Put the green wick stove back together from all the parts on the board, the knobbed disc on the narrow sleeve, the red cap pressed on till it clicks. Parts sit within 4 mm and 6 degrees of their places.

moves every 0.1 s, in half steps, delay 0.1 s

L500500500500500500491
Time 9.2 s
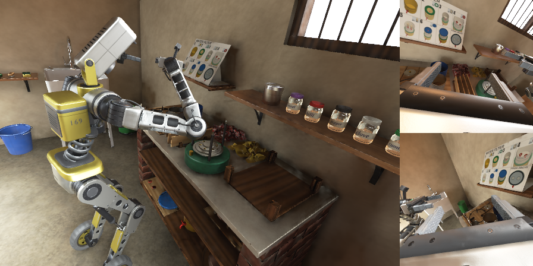C527 R462546540483507598598512516110e501595446 L416553575595519523526487404110e325597589

R495518508504498505500 L493508519499498502500
R489548521509494513500 L481520549500494504487
R477576526512488519500 L467534574498492506500
R468592520512484522500 L455546585496490510490
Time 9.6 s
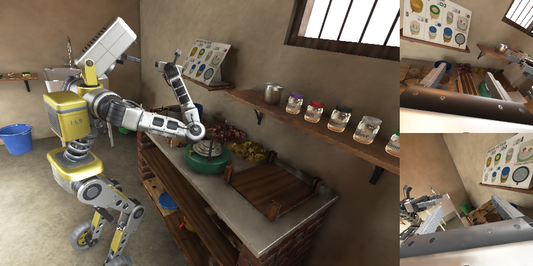C527 R460555543478500598596519521110e500604445 L412557584594522526529488405090e317601586

R461598509512482526500 L448554586495488511500e435532461
R459600498509482531500 L444558581495488511491e451542462
R458598488505484534500 L441564574495490511500e471552463
R459594479504486535500 L437568569496490514491e482558465
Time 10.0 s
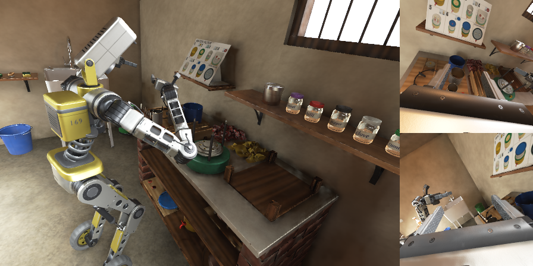C527 R451577543467488594586538535110e491624436 L400569601590530532537487408071e307609578

R463588472501488536500 L432570563496488514500
R467586470498492537500 L427572556496488514492
R473582468495496537500 L422572548495490516500
R478578467495498537500 L418572543495490518492
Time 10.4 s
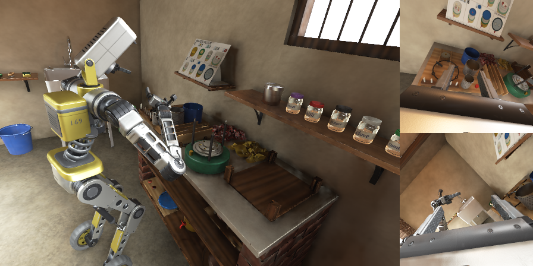C527 R445593538466479592572557540110e483631425 L387582612584538537545488411054e305619571

R483576463493502538500 L415572536495490518500
R486576463489506536500 L412572530495490518492
R489574462486508534500 L408568522495490518500
R493576462484510533500 L405566516495492518492
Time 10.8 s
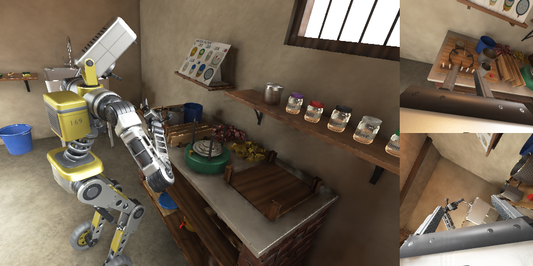C527 R441609530475477594554577534110e473633410 L368597620576550542552492415038e303627563

R496578462482512531500e446494442 L402562509495492518500
R497580460481514530500e443492445 L399558502495492518494
R500584460477516528500e444486446 L407550498495494518500
R502588459475516524500e448480451 L421540495497496517500
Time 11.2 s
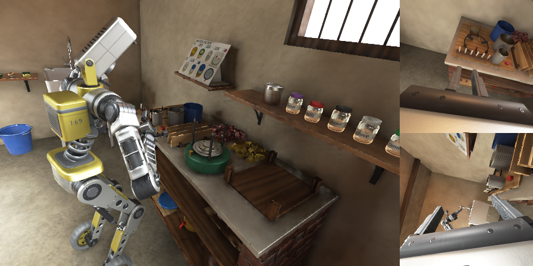C527 R440626521489486598537591518110e461632397 L347610621566560544557497418024e300633554

R504594456474516522500e451478455 L447524495497496512500e482496477
R506598454473516521500 L476510497498498506500
R508600450469516518500 L496502500
R510604450469516516500
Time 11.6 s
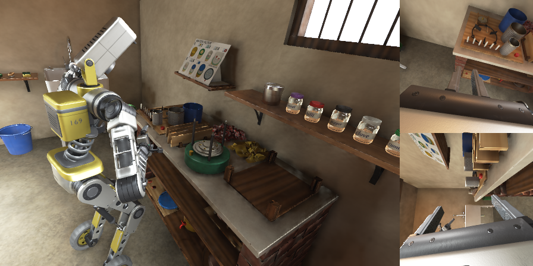C527 R441649510503508600520598492110e449626386 L337614620561566544559500419024e296633549

R511606445469514516500
R513604442468514513500
R512604439468512513500
R514604438468512513500e455492486
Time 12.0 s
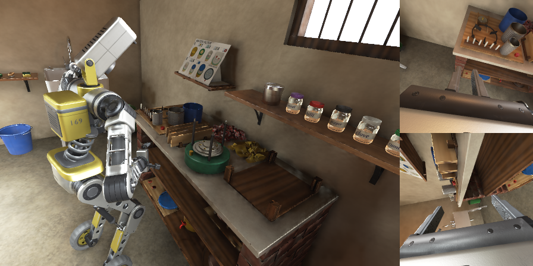C527 R444672497511531594508594468110e442622381 L337614620561566544559500419024e296633549

R516602434469512511500e451494488
R517598432471514512500
R518596431471514512500
R518594426471514512500
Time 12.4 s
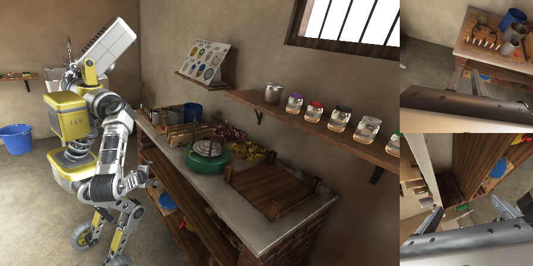C527 R447693483515552584496585448110e432621380 L337614620561566544559500419024e296633549

R518592424473514513500
R519592422473514516500
R520590420475516517500
R521588418475518517500
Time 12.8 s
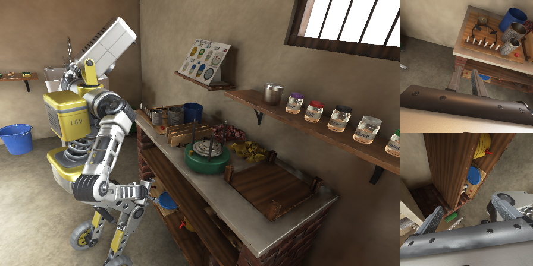C527 R451713466517569570480572433110e421624381 L337614620561566544559500419024e296633549

R518586419476520520500
R517582421477522521500
R513572430482522522500
R509558444485520519500
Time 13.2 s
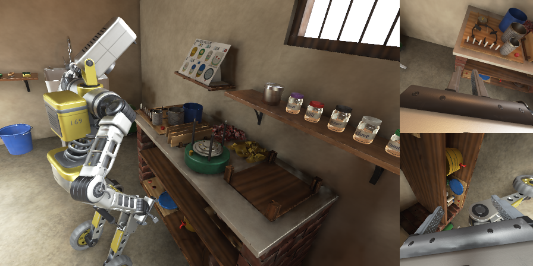C527 R454729451515581557461558428110e418627384 L337614620561566544559500419024e296633549

R505538465490514512500
R502516485
hold
hold
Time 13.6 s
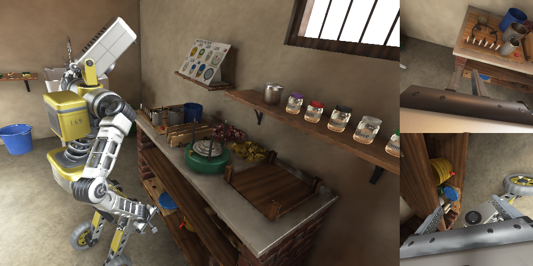C527 R455735445513585551451550429110e419631386 L337614620561566544559500419024e296633549

hold
B500500496
B500500487
B500500473
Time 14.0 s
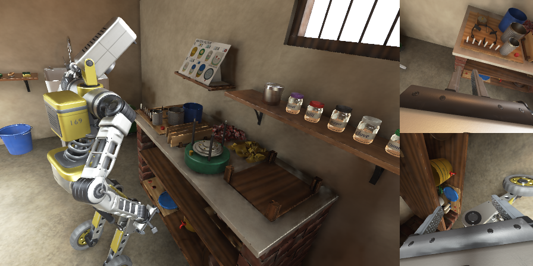C527 R455735444514585551451550429110e418630386 L339614621562566544558500419024e297633549

L502500501 B500500460
R498500499 B500500448
L502500501 B500500439
L503500499 B500500432
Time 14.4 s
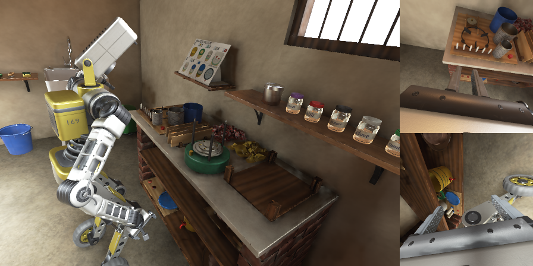C527 R451735435520585549442550436110e409630382 L358614625567566535547500412024e306633558

B500500427
B500500425
B500500425
B500500428
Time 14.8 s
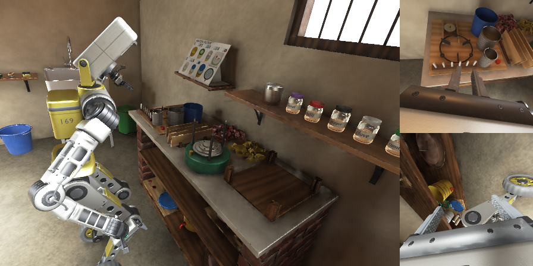C527 R441735419530585543429550450110e389630377 L393615625573566520526500404024e326633571

B500500433
B500500441
B500500451
B500500462
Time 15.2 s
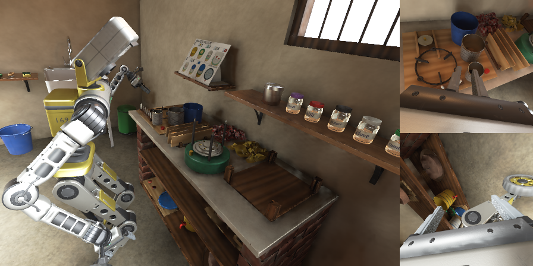C527 R429735408538585536421550465110e369630377 L422614619575566505507500400024e347633580

L498500502 B500500475
B500500489
R502500500 L496500502 B507500506
B521500524
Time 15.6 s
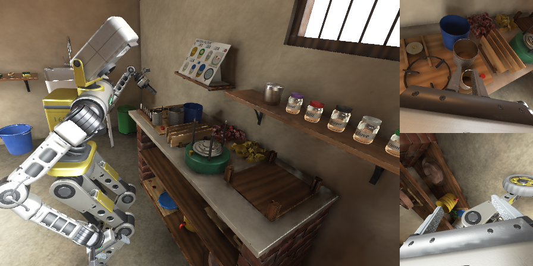C527 R426735405540585534419550470110e361630378 L431614616575566501501500400024e356633582

B537501540
R502500502 L502502500 B548502552
R502500502 B552503556
B549503553
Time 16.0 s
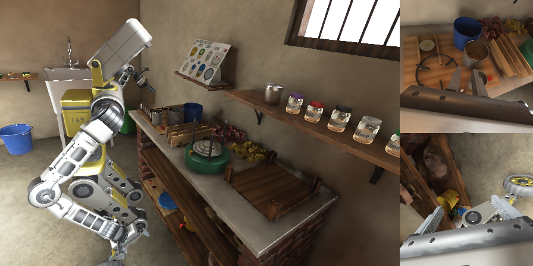C527 R454735419535585540425550458110e394631383 L427614628575566512516500401024e358633583

B539502542
R498500500 B523501526
L498498500
R496500497 L500498500
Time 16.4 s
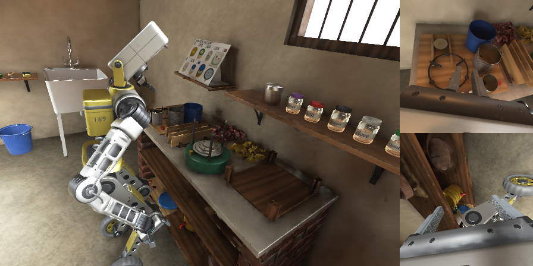C527 R470735429531585542428550451110e413631388 L424615636573566518525500403024e360633584

hold
hold
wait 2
R500500500 E505500
E526500
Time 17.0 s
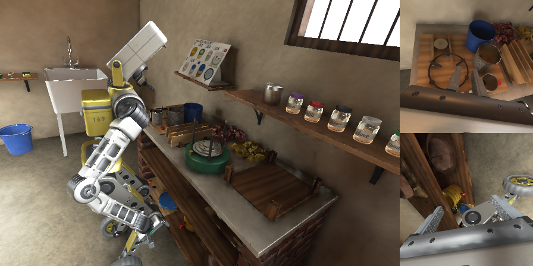C527 R468735428531585542428550452110e412630387 L424614635573566518524500403024e360633584

E558499
E589499
E608499
E607499
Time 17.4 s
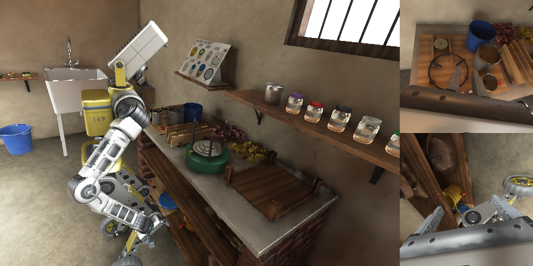C527 R468735429531585542428550452110e412630388 L424614635573566518524500403024e360633584

E587499
E554500
hold
hold
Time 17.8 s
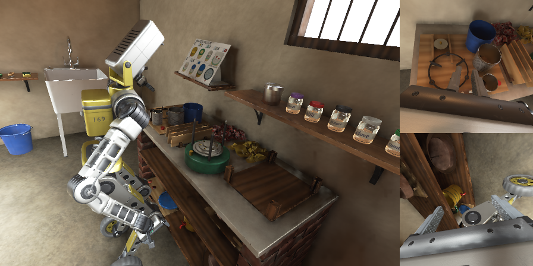C527 R468735429531585542428550452110e412630388 L424614635573566518524500403024e360633584

hold
hold
hold
hold
L496530484500502500500
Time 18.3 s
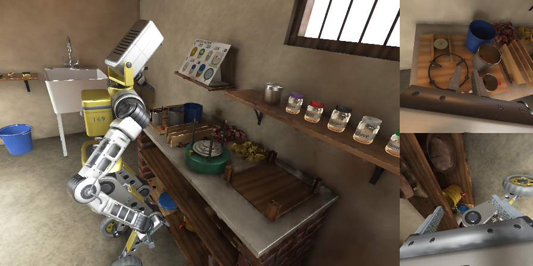C527 R468735429531585542428550452110e412630388 L424614635573566518524500403024e360633584

L492562469500506500500
L491582459500508500500
L491584456500508500500
L491582456500508500500
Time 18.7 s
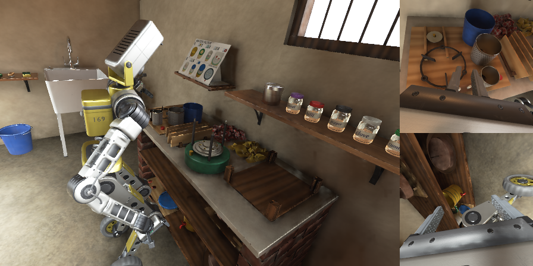C527 R468735429531585542428550452110e412630388 L423628629574566515520500402024e359640575

L492572460500506500500
L494552470500506500500
L496534482
L499516490
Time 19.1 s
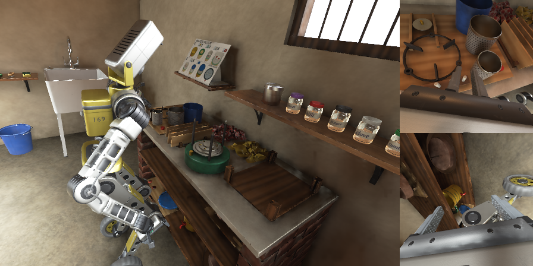C527 R468735429531585542428550452110e412630388 L421641621575565512516500401024e358646561

hold
L500500500
hold
L500504500
L507520502
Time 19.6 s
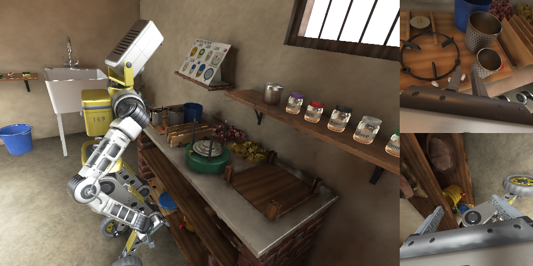C527 R468735429531585542428550452110e412630388 L421643620575565512515500401024e357647558

L514538503e514512486
L514546503
L508546500
L504538499
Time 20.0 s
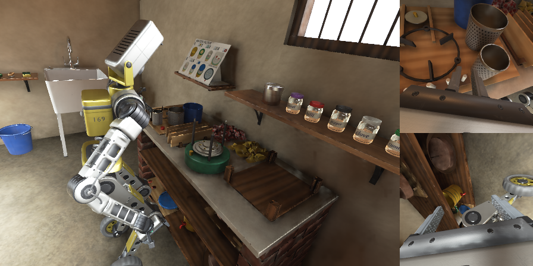C527 R468735429531585542428550452110e412630388 L424651621575565512515500401024e360649556

L501528499
L500516500
hold
hold
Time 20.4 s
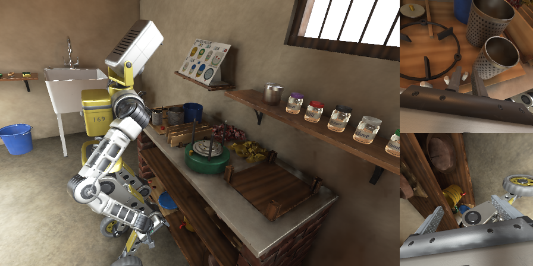C527 R468735429531585542428550452110e412630388 L424656621575565512515500401024e360650553

L500500500500500500476
hold
hold
hold
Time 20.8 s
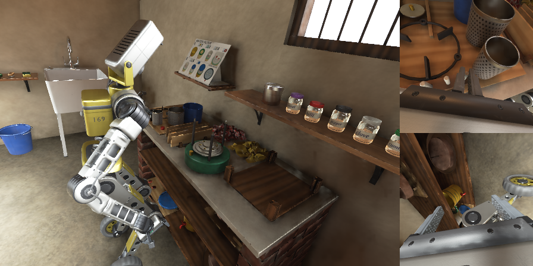C527 R468735429531585542428550452110e412630388 L424656621575565512515500401009e360650553

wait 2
L500470500
L500440500
L500416500e496484548
L501402501e500478561
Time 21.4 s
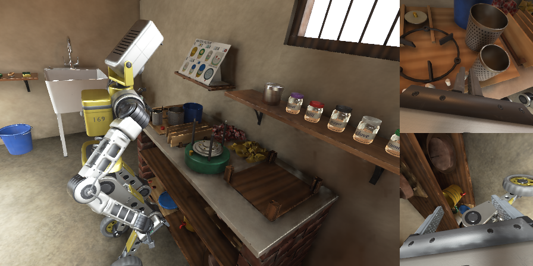C527 R468735429531585542428550452110e412631388 L424645621575566512516500401009e359648558

L508392500500502500500e496468573
L520392498e479448579
L545404492499506499500e487442582
L570420489499510499500
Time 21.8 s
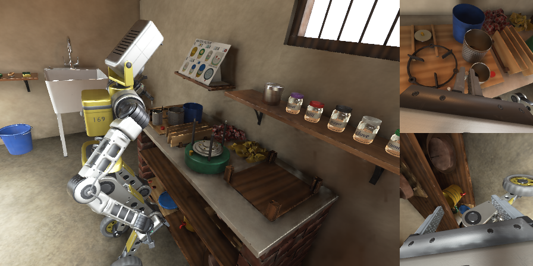C527 R468735429531585542428550452110e412631388 L427625620574566511514500401009e357641571

L591438485500514500500
L599454482501514499500
L604464478500514497500
L605470474500514497500
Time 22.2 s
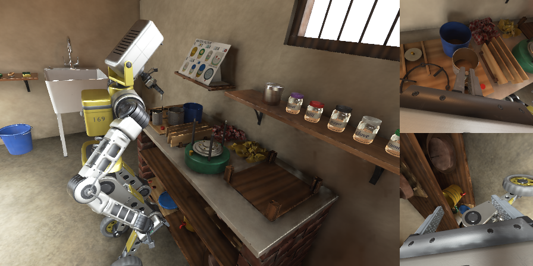C527 R468735429531585542428550452110e412630388 L447612617575566503504500400009e361629588

L605474465500512497500
L601478458500512497500e540434553
L589482454501510499500e540438545
L575484453500506500500e537442536
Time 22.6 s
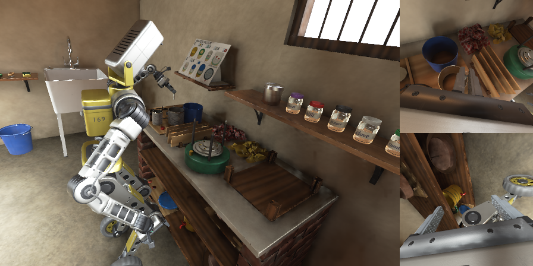C527 R468735429531585542428550452110e412631387 L471607608575566496495500400009e370611604

L569486451499506499500e546458528
L568488446e566488520
L569490439500504497500
L571490427501506499500
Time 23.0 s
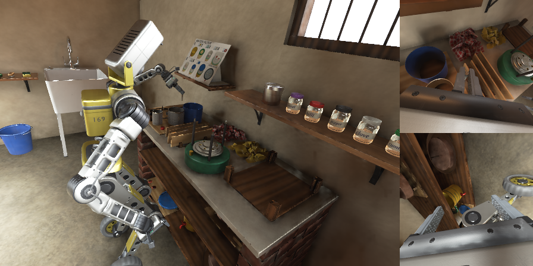C527 R468735429531585542428550452110e412631387 L485604596575566494492500400009e383607608

L573490417
L570492411500502500500
L566496407
L559500405
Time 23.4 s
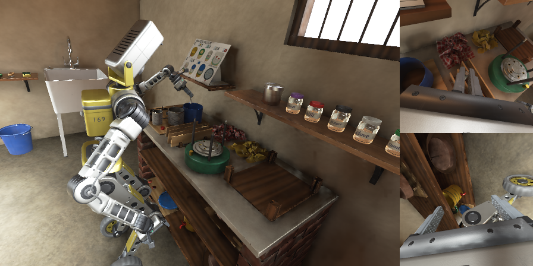C527 R468735428531585542428550452110e412630387 L500603577575566493490500400009e408611606

L553502402
L549504401
L546506398500498500500
L542506396
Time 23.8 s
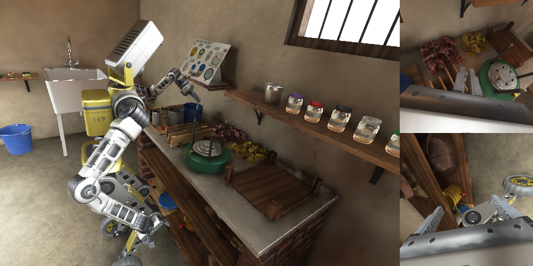C527 R468735428531585542428550452110e412630387 L510603559575566493490500400008e423612600

L539506396499498499500
L539508396499496499500
L538510395
L535510395500498500500
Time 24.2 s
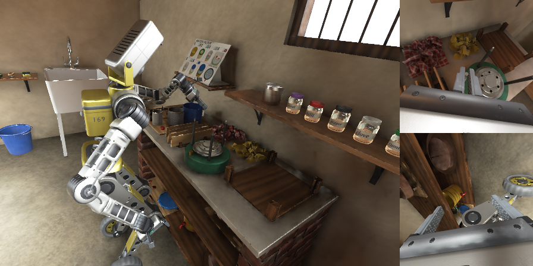C527 R468735429531585542428550452110e412630387 L519605536575566495493500400009e441611588

L532510395500496500500
L532510395e557472429
L532510395500498500500e551460435
L532510400499496499500e544458436
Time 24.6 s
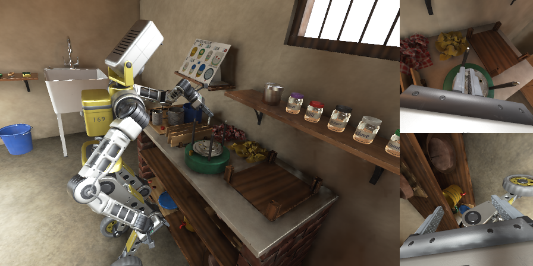C527 R468735429531585542428550452110e412630387 L527608510575566497496500400009e457605569

L527510407e537462434
L521506427500498500500e527460450
L514504451e518462469
L508502476e509476486
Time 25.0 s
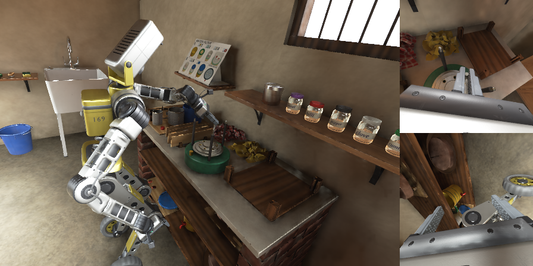C527 R468735429531585542428550452110e412630387 L531609494575566499498500400009e464597558

Le501494499
L500500500
L500500500
L500502500
L500528500
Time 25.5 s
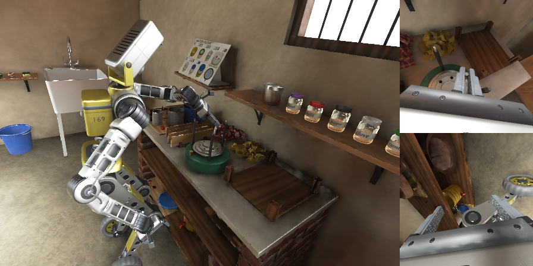C527 R468735429531585542428550452110e412630387 L532609493575566498498500400009e464596557

L500564500
L503586500
L501590499e489536508
L500576500e493514510
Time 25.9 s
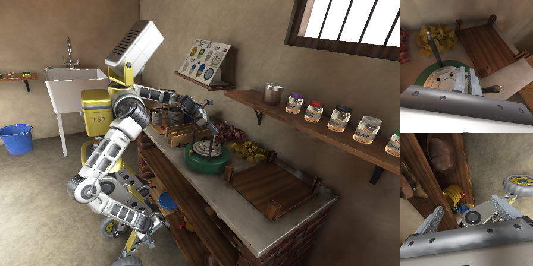C527 R468735429531585542428550452110e412630387 L532623493575566498498500400009e462602558

L500556500e496506507
L500540500e497510503
L500532500
L499530501
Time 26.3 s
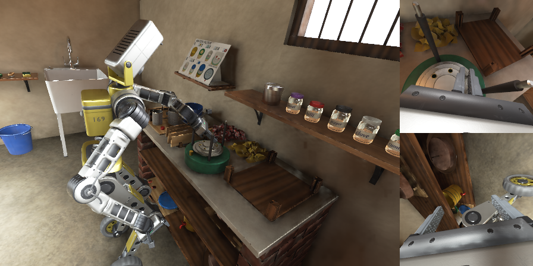C527 R468735429531585542428550452110e412630387 L532633493577564498498500400009e461605559

hold
hold
L501506501
L501480501
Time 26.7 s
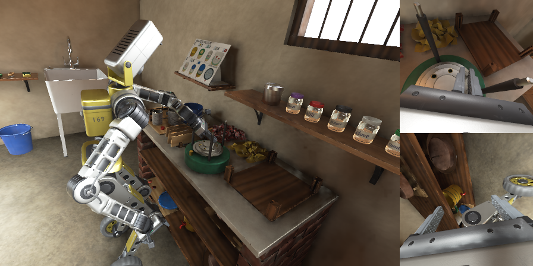C527 R468735429531585542428550452110e412631387 L532633493577564498498500400009e461605560

L501452501
L500430500
L499428499
L499430499
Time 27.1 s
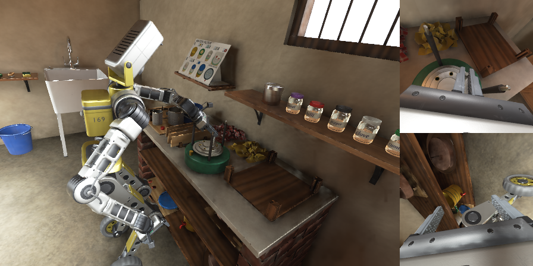C527 R468735429531585542428550452110e412631387 L532622493575566498498500400009e462600559

L500436500
L501446501
L500468500
hold
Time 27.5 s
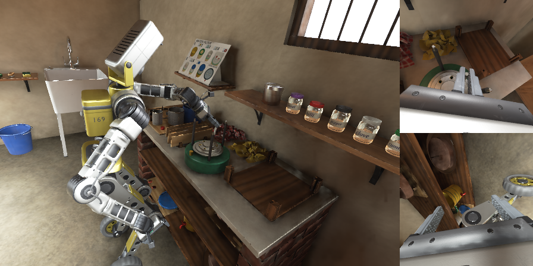C527 R468735429531585542428550452110e412630387 L532609493575566498498500400009e464592558

hold
hold
L501536501
L501572501
L501592501
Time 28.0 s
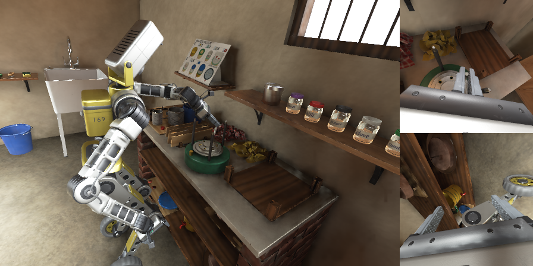C527 R468735428531585542428550452110e412630387 L532612493575566498498500400009e464594558

L500590500
L500574500
L500552500
L500538500
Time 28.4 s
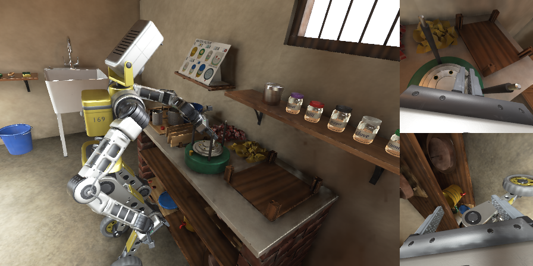C527 R468735429531585542428550452110e412630387 L532630493575566498498500400009e462603559

L500530500
L499530501
hold
hold
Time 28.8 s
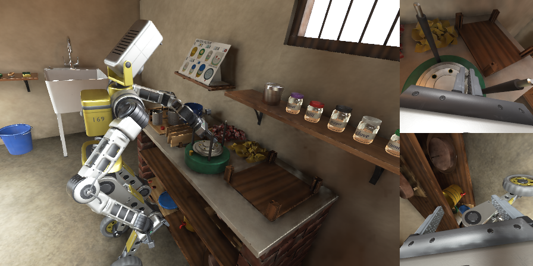C527 R468735429531585542428550452110e412630387 L532633493577564498498500400009e461605559

L503518503
L504508504
L501506504
L498504504
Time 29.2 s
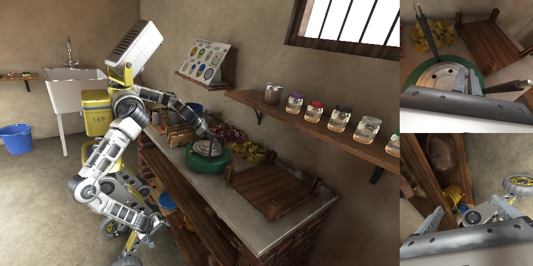C527 R468735429531585542428550452110e412631387 L532633493576565498497500400009e461605560

hold
L497504503
L496504501
L494504500
L496504498
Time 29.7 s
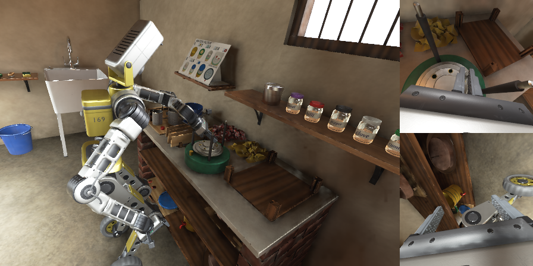C527 R468735428531585542428550452110e412630387 L532633493576565498498500400009e461605560

L497504497
L500504497
L502504496
L503504497
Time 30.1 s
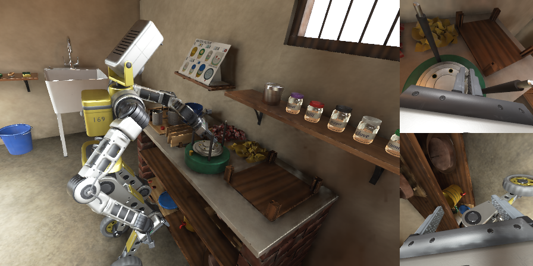C527 R468735429531585542428550452110e412630387 L532633493576565499498500400009e461605559

hold
L503504500
L504504502
L503504503
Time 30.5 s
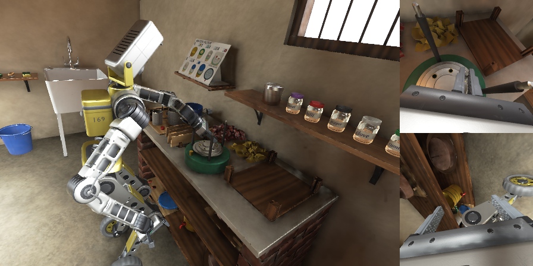C527 R468735429531585542428550452110e412631387 L532633493575566499498500400009e461605559

hold
L500510503
L499516501
L499518501
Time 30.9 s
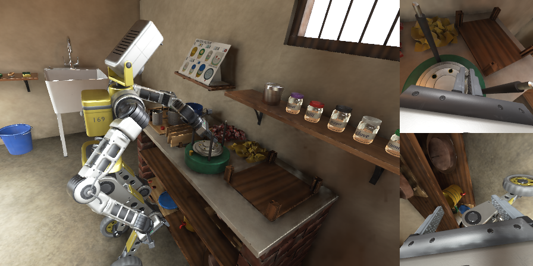C527 R468735429531585542428550452110e412630387 L532633493576565498497500400009e461605559

L500518500
hold
hold
L503512503
L503506506
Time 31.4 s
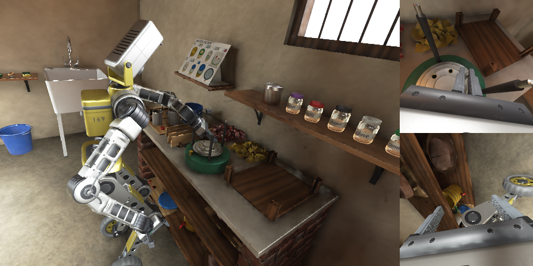C527 R468735429531585542428550452110e412631387 L532633493577564498498500400009e461605559

L501504507
L498504507
L496504504
L494504503
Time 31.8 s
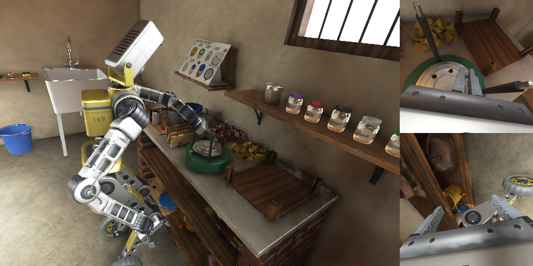C527 R468735428531585542428550452110e412631387 L532633493576565497497499400009e461605560

L494504500
L494504497
L496504496
L499504493500500503500
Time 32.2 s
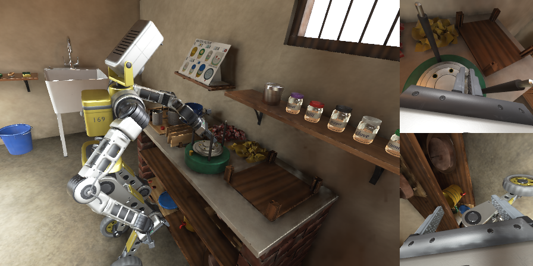C527 R468735429531585542428550452110e412630387 L532633493576565499498500400009e461605560

hold
L502504493
L504504493
L507504496
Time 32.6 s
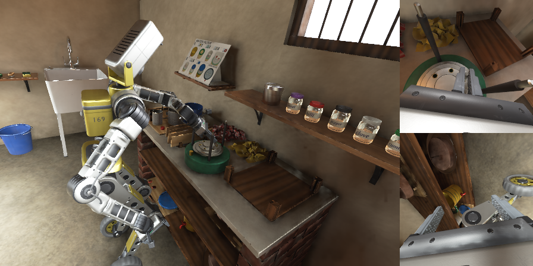C527 R468735429531585542428550452110e412630387 L532633493576565499498501400009e461605559

L506504500
L504504504
L503504506
L501504507
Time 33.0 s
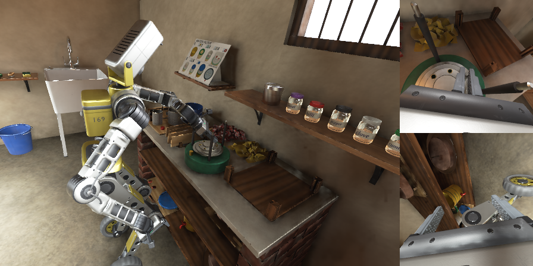C527 R468735428531585542428550452110e412631387 L533633493575566498498500400009e461605559

L500510506
L497516503
hold
L499518501
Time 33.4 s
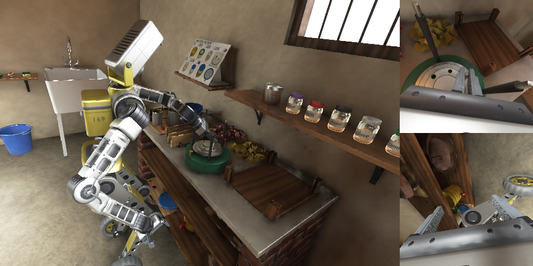C527 R468735428531585542428550452110e412630387 L532633493577564498497499400009e461606559

hold
hold
L503512506
L504506510
L503504511
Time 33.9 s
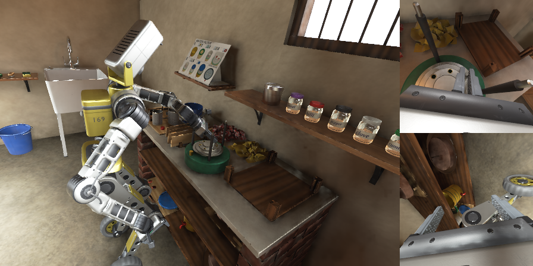C527 R468735429531585542428550452110e412631387 L532633493577564498497499400009e461606559

L497504511
L493504507
L491504503
L492504497
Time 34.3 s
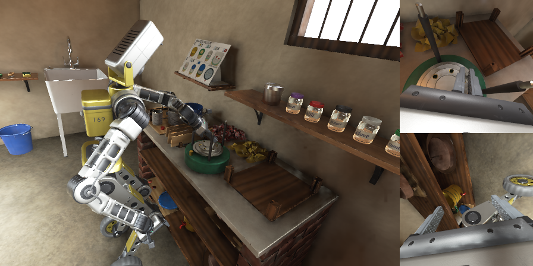C527 R468735429531585542428550452110e412631387 L532633494576565498498499400009e461606560

L493504493
L496504490
L499504490
L503504489
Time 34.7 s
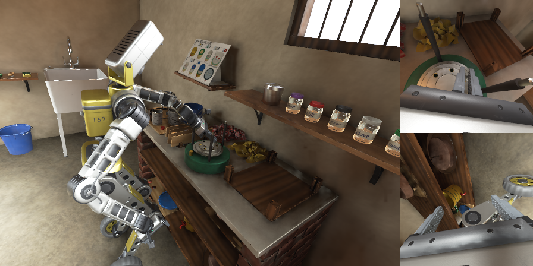C527 R468735429531585542428550452110e412630387 L532633493576565499498501400009e461605560

L506504489
L509504495
L508504500
L507504504
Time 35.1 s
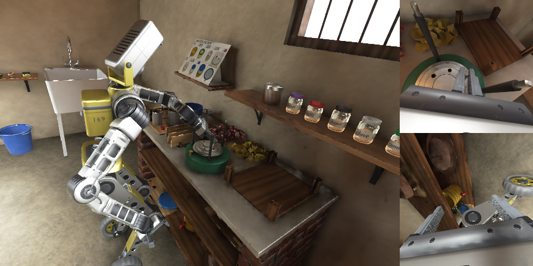C527 R468735428531585542428550452110e412630387 L532633492575566499498500400009e462605558

L507504507
L504504510
L501504510
L497510506
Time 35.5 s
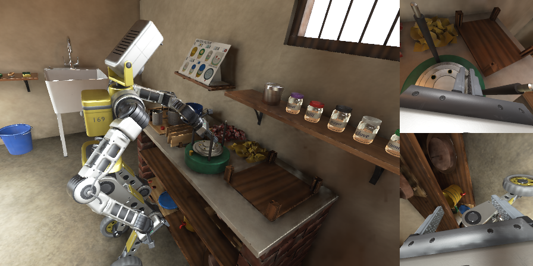C527 R468735428531585542428550452110e412631387 L533633493576565498497499400009e461605559

L494516500
L494518500
hold
hold
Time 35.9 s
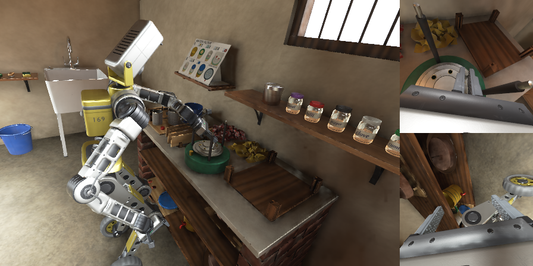C527 R468735429531585542428550452110e412630387 L533633493577564498498500400009e461606559

L496504501
L496492501
L497482500500500500500
L501474499500500489500e501488504
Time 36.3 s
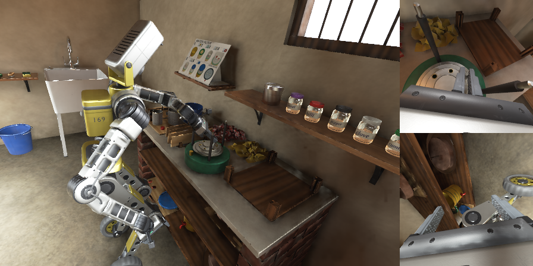C527 R468735429531585542428550452110e412631387 L532632493576565498498500400009e461605559

L503486500500500486500e500488508
L501498501499500490500e500488508
L501506501500500494500
L500512500500500497500e501492501
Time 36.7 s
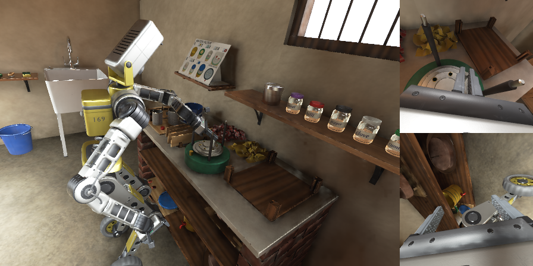C527 R468735429531585542428550452110e412630387 L533630493581559498498500400009e461603561

L500520500e501496501
L500522500
L500524500
L500524500
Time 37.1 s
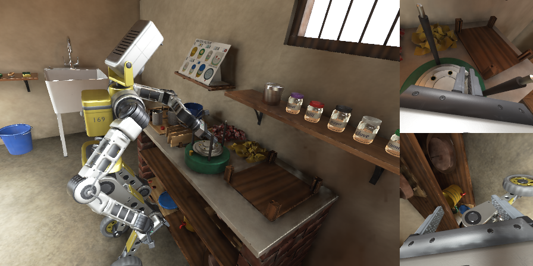C527 R468735429531585542428550452110e412631387 L533634493581558498498500400009e461603561

L500516500
hold
hold
L500512500e500498500
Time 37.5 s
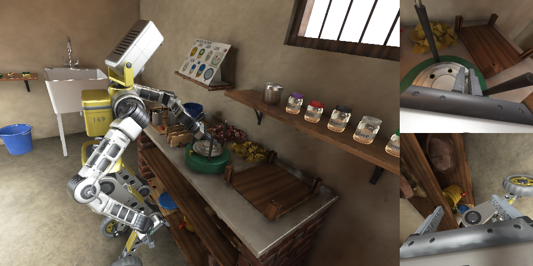C527 R468735428531585542428550452110e412630387 L533636493581558498498500400009e461604561

L500522500e501496499
L500524500e501494499
L500518500500500500515e501492501
L500510500
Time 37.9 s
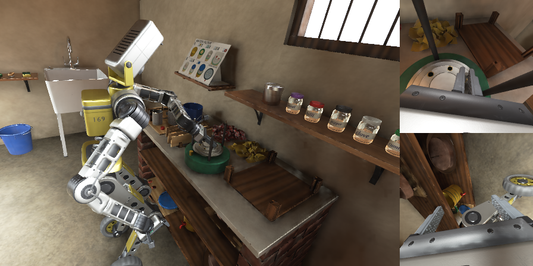C527 R468735429531585542428550452110e412630387 L533641493582558498498500400024e461603561

hold
hold
L500496500
L500470500
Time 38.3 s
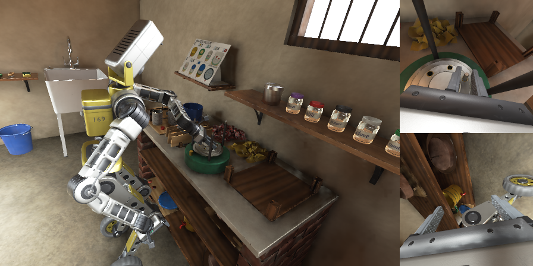C527 R468735429531585542428550452110e412630387 L533641493581558498498500400024e461603561

L500440500
L500414500
L500400503
L495396518
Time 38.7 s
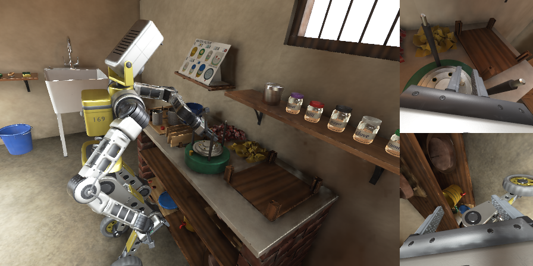C527 R468735429531585542428550452110e412630387 L533627493581558498498500400024e462598561

L491406537500500503500
L483432566e477458560
L478460590500500503500
L475484604500500506500
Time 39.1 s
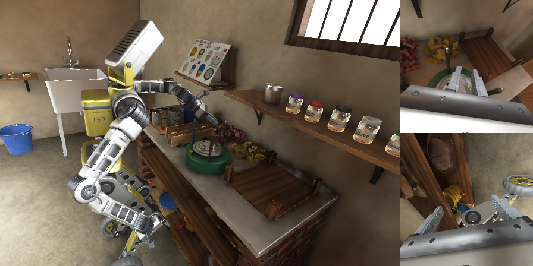C527 R468735429531585542428550452110e412630387 L530609504581559498498500400024e460587569

L474500606
L472510604501500504500
L471512605501500504500
L469514604500500506500
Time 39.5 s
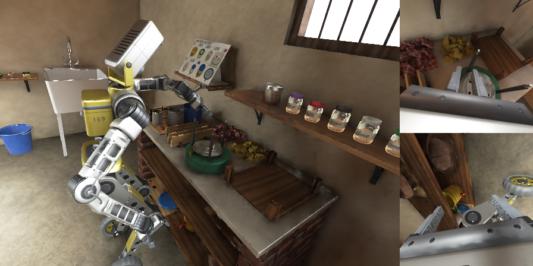C527 R468735429531585542428550452110e412630387 L524609526579562498498500400024e448587588

L467516604e415502567
L465514603501498504500
L462514602501498504500
L461514601500500506500
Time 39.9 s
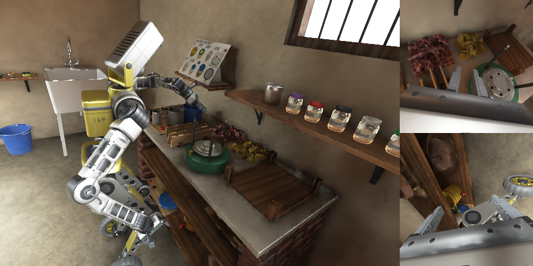C527 R468735429531585542428550452110e412631387 L515613552576565499498500400024e425589605

L460516602
L457518600498498504500
L453518598500496506500e406494521
L447516595e401490515
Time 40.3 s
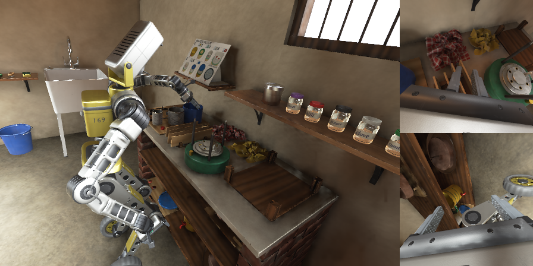C527 R468735429531585542428550452110e412631387 L506616573574567499499500400024e404590611

L441518592500496503500e404494506
L436520589500496503500e405496499
L433520583501496504500e404490495
L428522580500494503500
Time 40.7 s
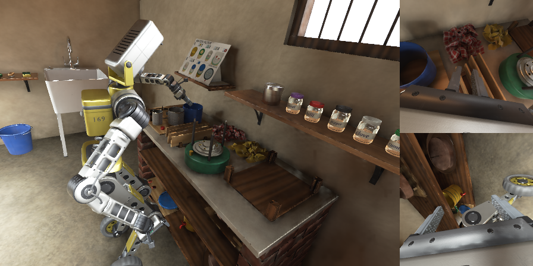C527 R468735429531585542428550452110e413630387 L494620591573568501501500400024e388589612

L423520576500494503500
L418524570500492503500
L414524563501490501500
L408526555501490501500
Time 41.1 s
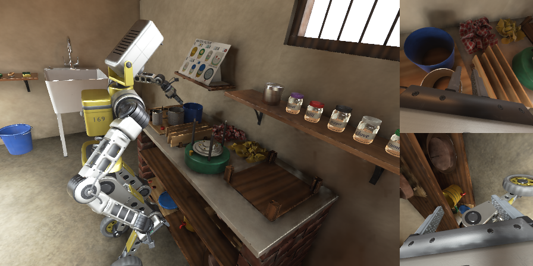C527 R468735429531585542428550452110e412630387 L477625607572570505507500400024e368586608

L404528550500490503500
L403528546499490501500
L403530540499488501500e423480446
L402530536500488500500
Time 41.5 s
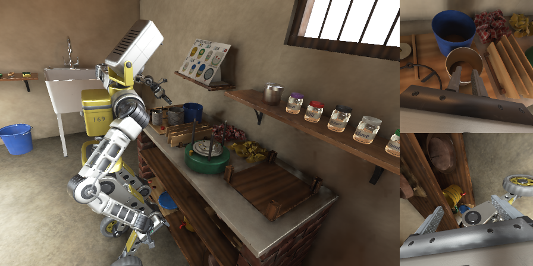C527 R468735429531585542428550452110e413630387 L456631617571570510514500401024e350580598

L399530533500488500500
L397532532500486503500
L398532529500486503500
L405530525500488500500e455504441
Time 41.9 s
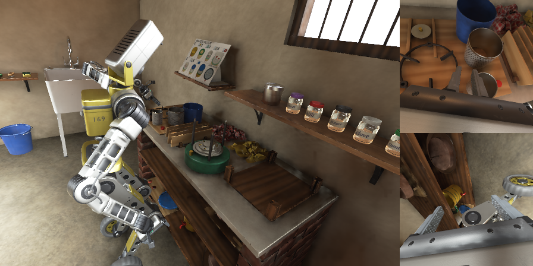C527 R468735429531585542428550452110e413630387 L434637624569571517524500403024e336576586

L415526521500488500500e462514445
L435522516
L456516509500494503500
L480506505
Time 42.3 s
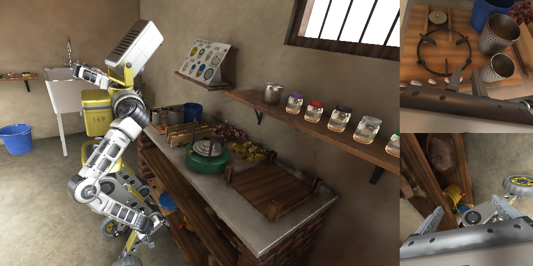C527 R468735428531585542428550452110e412631387 L418642628568570522531500405024e328578574

hold
hold
L500500500
L500504500
L506520503
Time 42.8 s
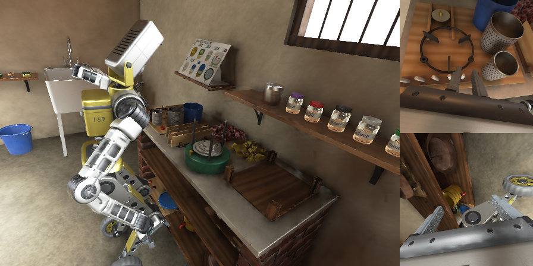C527 R468735429531585542428550452110e412630387 L416643629567571523533500405024e327578573

L513536505
L511546503
L507546502
L504538502
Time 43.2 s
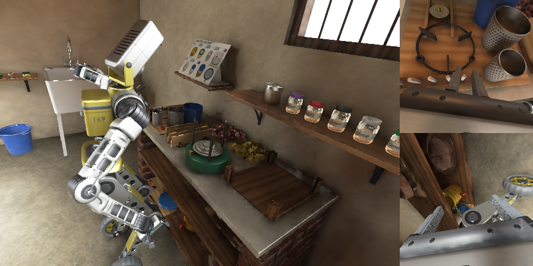C527 R468735429531585542428550452110e412630387 L418649629567571523532500405024e330579577

L500528500
L500516500
hold
L500500500
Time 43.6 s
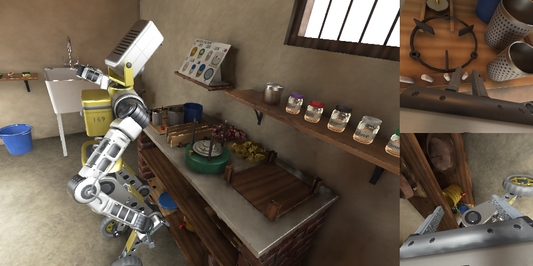C527 R468735429531585542428550452110e412630387 L418656629567571523532500405024e331581580

L500498500500500500476
hold
L500500500
hold
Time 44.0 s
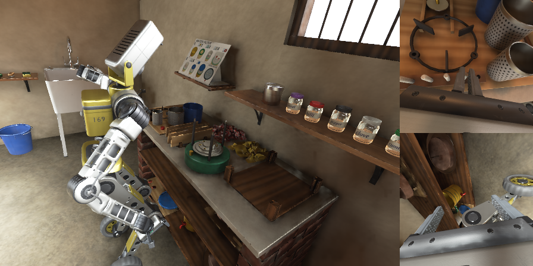C527 R468735429531585542428550452110e412630387 L418656629567571523532500405009e331581580

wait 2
L500482500
L500464500
L499448499e489494480
L500436500e485492476
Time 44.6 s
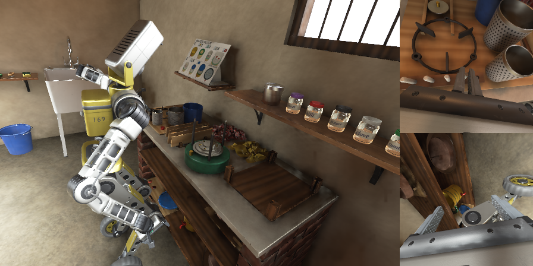C527 R468735429531585542428550452110e412630387 L418652629567571523533500405009e331579578

L503414500
L510400499500502500500
L530402494500506500500
L555412488500510497500
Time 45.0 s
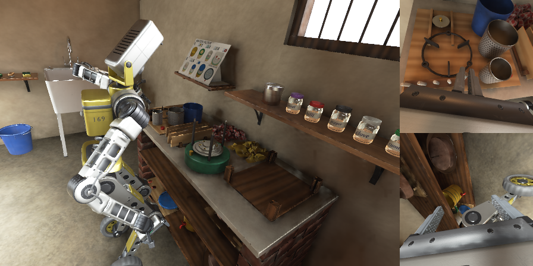C527 R468735429531585542428550452110e413630387 L419634629566571523532500405009e328576574

L581430486500512497500e532498547
L597448482499514499500e541506563
L605464480500516500500
L607472478501516499500
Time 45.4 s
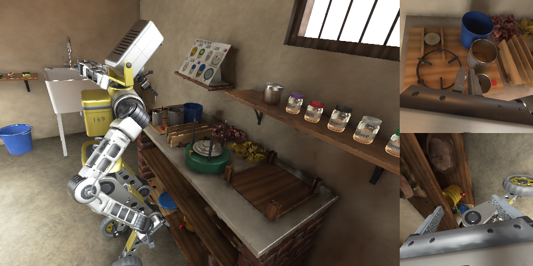C527 R468735429531585542428550452110e412630387 L435619626569571517524500403009e334575582

L605478471500516497500
L603478463500516497500
L601478455501514499500
L597480448500514500500
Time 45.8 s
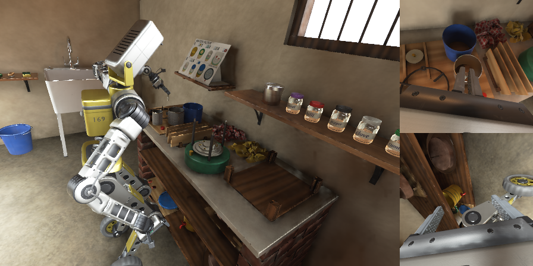C527 R468735429531585542428550452110e413630387 L458613620571570508512500401009e349578598

L592480440500512500500
L586480434500510500500
L582482427500510500500
L578484422500510500500e594516526
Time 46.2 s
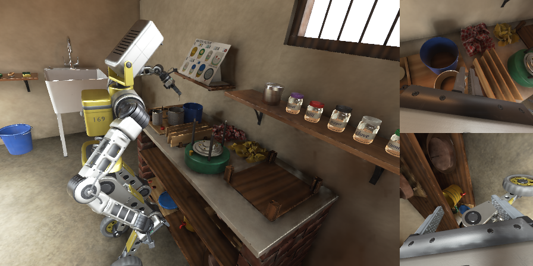C527 R468735429531585542428550452110e413630387 L480608605571570501502500400009e374587610

L573488417500508500500e596512516
L567488411500506500500e596512511
L560494407500506500500e595510503
L554494404500506500500
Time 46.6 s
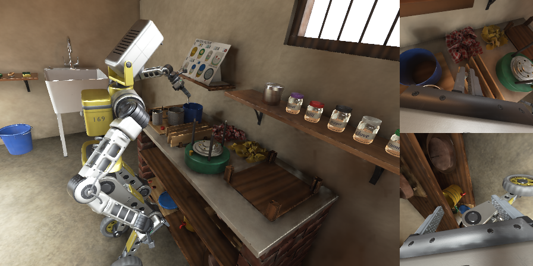C527 R468735429531585542428550452110e413630387 L494606589571571497497500400009e389589612

L549496401500506500500
L546498398
L539500396500504500500
L533502393
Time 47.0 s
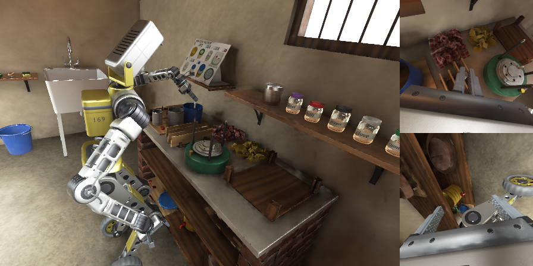C527 R468735429531585542428550452110e412630387 L506605565570571495493500400009e416590608

L529504392
L526504392500502500500e587494458
L525506393e585490449
L524506392499502499500e583490440
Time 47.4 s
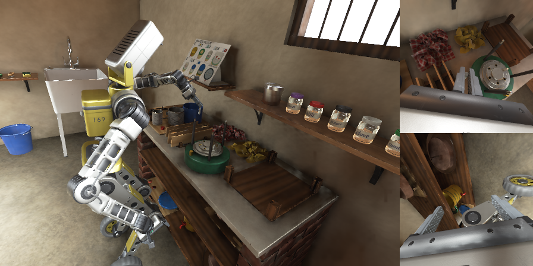C527 R468735429531585542428550452110e412631387 L512606544570571494491500400009e431589602

L521506392
L518508391500502500500
L518506391
L518506391500502500500
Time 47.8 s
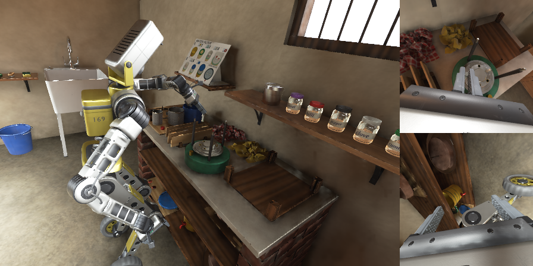C527 R468735429531585542428550452110e413630387 L517607518570571493490500400009e452587583

L516506399
L513506407
L510506429
L507502455
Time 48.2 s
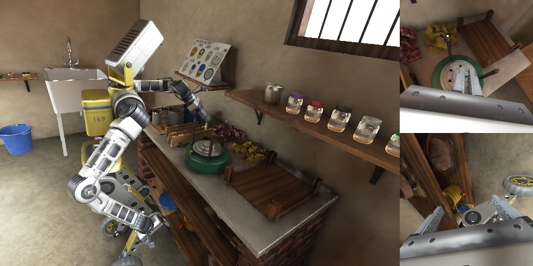C527 R468735428531585542428550452110e413630387 L520609499570571493490500401009e460586570

L502500479
hold
hold
hold
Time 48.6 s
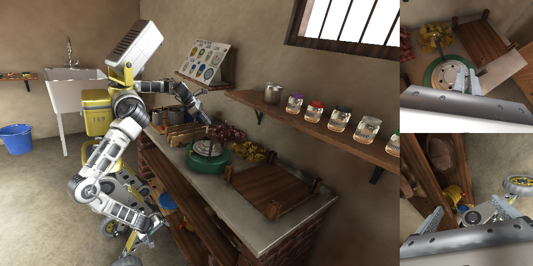C527 R468735429531585542428550452110e413630387 L521609493570571493490500401009e462586564

L500536500
L500572500
L501592501
L500590500
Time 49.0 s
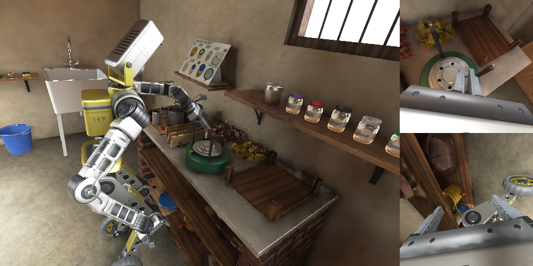C527 R468735429531585542428550452110e413630387 L521619493570571493490500401009e462590565

L500572500
L500552500
L500538500
L500530500
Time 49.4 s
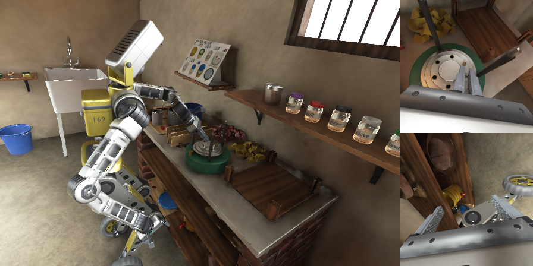C527 R468735429531585542428550452110e413630387 L521634493570571492490500401009e461599565

L500516500
hold
L500500500
hold
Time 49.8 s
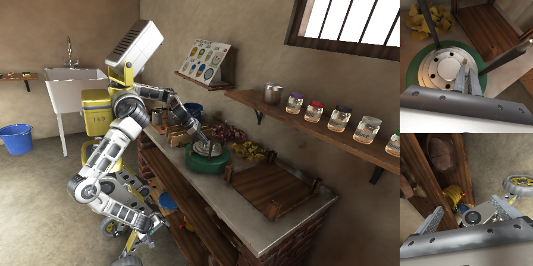C527 R468735429531585542428550452110e413630387 L521637493570571492490500401009e460601565

hold
hold
hold
L500510500
L500522500
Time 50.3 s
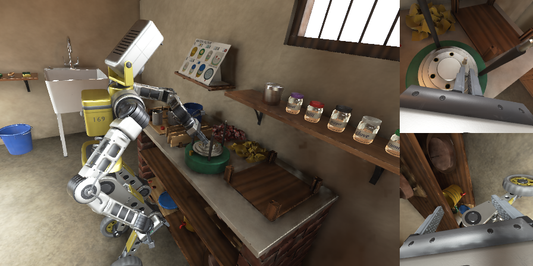C527 R468735429531585542428550452110e413630387 L521637493570571492489500401009e460601565

L500524500
L500520500500500500515
hold
hold
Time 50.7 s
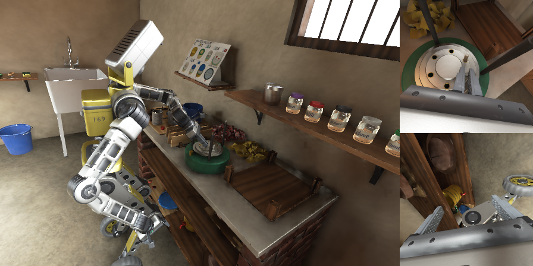C527 R468735429531585542428550452110e413630387 L521641492570571492489500401013e459603565

hold
L500494500
L500470500
L499442501e508460503
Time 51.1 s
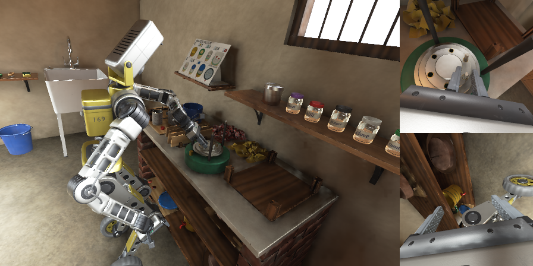C527 R468735429531585542428550452110e413630387 L521641493570571492490500401024e459603565

L486422505501494504500e510452502
L470418512501488510500e508454500
L449444519501480516500
L433474525500472520500
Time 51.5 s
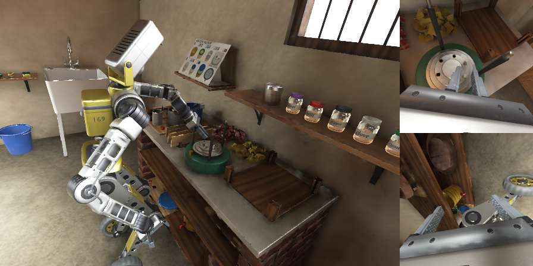C527 R468735429531585542428550452110e413630387 L518626494568573496494500400024e461595565

L426494530500470523500e501490499
L424504537498468524500e498472510
L427510554497468523500e489450532
L433512572497468520500e476444553
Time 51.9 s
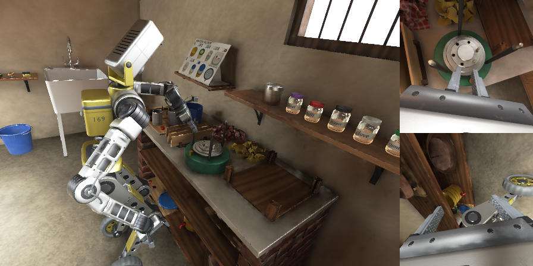C527 R468735429531585542428550452110e413630387 L500623502554584509518500402024e461587568

L447512592495472515500e457442577
L461512607495476513500e443464588
L475510613497480511500e436496586
L486508613498484507500e430512581
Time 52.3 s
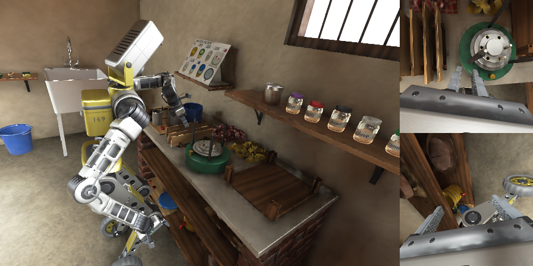C527 R468735429531585542428550452110e413630387 L491625519543589516535500406024e453580581

L495508613500488503500e422510578
L498508613500490500500
L499508612500490500500
L498506613500492500500
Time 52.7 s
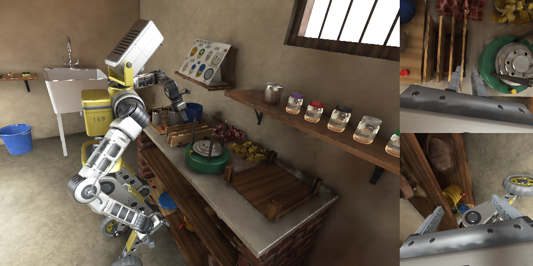C527 R468735429531585542428550452110e413630387 L489627543539590519544500410024e436582598

L493506612501492499500
L488506611501492499500
L481508610501494499500
L475508610503494497500
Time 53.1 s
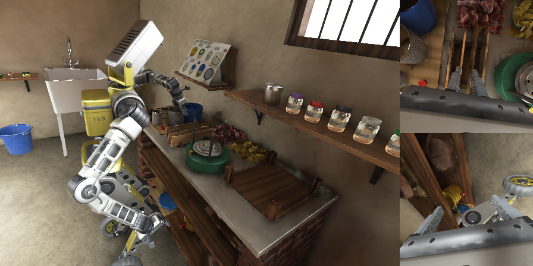C527 R468735429531585542428550452110e413630387 L487628571538590521550499413024e411585610

L469508607504494496500
L462508605504496496500
L454508602503496494500
L448508599504496493500
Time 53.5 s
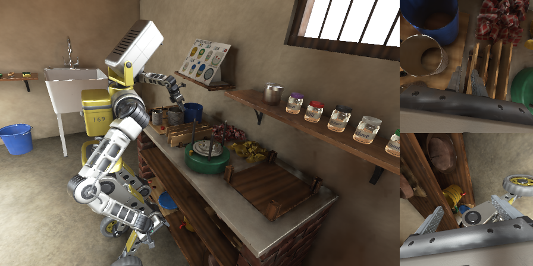C527 R468735429531585542428550452110e413630387 L481630591540589524552500415024e396586612

L441510592504498493500
L432512585504498493500
L422514578504498493500
L415516570504498493500
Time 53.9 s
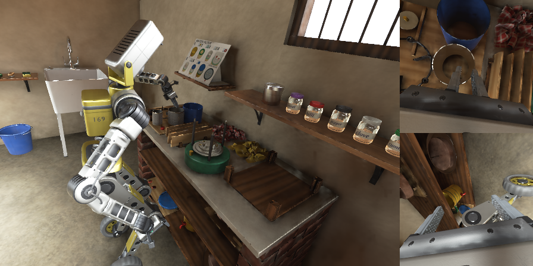C527 R468735429531585542428550452110e413630387 L468632611544586528554500416024e373586610

L410516562504498493500
L407518553506500494500e405486447
L403520546506500494500e411490439
L400520543506498492500
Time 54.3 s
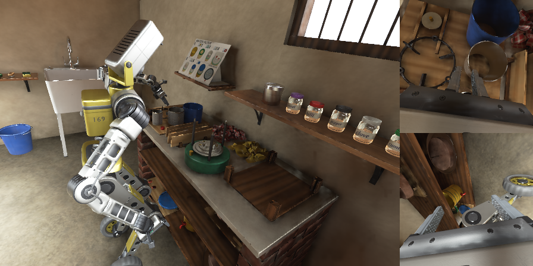C527 R468735429531585542428550452110e413630387 L448636625548582531555500416024e351583599

L397520537504498493500
L397520532504498493500
L403518526504500493500
L410518522503500494500
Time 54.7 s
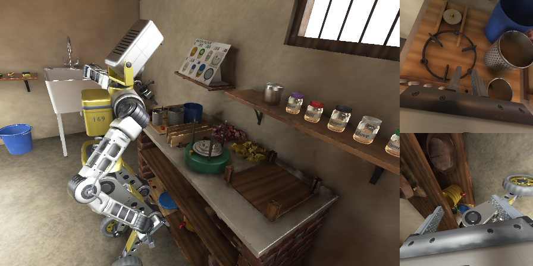C527 R468735429531585542428550452110e413630387 L424640634553578535556500417024e332578581

L432514516503500497500
L455510510503500497500e484504471
L479504504e490508484
hold
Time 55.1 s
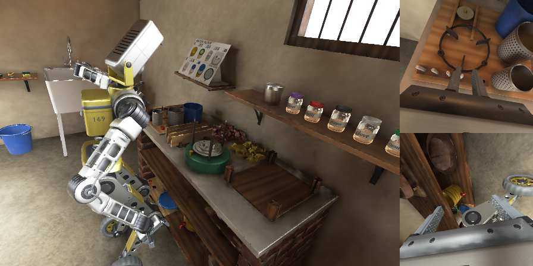C527 R468735428531585542428550452110e413630387 L411643637555575536556500417024e328578574

L500500500
hold
L501504501
L506520503
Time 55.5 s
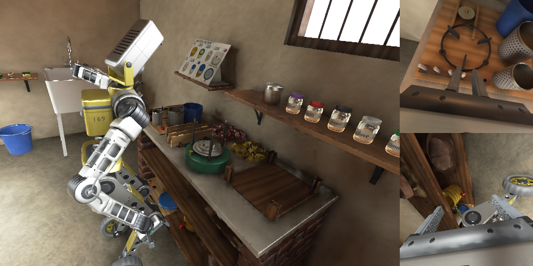C527 R468735429531585542428550452110e413630387 L411643637555575536556500417024e328578574

L511538506
L511546506
L507546504
L503538500
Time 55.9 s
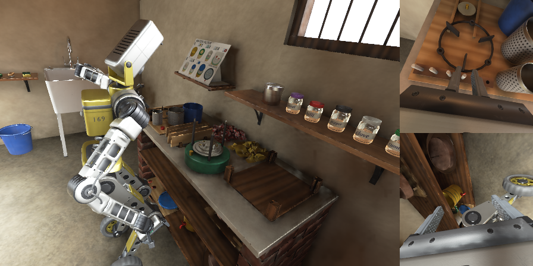C527 R468735429531585542428550452110e413630387 L412650638555575536555500417024e330579578

L500528500
L499514499
L500504500
hold
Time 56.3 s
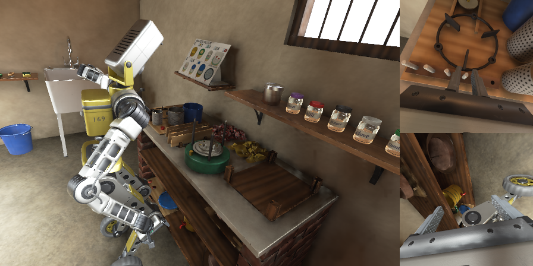C527 R468735429531585542428550452110e413630387 L413656638555575536556500417024e332580580

L500500500500500500476
hold
hold
hold
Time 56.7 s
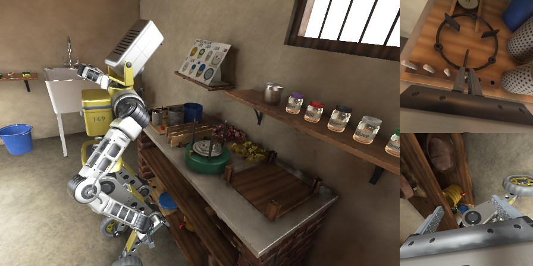C527 R468735429531585542428550452110e413630387 L413656638555575536556500417008e332580580

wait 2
L500482500
L500462500
L500446500e490496481
L501434501e488496479
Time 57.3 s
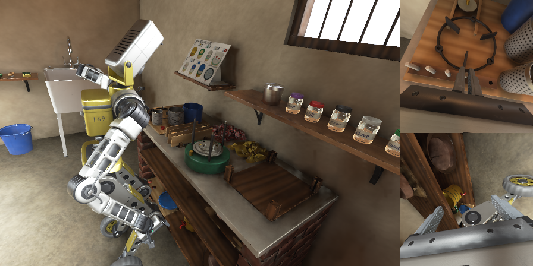C527 R468735429531585542428550452110e413631387 L413651638555575537556500417008e330578578

L508416500e490494481
L521402499500502500500e495494491
L551414493500506500500
L582436490500508500500
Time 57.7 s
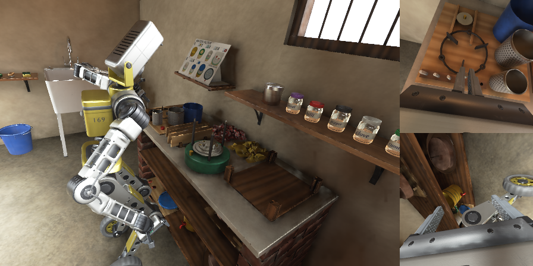C527 R468735429531585542428550452110e413630387 L415635638555575536555500417008e329578575

L603464489500510500500
L612480490501510499500
L613488485501510499500
L612490478501510499500
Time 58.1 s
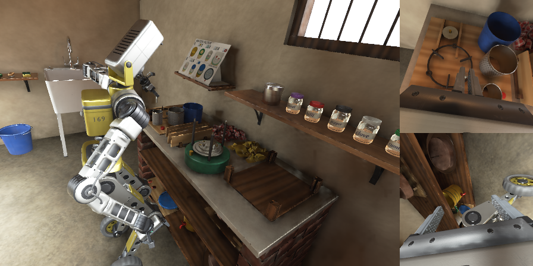C527 R468735429531585542428550452110e413630387 L435625636557575532549500413008e338578588

L608490468500510497500
L606492460500508500500
L600490451500506500500
L597488443500506500500
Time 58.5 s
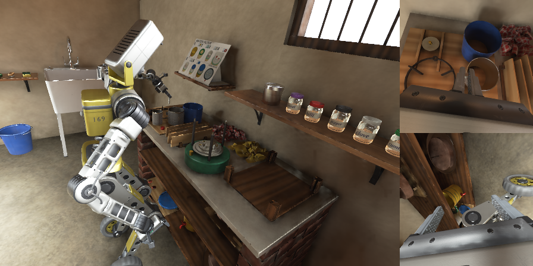C527 R468735429531585542428550452110e413630387 L459623629560575528543500410008e355582602

L590486435500506500500
L586486428500504500500
L581486423500504500500e593510525
L577486418500504500500
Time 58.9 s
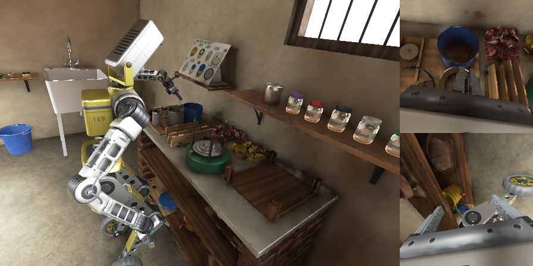C527 R468735429531585542428550452110e413630387 L481620613561575526539500408008e380587611

L573486414
L570490411500502500500
L564490408500504500500
L560488407
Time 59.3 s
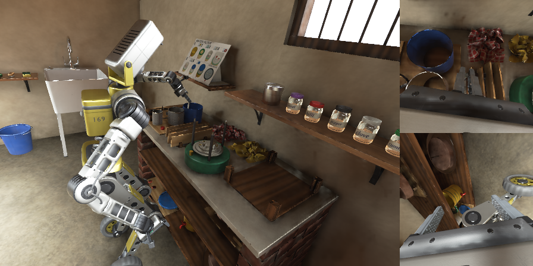C527 R468735429531585542428550452110e413630387 L495617597561575525538500407008e396588612

L557488404e604494478
L553490399500502500500e600490471
Re497502503 L550490399e597492462
L547492399e596492455
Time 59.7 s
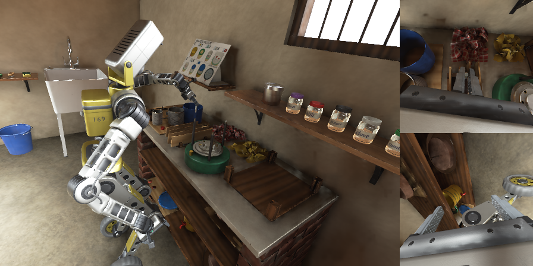C527 R468735428531585542428550452110e413630387 L509615573561575524536500407008e424587605

L546492398500502500500
L545490396
L545492396499502499500
L545492396499502499500
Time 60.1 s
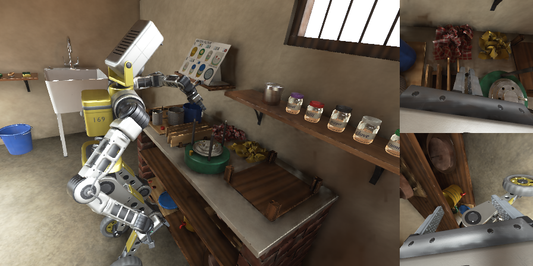C527 R468735428531585542428550452110e412631387 L519613551561575523535500406008e444585592

L543492395
L542492393500502500500
L540492395500504500500
L542492396
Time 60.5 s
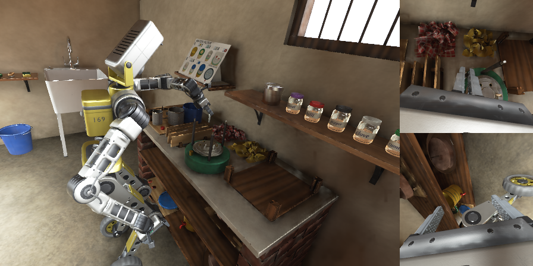C527 R468735428531585542428550452110e412631387 L528611528562576522534500406008e458583574

L539494402
L536494410499502499500
L526494431
L516496457
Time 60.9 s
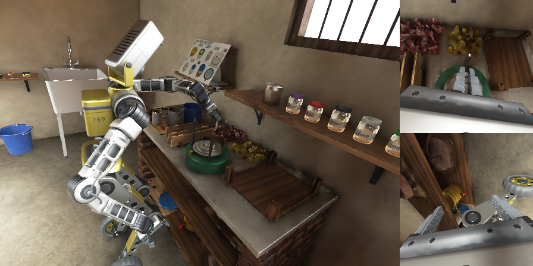C527 R468735428531585542428550452110e412631387 L535610510562576522533500406008e464581559

L508498479
hold
L500500500
hold
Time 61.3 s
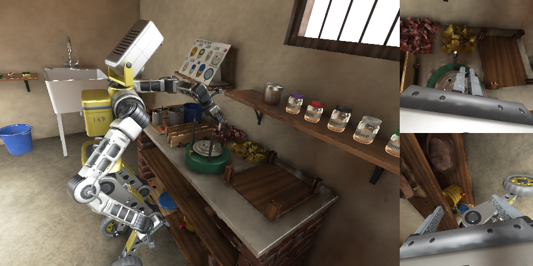C527 R468735429531585542428550452110e412631387 L538610504562575521532499405008e466580552

L501506501
L500536500
L500570500
L500588500
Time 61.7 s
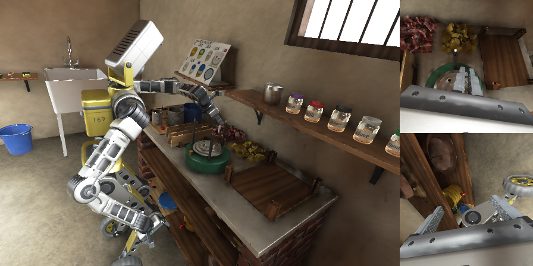C527 R468735429531585542428550452110e412631387 L538617504562575521533500405008e466584553

L499588501
L497572500
L499554499
L500538500
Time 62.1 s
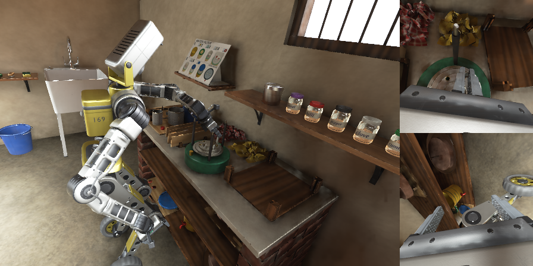C527 R468735429531585542428550452110e412631387 L538633504562575521532499405008e465593554

L500530500
L500516500
hold
L500500500
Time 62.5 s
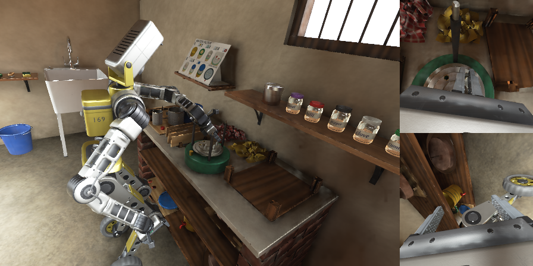C527 R468735429531585542428550452110e412631387 L538637504562575521533499405008e465595554

hold
L500502500
L500510500
L500522500
L500524500
L500518500501500501516
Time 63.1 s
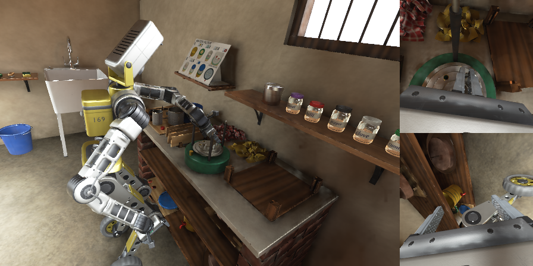C527 R468735429531585542428550452110e412631387 L538640504562575521532499405008e465596553

L500510500
L500504500500500500500
hold
L500494500
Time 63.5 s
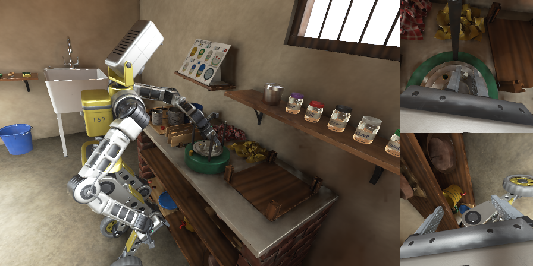C527 R468735429531585542428550452110e412631387 L538642504562576521532500405024e465597553

L500470500
L499440501
L498412504
L494402514
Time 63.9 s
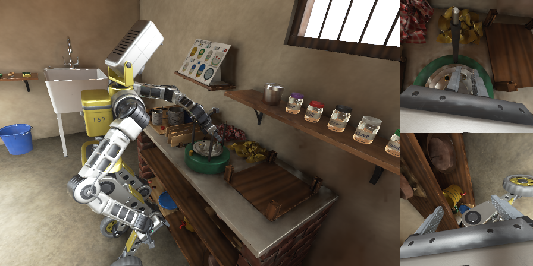C527 R468735429531585542428550452110e412631387 L537633504562576521532500405024e465594554

L483420546500498500500
L471446577
L464474598500496500500
L461494604
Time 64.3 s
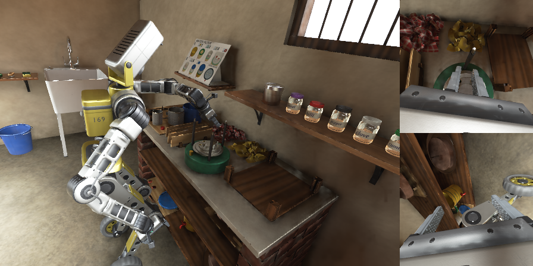C527 R468735429531585542428550452110e412631387 L533618516562575522533500406024e463586563

L461506604500496500500
L460512605500494500500
L458516604
L458514604500496503500e429502579
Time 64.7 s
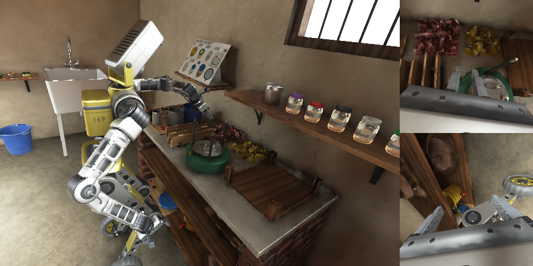C527 R468735429531585542428550452110e412631387 L524619539562575524537499407024e452587583

L458514604500496503500
L457514602500496500500
L455514601500496500500
L453514601501494501500
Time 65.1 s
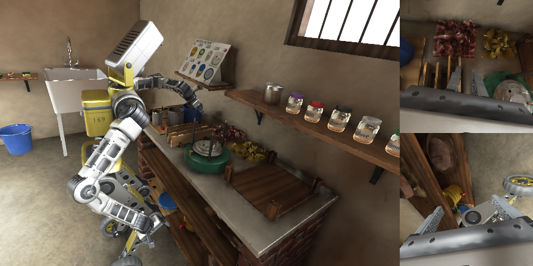C527 R468735429531585542428550452110e412631387 L515622561561576525539499408024e436589599

L453514601
L451516599500496500500
L448516599500494500500e400498532
L446516596499494501500e405496522
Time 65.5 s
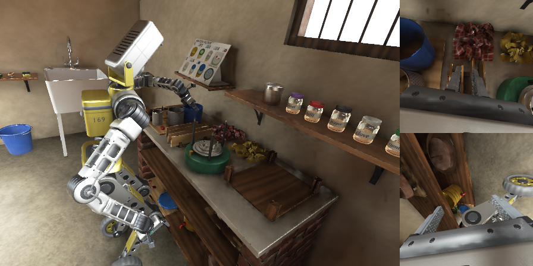C527 R468735429531585542428550452110e412631387 L504625583559576527542500409024e416591608

L441514595499494501500e403496515
L437514593500494500500e401492509
L433514589
L429516585501494499500
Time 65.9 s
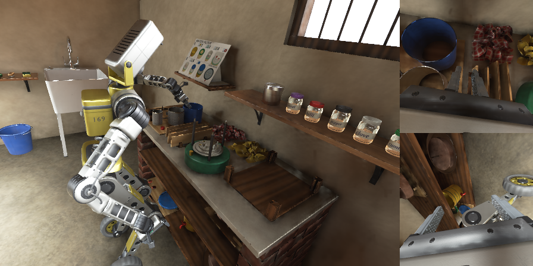C527 R468735429531585542428550452110e412630388 L491628603558576529546499411024e394589612

L423516582500492500500
L419516577500492500500
L415516570501492499500
L410516565501492499500
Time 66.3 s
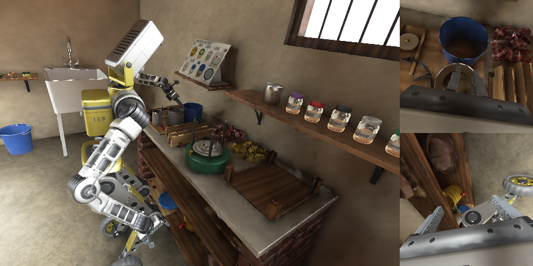C527 R468735429531585542428550452110e412630388 L474632621557575533550499414024e373587610

L405516557501492499500
L403516552501490499500
L399518545501490499500
L396518539501490499500e428478448
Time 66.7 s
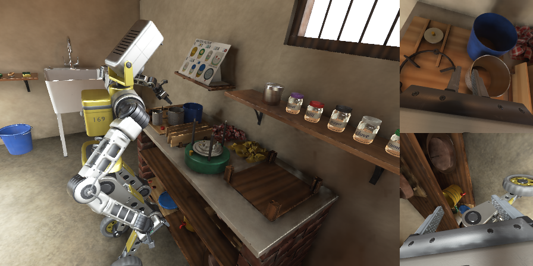C527 R468735429531585542428550452110e412630387 L453635633556574537556500417024e355582602

L393518533501490499500e432480443
L393516530503488497500
L392516529503488497500
L392518526501488499500
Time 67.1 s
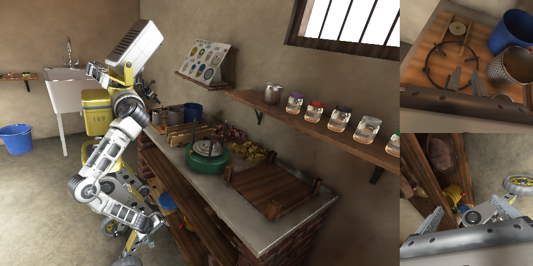C527 R468735429531585542428550452110e412630388 L430639640554573543562500422024e340577590

L398516523501490499500
L408514519503490497500
L430512514501492499500
L455508508500496500500
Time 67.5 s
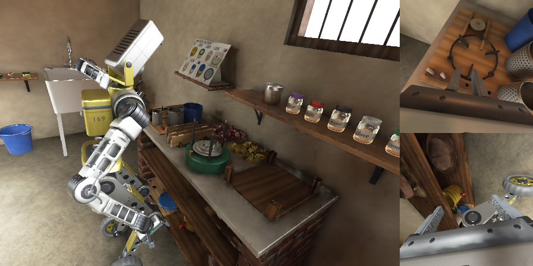C527 R468735429531585542428550452110e412630388 L409642644552571548568500427024e332571578

L477504505500498500500
hold
hold
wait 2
L507518504
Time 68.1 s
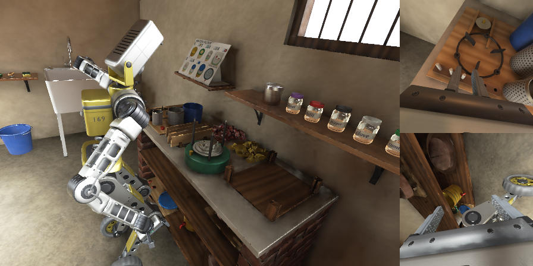C527 R468735429531585542428550452110e412630388 L405643645551571549569500428024e331568576

L511538509
L510548507
L507546504
L503536503
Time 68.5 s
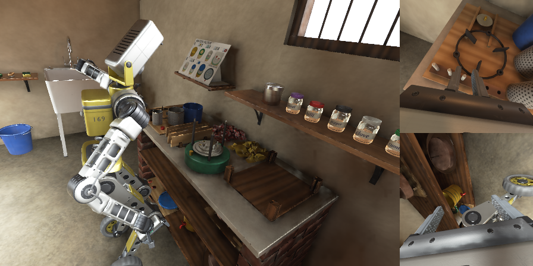C527 R468735429531585542428550452110e412630388 L406650646551571549569500428024e332573579

L500528500
L499516499
hold
hold
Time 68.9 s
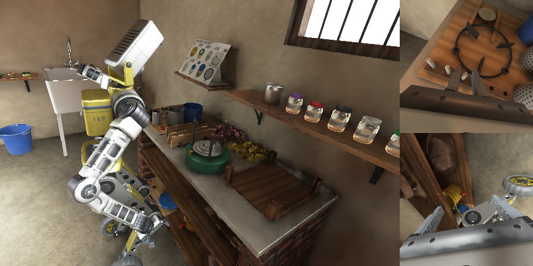C527 R468735429531585542428550452110e412630388 L407656647551571549569500428024e332578581

L500500500500500500476
hold
hold
hold
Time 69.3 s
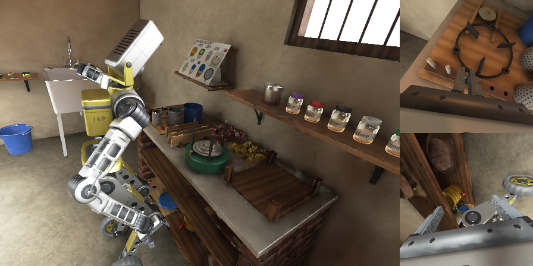C527 R468735429531585542428550452110e412630388 L407656647551571549569500428009e332578581

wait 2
L500482500
L500462500
L500450500
L500440500
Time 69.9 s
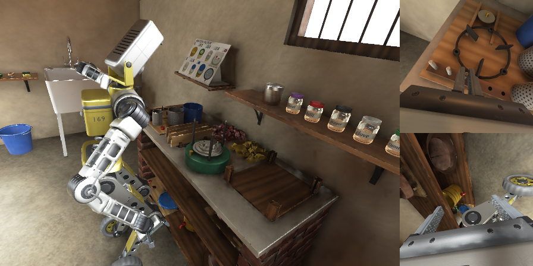C527 R468735429531585542428550452110e412630388 L407652647551571549569500428009e332575580

L499420501e496454476
L503400500e491460467
L510392499e488472467
L518394496500502500500
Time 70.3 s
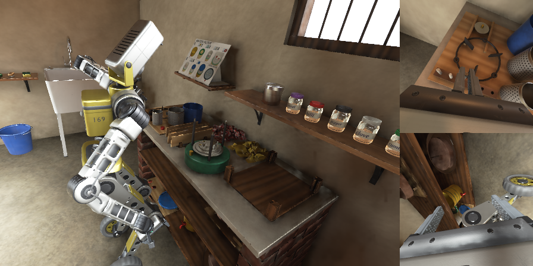C527 R468735429531585542428550452110e412631387 L407635647551571549569500428009e331566575

L541404494500504500500
L567418492500506500500
L589438489500506500500
L599456488500506500500
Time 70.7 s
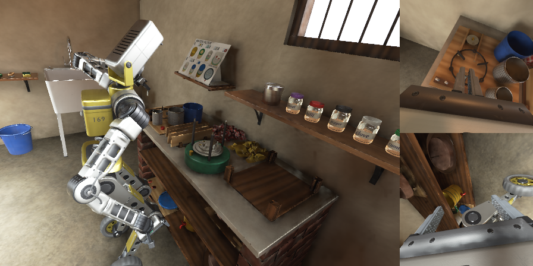C527 R468735428531585542428550452110e412630387 L415614645552571547567500426009e332562574

L605472485500508500500e545516567
L608480483499508499500e554530573
L608484477499508499500e558538572
L607486470501508499500e565550571
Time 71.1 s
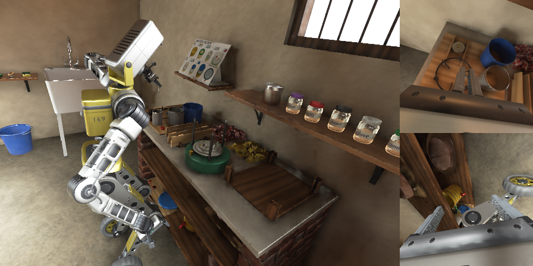C527 R468735429531585542428550452110e412630387 L438607642554572544563500422009e342565589

L604488464501508499500
L603490457500506500500
L597492448500504500500
L593492441500504500500
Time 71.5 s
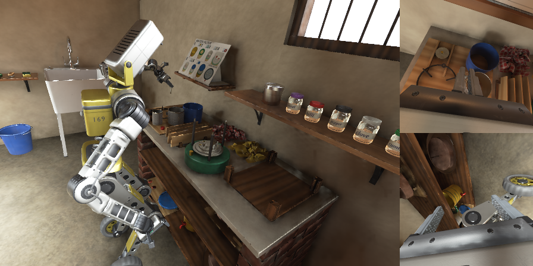C527 R468735429531585542428550452110e413630387 L460604634557572541559500419009e359579604

L591492433500504500500
L588494427500504500500
L579496421500504500500
L574498415500504500500
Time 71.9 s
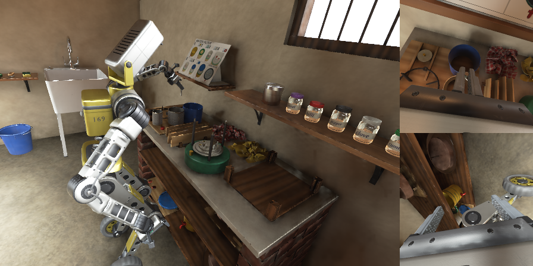C527 R468735429531585542428550452110e413630387 L480603621558572540557500418009e385597611

L567498411500504500500
L563500407500504500500
L557502404
L549502401500502500500e587496475
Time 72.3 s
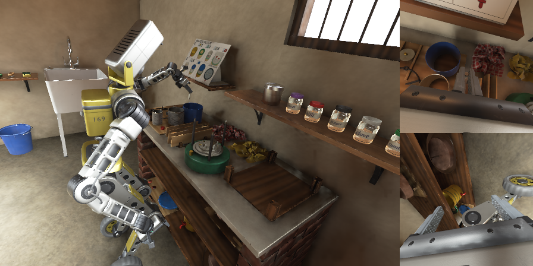C527 R468735429531585542428550452110e413630387 L495602602559572538555500416009e408601609

L543502398500504500500e575476478
L538504395e568460479
L531506393499502499500e564452474
L525508393499502499500e563444470
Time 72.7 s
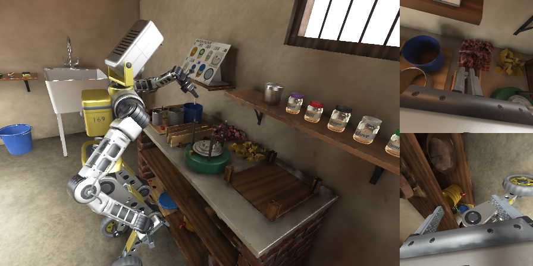C527 R468735429531585542428550452110e413630387 L505603576559571537553500415009e430594602

L521508392500504500500e564440463
L519510390e563438456
L517508390e563432445
L515510391499502499500e561438436
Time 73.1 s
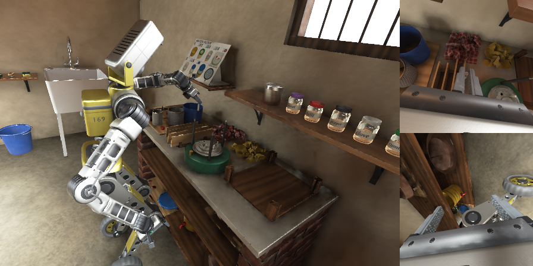C527 R468735429531585542428550452110e413630387 L509604556560571537552500414009e440584595

L514510390499504499500e557444429
L511510390e554450421
L511510390499504501500e550458413
L509510391e546472409
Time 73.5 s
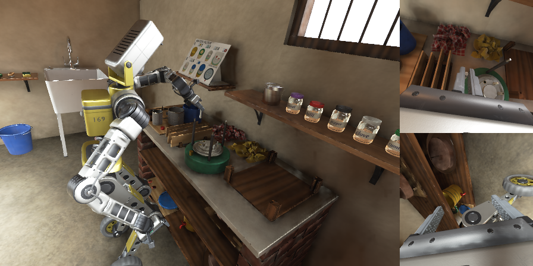C527 R468735428531585542428550452110e413630387 L513607529561571536550500414009e456570575

L508510398500502500500e540488412
L505510407e530486416
L504508429500504500500e516478435
L502504453e508486459
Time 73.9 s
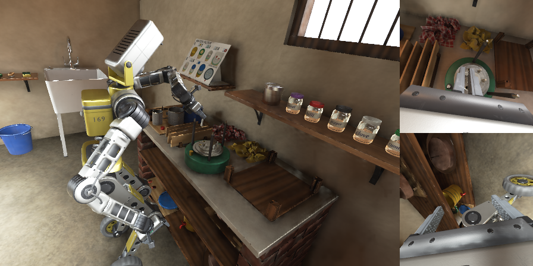C527 R468735429531585542428550452110e413630387 L514609508561571535549500413009e462566557

L502502479e503494483
hold
hold
hold
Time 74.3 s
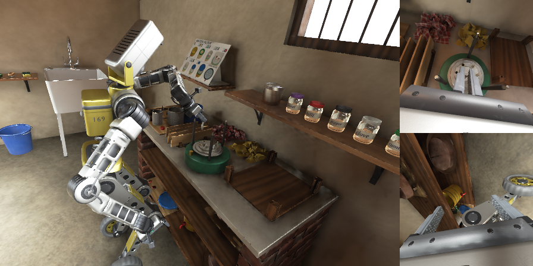C527 R468735429531585542428550452110e413630387 L515610504562571534548500412009e463565555

L500528500
L499556499
L497572500
L497574500
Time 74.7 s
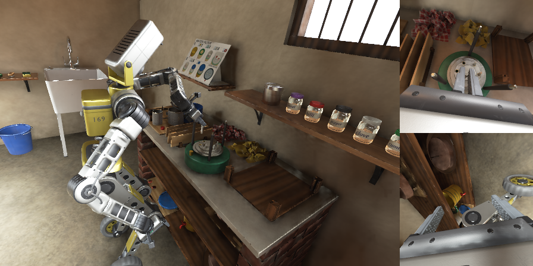C527 R468735429531585542428550452110e413630387 L514617504562571534548500412009e463568555

L499570499
L499560499
L500544500
L500530500
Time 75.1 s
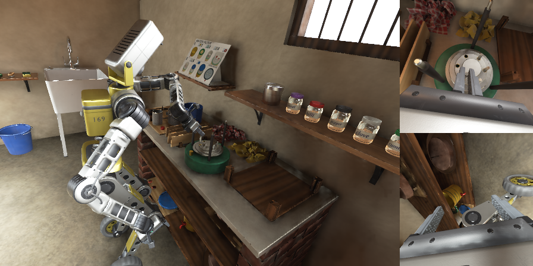C527 R468735429531585542428550452110e413630387 L514631504562571534548500412009e465575554

L500524500
L499522501
L500514500
hold
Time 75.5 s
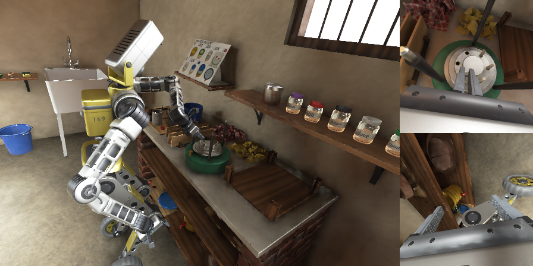C527 R468735429531585542428550452110e413630387 L514636504562571534548500412009e465579553

L500500500
hold
L500502500
L500510500
L500522500
L500524500
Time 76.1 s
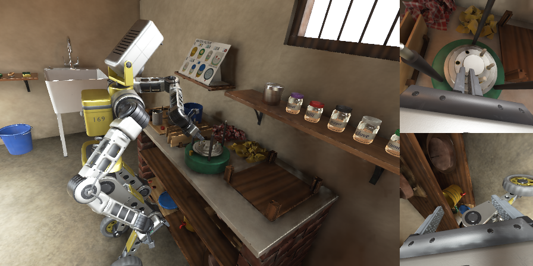C527 R468735429531585542428550452110e413630387 L514638504562571534548500412009e466579553

L500518500500500500515
L500510500
hold
hold
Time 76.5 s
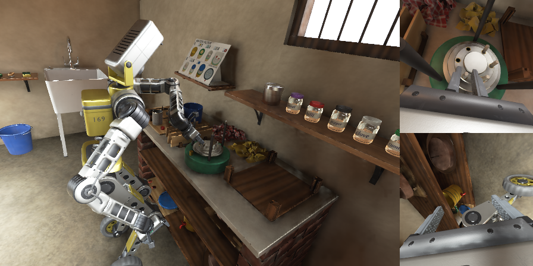C527 R468735429531585542428550452110e413630387 L514642504562571534548500412024e466582552

L499494501
L499470501
L500442500
L496416498499498501500
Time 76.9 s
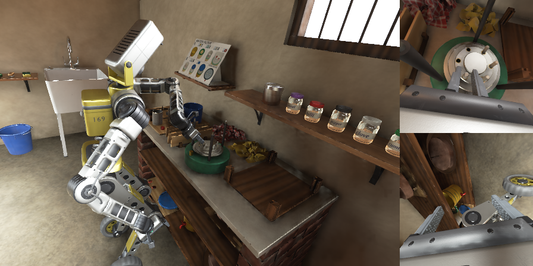C527 R468735429531585542428550452110e413630387 L514637504562571534548500412024e465578553

L487408498498496504500
L458438496493490513500
L432480496487482521500e494476506
L419516505482478525500e490466513
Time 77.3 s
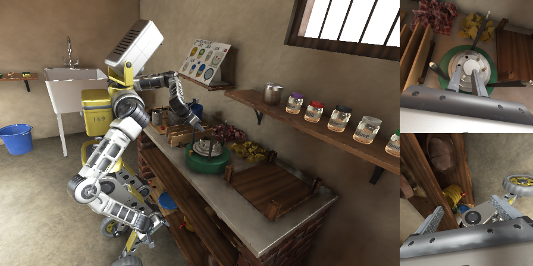C527 R468735429531585542428550452110e413630387 L508622503555576534553500415024e464571555

L419534522482478525500e487474529
L432536557485480519500e480498560
L450530587488482514500
L467522604493484510500
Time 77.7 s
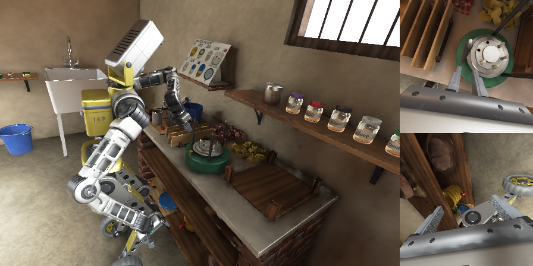C527 R468735428531585542428550452110e413630387 L494627509539586532564499423024e461568562

L479514608496486507500
L488508609498488504500
L492506610500490503500
L493506612500492500500
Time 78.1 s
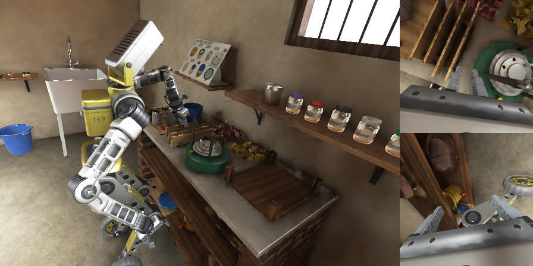C527 R468735429531585542428550452110e413630387 L488631534531590532572500431024e447571587

L493504612500492500500
L491504612501492501500e419502563
L489502610503494500500e417498555
L485502609501494499500e411514552
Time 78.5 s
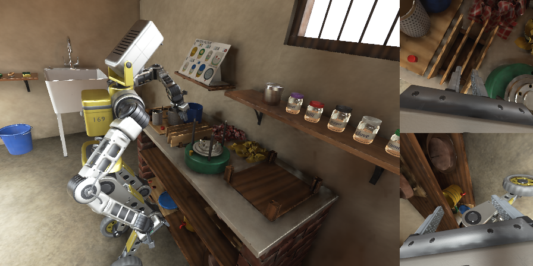C527 R468735429531585542428550452110e413630387 L487632556529590533576500434024e434572599

L479502608501494499500e408522546
L474502608503494497500
L471502608503494497500
L465504605504494499500
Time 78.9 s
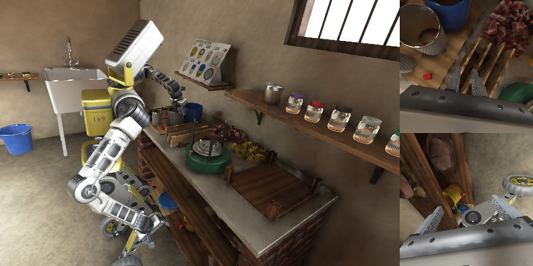C527 R468735429531585542428550452110e413630387 L482632579529589535578499438024e414576609

L461502604506494497500
L457502602504496496500
L451502599504496496500
L444502595506496497500
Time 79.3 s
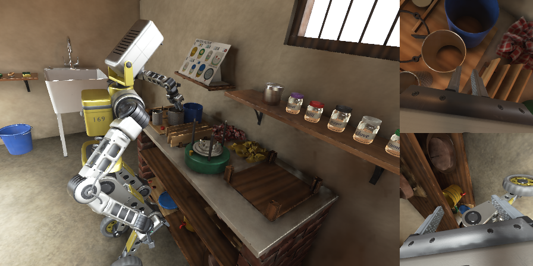C527 R468735429531585542428550452110e413630387 L473633605529587539581499441024e388581612

L437502591507498496500
L430506583507498496500
L423508579509496495500
L418510573509496495500
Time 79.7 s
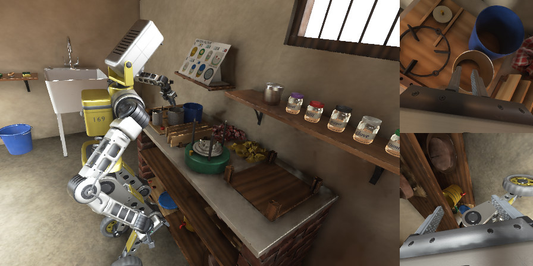C527 R468735429531585542428550452110e413630387 L459634624531584544582500443024e367584608

L412512565509496495500e408520456
L408512557509496495500e411524447
L405512555509496495500e414524442
L404514550509498495500
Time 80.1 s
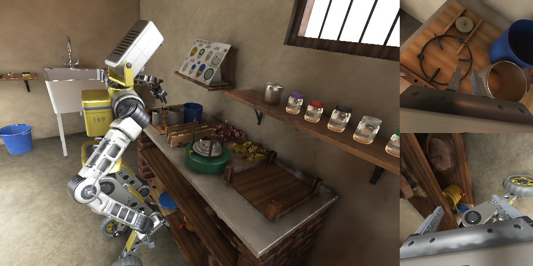C527 R468735429531585542428550452110e413630387 L442636636533581549583500445024e352588600

L400518546509498495500
L399516542509496495500
L399516539509496495500e445514431
L405516533509496495500
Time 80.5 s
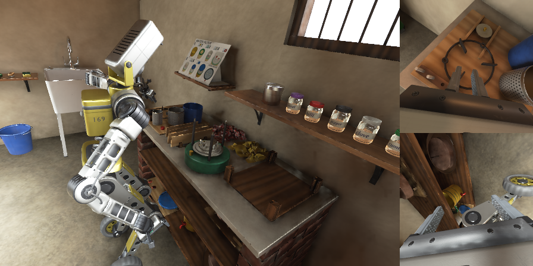C527 R468735429531585542428550452110e413630387 L418640648535575556585500447024e333592582

L415514526507498496500
L433510520506498497500
L457506513504498499500
L480504505
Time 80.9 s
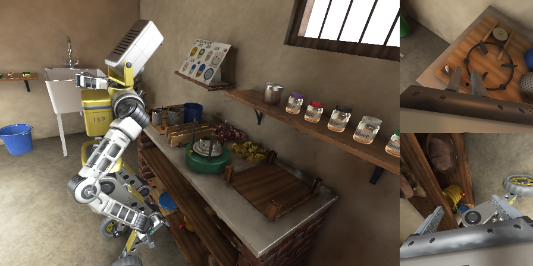C527 R468735429531585542428550452110e413630387 L402642653537571560585500448024e328592573

L493502501
hold
hold
L506520506
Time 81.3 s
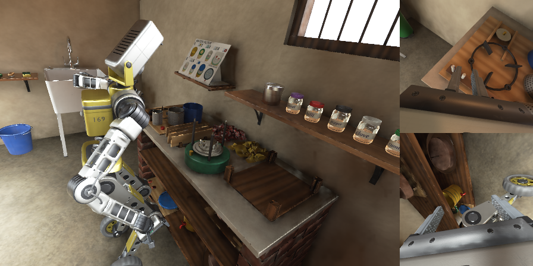C527 R468735429531585542428550452110e413630387 L399643653536571560586500448024e327592572

L508538511
L508548511
L504546507
L503538503
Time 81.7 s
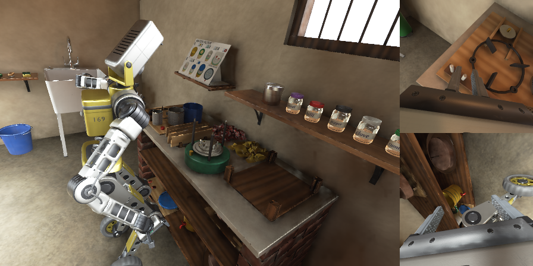C527 R468735429531585542428550452110e413630387 L401651655536571560586500448024e329593575

L500528500
L499514499
L500504500
L500500500
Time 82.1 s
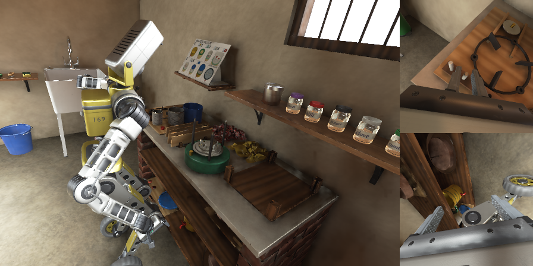C527 R468735429531585542428550452110e413630387 L401656655536571560586500448024e330595576

L500500500500500500476
hold
hold
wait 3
L500482500e497502494
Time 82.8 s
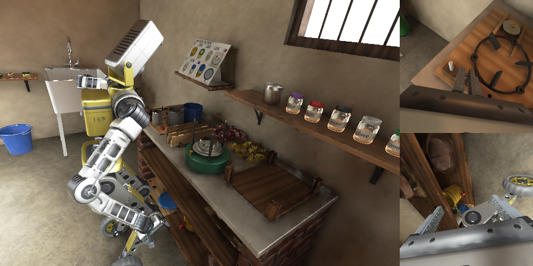C527 R468735429531585542428550452110e413630387 L401656655536571560586500448008e330595576

L500462500
L500446500
L501436499
L511418497500504500500
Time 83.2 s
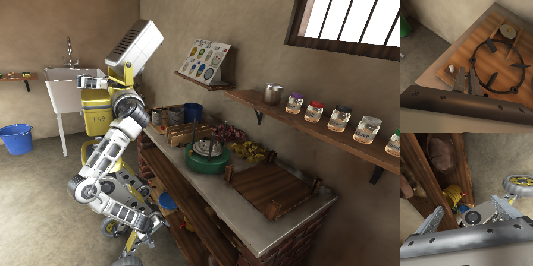C527 R468735429531585542428550452110e413630387 L401649655536571560586500448008e329594575

L524404493500510500500
L554412484500520500500e507484516
L583430476501530499500e519496532
L598450472501536499500e527496543
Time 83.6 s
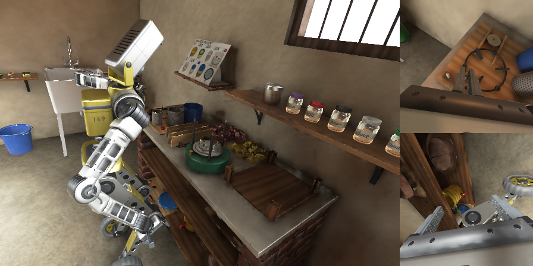C527 R468735429531585542428550452110e413630387 L407630653541571557581500442008e329589576

L604464470500538500500e533496549
L604474464500540500500
L604476461499540499500
L603476454499538499500
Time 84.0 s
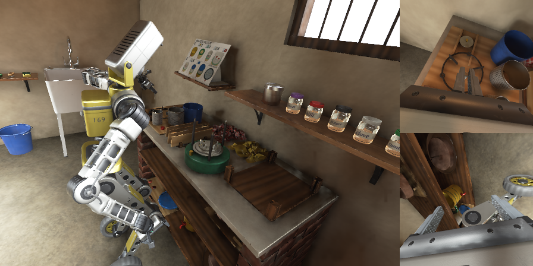C527 R468735429531585542428550452110e412631387 L428621647555571544562500421008e336588586

L603476448501538499500
L600476440501538499500
L596478436500536500500
L593478430500536500500
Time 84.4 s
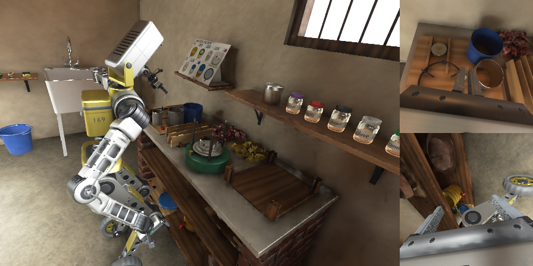C527 R468735429531585542428550452110e412631387 L453616634567570524534500406008e350586599

L591480427500534500500
L587480423499532499500
L582482418499532499500
L578484414500532500500e572488526
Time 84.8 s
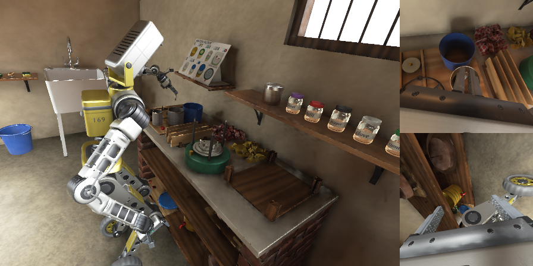C527 R468735429531585542428550452110e412631387 L470612620570571508512500401008e361585605

L575488411500532500500e574484523
L573490408501530499500e573486519
L567492405500530500500e575484514
L563492401500528500500e582486510
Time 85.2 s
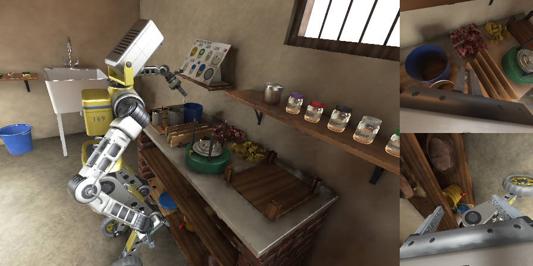C527 R468735429531585542428550452110e413630387 L487609601571570492489500401008e377582611

L562494399499528499500e581490506
L557498398499528499500e579492502
L555498398500526500500
L553500396500526500500
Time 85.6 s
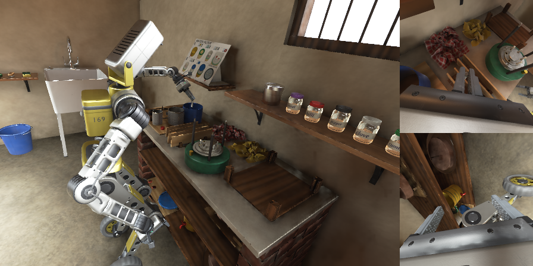C527 R468735429531585542428550452110e413630387 L502608576567570475465500406008e400579612

L550500396500526500500
L549502395500526500500
L549502395500524500500e587490472
L548502394499524499500
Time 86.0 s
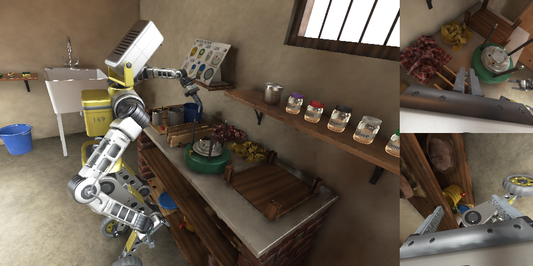C527 R468735429531585542428550452110e413630387 L512608556561571465450500414008e415578609

L546500395499526499500
L546504395500526500500
L545502396500524500500
L542502399500522500500
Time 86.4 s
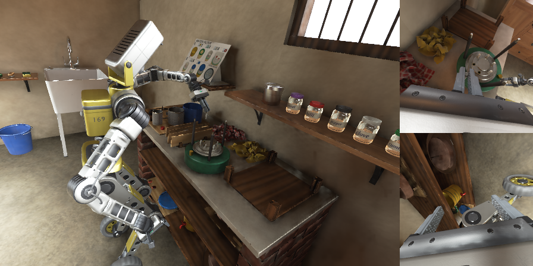C527 R468735429531585542428550452110e413630387 L522609533553571453434500425008e434577600

L537502409500520500500
L528502431500516497500
L518500455500512497500
L509500480
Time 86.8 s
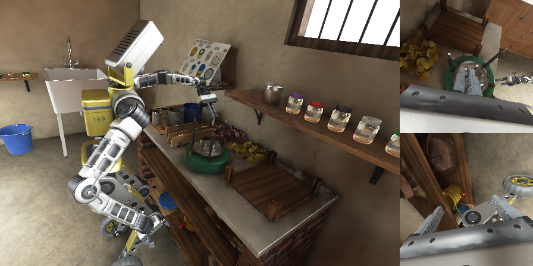C527 R468735428531585542428550452110e413630387 L530609513545571446423500436008e449579586

hold
hold
hold
L500536500
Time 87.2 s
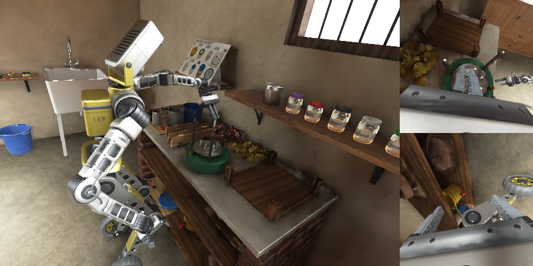C527 R468735429531585542428550452110e413630387 L531609511545571445422500437008e450579585

L500572500e498530504
L500592500e500536506
L499590501e499542501
L499574501e501536499
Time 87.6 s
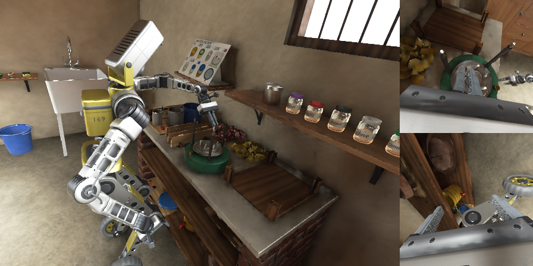C527 R468735429531585542428550452110e413630387 L531622511545571445422500437008e450584586

L500552500e499528499
L500536500e499522499
L500528500e499516499
L501518501e503506497
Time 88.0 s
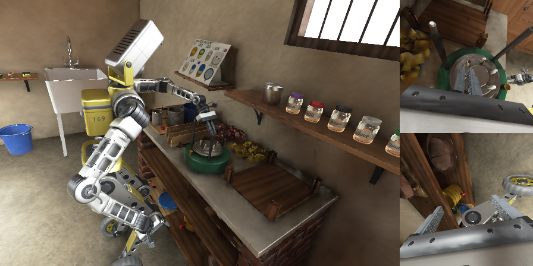C527 R468735429531585542428550452110e413630387 L531634511545571445422500437008e449591586

hold
L500500500
hold
hold
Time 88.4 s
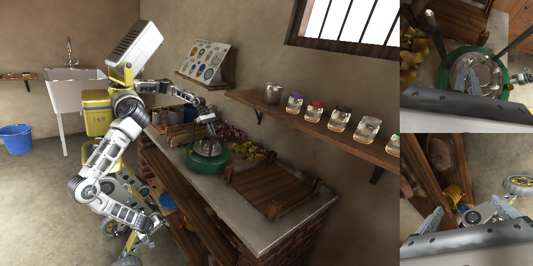C527 R468735428531585542428550452110e413630387 L531637511545571445422500437008e450592585

L500512500
L500522500
L500524500
L500518500500500500516
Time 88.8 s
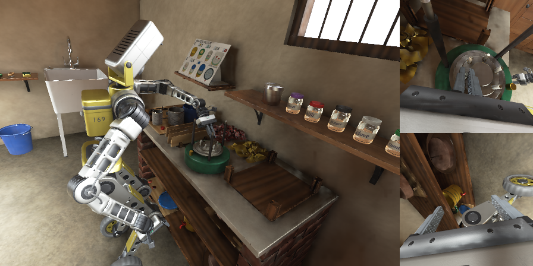C527 R468735429531585542428550452110e413630387 L531640511545571445422500437008e450593585

hold
L500504500
hold
L500496500
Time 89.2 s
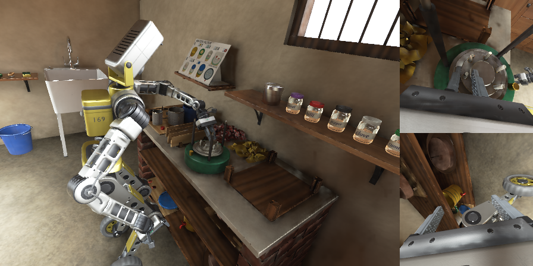C527 R468735429531585542428550452110e413630387 L531642511545571445422500437024e450594585

L500470500
L497442506500498500500
L482442536500492500500
L467458573500484500500
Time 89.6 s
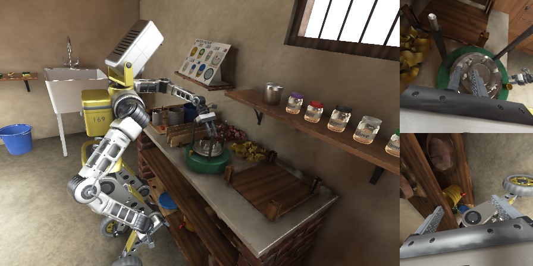C527 R468735429531585542428550452110e413630387 L530634512545571446423500436024e449591586

L457476597500480500500
L451492602499478501500
L450502604500478503500
L451504605501478501500
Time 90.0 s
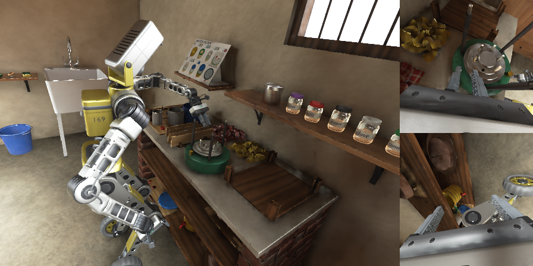C527 R468735429531585542428550452110e413630387 L519630536554571454435500424024e430587602

L450504604501478501500e411492543
L448506602500476500500e409492535
L448506602500476500500
L445506602501476501500
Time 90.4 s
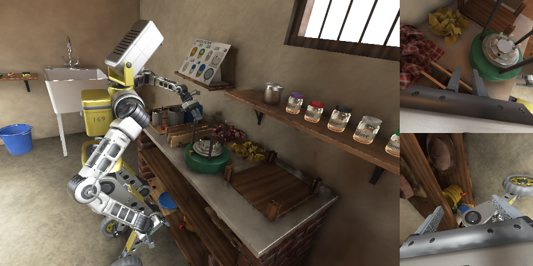C527 R468735429531585542428550452110e413630387 L510630556560571463448500415024e416586609

L444504601501476501500
L441504601500476503500
L441506601500474503500
L440506599500474500500
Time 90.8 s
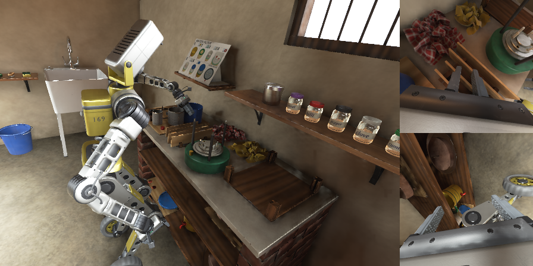C527 R468735429531585542428550452110e413630387 L497631578565572475464500407024e395586612

L437504599500474500500
L434504596500472500500
L432506593501472501500
L429506593501470501500
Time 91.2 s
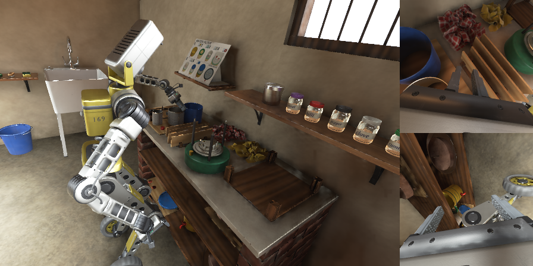C527 R468735429531585542428550452110e413630387 L481632601569572491487500401024e372586609

L424506592500468500500
L420506587500468500500
L416506583500466500500e433498467
L413508580500464500500e436502465
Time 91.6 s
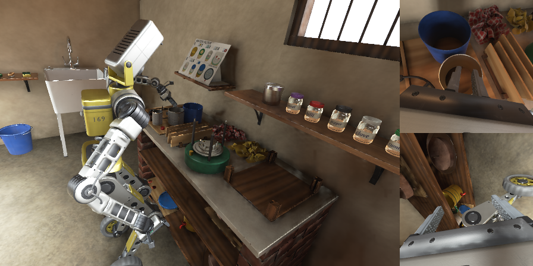C527 R468735429531585542428550452110e413630387 L466634618569572505508500400024e359585604

L411508574500464500500e439502462
L408508572500462500500e441496459
L405510566500462500500e447496459
L405512563500462500500e456496459
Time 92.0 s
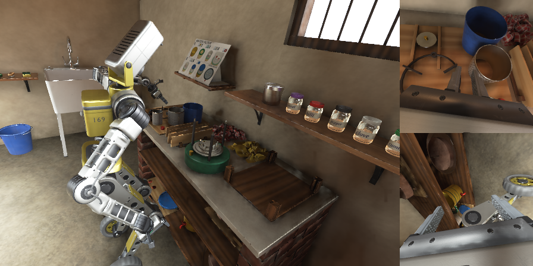C527 R468735428531585542428550452110e413630387 L444636636565572526538500408024e343584593

L405514557500460500500e458498460
L405514555500460500500e463498461
L407512550500462500500e467498463
L406514549501462501500e471502467
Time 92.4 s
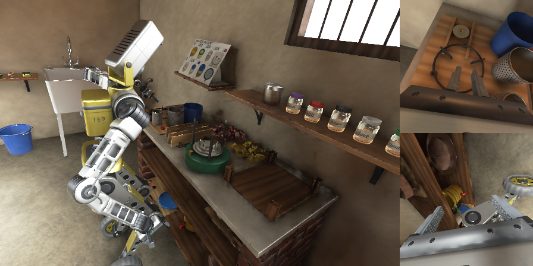C527 R468735429531585542428550452110e413630387 L426638647556571542561499420024e336584587

L406516546501460501500
L407514545501460499500
L413512542501464499500
L420512538500468500500
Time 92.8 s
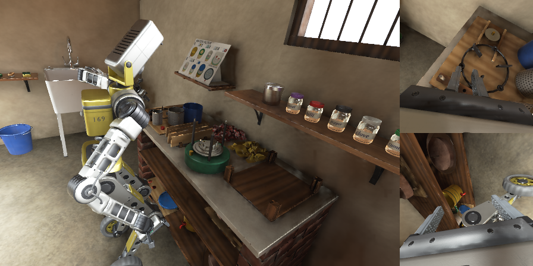C527 R468735429531585542428550452110e413630387 L406641656542571557581500441024e331584579

L440510527500474500500
L460506516501482501500
L480504508
L494502503500498500500
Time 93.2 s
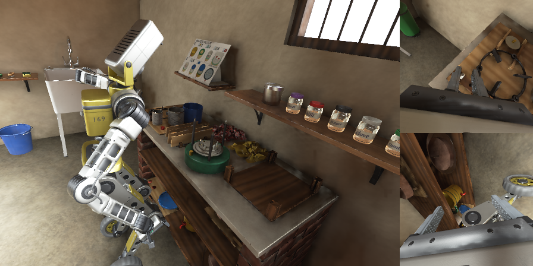C527 R468735429531585542428550452110e413630387 L394643662531571563590500456024e329585576

L500500500
hold
L501502501
L504518507
L507536510
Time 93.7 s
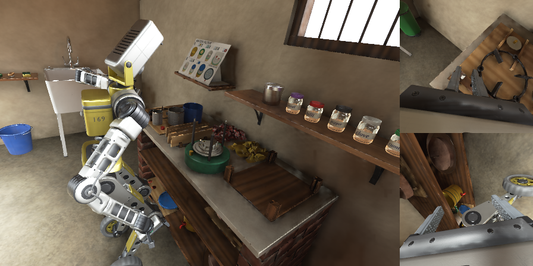C527 R468735429531585542428550452110e413630387 L394644662531571563590500456024e329586577

L507546510
L504544507
L501538501
L500528500
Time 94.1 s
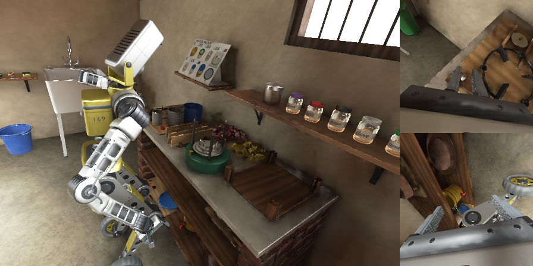C527 R468735429531585542428550452110e413630387 L395652664532571563590500456024e331588580

L500514500
L500504500
hold
L500500500500500500476
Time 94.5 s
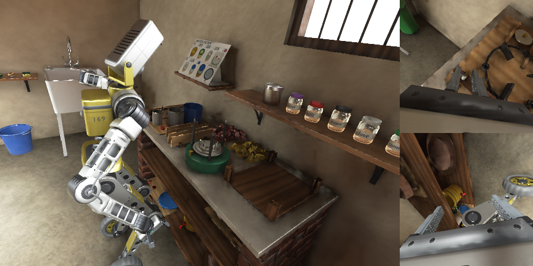C527 R468735429531585542428550452110e413630387 L395656664532571563590500456024e332589581

hold
hold
hold
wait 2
L500482500
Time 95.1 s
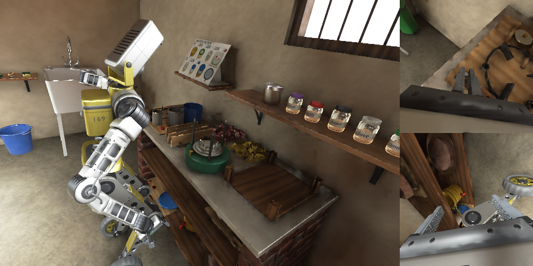C527 R468735429531585542428550452110e413630387 L395656664532571563590500456008e332589581

L500462500e492496489
L500448500e490492487
L501438499e490480490
L501418499e490476490
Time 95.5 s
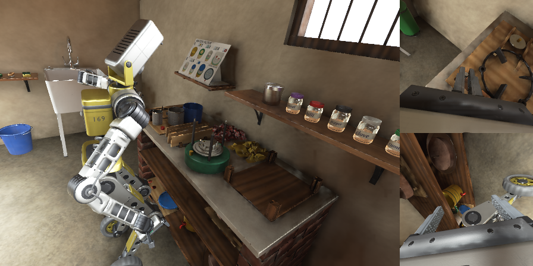C527 R468735429531585542428550452110e413630387 L395645664532571563590500456008e330586578

L509400495500504500500e492480489
Re497500503 L533406482500516500500e496482493
L557426470500528500500e501488501
L572452462500536500500e505498509
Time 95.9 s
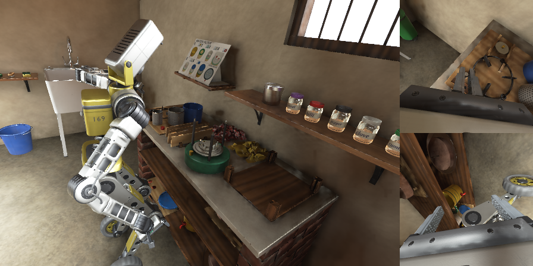C527 R468735429531585542428550452110e413630387 L400628661536571561586500449008e329583577

L574470459500540500500
L576486458500540500500
L574496456501538499500
L573498455501538499500
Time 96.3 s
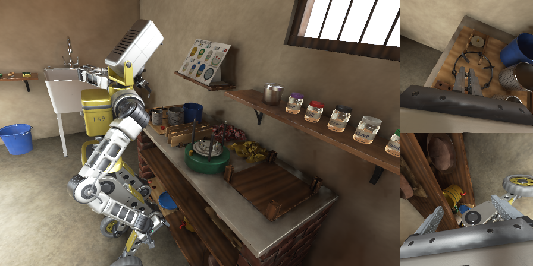C527 R468735429531585542428550452110e413630387 L418622651554571546565500424008e332583581

L573498452500540500500e519510526
L575498451500540500500e522512529
L573500446499538499500e526508530
L573500444499538499500e528504532
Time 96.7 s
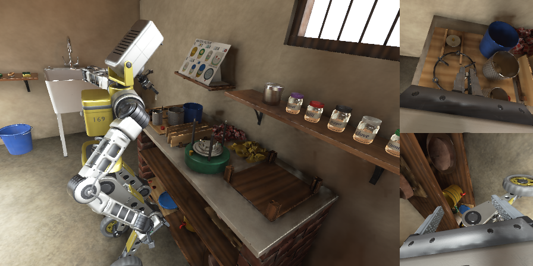C527 R468735429531585542428550452110e412630387 L434622640565570529540500408008e337584587

L573500441500538500500e532504533
L571500438500538500500e535504533
L571498435500540500500e539502538
L571498432499540499500e543502536
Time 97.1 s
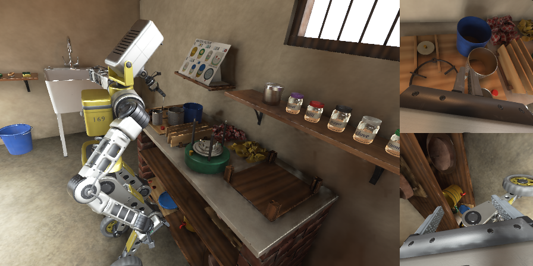C527 R468735429531585542428550452110e413630387 L449621627570570509512500401008e344585594

L571498429499538499500
L569498425500538500500
L568498421500538500500
L565496418500538500500
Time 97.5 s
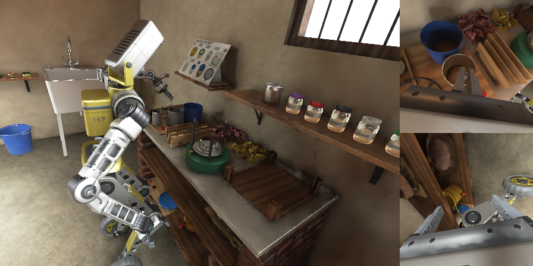C527 R468735429531585542428550452110e412630387 L465621610570570488483500401008e356585602

L564494416500538500500
L563494412499540499500
L560494409499540499500
L559492405500538500500
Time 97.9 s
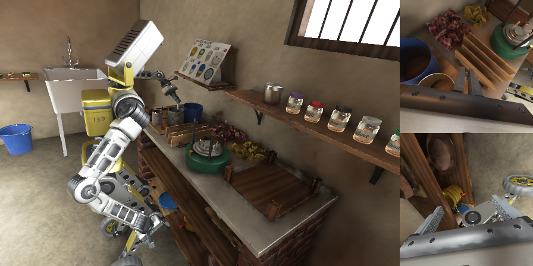C527 R468735429531585542428550452110e412630387 L478620591564570468455500411008e371585609

L557490404500538500500e589492520
Re503496500 L554488401500538500500e593488513
L553488399500538500500e597490506
L552488398500536500500
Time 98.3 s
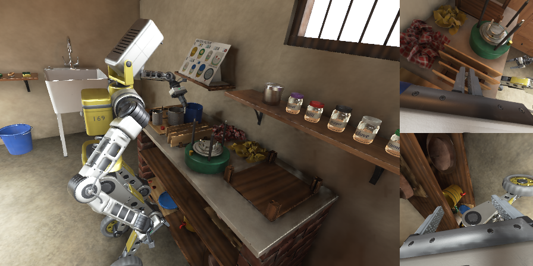C527 R468735429531585542428550452110e413630387 L490618570552570451432500427008e392583612

L552486398500536500500
L549486398500536500500
L549486398500538500500
L547484399501538499500
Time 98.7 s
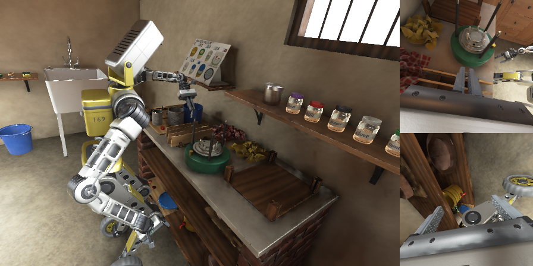C527 R468735428531585542428550452110e413630387 L501615548536571439414500449008e415582609

L546486398500536500500e604494456
L546486398499536499500e606488443
L546486401499536499500e600492434
L543484406501534499500
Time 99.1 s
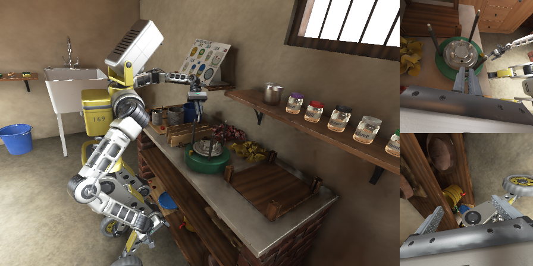C527 R468735429531585542428550452110e413630387 L511612526518571431403500475008e438581597

L539486413501530499500
L528490434500522500500
L518494458500514500500
L509496480499508499500
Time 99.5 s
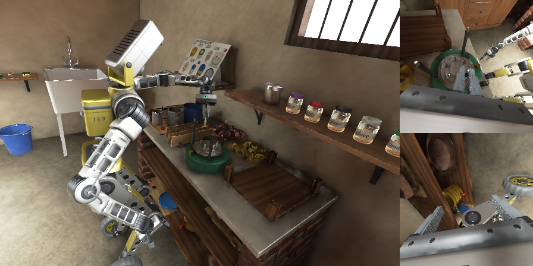C527 R468735428531585542428550452110e413630387 L518609511505571430400500492008e452580583

hold
L500500500
hold
L500506500
L500536500
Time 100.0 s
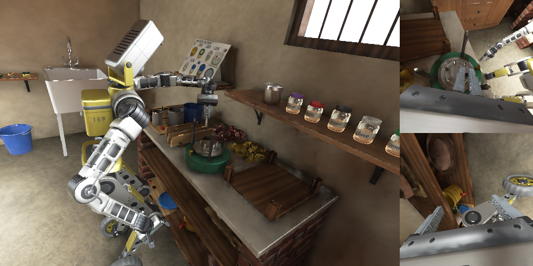C527 R468735429531585542428550452110e413630387 L518609510505570429400500494008e452581582

L500570500
L501588501
L500590500
L500574500503500500500
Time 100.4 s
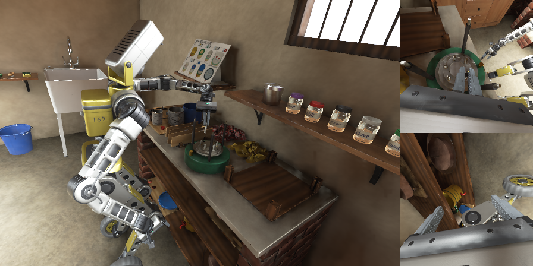C527 R468735429531585542428550452110e413630387 L518621510505570429400500494008e452587583

L500552500
L500538500
L500530500
L500516500
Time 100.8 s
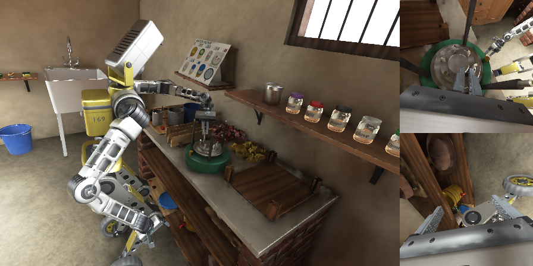C527 R468735429531585542428550452110e413630387 L518635510504571430400500494008e452594582

L500504500
hold
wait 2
L500512500
L500522500
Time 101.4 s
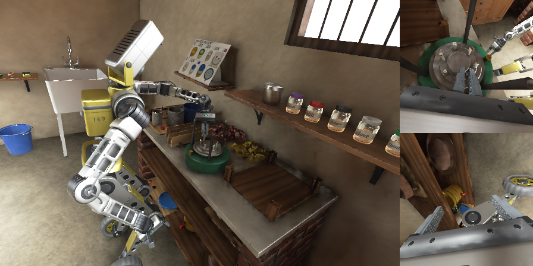C527 R468735429531585542428550452110e413630387 L518636510505571430400500494008e452595582

L500524500
L500518500500498500516
L500510500
L501504501500500500500
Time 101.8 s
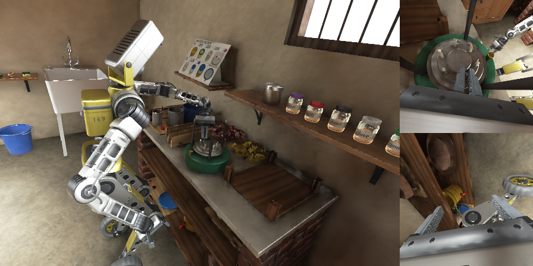C527 R468735429531585542428550452110e413630387 L518641510505571430400500493019e452597582

hold
L500494500
L500470500
L498446504500498500500
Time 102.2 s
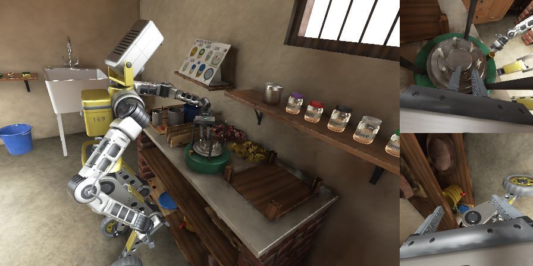C527 R468735429531585542428550452110e413630387 L518640510505571430400500493024e452596582

L487442529500490500500e477460536
L472452560500478500500e446466565
L463472585497470500500e425482578
L457494594497468500500
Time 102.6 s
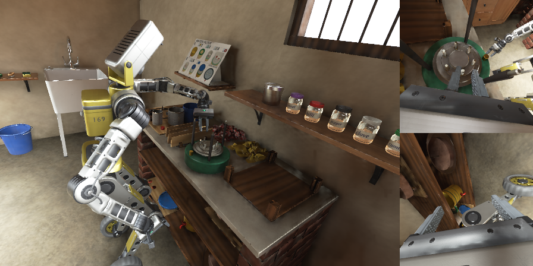C527 R468735429531585542428550452110e413630387 L515630517511571431401500485024e446590589

L454506597500466500500
L450506595500466500500
L446506594499466501500
L442506589497466500519
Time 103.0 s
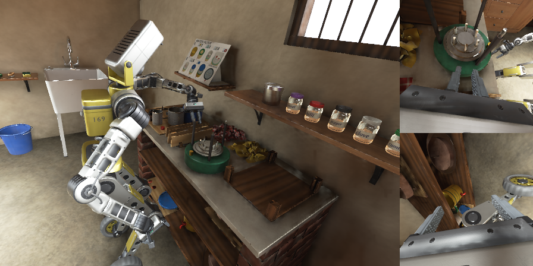C527 R468735429531585542428550452110e413630387 L505630537528571435408501461024e425589605

L439506586499468499500
L436506586500468500529
L433506586499468501500
L429504585499468501517
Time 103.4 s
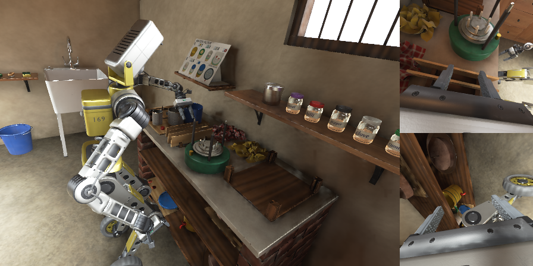C527 R468735429531585542428550452110e413630387 L492631557544570443421500439061e400588612

L427502583500470500500
L428504580500470500518
L426504579501470501500
L422504578503472503500
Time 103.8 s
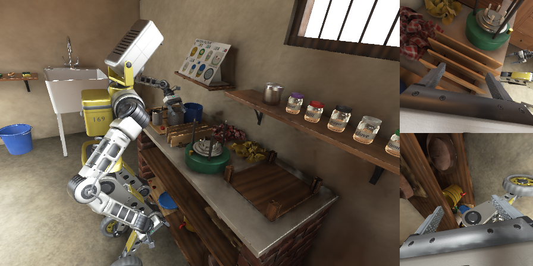C527 R468735429531585542428550452110e413630387 L477632575556569455438500422096e375587610

L418508573501472504500
L416512572501472504500e408492453
L414514569503470506500e413496447
L414514566503470506503e423496443
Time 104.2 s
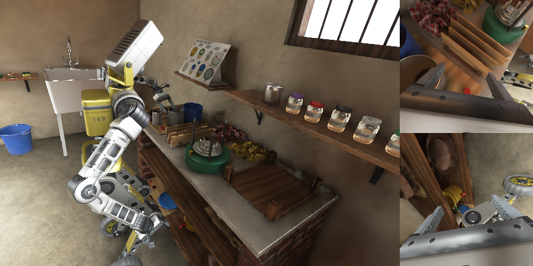C527 R468735429531585542428550452110e412631387 L459633591563571469456500410096e353584601

L418514562503474506500
L424514556501476507500
L443512541501482507500
L463506527501488504500
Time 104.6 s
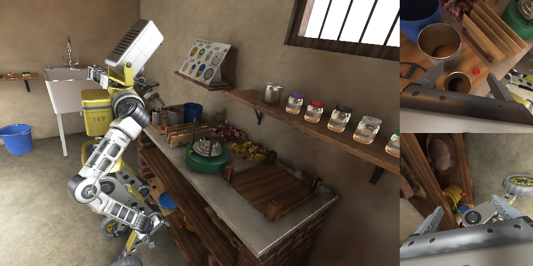C527 R468735429531585542428550452110e413630387 L441636604565574483475500403099e339582589

L483504514
hold
hold
hold
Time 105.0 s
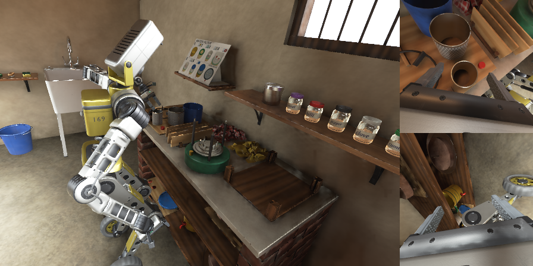C527 R468735429531585542428550452110e413630387 L436637608564575487480500402099e336582586

L507518499
L513538499
L511548497
L507546499
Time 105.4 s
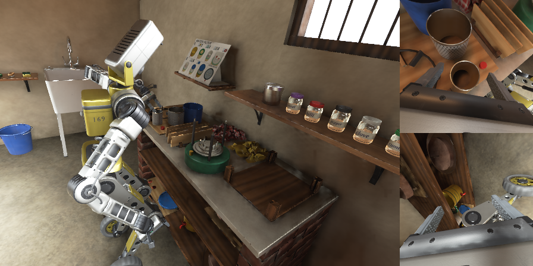C527 R468735429531585542428550452110e413630387 L438644608564575487480500402099e338582589

L503538500
L500528500
L500516500
hold
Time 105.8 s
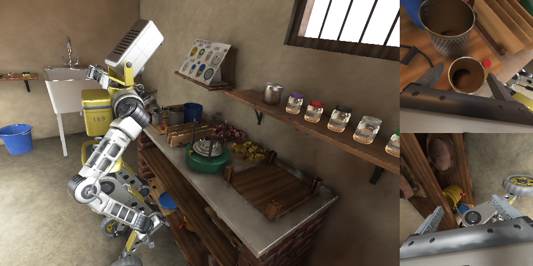C527 R468735429531585542428550452110e413630387 L438650608564575487480500402099e340582591

hold
L500498500500500500460
L500498500500500500460
L500500500500500500460
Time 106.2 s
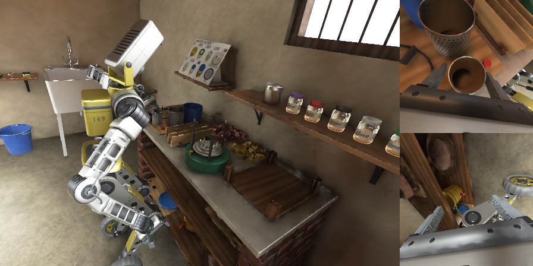C527 R468735429531585542428550452110e413630387 L438650608564575487480500402072e340582591

L500500500500500500490
L500500500500500500490e494506497
L500500500500500500490
hold
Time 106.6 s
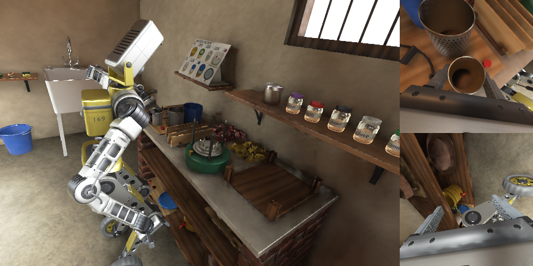C527 R468735429531585542428550452110e413630387 L438650608564575487480500402071e340583590

hold
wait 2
L500464500
L500426500
L501402499
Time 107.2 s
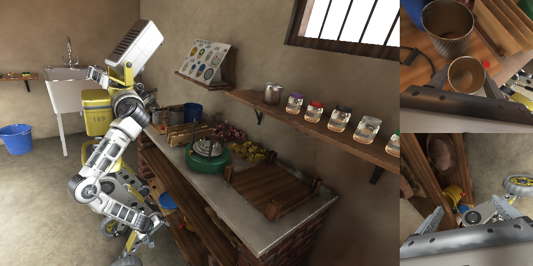C527 R468735429531585542428550452110e413630387 L438645608564576487480500402071e339582590

L507396499
L526398495499498499500e507506507
L548408490
L574428485500498500500
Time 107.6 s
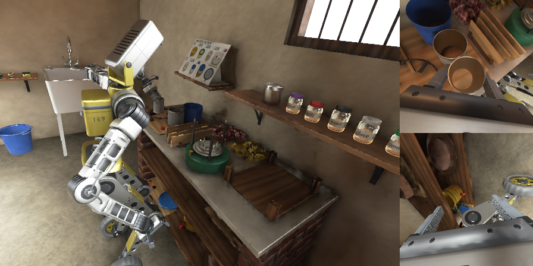C527 R468735429531585542428550452110e413630387 L442623607565575488481500402071e338582588

L590446481500496500500
L600464477500494497500
L604474473500494497500
L601478464500494497500
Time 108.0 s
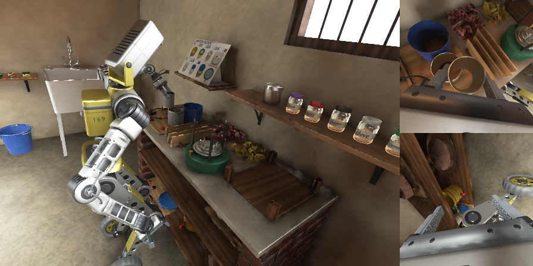C527 R468735429531585542428550452110e413630387 L461613602565575489484500401071e352583600

L597480457500492497500
L590480447500490500500
L586482437500488500500e610500528
L579484427500486500500e610494517
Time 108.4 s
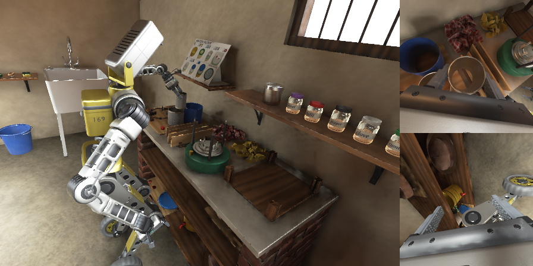C527 R468735429531585542428550452110e413630387 L482608592566575494490500400071e375585610

L572488420500486500500e610492505
L565490415500486500500e610490500
L561490414500486500500e613486488
L554492409499484501500
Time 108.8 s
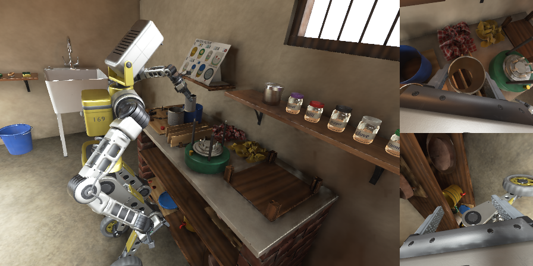C527 R468735429531585542428550452110e413630387 L498606575566575501501500400071e399583612

L552496406499484501500
L546496403500484500500
L542496402499484499500
L539498399499484499500
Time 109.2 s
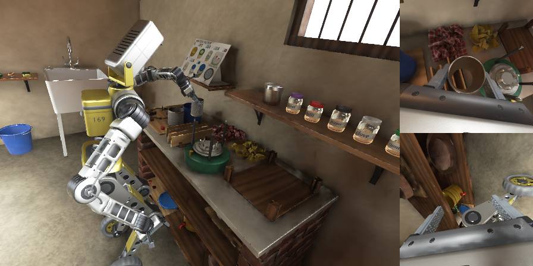C527 R468735428531585542428550452110e413630387 L509605552565576509514500401071e430579602

L537500400500484500500
L536498399500484500500e591474416
L536498399500484500500
L535498397500484500500
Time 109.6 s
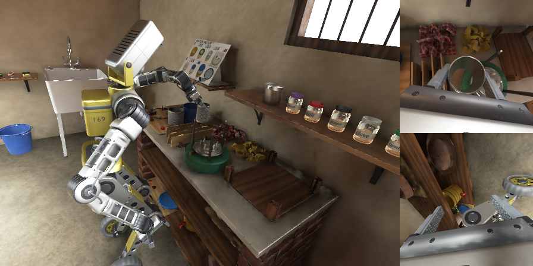C527 R468735429531585542428550452110e413630387 L517604533563576516525500403071e446575589

L533500399499484499500
L530500404499486499500
L529500414500488500500
L521498435500490500500
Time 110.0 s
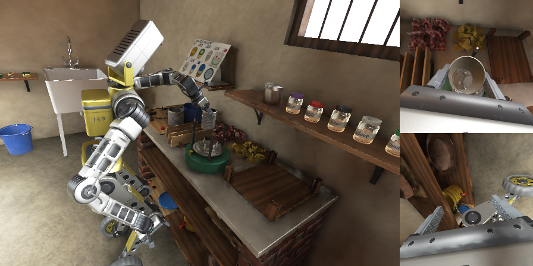C527 R468735429531585542428550452110e413630387 L525604510560576525537500407071e462572561

L514498456500494500500
L506500480
hold
L500500500499500499500
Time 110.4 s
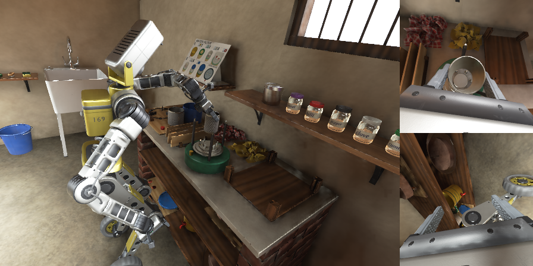C527 R468735429531585542428550452110e413630387 L526604504560576526540500408071e464571555

hold
hold
L499528501
L499558501
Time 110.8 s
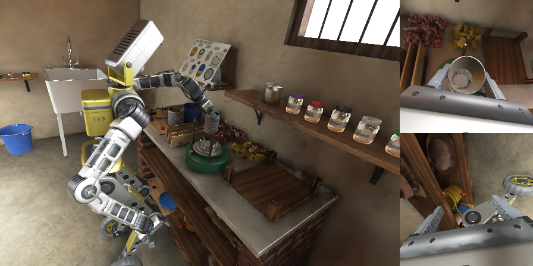C527 R468735429531585542428550452110e413630387 L526606504560576526540500408071e464573555

L500574500501500499500
L499572499
L499562499500500500500
L499546499
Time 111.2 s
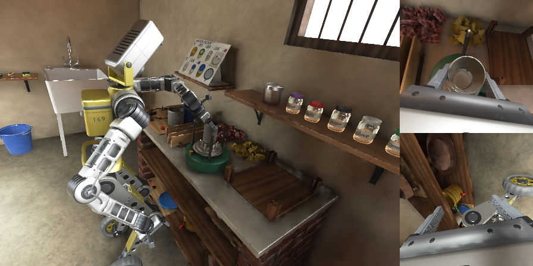C527 R468735429531585542428550452110e413630387 L526622504561575527540500409071e465580556

L500532500
L500524500
L499514501
hold
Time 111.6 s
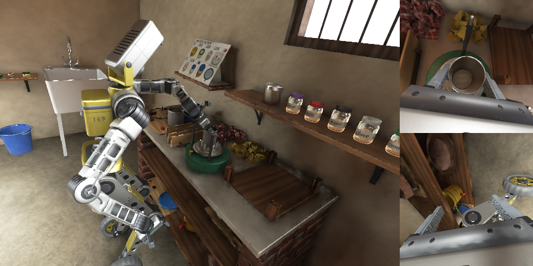C527 R468735429531585542428550452110e413630387 L526627504560575526540500408071e465583556

hold
hold
hold
hold
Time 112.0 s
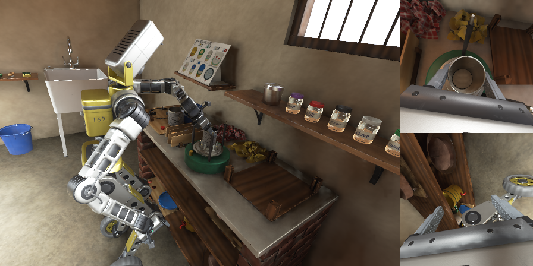C527 R468735429531585542428550452110e413630387 L526627504560575526540500408071e465583556

hold
hold
hold
hold
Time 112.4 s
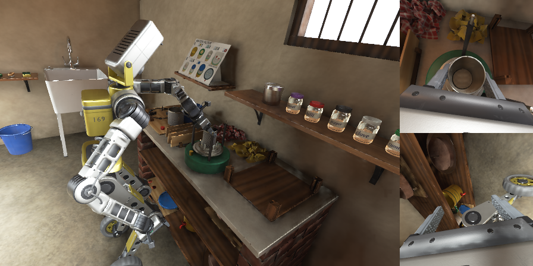C527 R468735429531585542428550452110e413630387 L526627504560575526540500409071e465583556

hold
L500502500500500500516
hold
hold
hold
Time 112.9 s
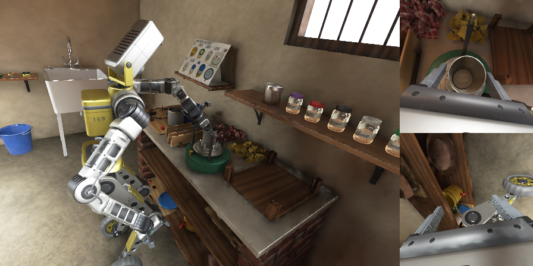C527 R468735429531585542428550452110e413630387 L526627504560575527540500409087e465583556

L501484499
L501458499
L498436510500498500500
L494428528
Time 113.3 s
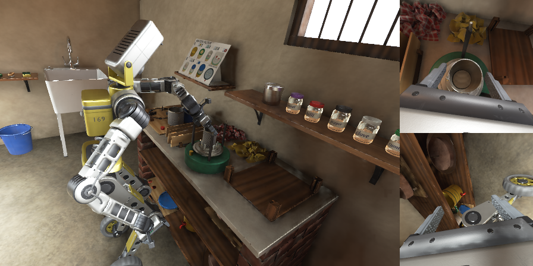C527 R468735429531585542428550452110e413630387 L526621504560575527541500409087e465581556

L490446556500494500500
L484478587501488499500
L481504607501486499500
L478518613501486499500
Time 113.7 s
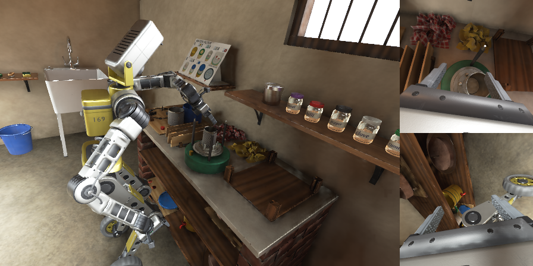C527 R468735429531585542428550452110e413630387 L523613521559575531547500412087e460576569

L475522613501484499500
L472524610500484500500
L468524608500482500486
L465526608501480499500
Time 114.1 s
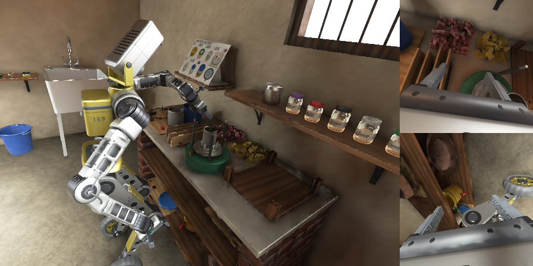C527 R468735429531585542428550452110e413630387 L517618545555574538557500418076e449580586

L462526605501478499482e444506557
L460526605500478500500
L455522604500478500486
L453524604503476500500
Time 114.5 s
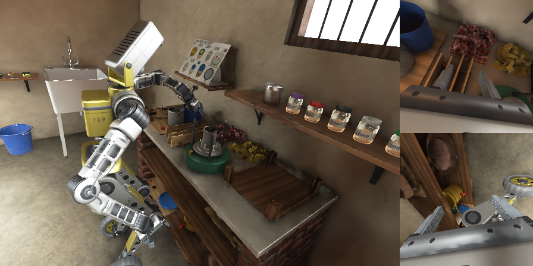C527 R468735429531585542428550452110e412631387 L508623568549574547570499428044e436582599

L450522604503474500485
L447522601501472499500
L444522601501472499500
L443520599503472500500e433502528
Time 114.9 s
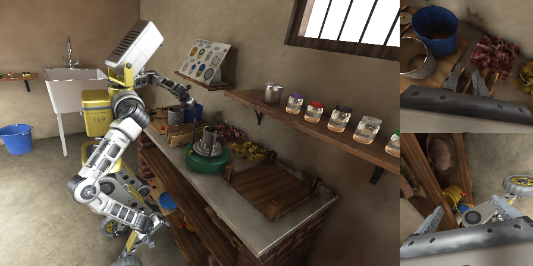C527 R468735429531585542428550452110e412631387 L498628588541573556581499442029e425585605

L441520595503472500500
L444518589504474499500
L452516574503478500500
L466508552501484499500
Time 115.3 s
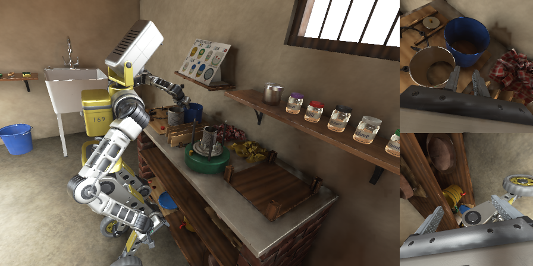C527 R468735429531585542428550452110e413630387 L486632608529571564591500459029e410586610

L481504529501492499500
hold
L499502501
hold
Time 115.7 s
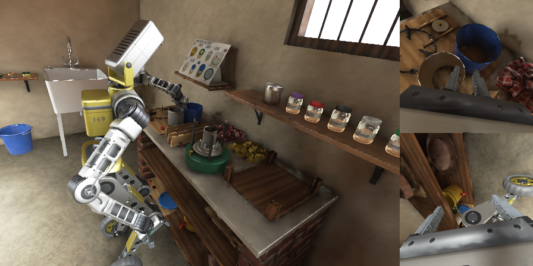C527 R468735429531585542428550452110e413630387 L482633613526571566593500464029e405587611

hold
L503518506
L505538511
L504548510
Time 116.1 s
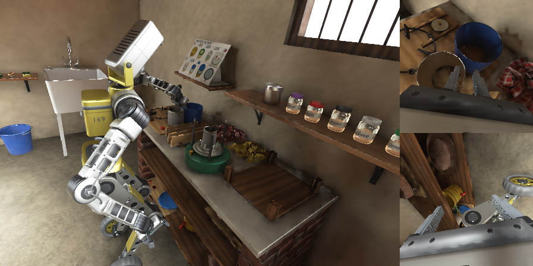C527 R468735428531585542428550452110e413630387 L482636614526571566593500464029e405587611

L503546506
L501538501
L500528500e504504499
L500516500
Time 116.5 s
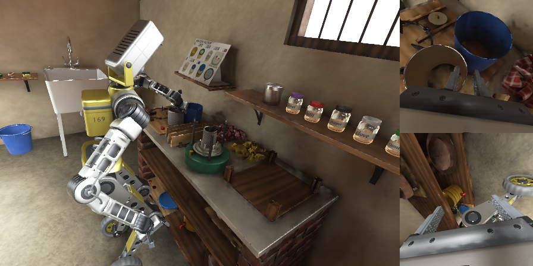C527 R468735429531585542428550452110e413630387 L483645615526571566593500463029e406591611

hold
hold
L500500500500498500471
hold
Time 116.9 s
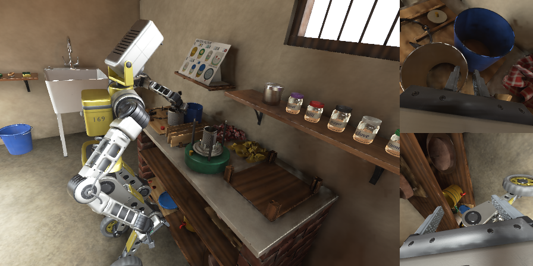C527 R468735429531585542428550452110e413630387 L483646615526571566593500464029e406591611

hold
hold
hold
hold
L500464497500502500500
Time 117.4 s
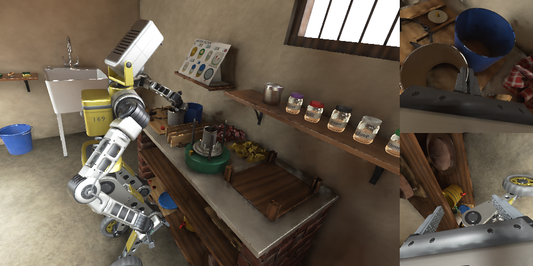C527 R468735429531585542428550452110e413630387 L483646615525571566593500464005e406591611

L502430487499504501500
L509418461499508501500
L517426431499514501500
L520434414499518501500e540468490
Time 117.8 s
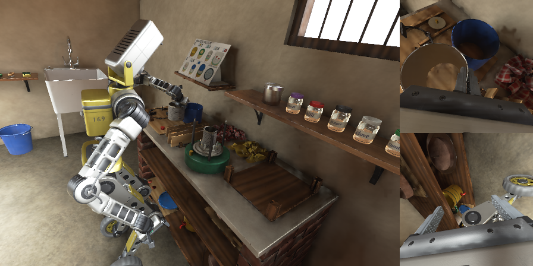C527 R468735429531585542428550452110e413630387 L484633609528572564592500460005e406587611

L520438408499520501500
L522442407497522503500
L526446406497522503500
L529446406499522501500
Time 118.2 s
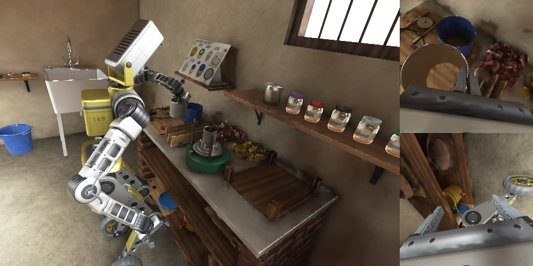C527 R468735429531585542428550452110e413630387 L489619590537573558584500446005e415581609

L533446407499524501500
L537448409499528501500e553456469
L546448412500530500500e550440460
L554450415501532499500e548452460
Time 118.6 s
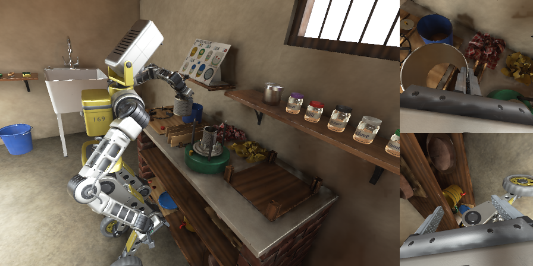C527 R468735429531585542428550452110e413630387 L498606567548574548571500429005e431571600

L561452419500534497500e545468460
L564456422500536497500
L564458422503538497500
L561462419502538496500
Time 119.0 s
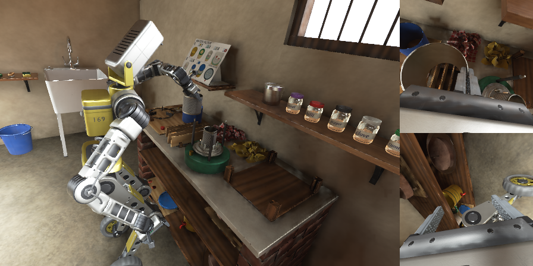C527 R468735429531585542428550452110e413630387 L510598552558573536553500415005e438566594

L557464415502538496500
L549468409500538497500
L540472400500536497500
L531478393500536497500
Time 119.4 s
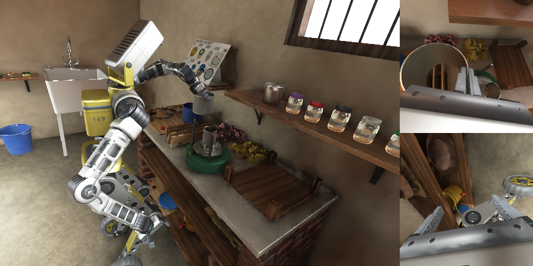C527 R468735429531585542428550452110e413630387 L522590530568571516524500403005e449563582

L519482387501536499500
L510486386501536499500
L502488387500534500500
L498492394500530500500
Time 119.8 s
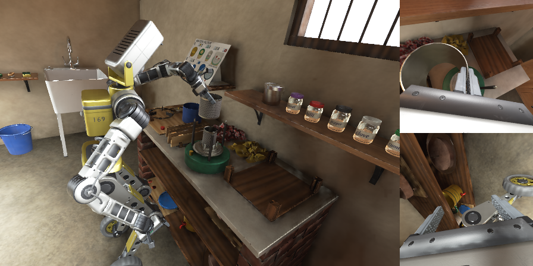C527 R468735429531585542428550452110e413630387 L525587505570571498497500400005e456562570

L495492405499528499500
L494494428499520499500
L495498455500514500500
L499500479
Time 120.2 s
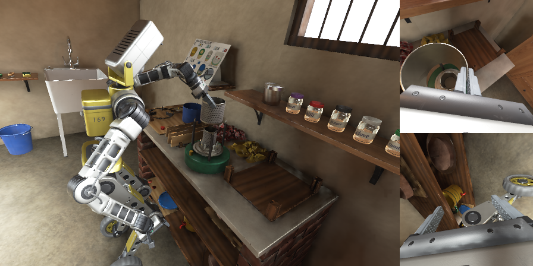C527 R468735429531585542428550452110e413630387 L524586490570571487483500402005e459562563

hold
L500498500
hold
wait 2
L500536500
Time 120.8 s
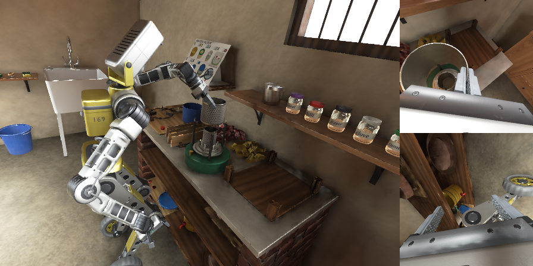C527 R468735429531585542428550452110e413630387 L524586488569571486481500402005e460562561

L500572500e505526509
L501590501
L499590501
L499594499
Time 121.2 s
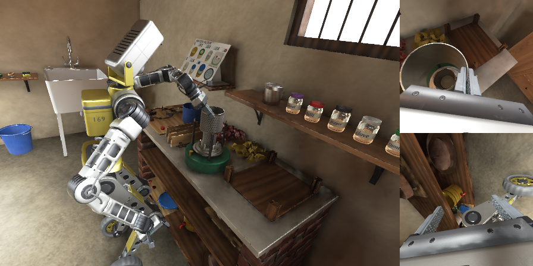C527 R468735429531585542428550452110e413630387 L524601488569571486481500402005e461567563

L500592500
L500580500
L499566501
L497548500
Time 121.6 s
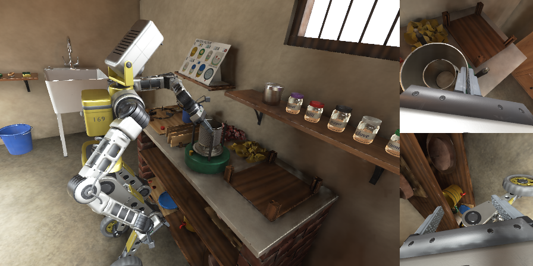C527 R468735429531585542428550452110e413630387 L524619488569571486481500402005e462577564

L499532499
L499516499
hold
hold
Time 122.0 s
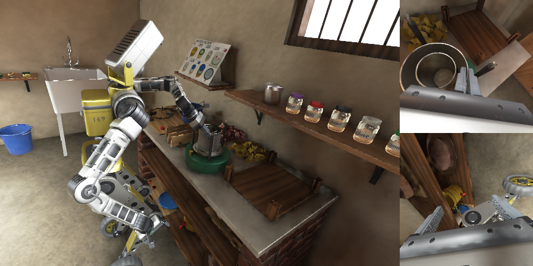C527 R468735429531585542428550452110e413630387 L524625488569571486481500402005e462581564

L501504501500500500510
L501504501500500500507
hold
hold
L500494500
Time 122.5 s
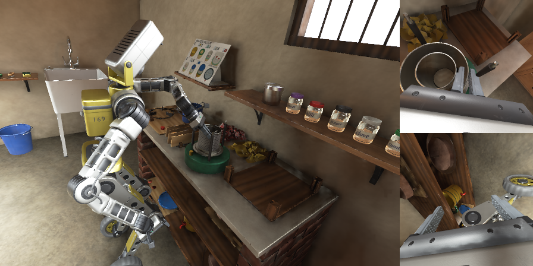C527 R468735429531585542428550452110e413630387 L524625488569571486481500402012e462582564

L500472500
L498446504
L497430525500494500500e490458515
L493434554500486500500e482456528
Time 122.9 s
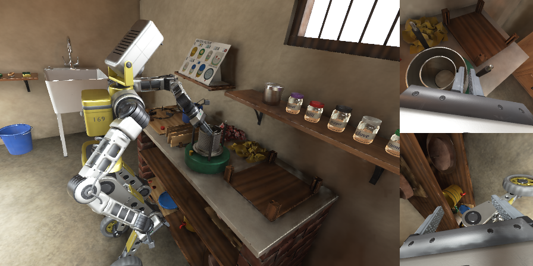C527 R468735429531585542428550452110e413630387 L524620489569571486481500402012e462579564

L490462585500476500500
L488490606500470500500
L488508617501468501500
L485514617501466501500
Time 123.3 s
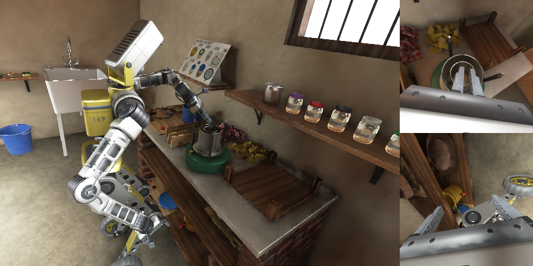C527 R468735429531585542428550452110e413630387 L522611505571570497497500400012e457573574

L483516616500466500500
L482514617500468500504e453504558
L482516617500468503500e452502554
L481514616500468503505e451504550
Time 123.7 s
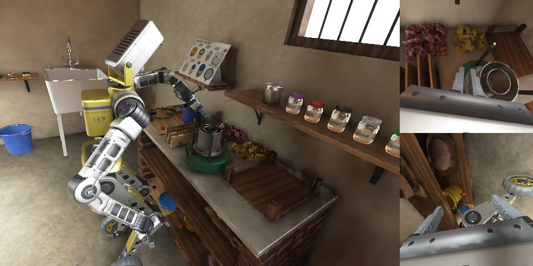C527 R468735429531585542428550452110e413630387 L518614534569571517524500403016e445575590

L478516616501468501500e451506544
L475516615500468500504
L474514614500468500500
L471516611500468500504
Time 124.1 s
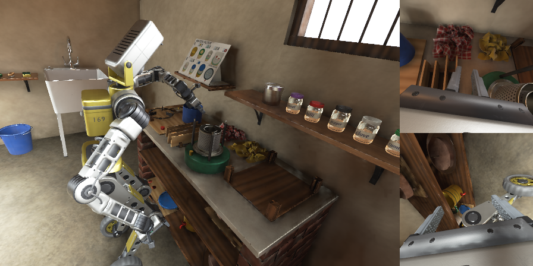C527 R468735429531585542428550452110e413630387 L514617556563571530544500410024e436576597

L468516611500468500500
L465516611500468500500e441504531
L462514611501470501500
L461514609501470501500
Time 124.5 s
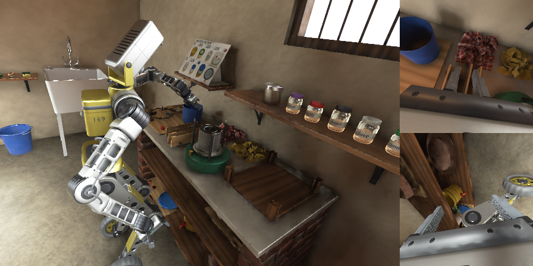C527 R468735429531585542428550452110e413630387 L507621580554572544564499423028e424579605

L458516609500470500500
L457516608501470499500
L455516607501470499500
L455514607500470500500e455504510
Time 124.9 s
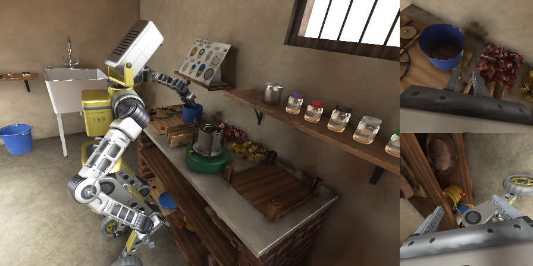C527 R468735429531585542428550452110e412630387 L498624604543571555579500439028e412581610

L455514607500470500500e460502508
L455514604501472501500e462504506
L455516598501474501500e470504504
L458514590501474499500
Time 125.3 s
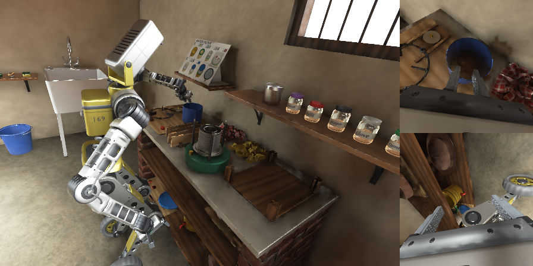C527 R468735429531585542428550452110e413630387 L487627630528571564592500460028e401583612

L469508566501480499500
L481506543500488500500
L490502521500494500500
hold
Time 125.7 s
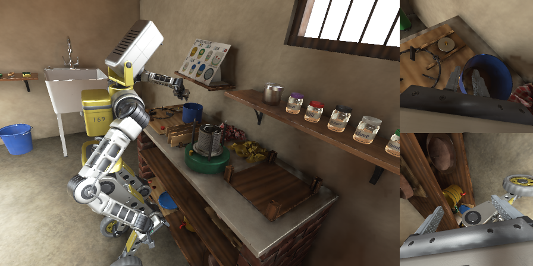C527 R468735429531585542428550452110e413630387 L481629642520571567596500471028e398583612

hold
hold
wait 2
L501500499
hold
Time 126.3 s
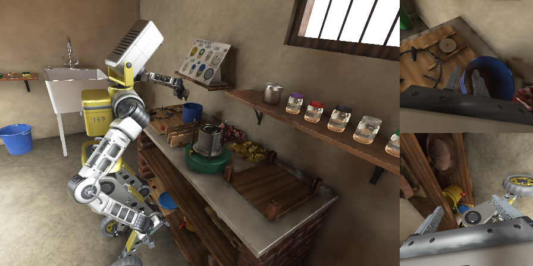C527 R468735429531585542428550452110e413630387 L481629643520571568596500472028e398583612

hold
hold
L503520506
L504538513
L504548513
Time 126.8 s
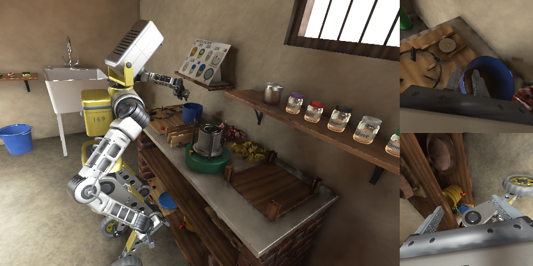C527 R468735429531585542428550452110e413630387 L481631643520571568596500472028e399584612

L503546509
L501540504
L500528503
L500514500
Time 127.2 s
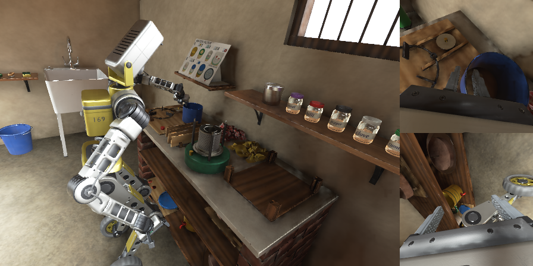C527 R468735429531585542428550452110e413630387 L482640645520571568596500472028e400587612

hold
hold
L500500500500500500472
hold
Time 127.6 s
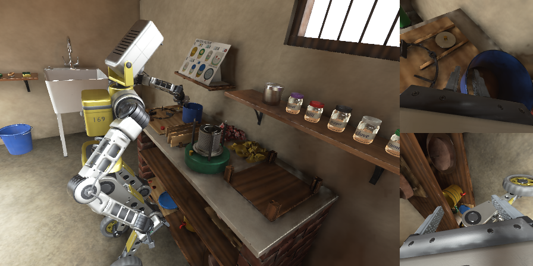C527 R468735429531585542428550452110e413630387 L482642645520571568596500472028e400588612

hold
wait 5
L499500501
hold
hold
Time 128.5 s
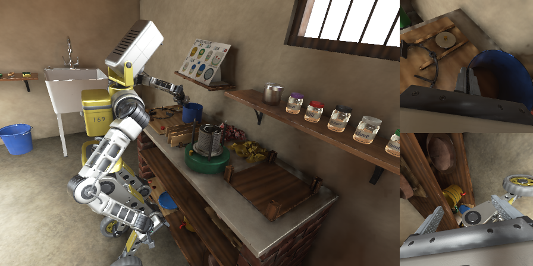C527 R468735429531585542428550452110e413630387 L482642645520571568596500472004e400588612

hold
L500466500
L500428500
L501400499e492464500
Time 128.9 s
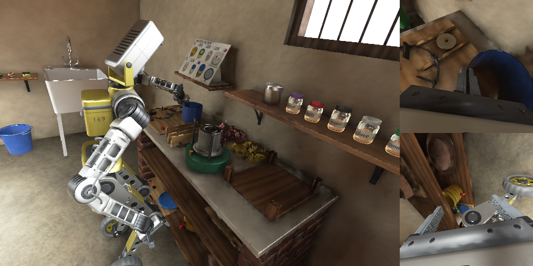C527 R468735429531585542428550452110e413630387 L481638645519571568596500472004e400587612

L500394497
L503390492501504499500
L509396480501508499500
L521422455501518499500
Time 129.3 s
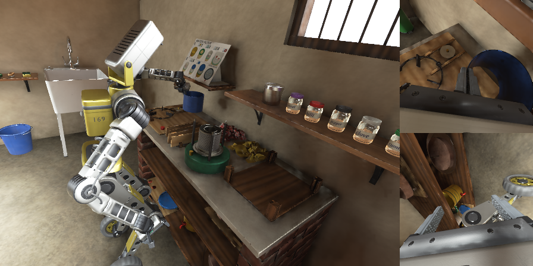C527 R468735429531585542428550452110e413630387 L482615644521571567595500470004e398580612

L533454427499528499500
L537488415499534499500
L539512410500538500500e507496499
L539522410500538500500
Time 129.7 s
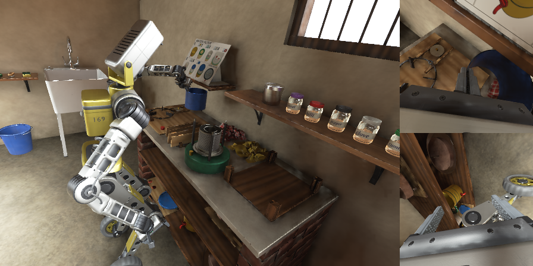C527 R468735429531585542428550452110e413630387 L489607628535571561587500450004e400577612

L540516409499536499500
L540508409499536499500
L542500410499536499500
L542488410499538499500
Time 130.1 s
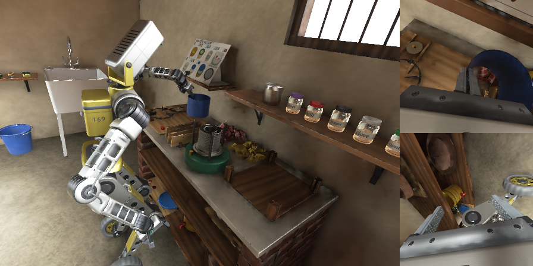C527 R468735429531585542428550452110e413630387 L497611609550571549570501428004e403577611

L542478410499538499500e533484491
L542468410499536499500e534476489
L542462410499536499500
L543454412499536499500
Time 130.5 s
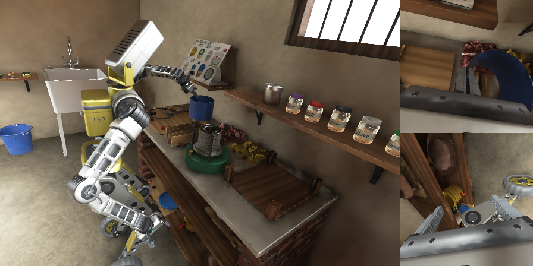C527 R468735428531585542428550452110e413630387 L507604587563571531544500410004e412573609

L543448412500536500500
L544440413501536499500
L543436415500534497500
L541436416499534499500
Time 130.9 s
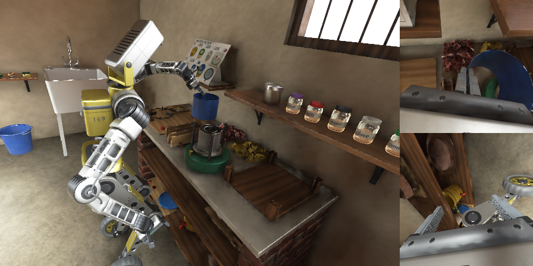C527 R468735429531585542428550452110e413630387 L516594570569571516522501402004e420570605

L541440416499534499500e545470468
L539452413499536499500
L536464413499536499500
L533476413499536499500
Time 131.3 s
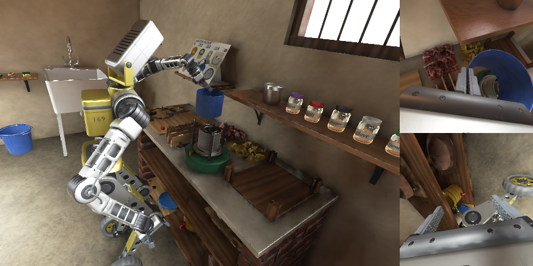C527 R468735429531585542428550452110e413630387 L524583552570571497495501400004e431564598

L533486413499536499500
L530496413497536500500
L529500414497536500500
L526506420499534499500
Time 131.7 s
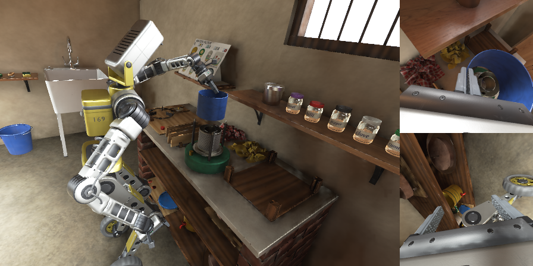C527 R468735429531585542428550452110e413630387 L531580533567571478469500405004e441564590

L521508427499530499500
L514508445500522500500
L508504465500516500500
L505500485
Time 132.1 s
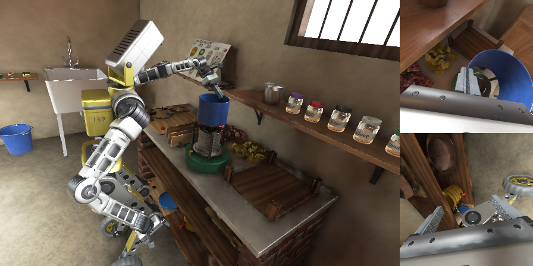C527 R468735428531585542428550452110e413630387 L536582519561571465450501413004e449566583

L502500496497502500500
hold
hold
L500528503497500503500
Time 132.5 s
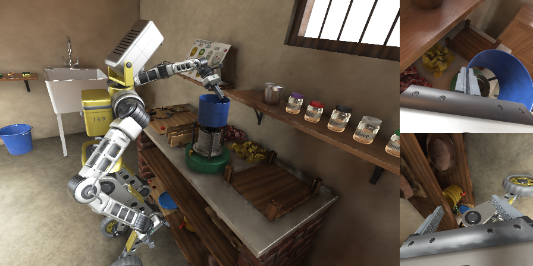C527 R468735429531585542428550452110e413630387 L536582518561570463448500414004e450567582

L501560504496500504500
L503578509493500504500
L503578509493500504500
L503580509493500504500
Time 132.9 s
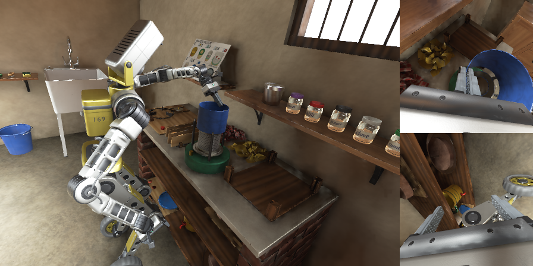C527 R468735429531585542428550452110e413630387 L537597519559571461448496415004e450576585

L501582504494500503500e493536513
L500584503e496536510
L499578501
L499564499
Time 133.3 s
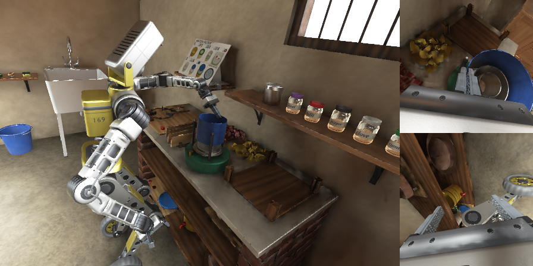C527 R468735428531585542428550452110e413630387 L537615520558570459448494415004e449584587

L500550500
L500530500
L497518500
L496508496500500500500
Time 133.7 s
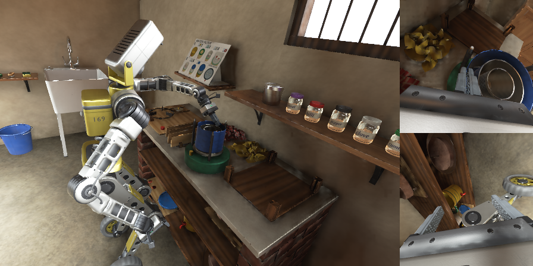C527 R468735429531585542428550452110e413630387 L537623520558570459448494415004e449588587

L495502491504500499500
L493502490507500496500
L495500491509500495500
hold
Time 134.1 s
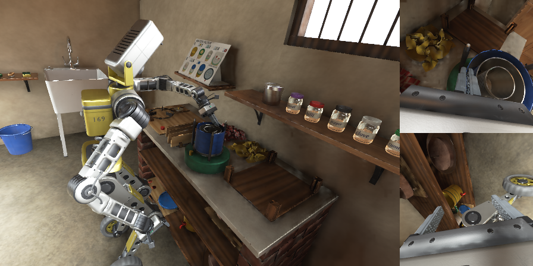C527 R468735429531585542428550452110e413630387 L536623518560570462448499414004e449587587

L499502499
hold
hold
L500502500500500500510
L500502500500500500506
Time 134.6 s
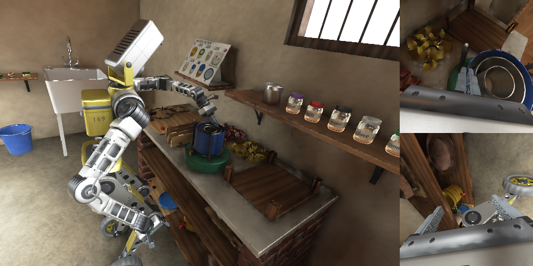C527 R468735429531585542428550452110e413630387 L536623518561571464448500414008e449587587

L501496499
L501472499
L498446504
L490436527500494500500
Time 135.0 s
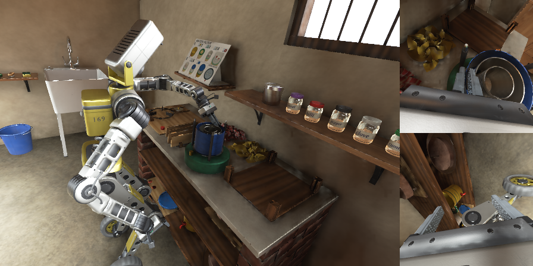C527 R468735429531585542428550452110e413630387 L536619518561571463448500414009e449584587

L482446553500484500500
L473476581500478500500
L467506601500474500500
L465522608500472500500e432502554
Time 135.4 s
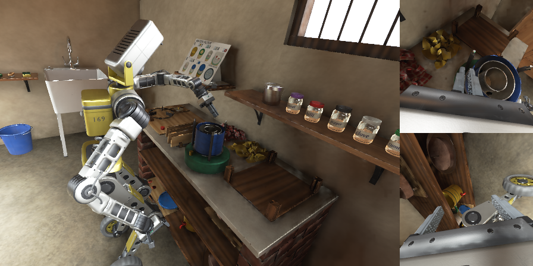C527 R468735429531585542428550452110e413630387 L532611528564571470457500410009e443581592

L464528607500470500500
L462528605500470500500
L462530605500472500506
L464530607500472500500
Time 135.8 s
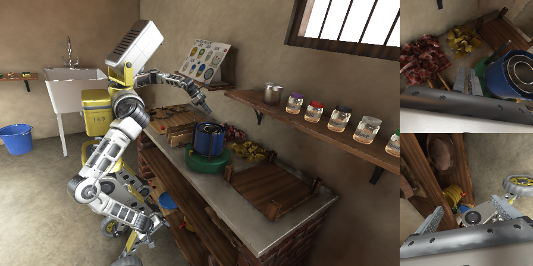C527 R468735429531585542428550452110e413630387 L523617554570570486480500402009e424584605

L464530607500472500512
L462530605500472503500e437508521
L462528605501472501518e439502517
L462528605500472500500
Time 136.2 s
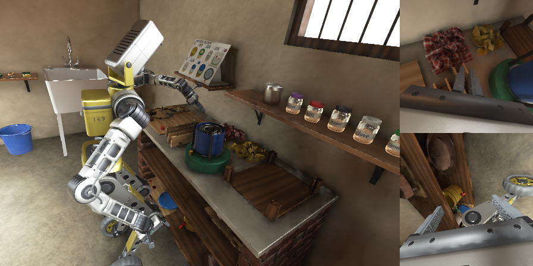C527 R468735429531585542428550452110e413630387 L516623575571571499499500400020e413586609

L460530605500470500506
L461528607500470500500
L460528605500472500500
L458528607500472500500
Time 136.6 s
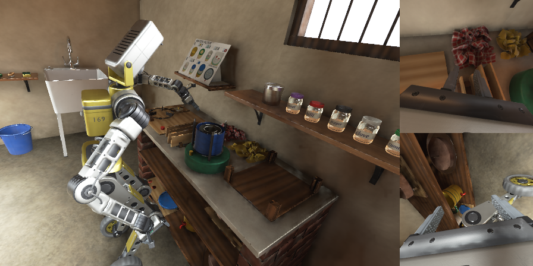C527 R468735429531585542428550452110e413630387 L506629600569570516523500403033e398588612

L458528607501472501500
L460526605501472501500e465496501
L458526604500472500500
L457524605500472500500
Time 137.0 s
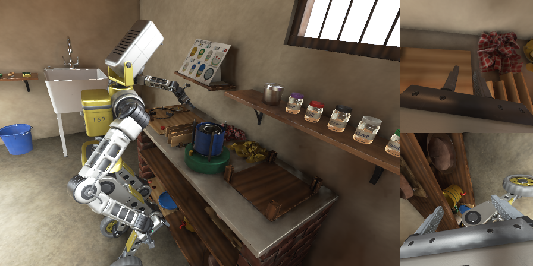C527 R468735429531585542428550452110e413630387 L498635620565571528540500408033e391589612

L454528605500472500500
L455526604500472500500
L453524604500472500500
L454524602500472500500
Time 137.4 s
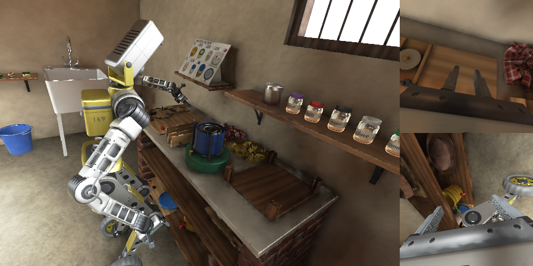C527 R468735429531585542428550452110e413630387 L489641643557571541558500419033e386590612

L454524602500472500500
L453524601500472500500e510500502
L451522602501472501500
L454520597503474500500
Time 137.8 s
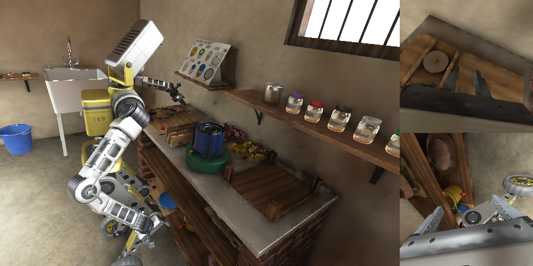C527 R468735429531585542428550452110e413630387 L478646666548571552574499433033e387591612

L457522585500478500500
L468516564500482500500
L479508542501488499500
L491504520
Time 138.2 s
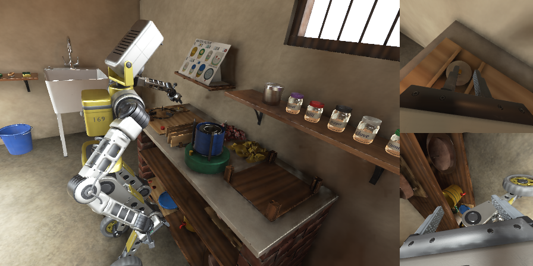C527 R468735429531585542428550452110e413630387 L469650685538571560585500447033e392593612

L496500507501498501500
hold
hold
L506520506
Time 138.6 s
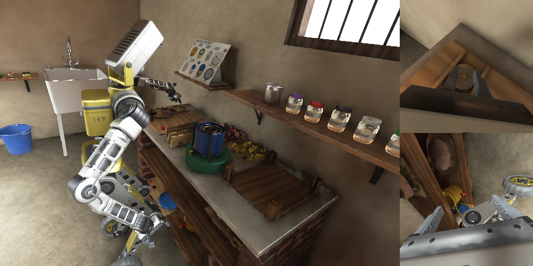C527 R468735429531585542428550452110e413630387 L468650687537571561586500448033e392593612

L510540513
L508550511
L504546507
L501536504
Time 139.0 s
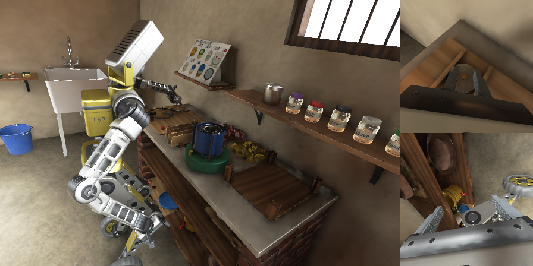C527 R468735429531585542428550452110e413630387 L470657688537571561586500448033e397596611

L501528501
L500516500
hold
hold
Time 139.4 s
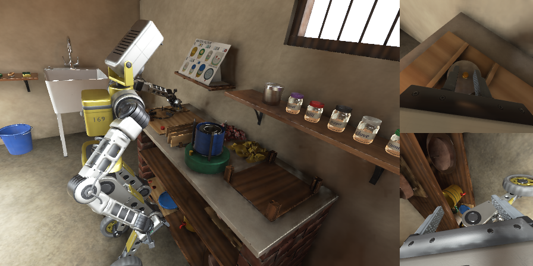C527 R468735429531585542428550452110e413630387 L470664689537571561586500448033e399599611

L500500500500500500467
hold
hold
hold
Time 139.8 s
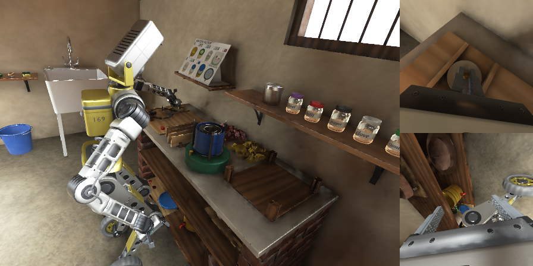C527 R468735429531585542428550452110e413630387 L470664689537571561586500448012e399599611

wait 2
L500464500
L500426497
L500406483499502499500
L502410462500504500500
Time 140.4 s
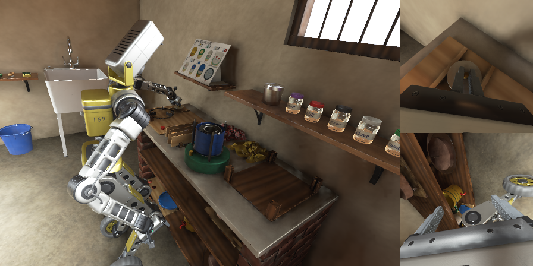C527 R468735429531585542428550452110e413630387 L470653688537571561585500448012e394594612

L504432432500508500500
L508456407500510500500
L509478394500512500500
L509490388500514500500e460486496
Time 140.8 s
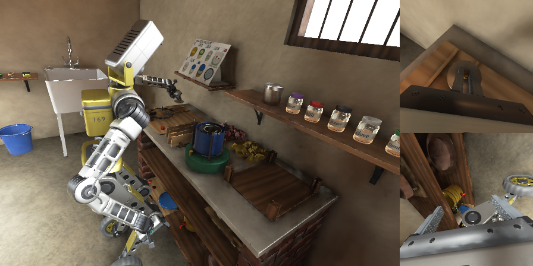C527 R468735429531585542428550452110e413630387 L471641675540570559583500444012e385590612

L510498386500514500500
L511500387499514499500
L514502387497514500500
L518500389499514501500
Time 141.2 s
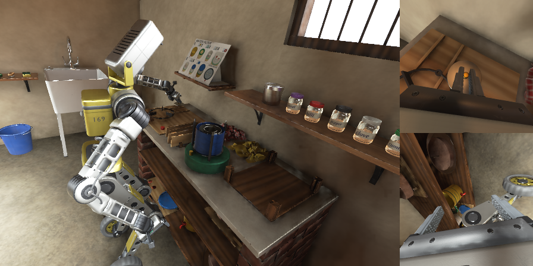C527 R468735429531585542428550452110e413630387 L473639651546570555577500436012e377588611

L524496389500514500500
L531492390500514500500
L539488393499516501500e538500508
L545486396499516501500e554502507
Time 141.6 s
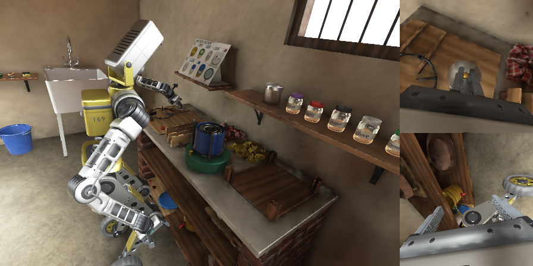C527 R468735429531585542428550452110e413630387 L478638627551570550570500428012e379589611

L553480402499516501500e566504506
L560478407499516501500e576498504
L567472414500516500500
L571470418500516500500
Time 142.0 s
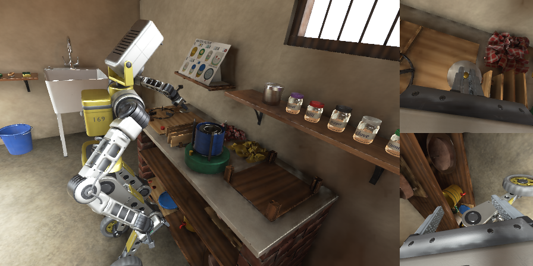C527 R468735429531585542428550452110e413630387 L489634606556571543561500421012e393589612

L572466420499518501500
L570466417499520501500
L563464412499522499500
L557464409499524499500e576480475
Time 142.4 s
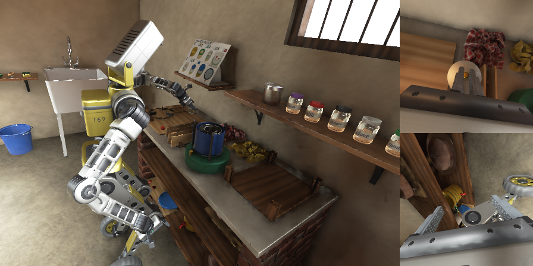C527 R468735429531585542428550452110e413630387 L504627588560572535550500413012e411588610

L553462405500526500500
L546462401501528499500
L538464398500528497500
L531464396499530499500
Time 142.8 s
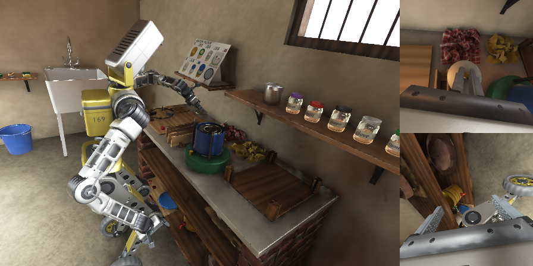C527 R468735429531585542428550452110e413630387 L515619567566571523532500405012e427584604

L526466392500534500500
L522470390500534500500e552480462
L518472389499534499500e549480459
L517474387499536499500e546484459
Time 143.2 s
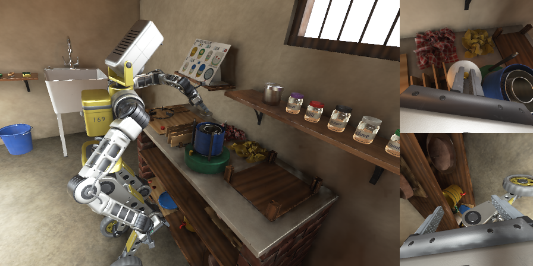C527 R468735429531585542428550452110e413630387 L522611541570571504506500400012e441580594

L514476387500536500500
L512478389501536499500
L511482393499534499500
L509480403499532499500
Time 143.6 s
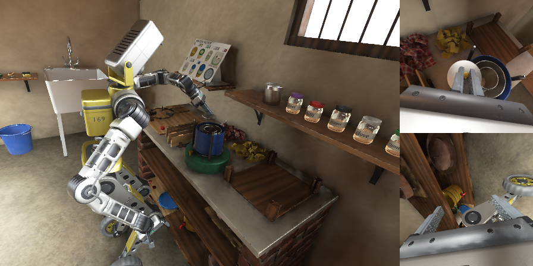C527 R468735429531585542428550452110e413630387 L525607519569571488482501402012e449578587

L506486428500524500500
L502492453500516500500
L500496477
hold
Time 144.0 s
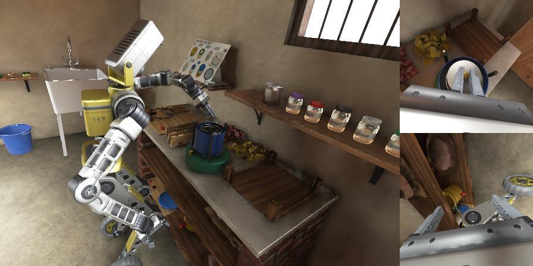C527 R468735428531585542428550452110e413630387 L526604503566571475465500406012e455577579

hold
L501500501
L501504501
L500528500
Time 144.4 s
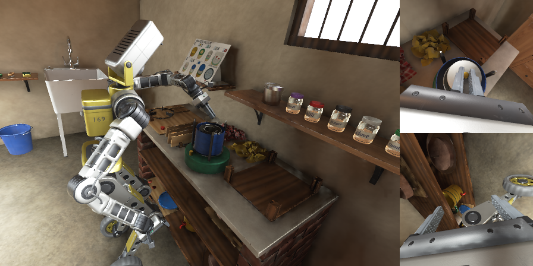C527 R468735429531585542428550452110e413630387 L526604502566571475464500407012e455577578

L501552501
L501556501
L500546500
L497536500
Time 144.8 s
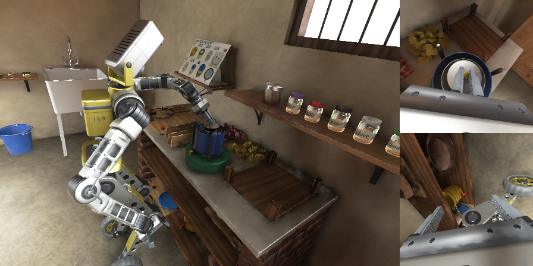C527 R468735429531585542428550452110e413630387 L526613502566571474464500407012e455582579

L500526500e499508501
L500514500
hold
hold
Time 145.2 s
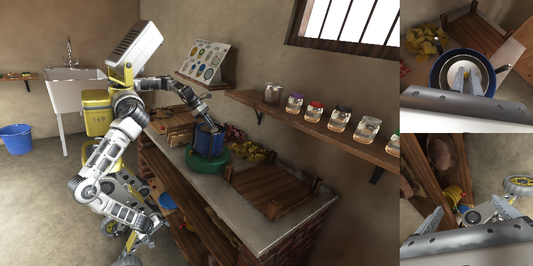C527 R468735428531585542428550452110e413630387 L526618502566570474464500407012e455584579

L500504500500500500514
hold
L500502500
hold
L500480500
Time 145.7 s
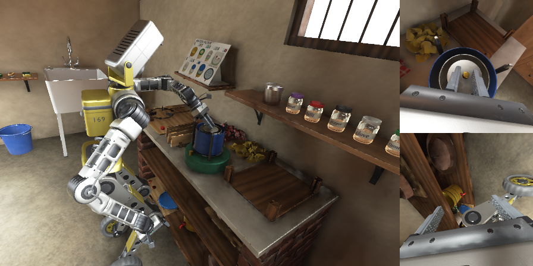C527 R468735429531585542428550452110e413630387 L526618502566570474464500407026e455585579

L500450500
L491438517501502501500
L476448545501504501500
L463476571500506503500
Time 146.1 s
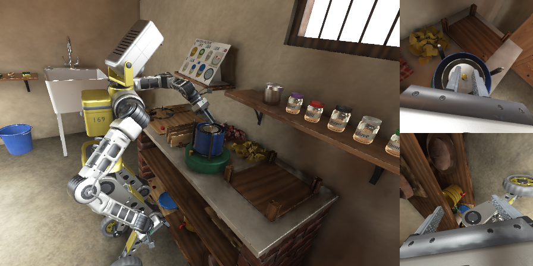C527 R468735428531585542428550452110e413630387 L525610503566571474464500407026e454580580

L454508585500508503500
L453530590501508501500e423524576
L453538590501508501500e416524572
L451540588500508503503e412524565
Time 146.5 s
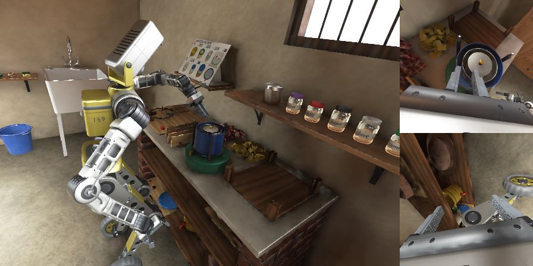C527 R468735429531585542428550452110e413630387 L515610523564572471458500409026e436583598

L451540588500508503500e404522556
L450540587501508501505
L449540585501506501500
L446544582500506503507
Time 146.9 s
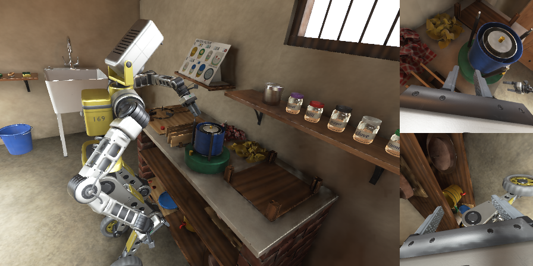C527 R468735429531585542428550452110e413630387 L504619542561572468453500412034e415588609

L443544579501506501500
L439544578501506501507
L436544575501506501500
L432546571501504501506
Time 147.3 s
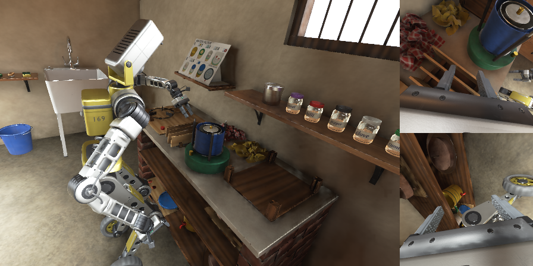C527 R468735429531585542428550452110e413630387 L493627557559573466450500414048e398590612

L426548565501502501500
L422548558501502501500
L420548555500502503500
L418548551501500504500
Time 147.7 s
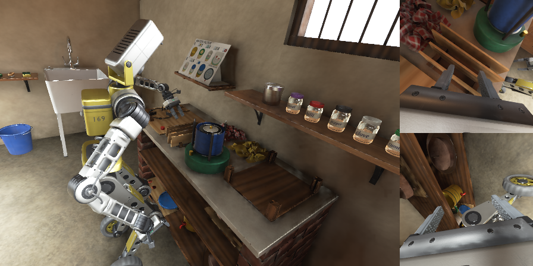C527 R468735429531585542428550452110e413630387 L475639573558574465448500415054e372588609

L416548548
L417546543
L421544539501500501500e440480472
L436536531e455488476
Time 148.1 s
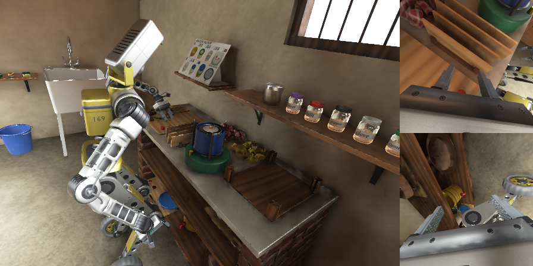C527 R468735429531585542428550452110e413630387 L459648582557575465448500415054e360584605

L454524522
L474514514
hold
L499502501
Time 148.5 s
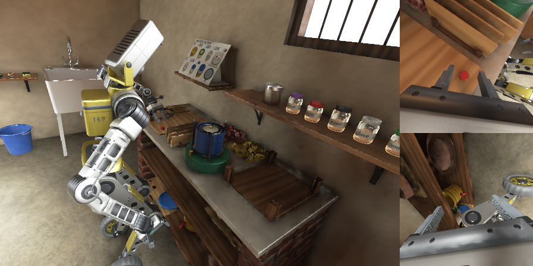C527 R468735429531585542428550452110e413630387 L449653587556575466448500415054e353582600

L500500500
hold
L503510497
L509528495
L510542493
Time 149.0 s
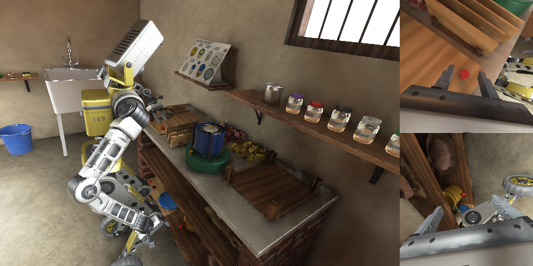C527 R468735429531585542428550452110e413630387 L449655587556575466448500415054e354582601

L509546495
L504544496
L501534499
L500522500
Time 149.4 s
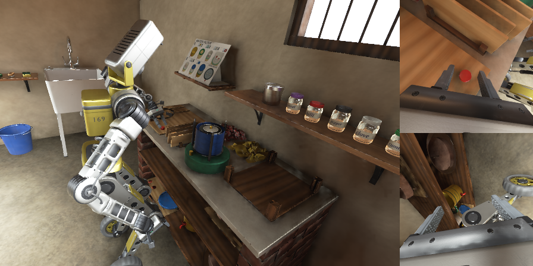C527 R468735429531585542428550452110e413630387 L451664586556575466448500415054e358585604

hold
hold
L500500500500500500460
L500500500500500500460
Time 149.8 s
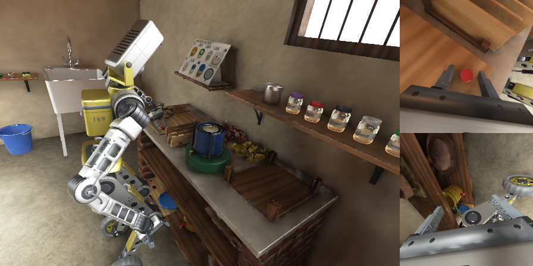C527 R468735429531585542428550452110e413630387 L451667586556575466448500415054e359585604

L500500500500500500460
hold
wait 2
L500464500
L500426500
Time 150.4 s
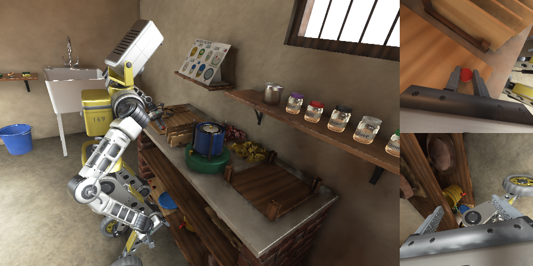C527 R468735429531585542428550452110e413630387 L451667586556575466448500415028e359585604

L501404499
L507400496
L530406488500500500500
L557422479
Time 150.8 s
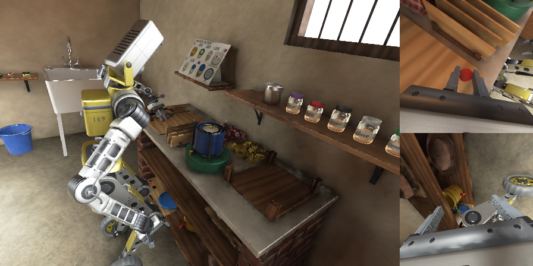C527 R468735429531585542428550452110e413630387 L452645585556575466448500414028e353581601

L581452469
L596480464
L598498458500500500500
L597506451e610532531
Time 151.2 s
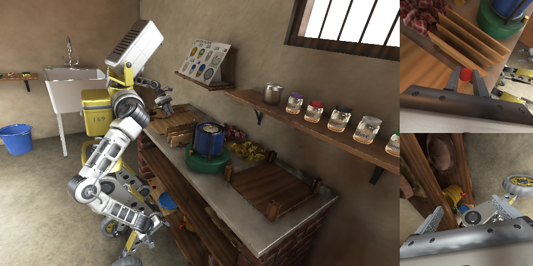C527 R468735429531585542428550452110e413630387 L467637579556576466448500415028e365586607

L590510441500496500500e608524521
L582510432501494501500
L568508421501492501500
L556508411501490501500
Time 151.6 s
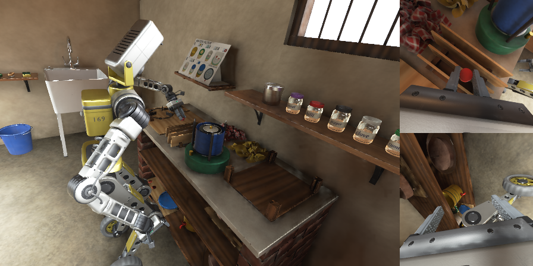C527 R468735429531585542428550452110e413630387 L487638567556576467449500414028e389592612

L540506403501488501500
L528506399501486501500
L512504397500484500500
L498502397499482501500e588524465
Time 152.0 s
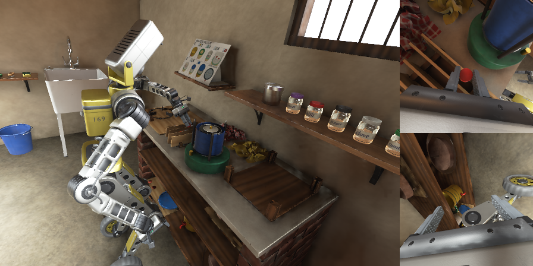C527 R468735429531585542428550452110e413630387 L496640546557577473457500410028e411597609

L484500396499480501500e590520458
L477498398500480500500e593526444
L480496398500478500500e599530427
L491494398500476500500e607526406
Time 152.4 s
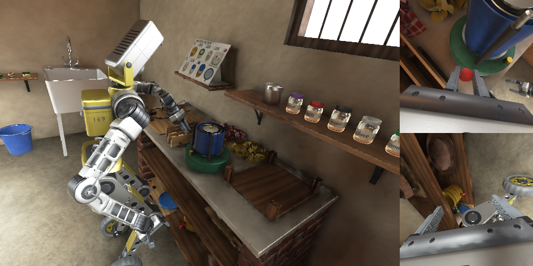C527 R468735428531585542428550452110e413630387 L493640521561578482471500404028e436605595

L509490400499474499500e603518393
L525488402499474499500e593510383
L536488410500474497500e577496387
L543488423499478496500e562470399
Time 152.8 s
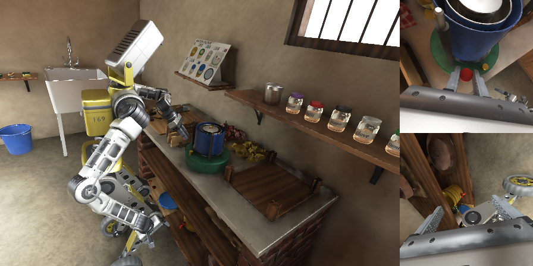C527 R468735429531585542428550452110e413630387 L496638500563577494490500400028e456607571

L535488444499484496500e540470429
L525492465500490497500e524474455
L513496485e512480480
hold
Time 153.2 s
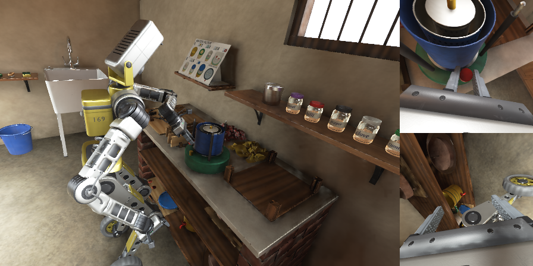C527 R468735429531585542428550452110e413630387 L503636489566575501502500400028e462601560

L500500500499500501500
hold
L500506500500500500500
L499526499
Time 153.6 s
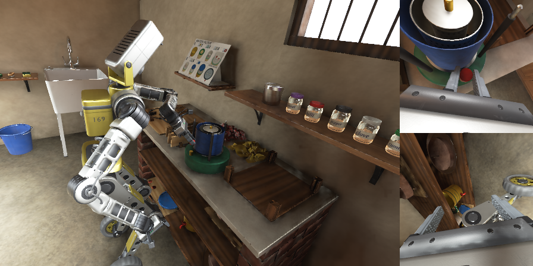C527 R468735429531585542428550452110e413630387 L503636489566576501502500400028e462601560

L497546500
L499550501
L499546501
L500534500
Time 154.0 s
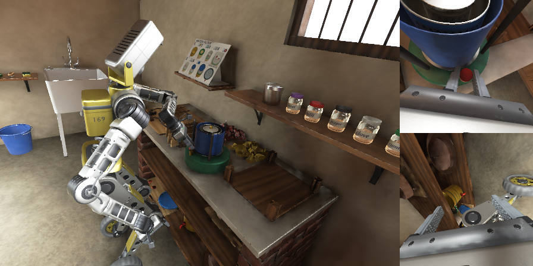C527 R468735429531585542428550452110e413630387 L503645489566575501502500400028e461605560

L500524500
L500524500
L500522500
L499524501
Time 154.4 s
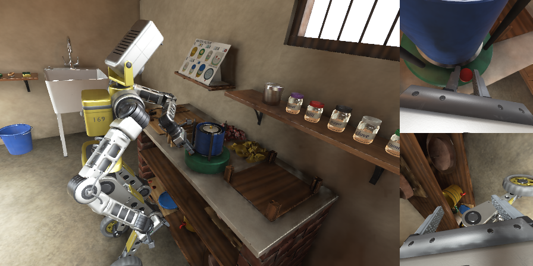C527 R468735429531585542428550452110e413630387 L503649489566575501502500400028e460607560

L499530501
L499532501
hold
hold
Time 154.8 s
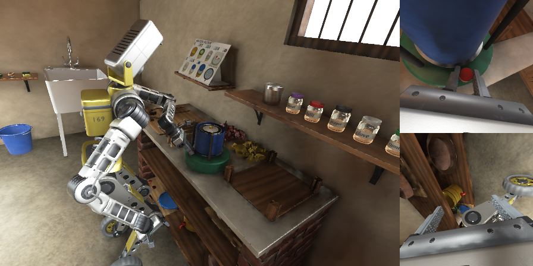C527 R468735429531585542428550452110e413630387 L503651489567574501502500400029e460608560

hold
L499518501
L499516501
L499508501
L499502501
L499498501
L499496501
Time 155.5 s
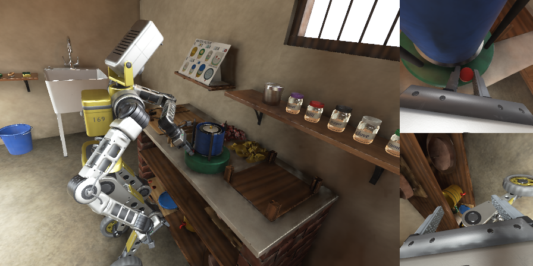C527 R468735429531585542428550452110e413630387 L503651489567575501502500400028e460608560

L499494501
hold
L499492501
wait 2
L499496501
L499500501500498500514
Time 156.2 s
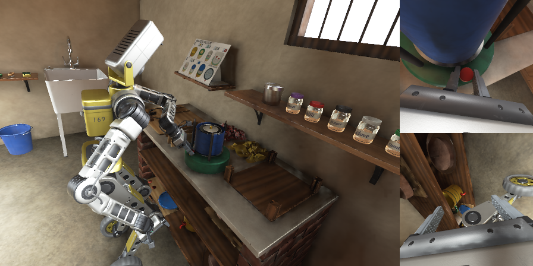C527 R468735428531585542428550452110e413630387 L503651489566575501501500400028e460608560

hold
hold
hold
L500494500
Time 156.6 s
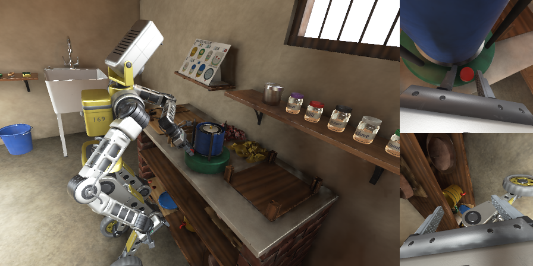C527 R468735429531585542428550452110e413630387 L503651489566575501502500400042e460608560

L500470500
L497444506
L482446536500492508500
L466462571500482520500e490466551
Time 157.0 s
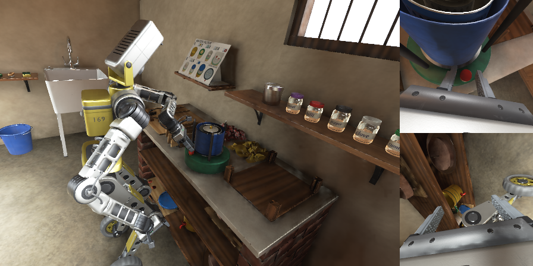C527 R468735428531585542428550452110e413630387 L501642492564577503505500400042e460604562

L457484594498476524500e482460565
L455500601497474523500e467478576
Re494502506 L464510607495476521500
L478510610497480517500
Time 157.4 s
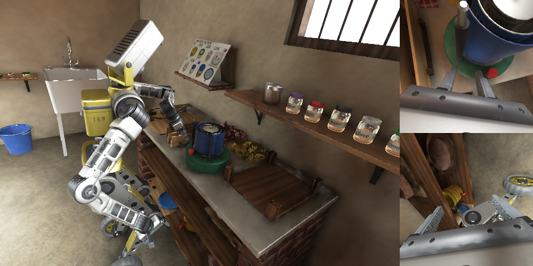C527 R468735429531585542428550452110e413630387 L493640510551586510520500402042e456599574

L491506612498484513500
L500502610498486510497
L506502610498488507500
L513500609500490503497
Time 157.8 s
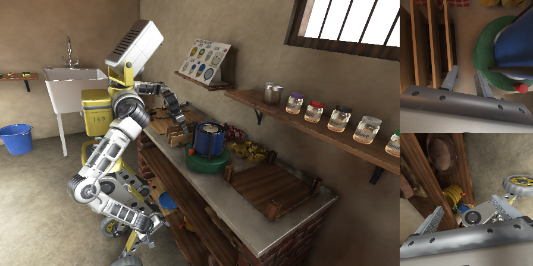C527 R468735429531585542428550452110e412630388 L492641534542590514531500405039e443599591

L516498609500492500500
L515498611500494500497
L506500610501494499500
L500500610503494497497e424486537
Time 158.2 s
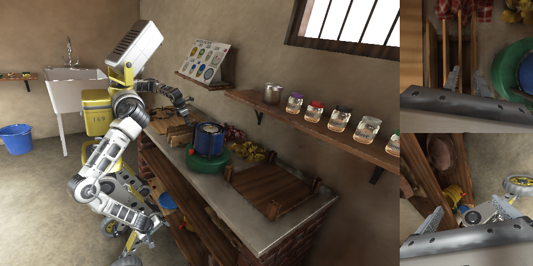C527 R468735429531585542428550452110e412630388 L495641558540590516537500407033e427597603

L491500609502494496500e422484531
L482500609502494496500
L471500605502494496500
L462502602503494494500
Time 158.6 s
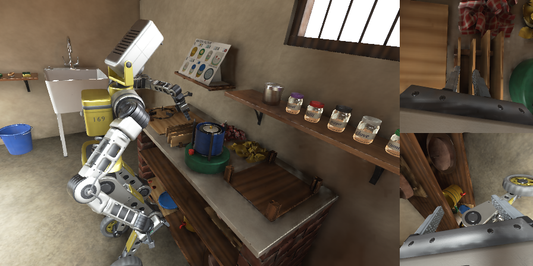C527 R468735429531585542428550452110e412630388 L492641582542589518541500409030e410594610

L453502598503494494500
L444504595504494493500
L436506589504496493500
L430508583504496493500
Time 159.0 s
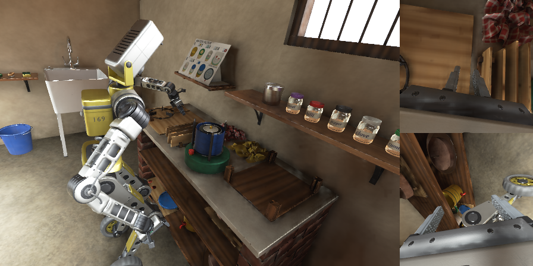C527 R468735429531585542428550452110e412630388 L481642603545586522544500410030e390592612

L425508578504494493500
L421510573504494493500
L416510569504494493500
L415512567504494493500
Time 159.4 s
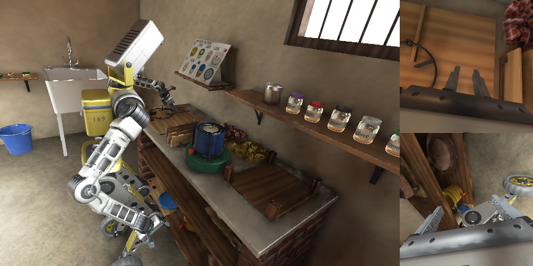C527 R468735429531585542428550452110e412630388 L464644620549583527548500412030e369587608

L412512565504494493500e426472463
L411514563503494494500e430474459
L410512562504494493500e441474459
L410514559504494493500e447474459
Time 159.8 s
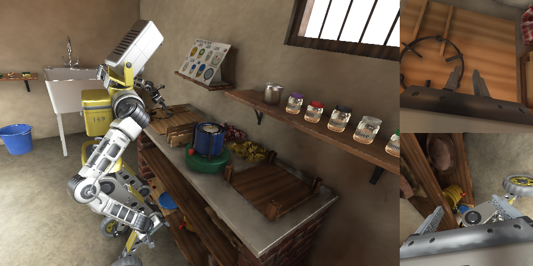C527 R468735428531585542428550452110e412630388 L443647635552579532552500415030e349579598

L413512553503496494500
L421512548503496494500
L440510535504496496500
L461506523
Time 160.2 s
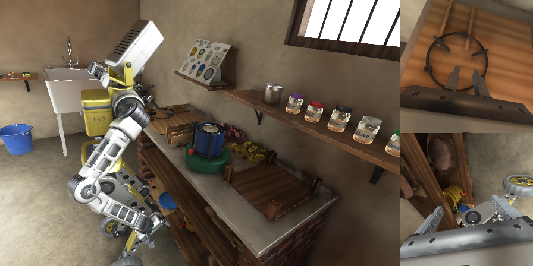C527 R468735429531585542428550452110e412630388 L427649645555576535555500416030e343576592

L480504511500498500500
hold
hold
hold
hold
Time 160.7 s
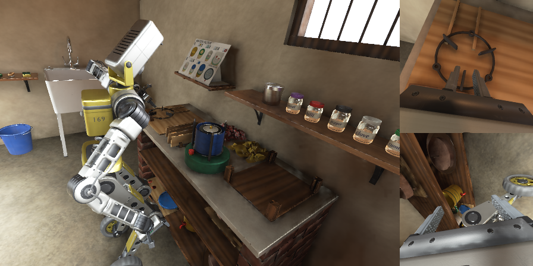C527 R468735429531585542428550452110e412630388 L423650647554576536556500417030e341574590

hold
L503500500
hold
L501500499
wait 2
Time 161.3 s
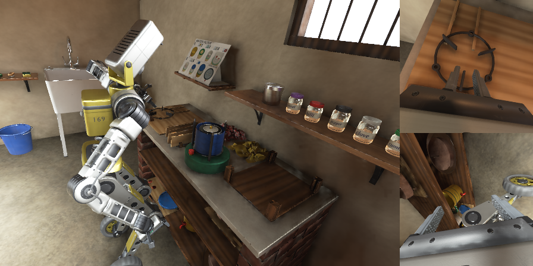C527 R468735429531585542428550452110e412630388 L424650647554576536556500417030e341574591

L506522506506500497500
L510544510509500495500
L511556509509500495500
L508552506507500496500
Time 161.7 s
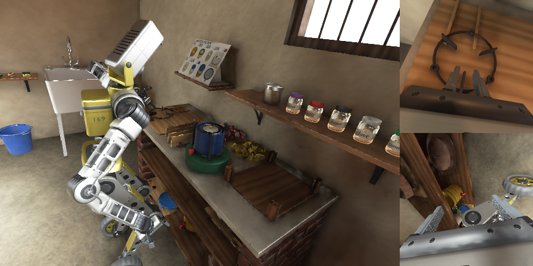C527 R468735429531585542428550452110e412630388 L425654648556573539555502417030e343576593

L504544502
L500534500
L500518500
hold
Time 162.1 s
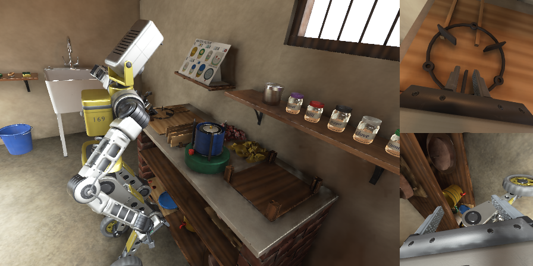C527 R468735429531585542428550452110e412630388 L426664648557571541555503417030e345582595

hold
L499500499500500500470
hold
L500500500
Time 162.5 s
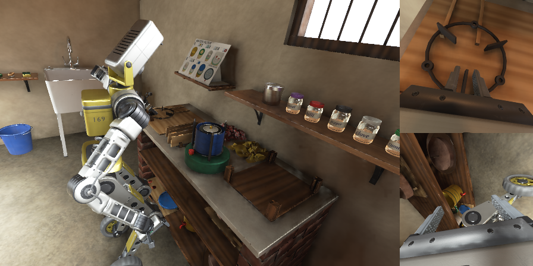C527 R468735429531585542428550452110e412630388 L426665648557571541556503417022e345583595

hold
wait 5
L500500503
hold
hold
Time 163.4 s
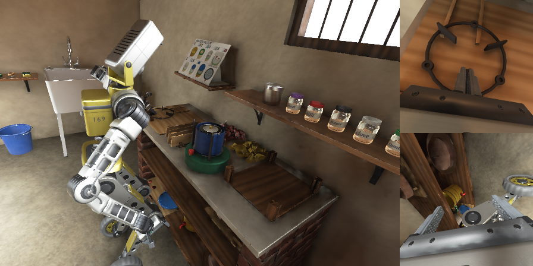C527 R468735429531585542428550452110e412630388 L426665648557571541555503417006e346582595

hold
L500472500
L499440501500500500500
L500408500500500497500
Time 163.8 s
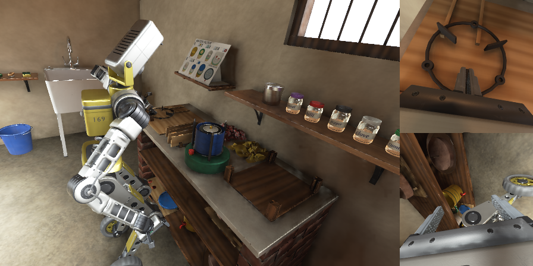C527 R468735429531585542428550452110e412630388 L426663648557571541556503417006e345581595

L500392500499500496500e478452471
L506382500497500494500e474466467
L511382497
L526388492500500497500
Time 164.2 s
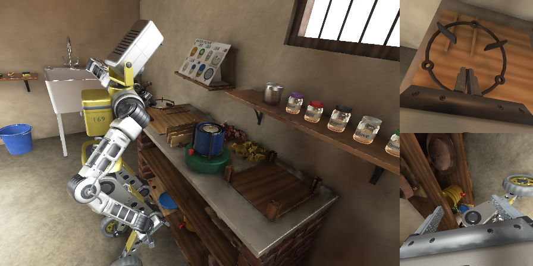C527 R468735429531585542428550452110e412631387 L426639648558572539556500417006e340571588

L546400484
L568416476500502500500
L584434469
L596452464
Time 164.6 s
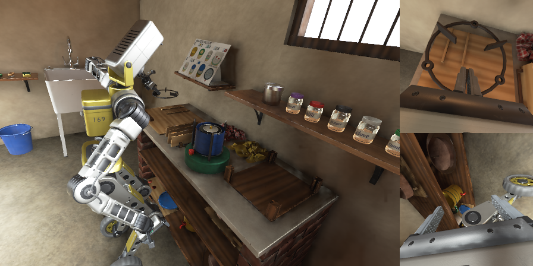C527 R468735429531585542428550452110e412630387 L435621645557572538555500417006e341570589

L601464461500502497500
L603472457499504499500
L601478453500502500500
L599482444500502500500
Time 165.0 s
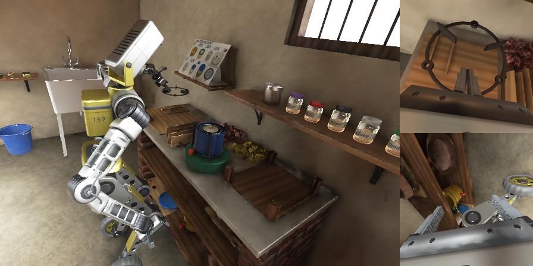C527 R468735429531585542428550452110e412630387 L456613636557573537554500416006e354578601

L593482436500502500500
L586486428e608542529
L582490421500500500500e610532519
L577492415499500501500e606526512
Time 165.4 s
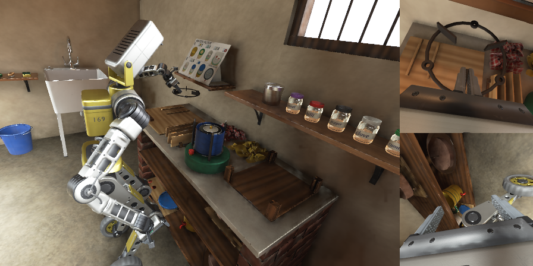C527 R468735429531585542428550452110e412630387 L476609623556574537554500416006e377590610

L570494408
L561494405
L554496401
L549494398499500499500
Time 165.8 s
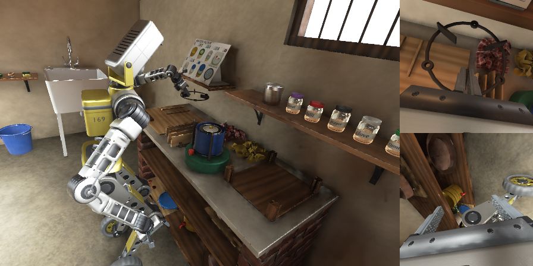C527 R468735429531585542428550452110e412630387 L493608601555575536555500416006e406595610

L542492393
L533490390499502501500e597492465
L526490389e586468465
L521490389e574446468
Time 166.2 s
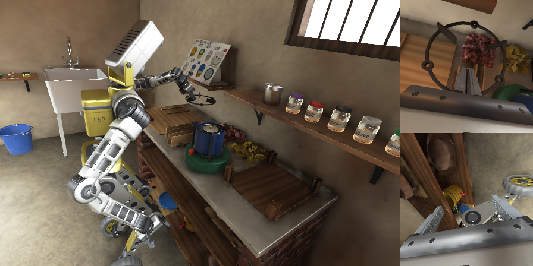C527 R468735429531585542428550452110e412631387 L501607581554576536555500416006e422595605

L514488387499502499500e570432460
L511490387e568426452
L514488387e566422442
L514492387e562422432
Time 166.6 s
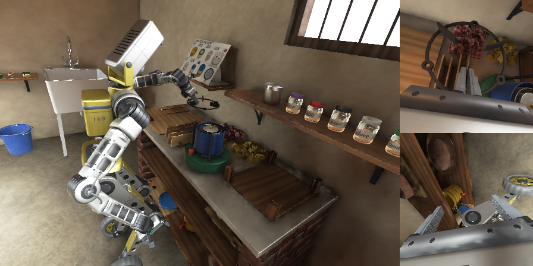C527 R468735429531585542428550452110e413630387 L505605557554577535554500416006e438582597

L515490389e555418422
L515490389501504499500e550424413
L517490387e549448406
L517492387e545460399
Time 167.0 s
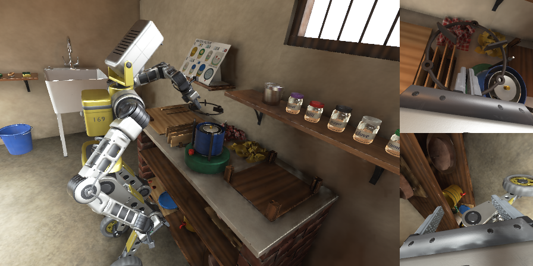C527 R468735429531585542428550452110e413630387 L508603532554577535554500416006e451565580

L518494389500502497500e535464397
L518492394502504496500e529476403
L515494406502504496500e523490411
L511494428
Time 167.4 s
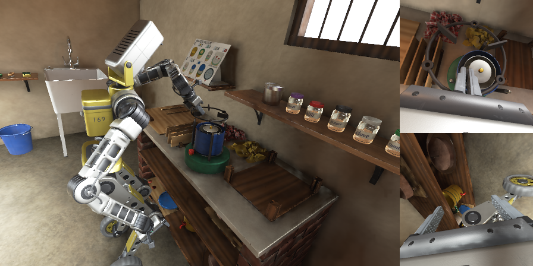C527 R468735428531585542428550452110e413630387 L512602508555576534552500415006e459558558

L508496453
L505496479
L502498493
L500498500
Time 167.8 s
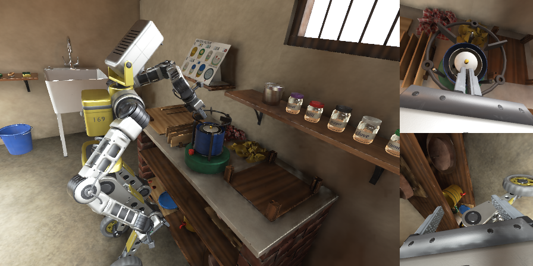C527 R468735429531585542428550452110e413630387 L514602497556576534552500414006e462558547

hold
L500502500
L500516500
L500530500
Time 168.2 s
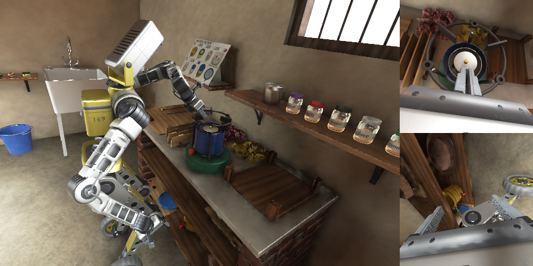C527 R468735429531585542428550452110e413630387 L514603497556576534552500414006e462558547

L500532500
L499524499
L499520499
L500516500
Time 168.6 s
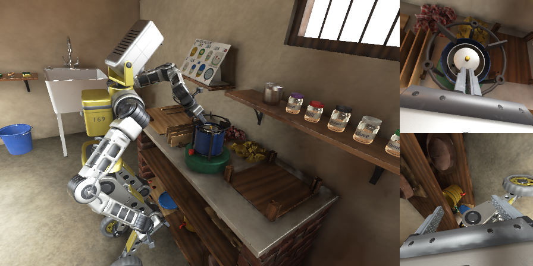C527 R468735429531585542428550452110e413630387 L514609497556576534552500414006e463561547

L500510500
hold
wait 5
L500496500
hold
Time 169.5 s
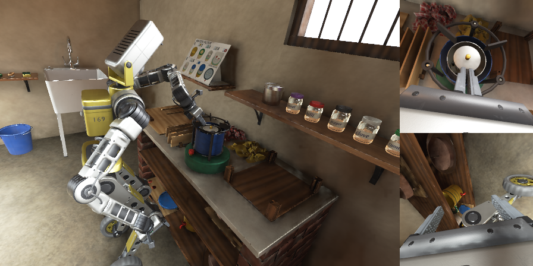C527 R468735429531585542428550452110e413630387 L514611497556576534552500414006e463562547

hold
hold
L499508499
L500516500500500500514
L500514500
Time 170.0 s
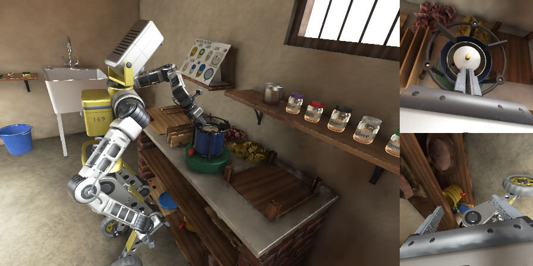C527 R468735429531585542428550452110e413630387 L514611497556576534552500414006e463562547

hold
hold
L499496499
L499474499
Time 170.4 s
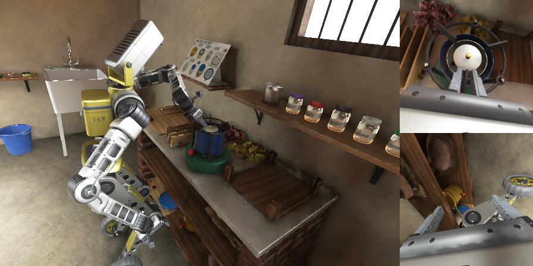C527 R468735429531585542428550452110e413630387 L514613497556576534552500414020e463563547

L499450501500500500520
L501434507500502500500
L503432509
L501446501
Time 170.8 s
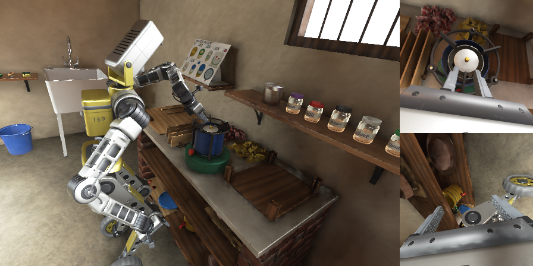C527 R468735429531585542428550452110e413630387 L514604497556576533551500414040e462559548

L497466494501498499500e490472487
L499484493e492480489
hold
hold
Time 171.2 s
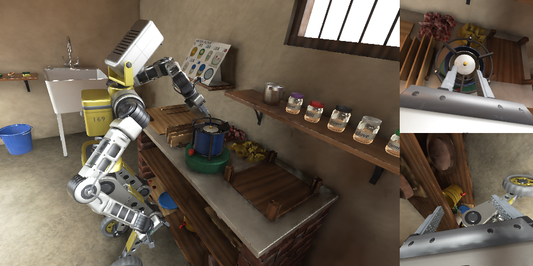C527 R468735429531585542428550452110e413630387 L513596497557575534551500414040e460553547

hold
L487488527499510501500
L472476552499518501513
L462468567500522500500
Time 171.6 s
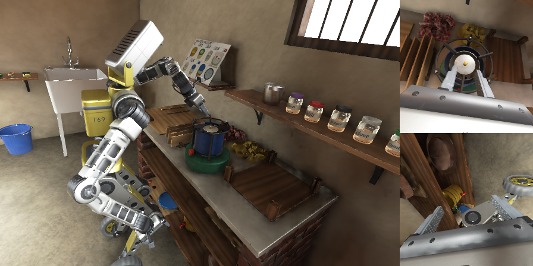C527 R468735428531585542428550452110e412630387 L512594500558576531547500412040e457552555

L458466566501524501509
L456468561501522501500
L458472554500518500500
L469478538500512500500
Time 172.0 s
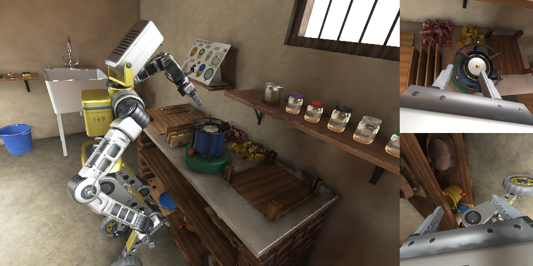C527 R468735429531585542428550452110e412630387 L504588513562576522534500406060e451551570

L480486522500506500500
L490494510
hold
hold
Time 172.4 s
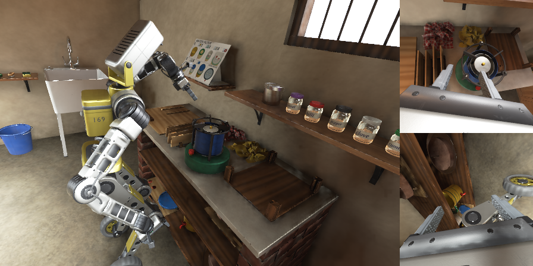C527 R468735429531585542428550452110e412630387 L499584518563575518528500404060e445551578

hold
hold
hold
hold
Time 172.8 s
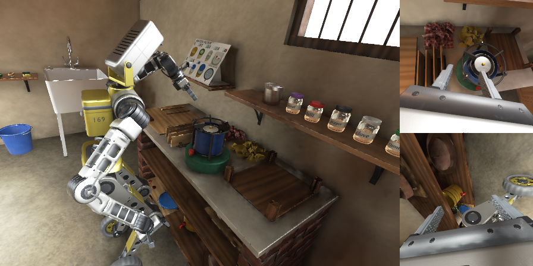C527 R468735429531585542428550452110e412630387 L499584518563575518528500404060e446551578

hold
hold
hold
hold
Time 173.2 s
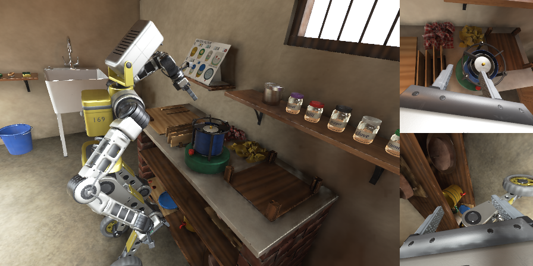C527 R468735429531585542428550452110e412630387 L499584518563575518528500404060e446551578

done
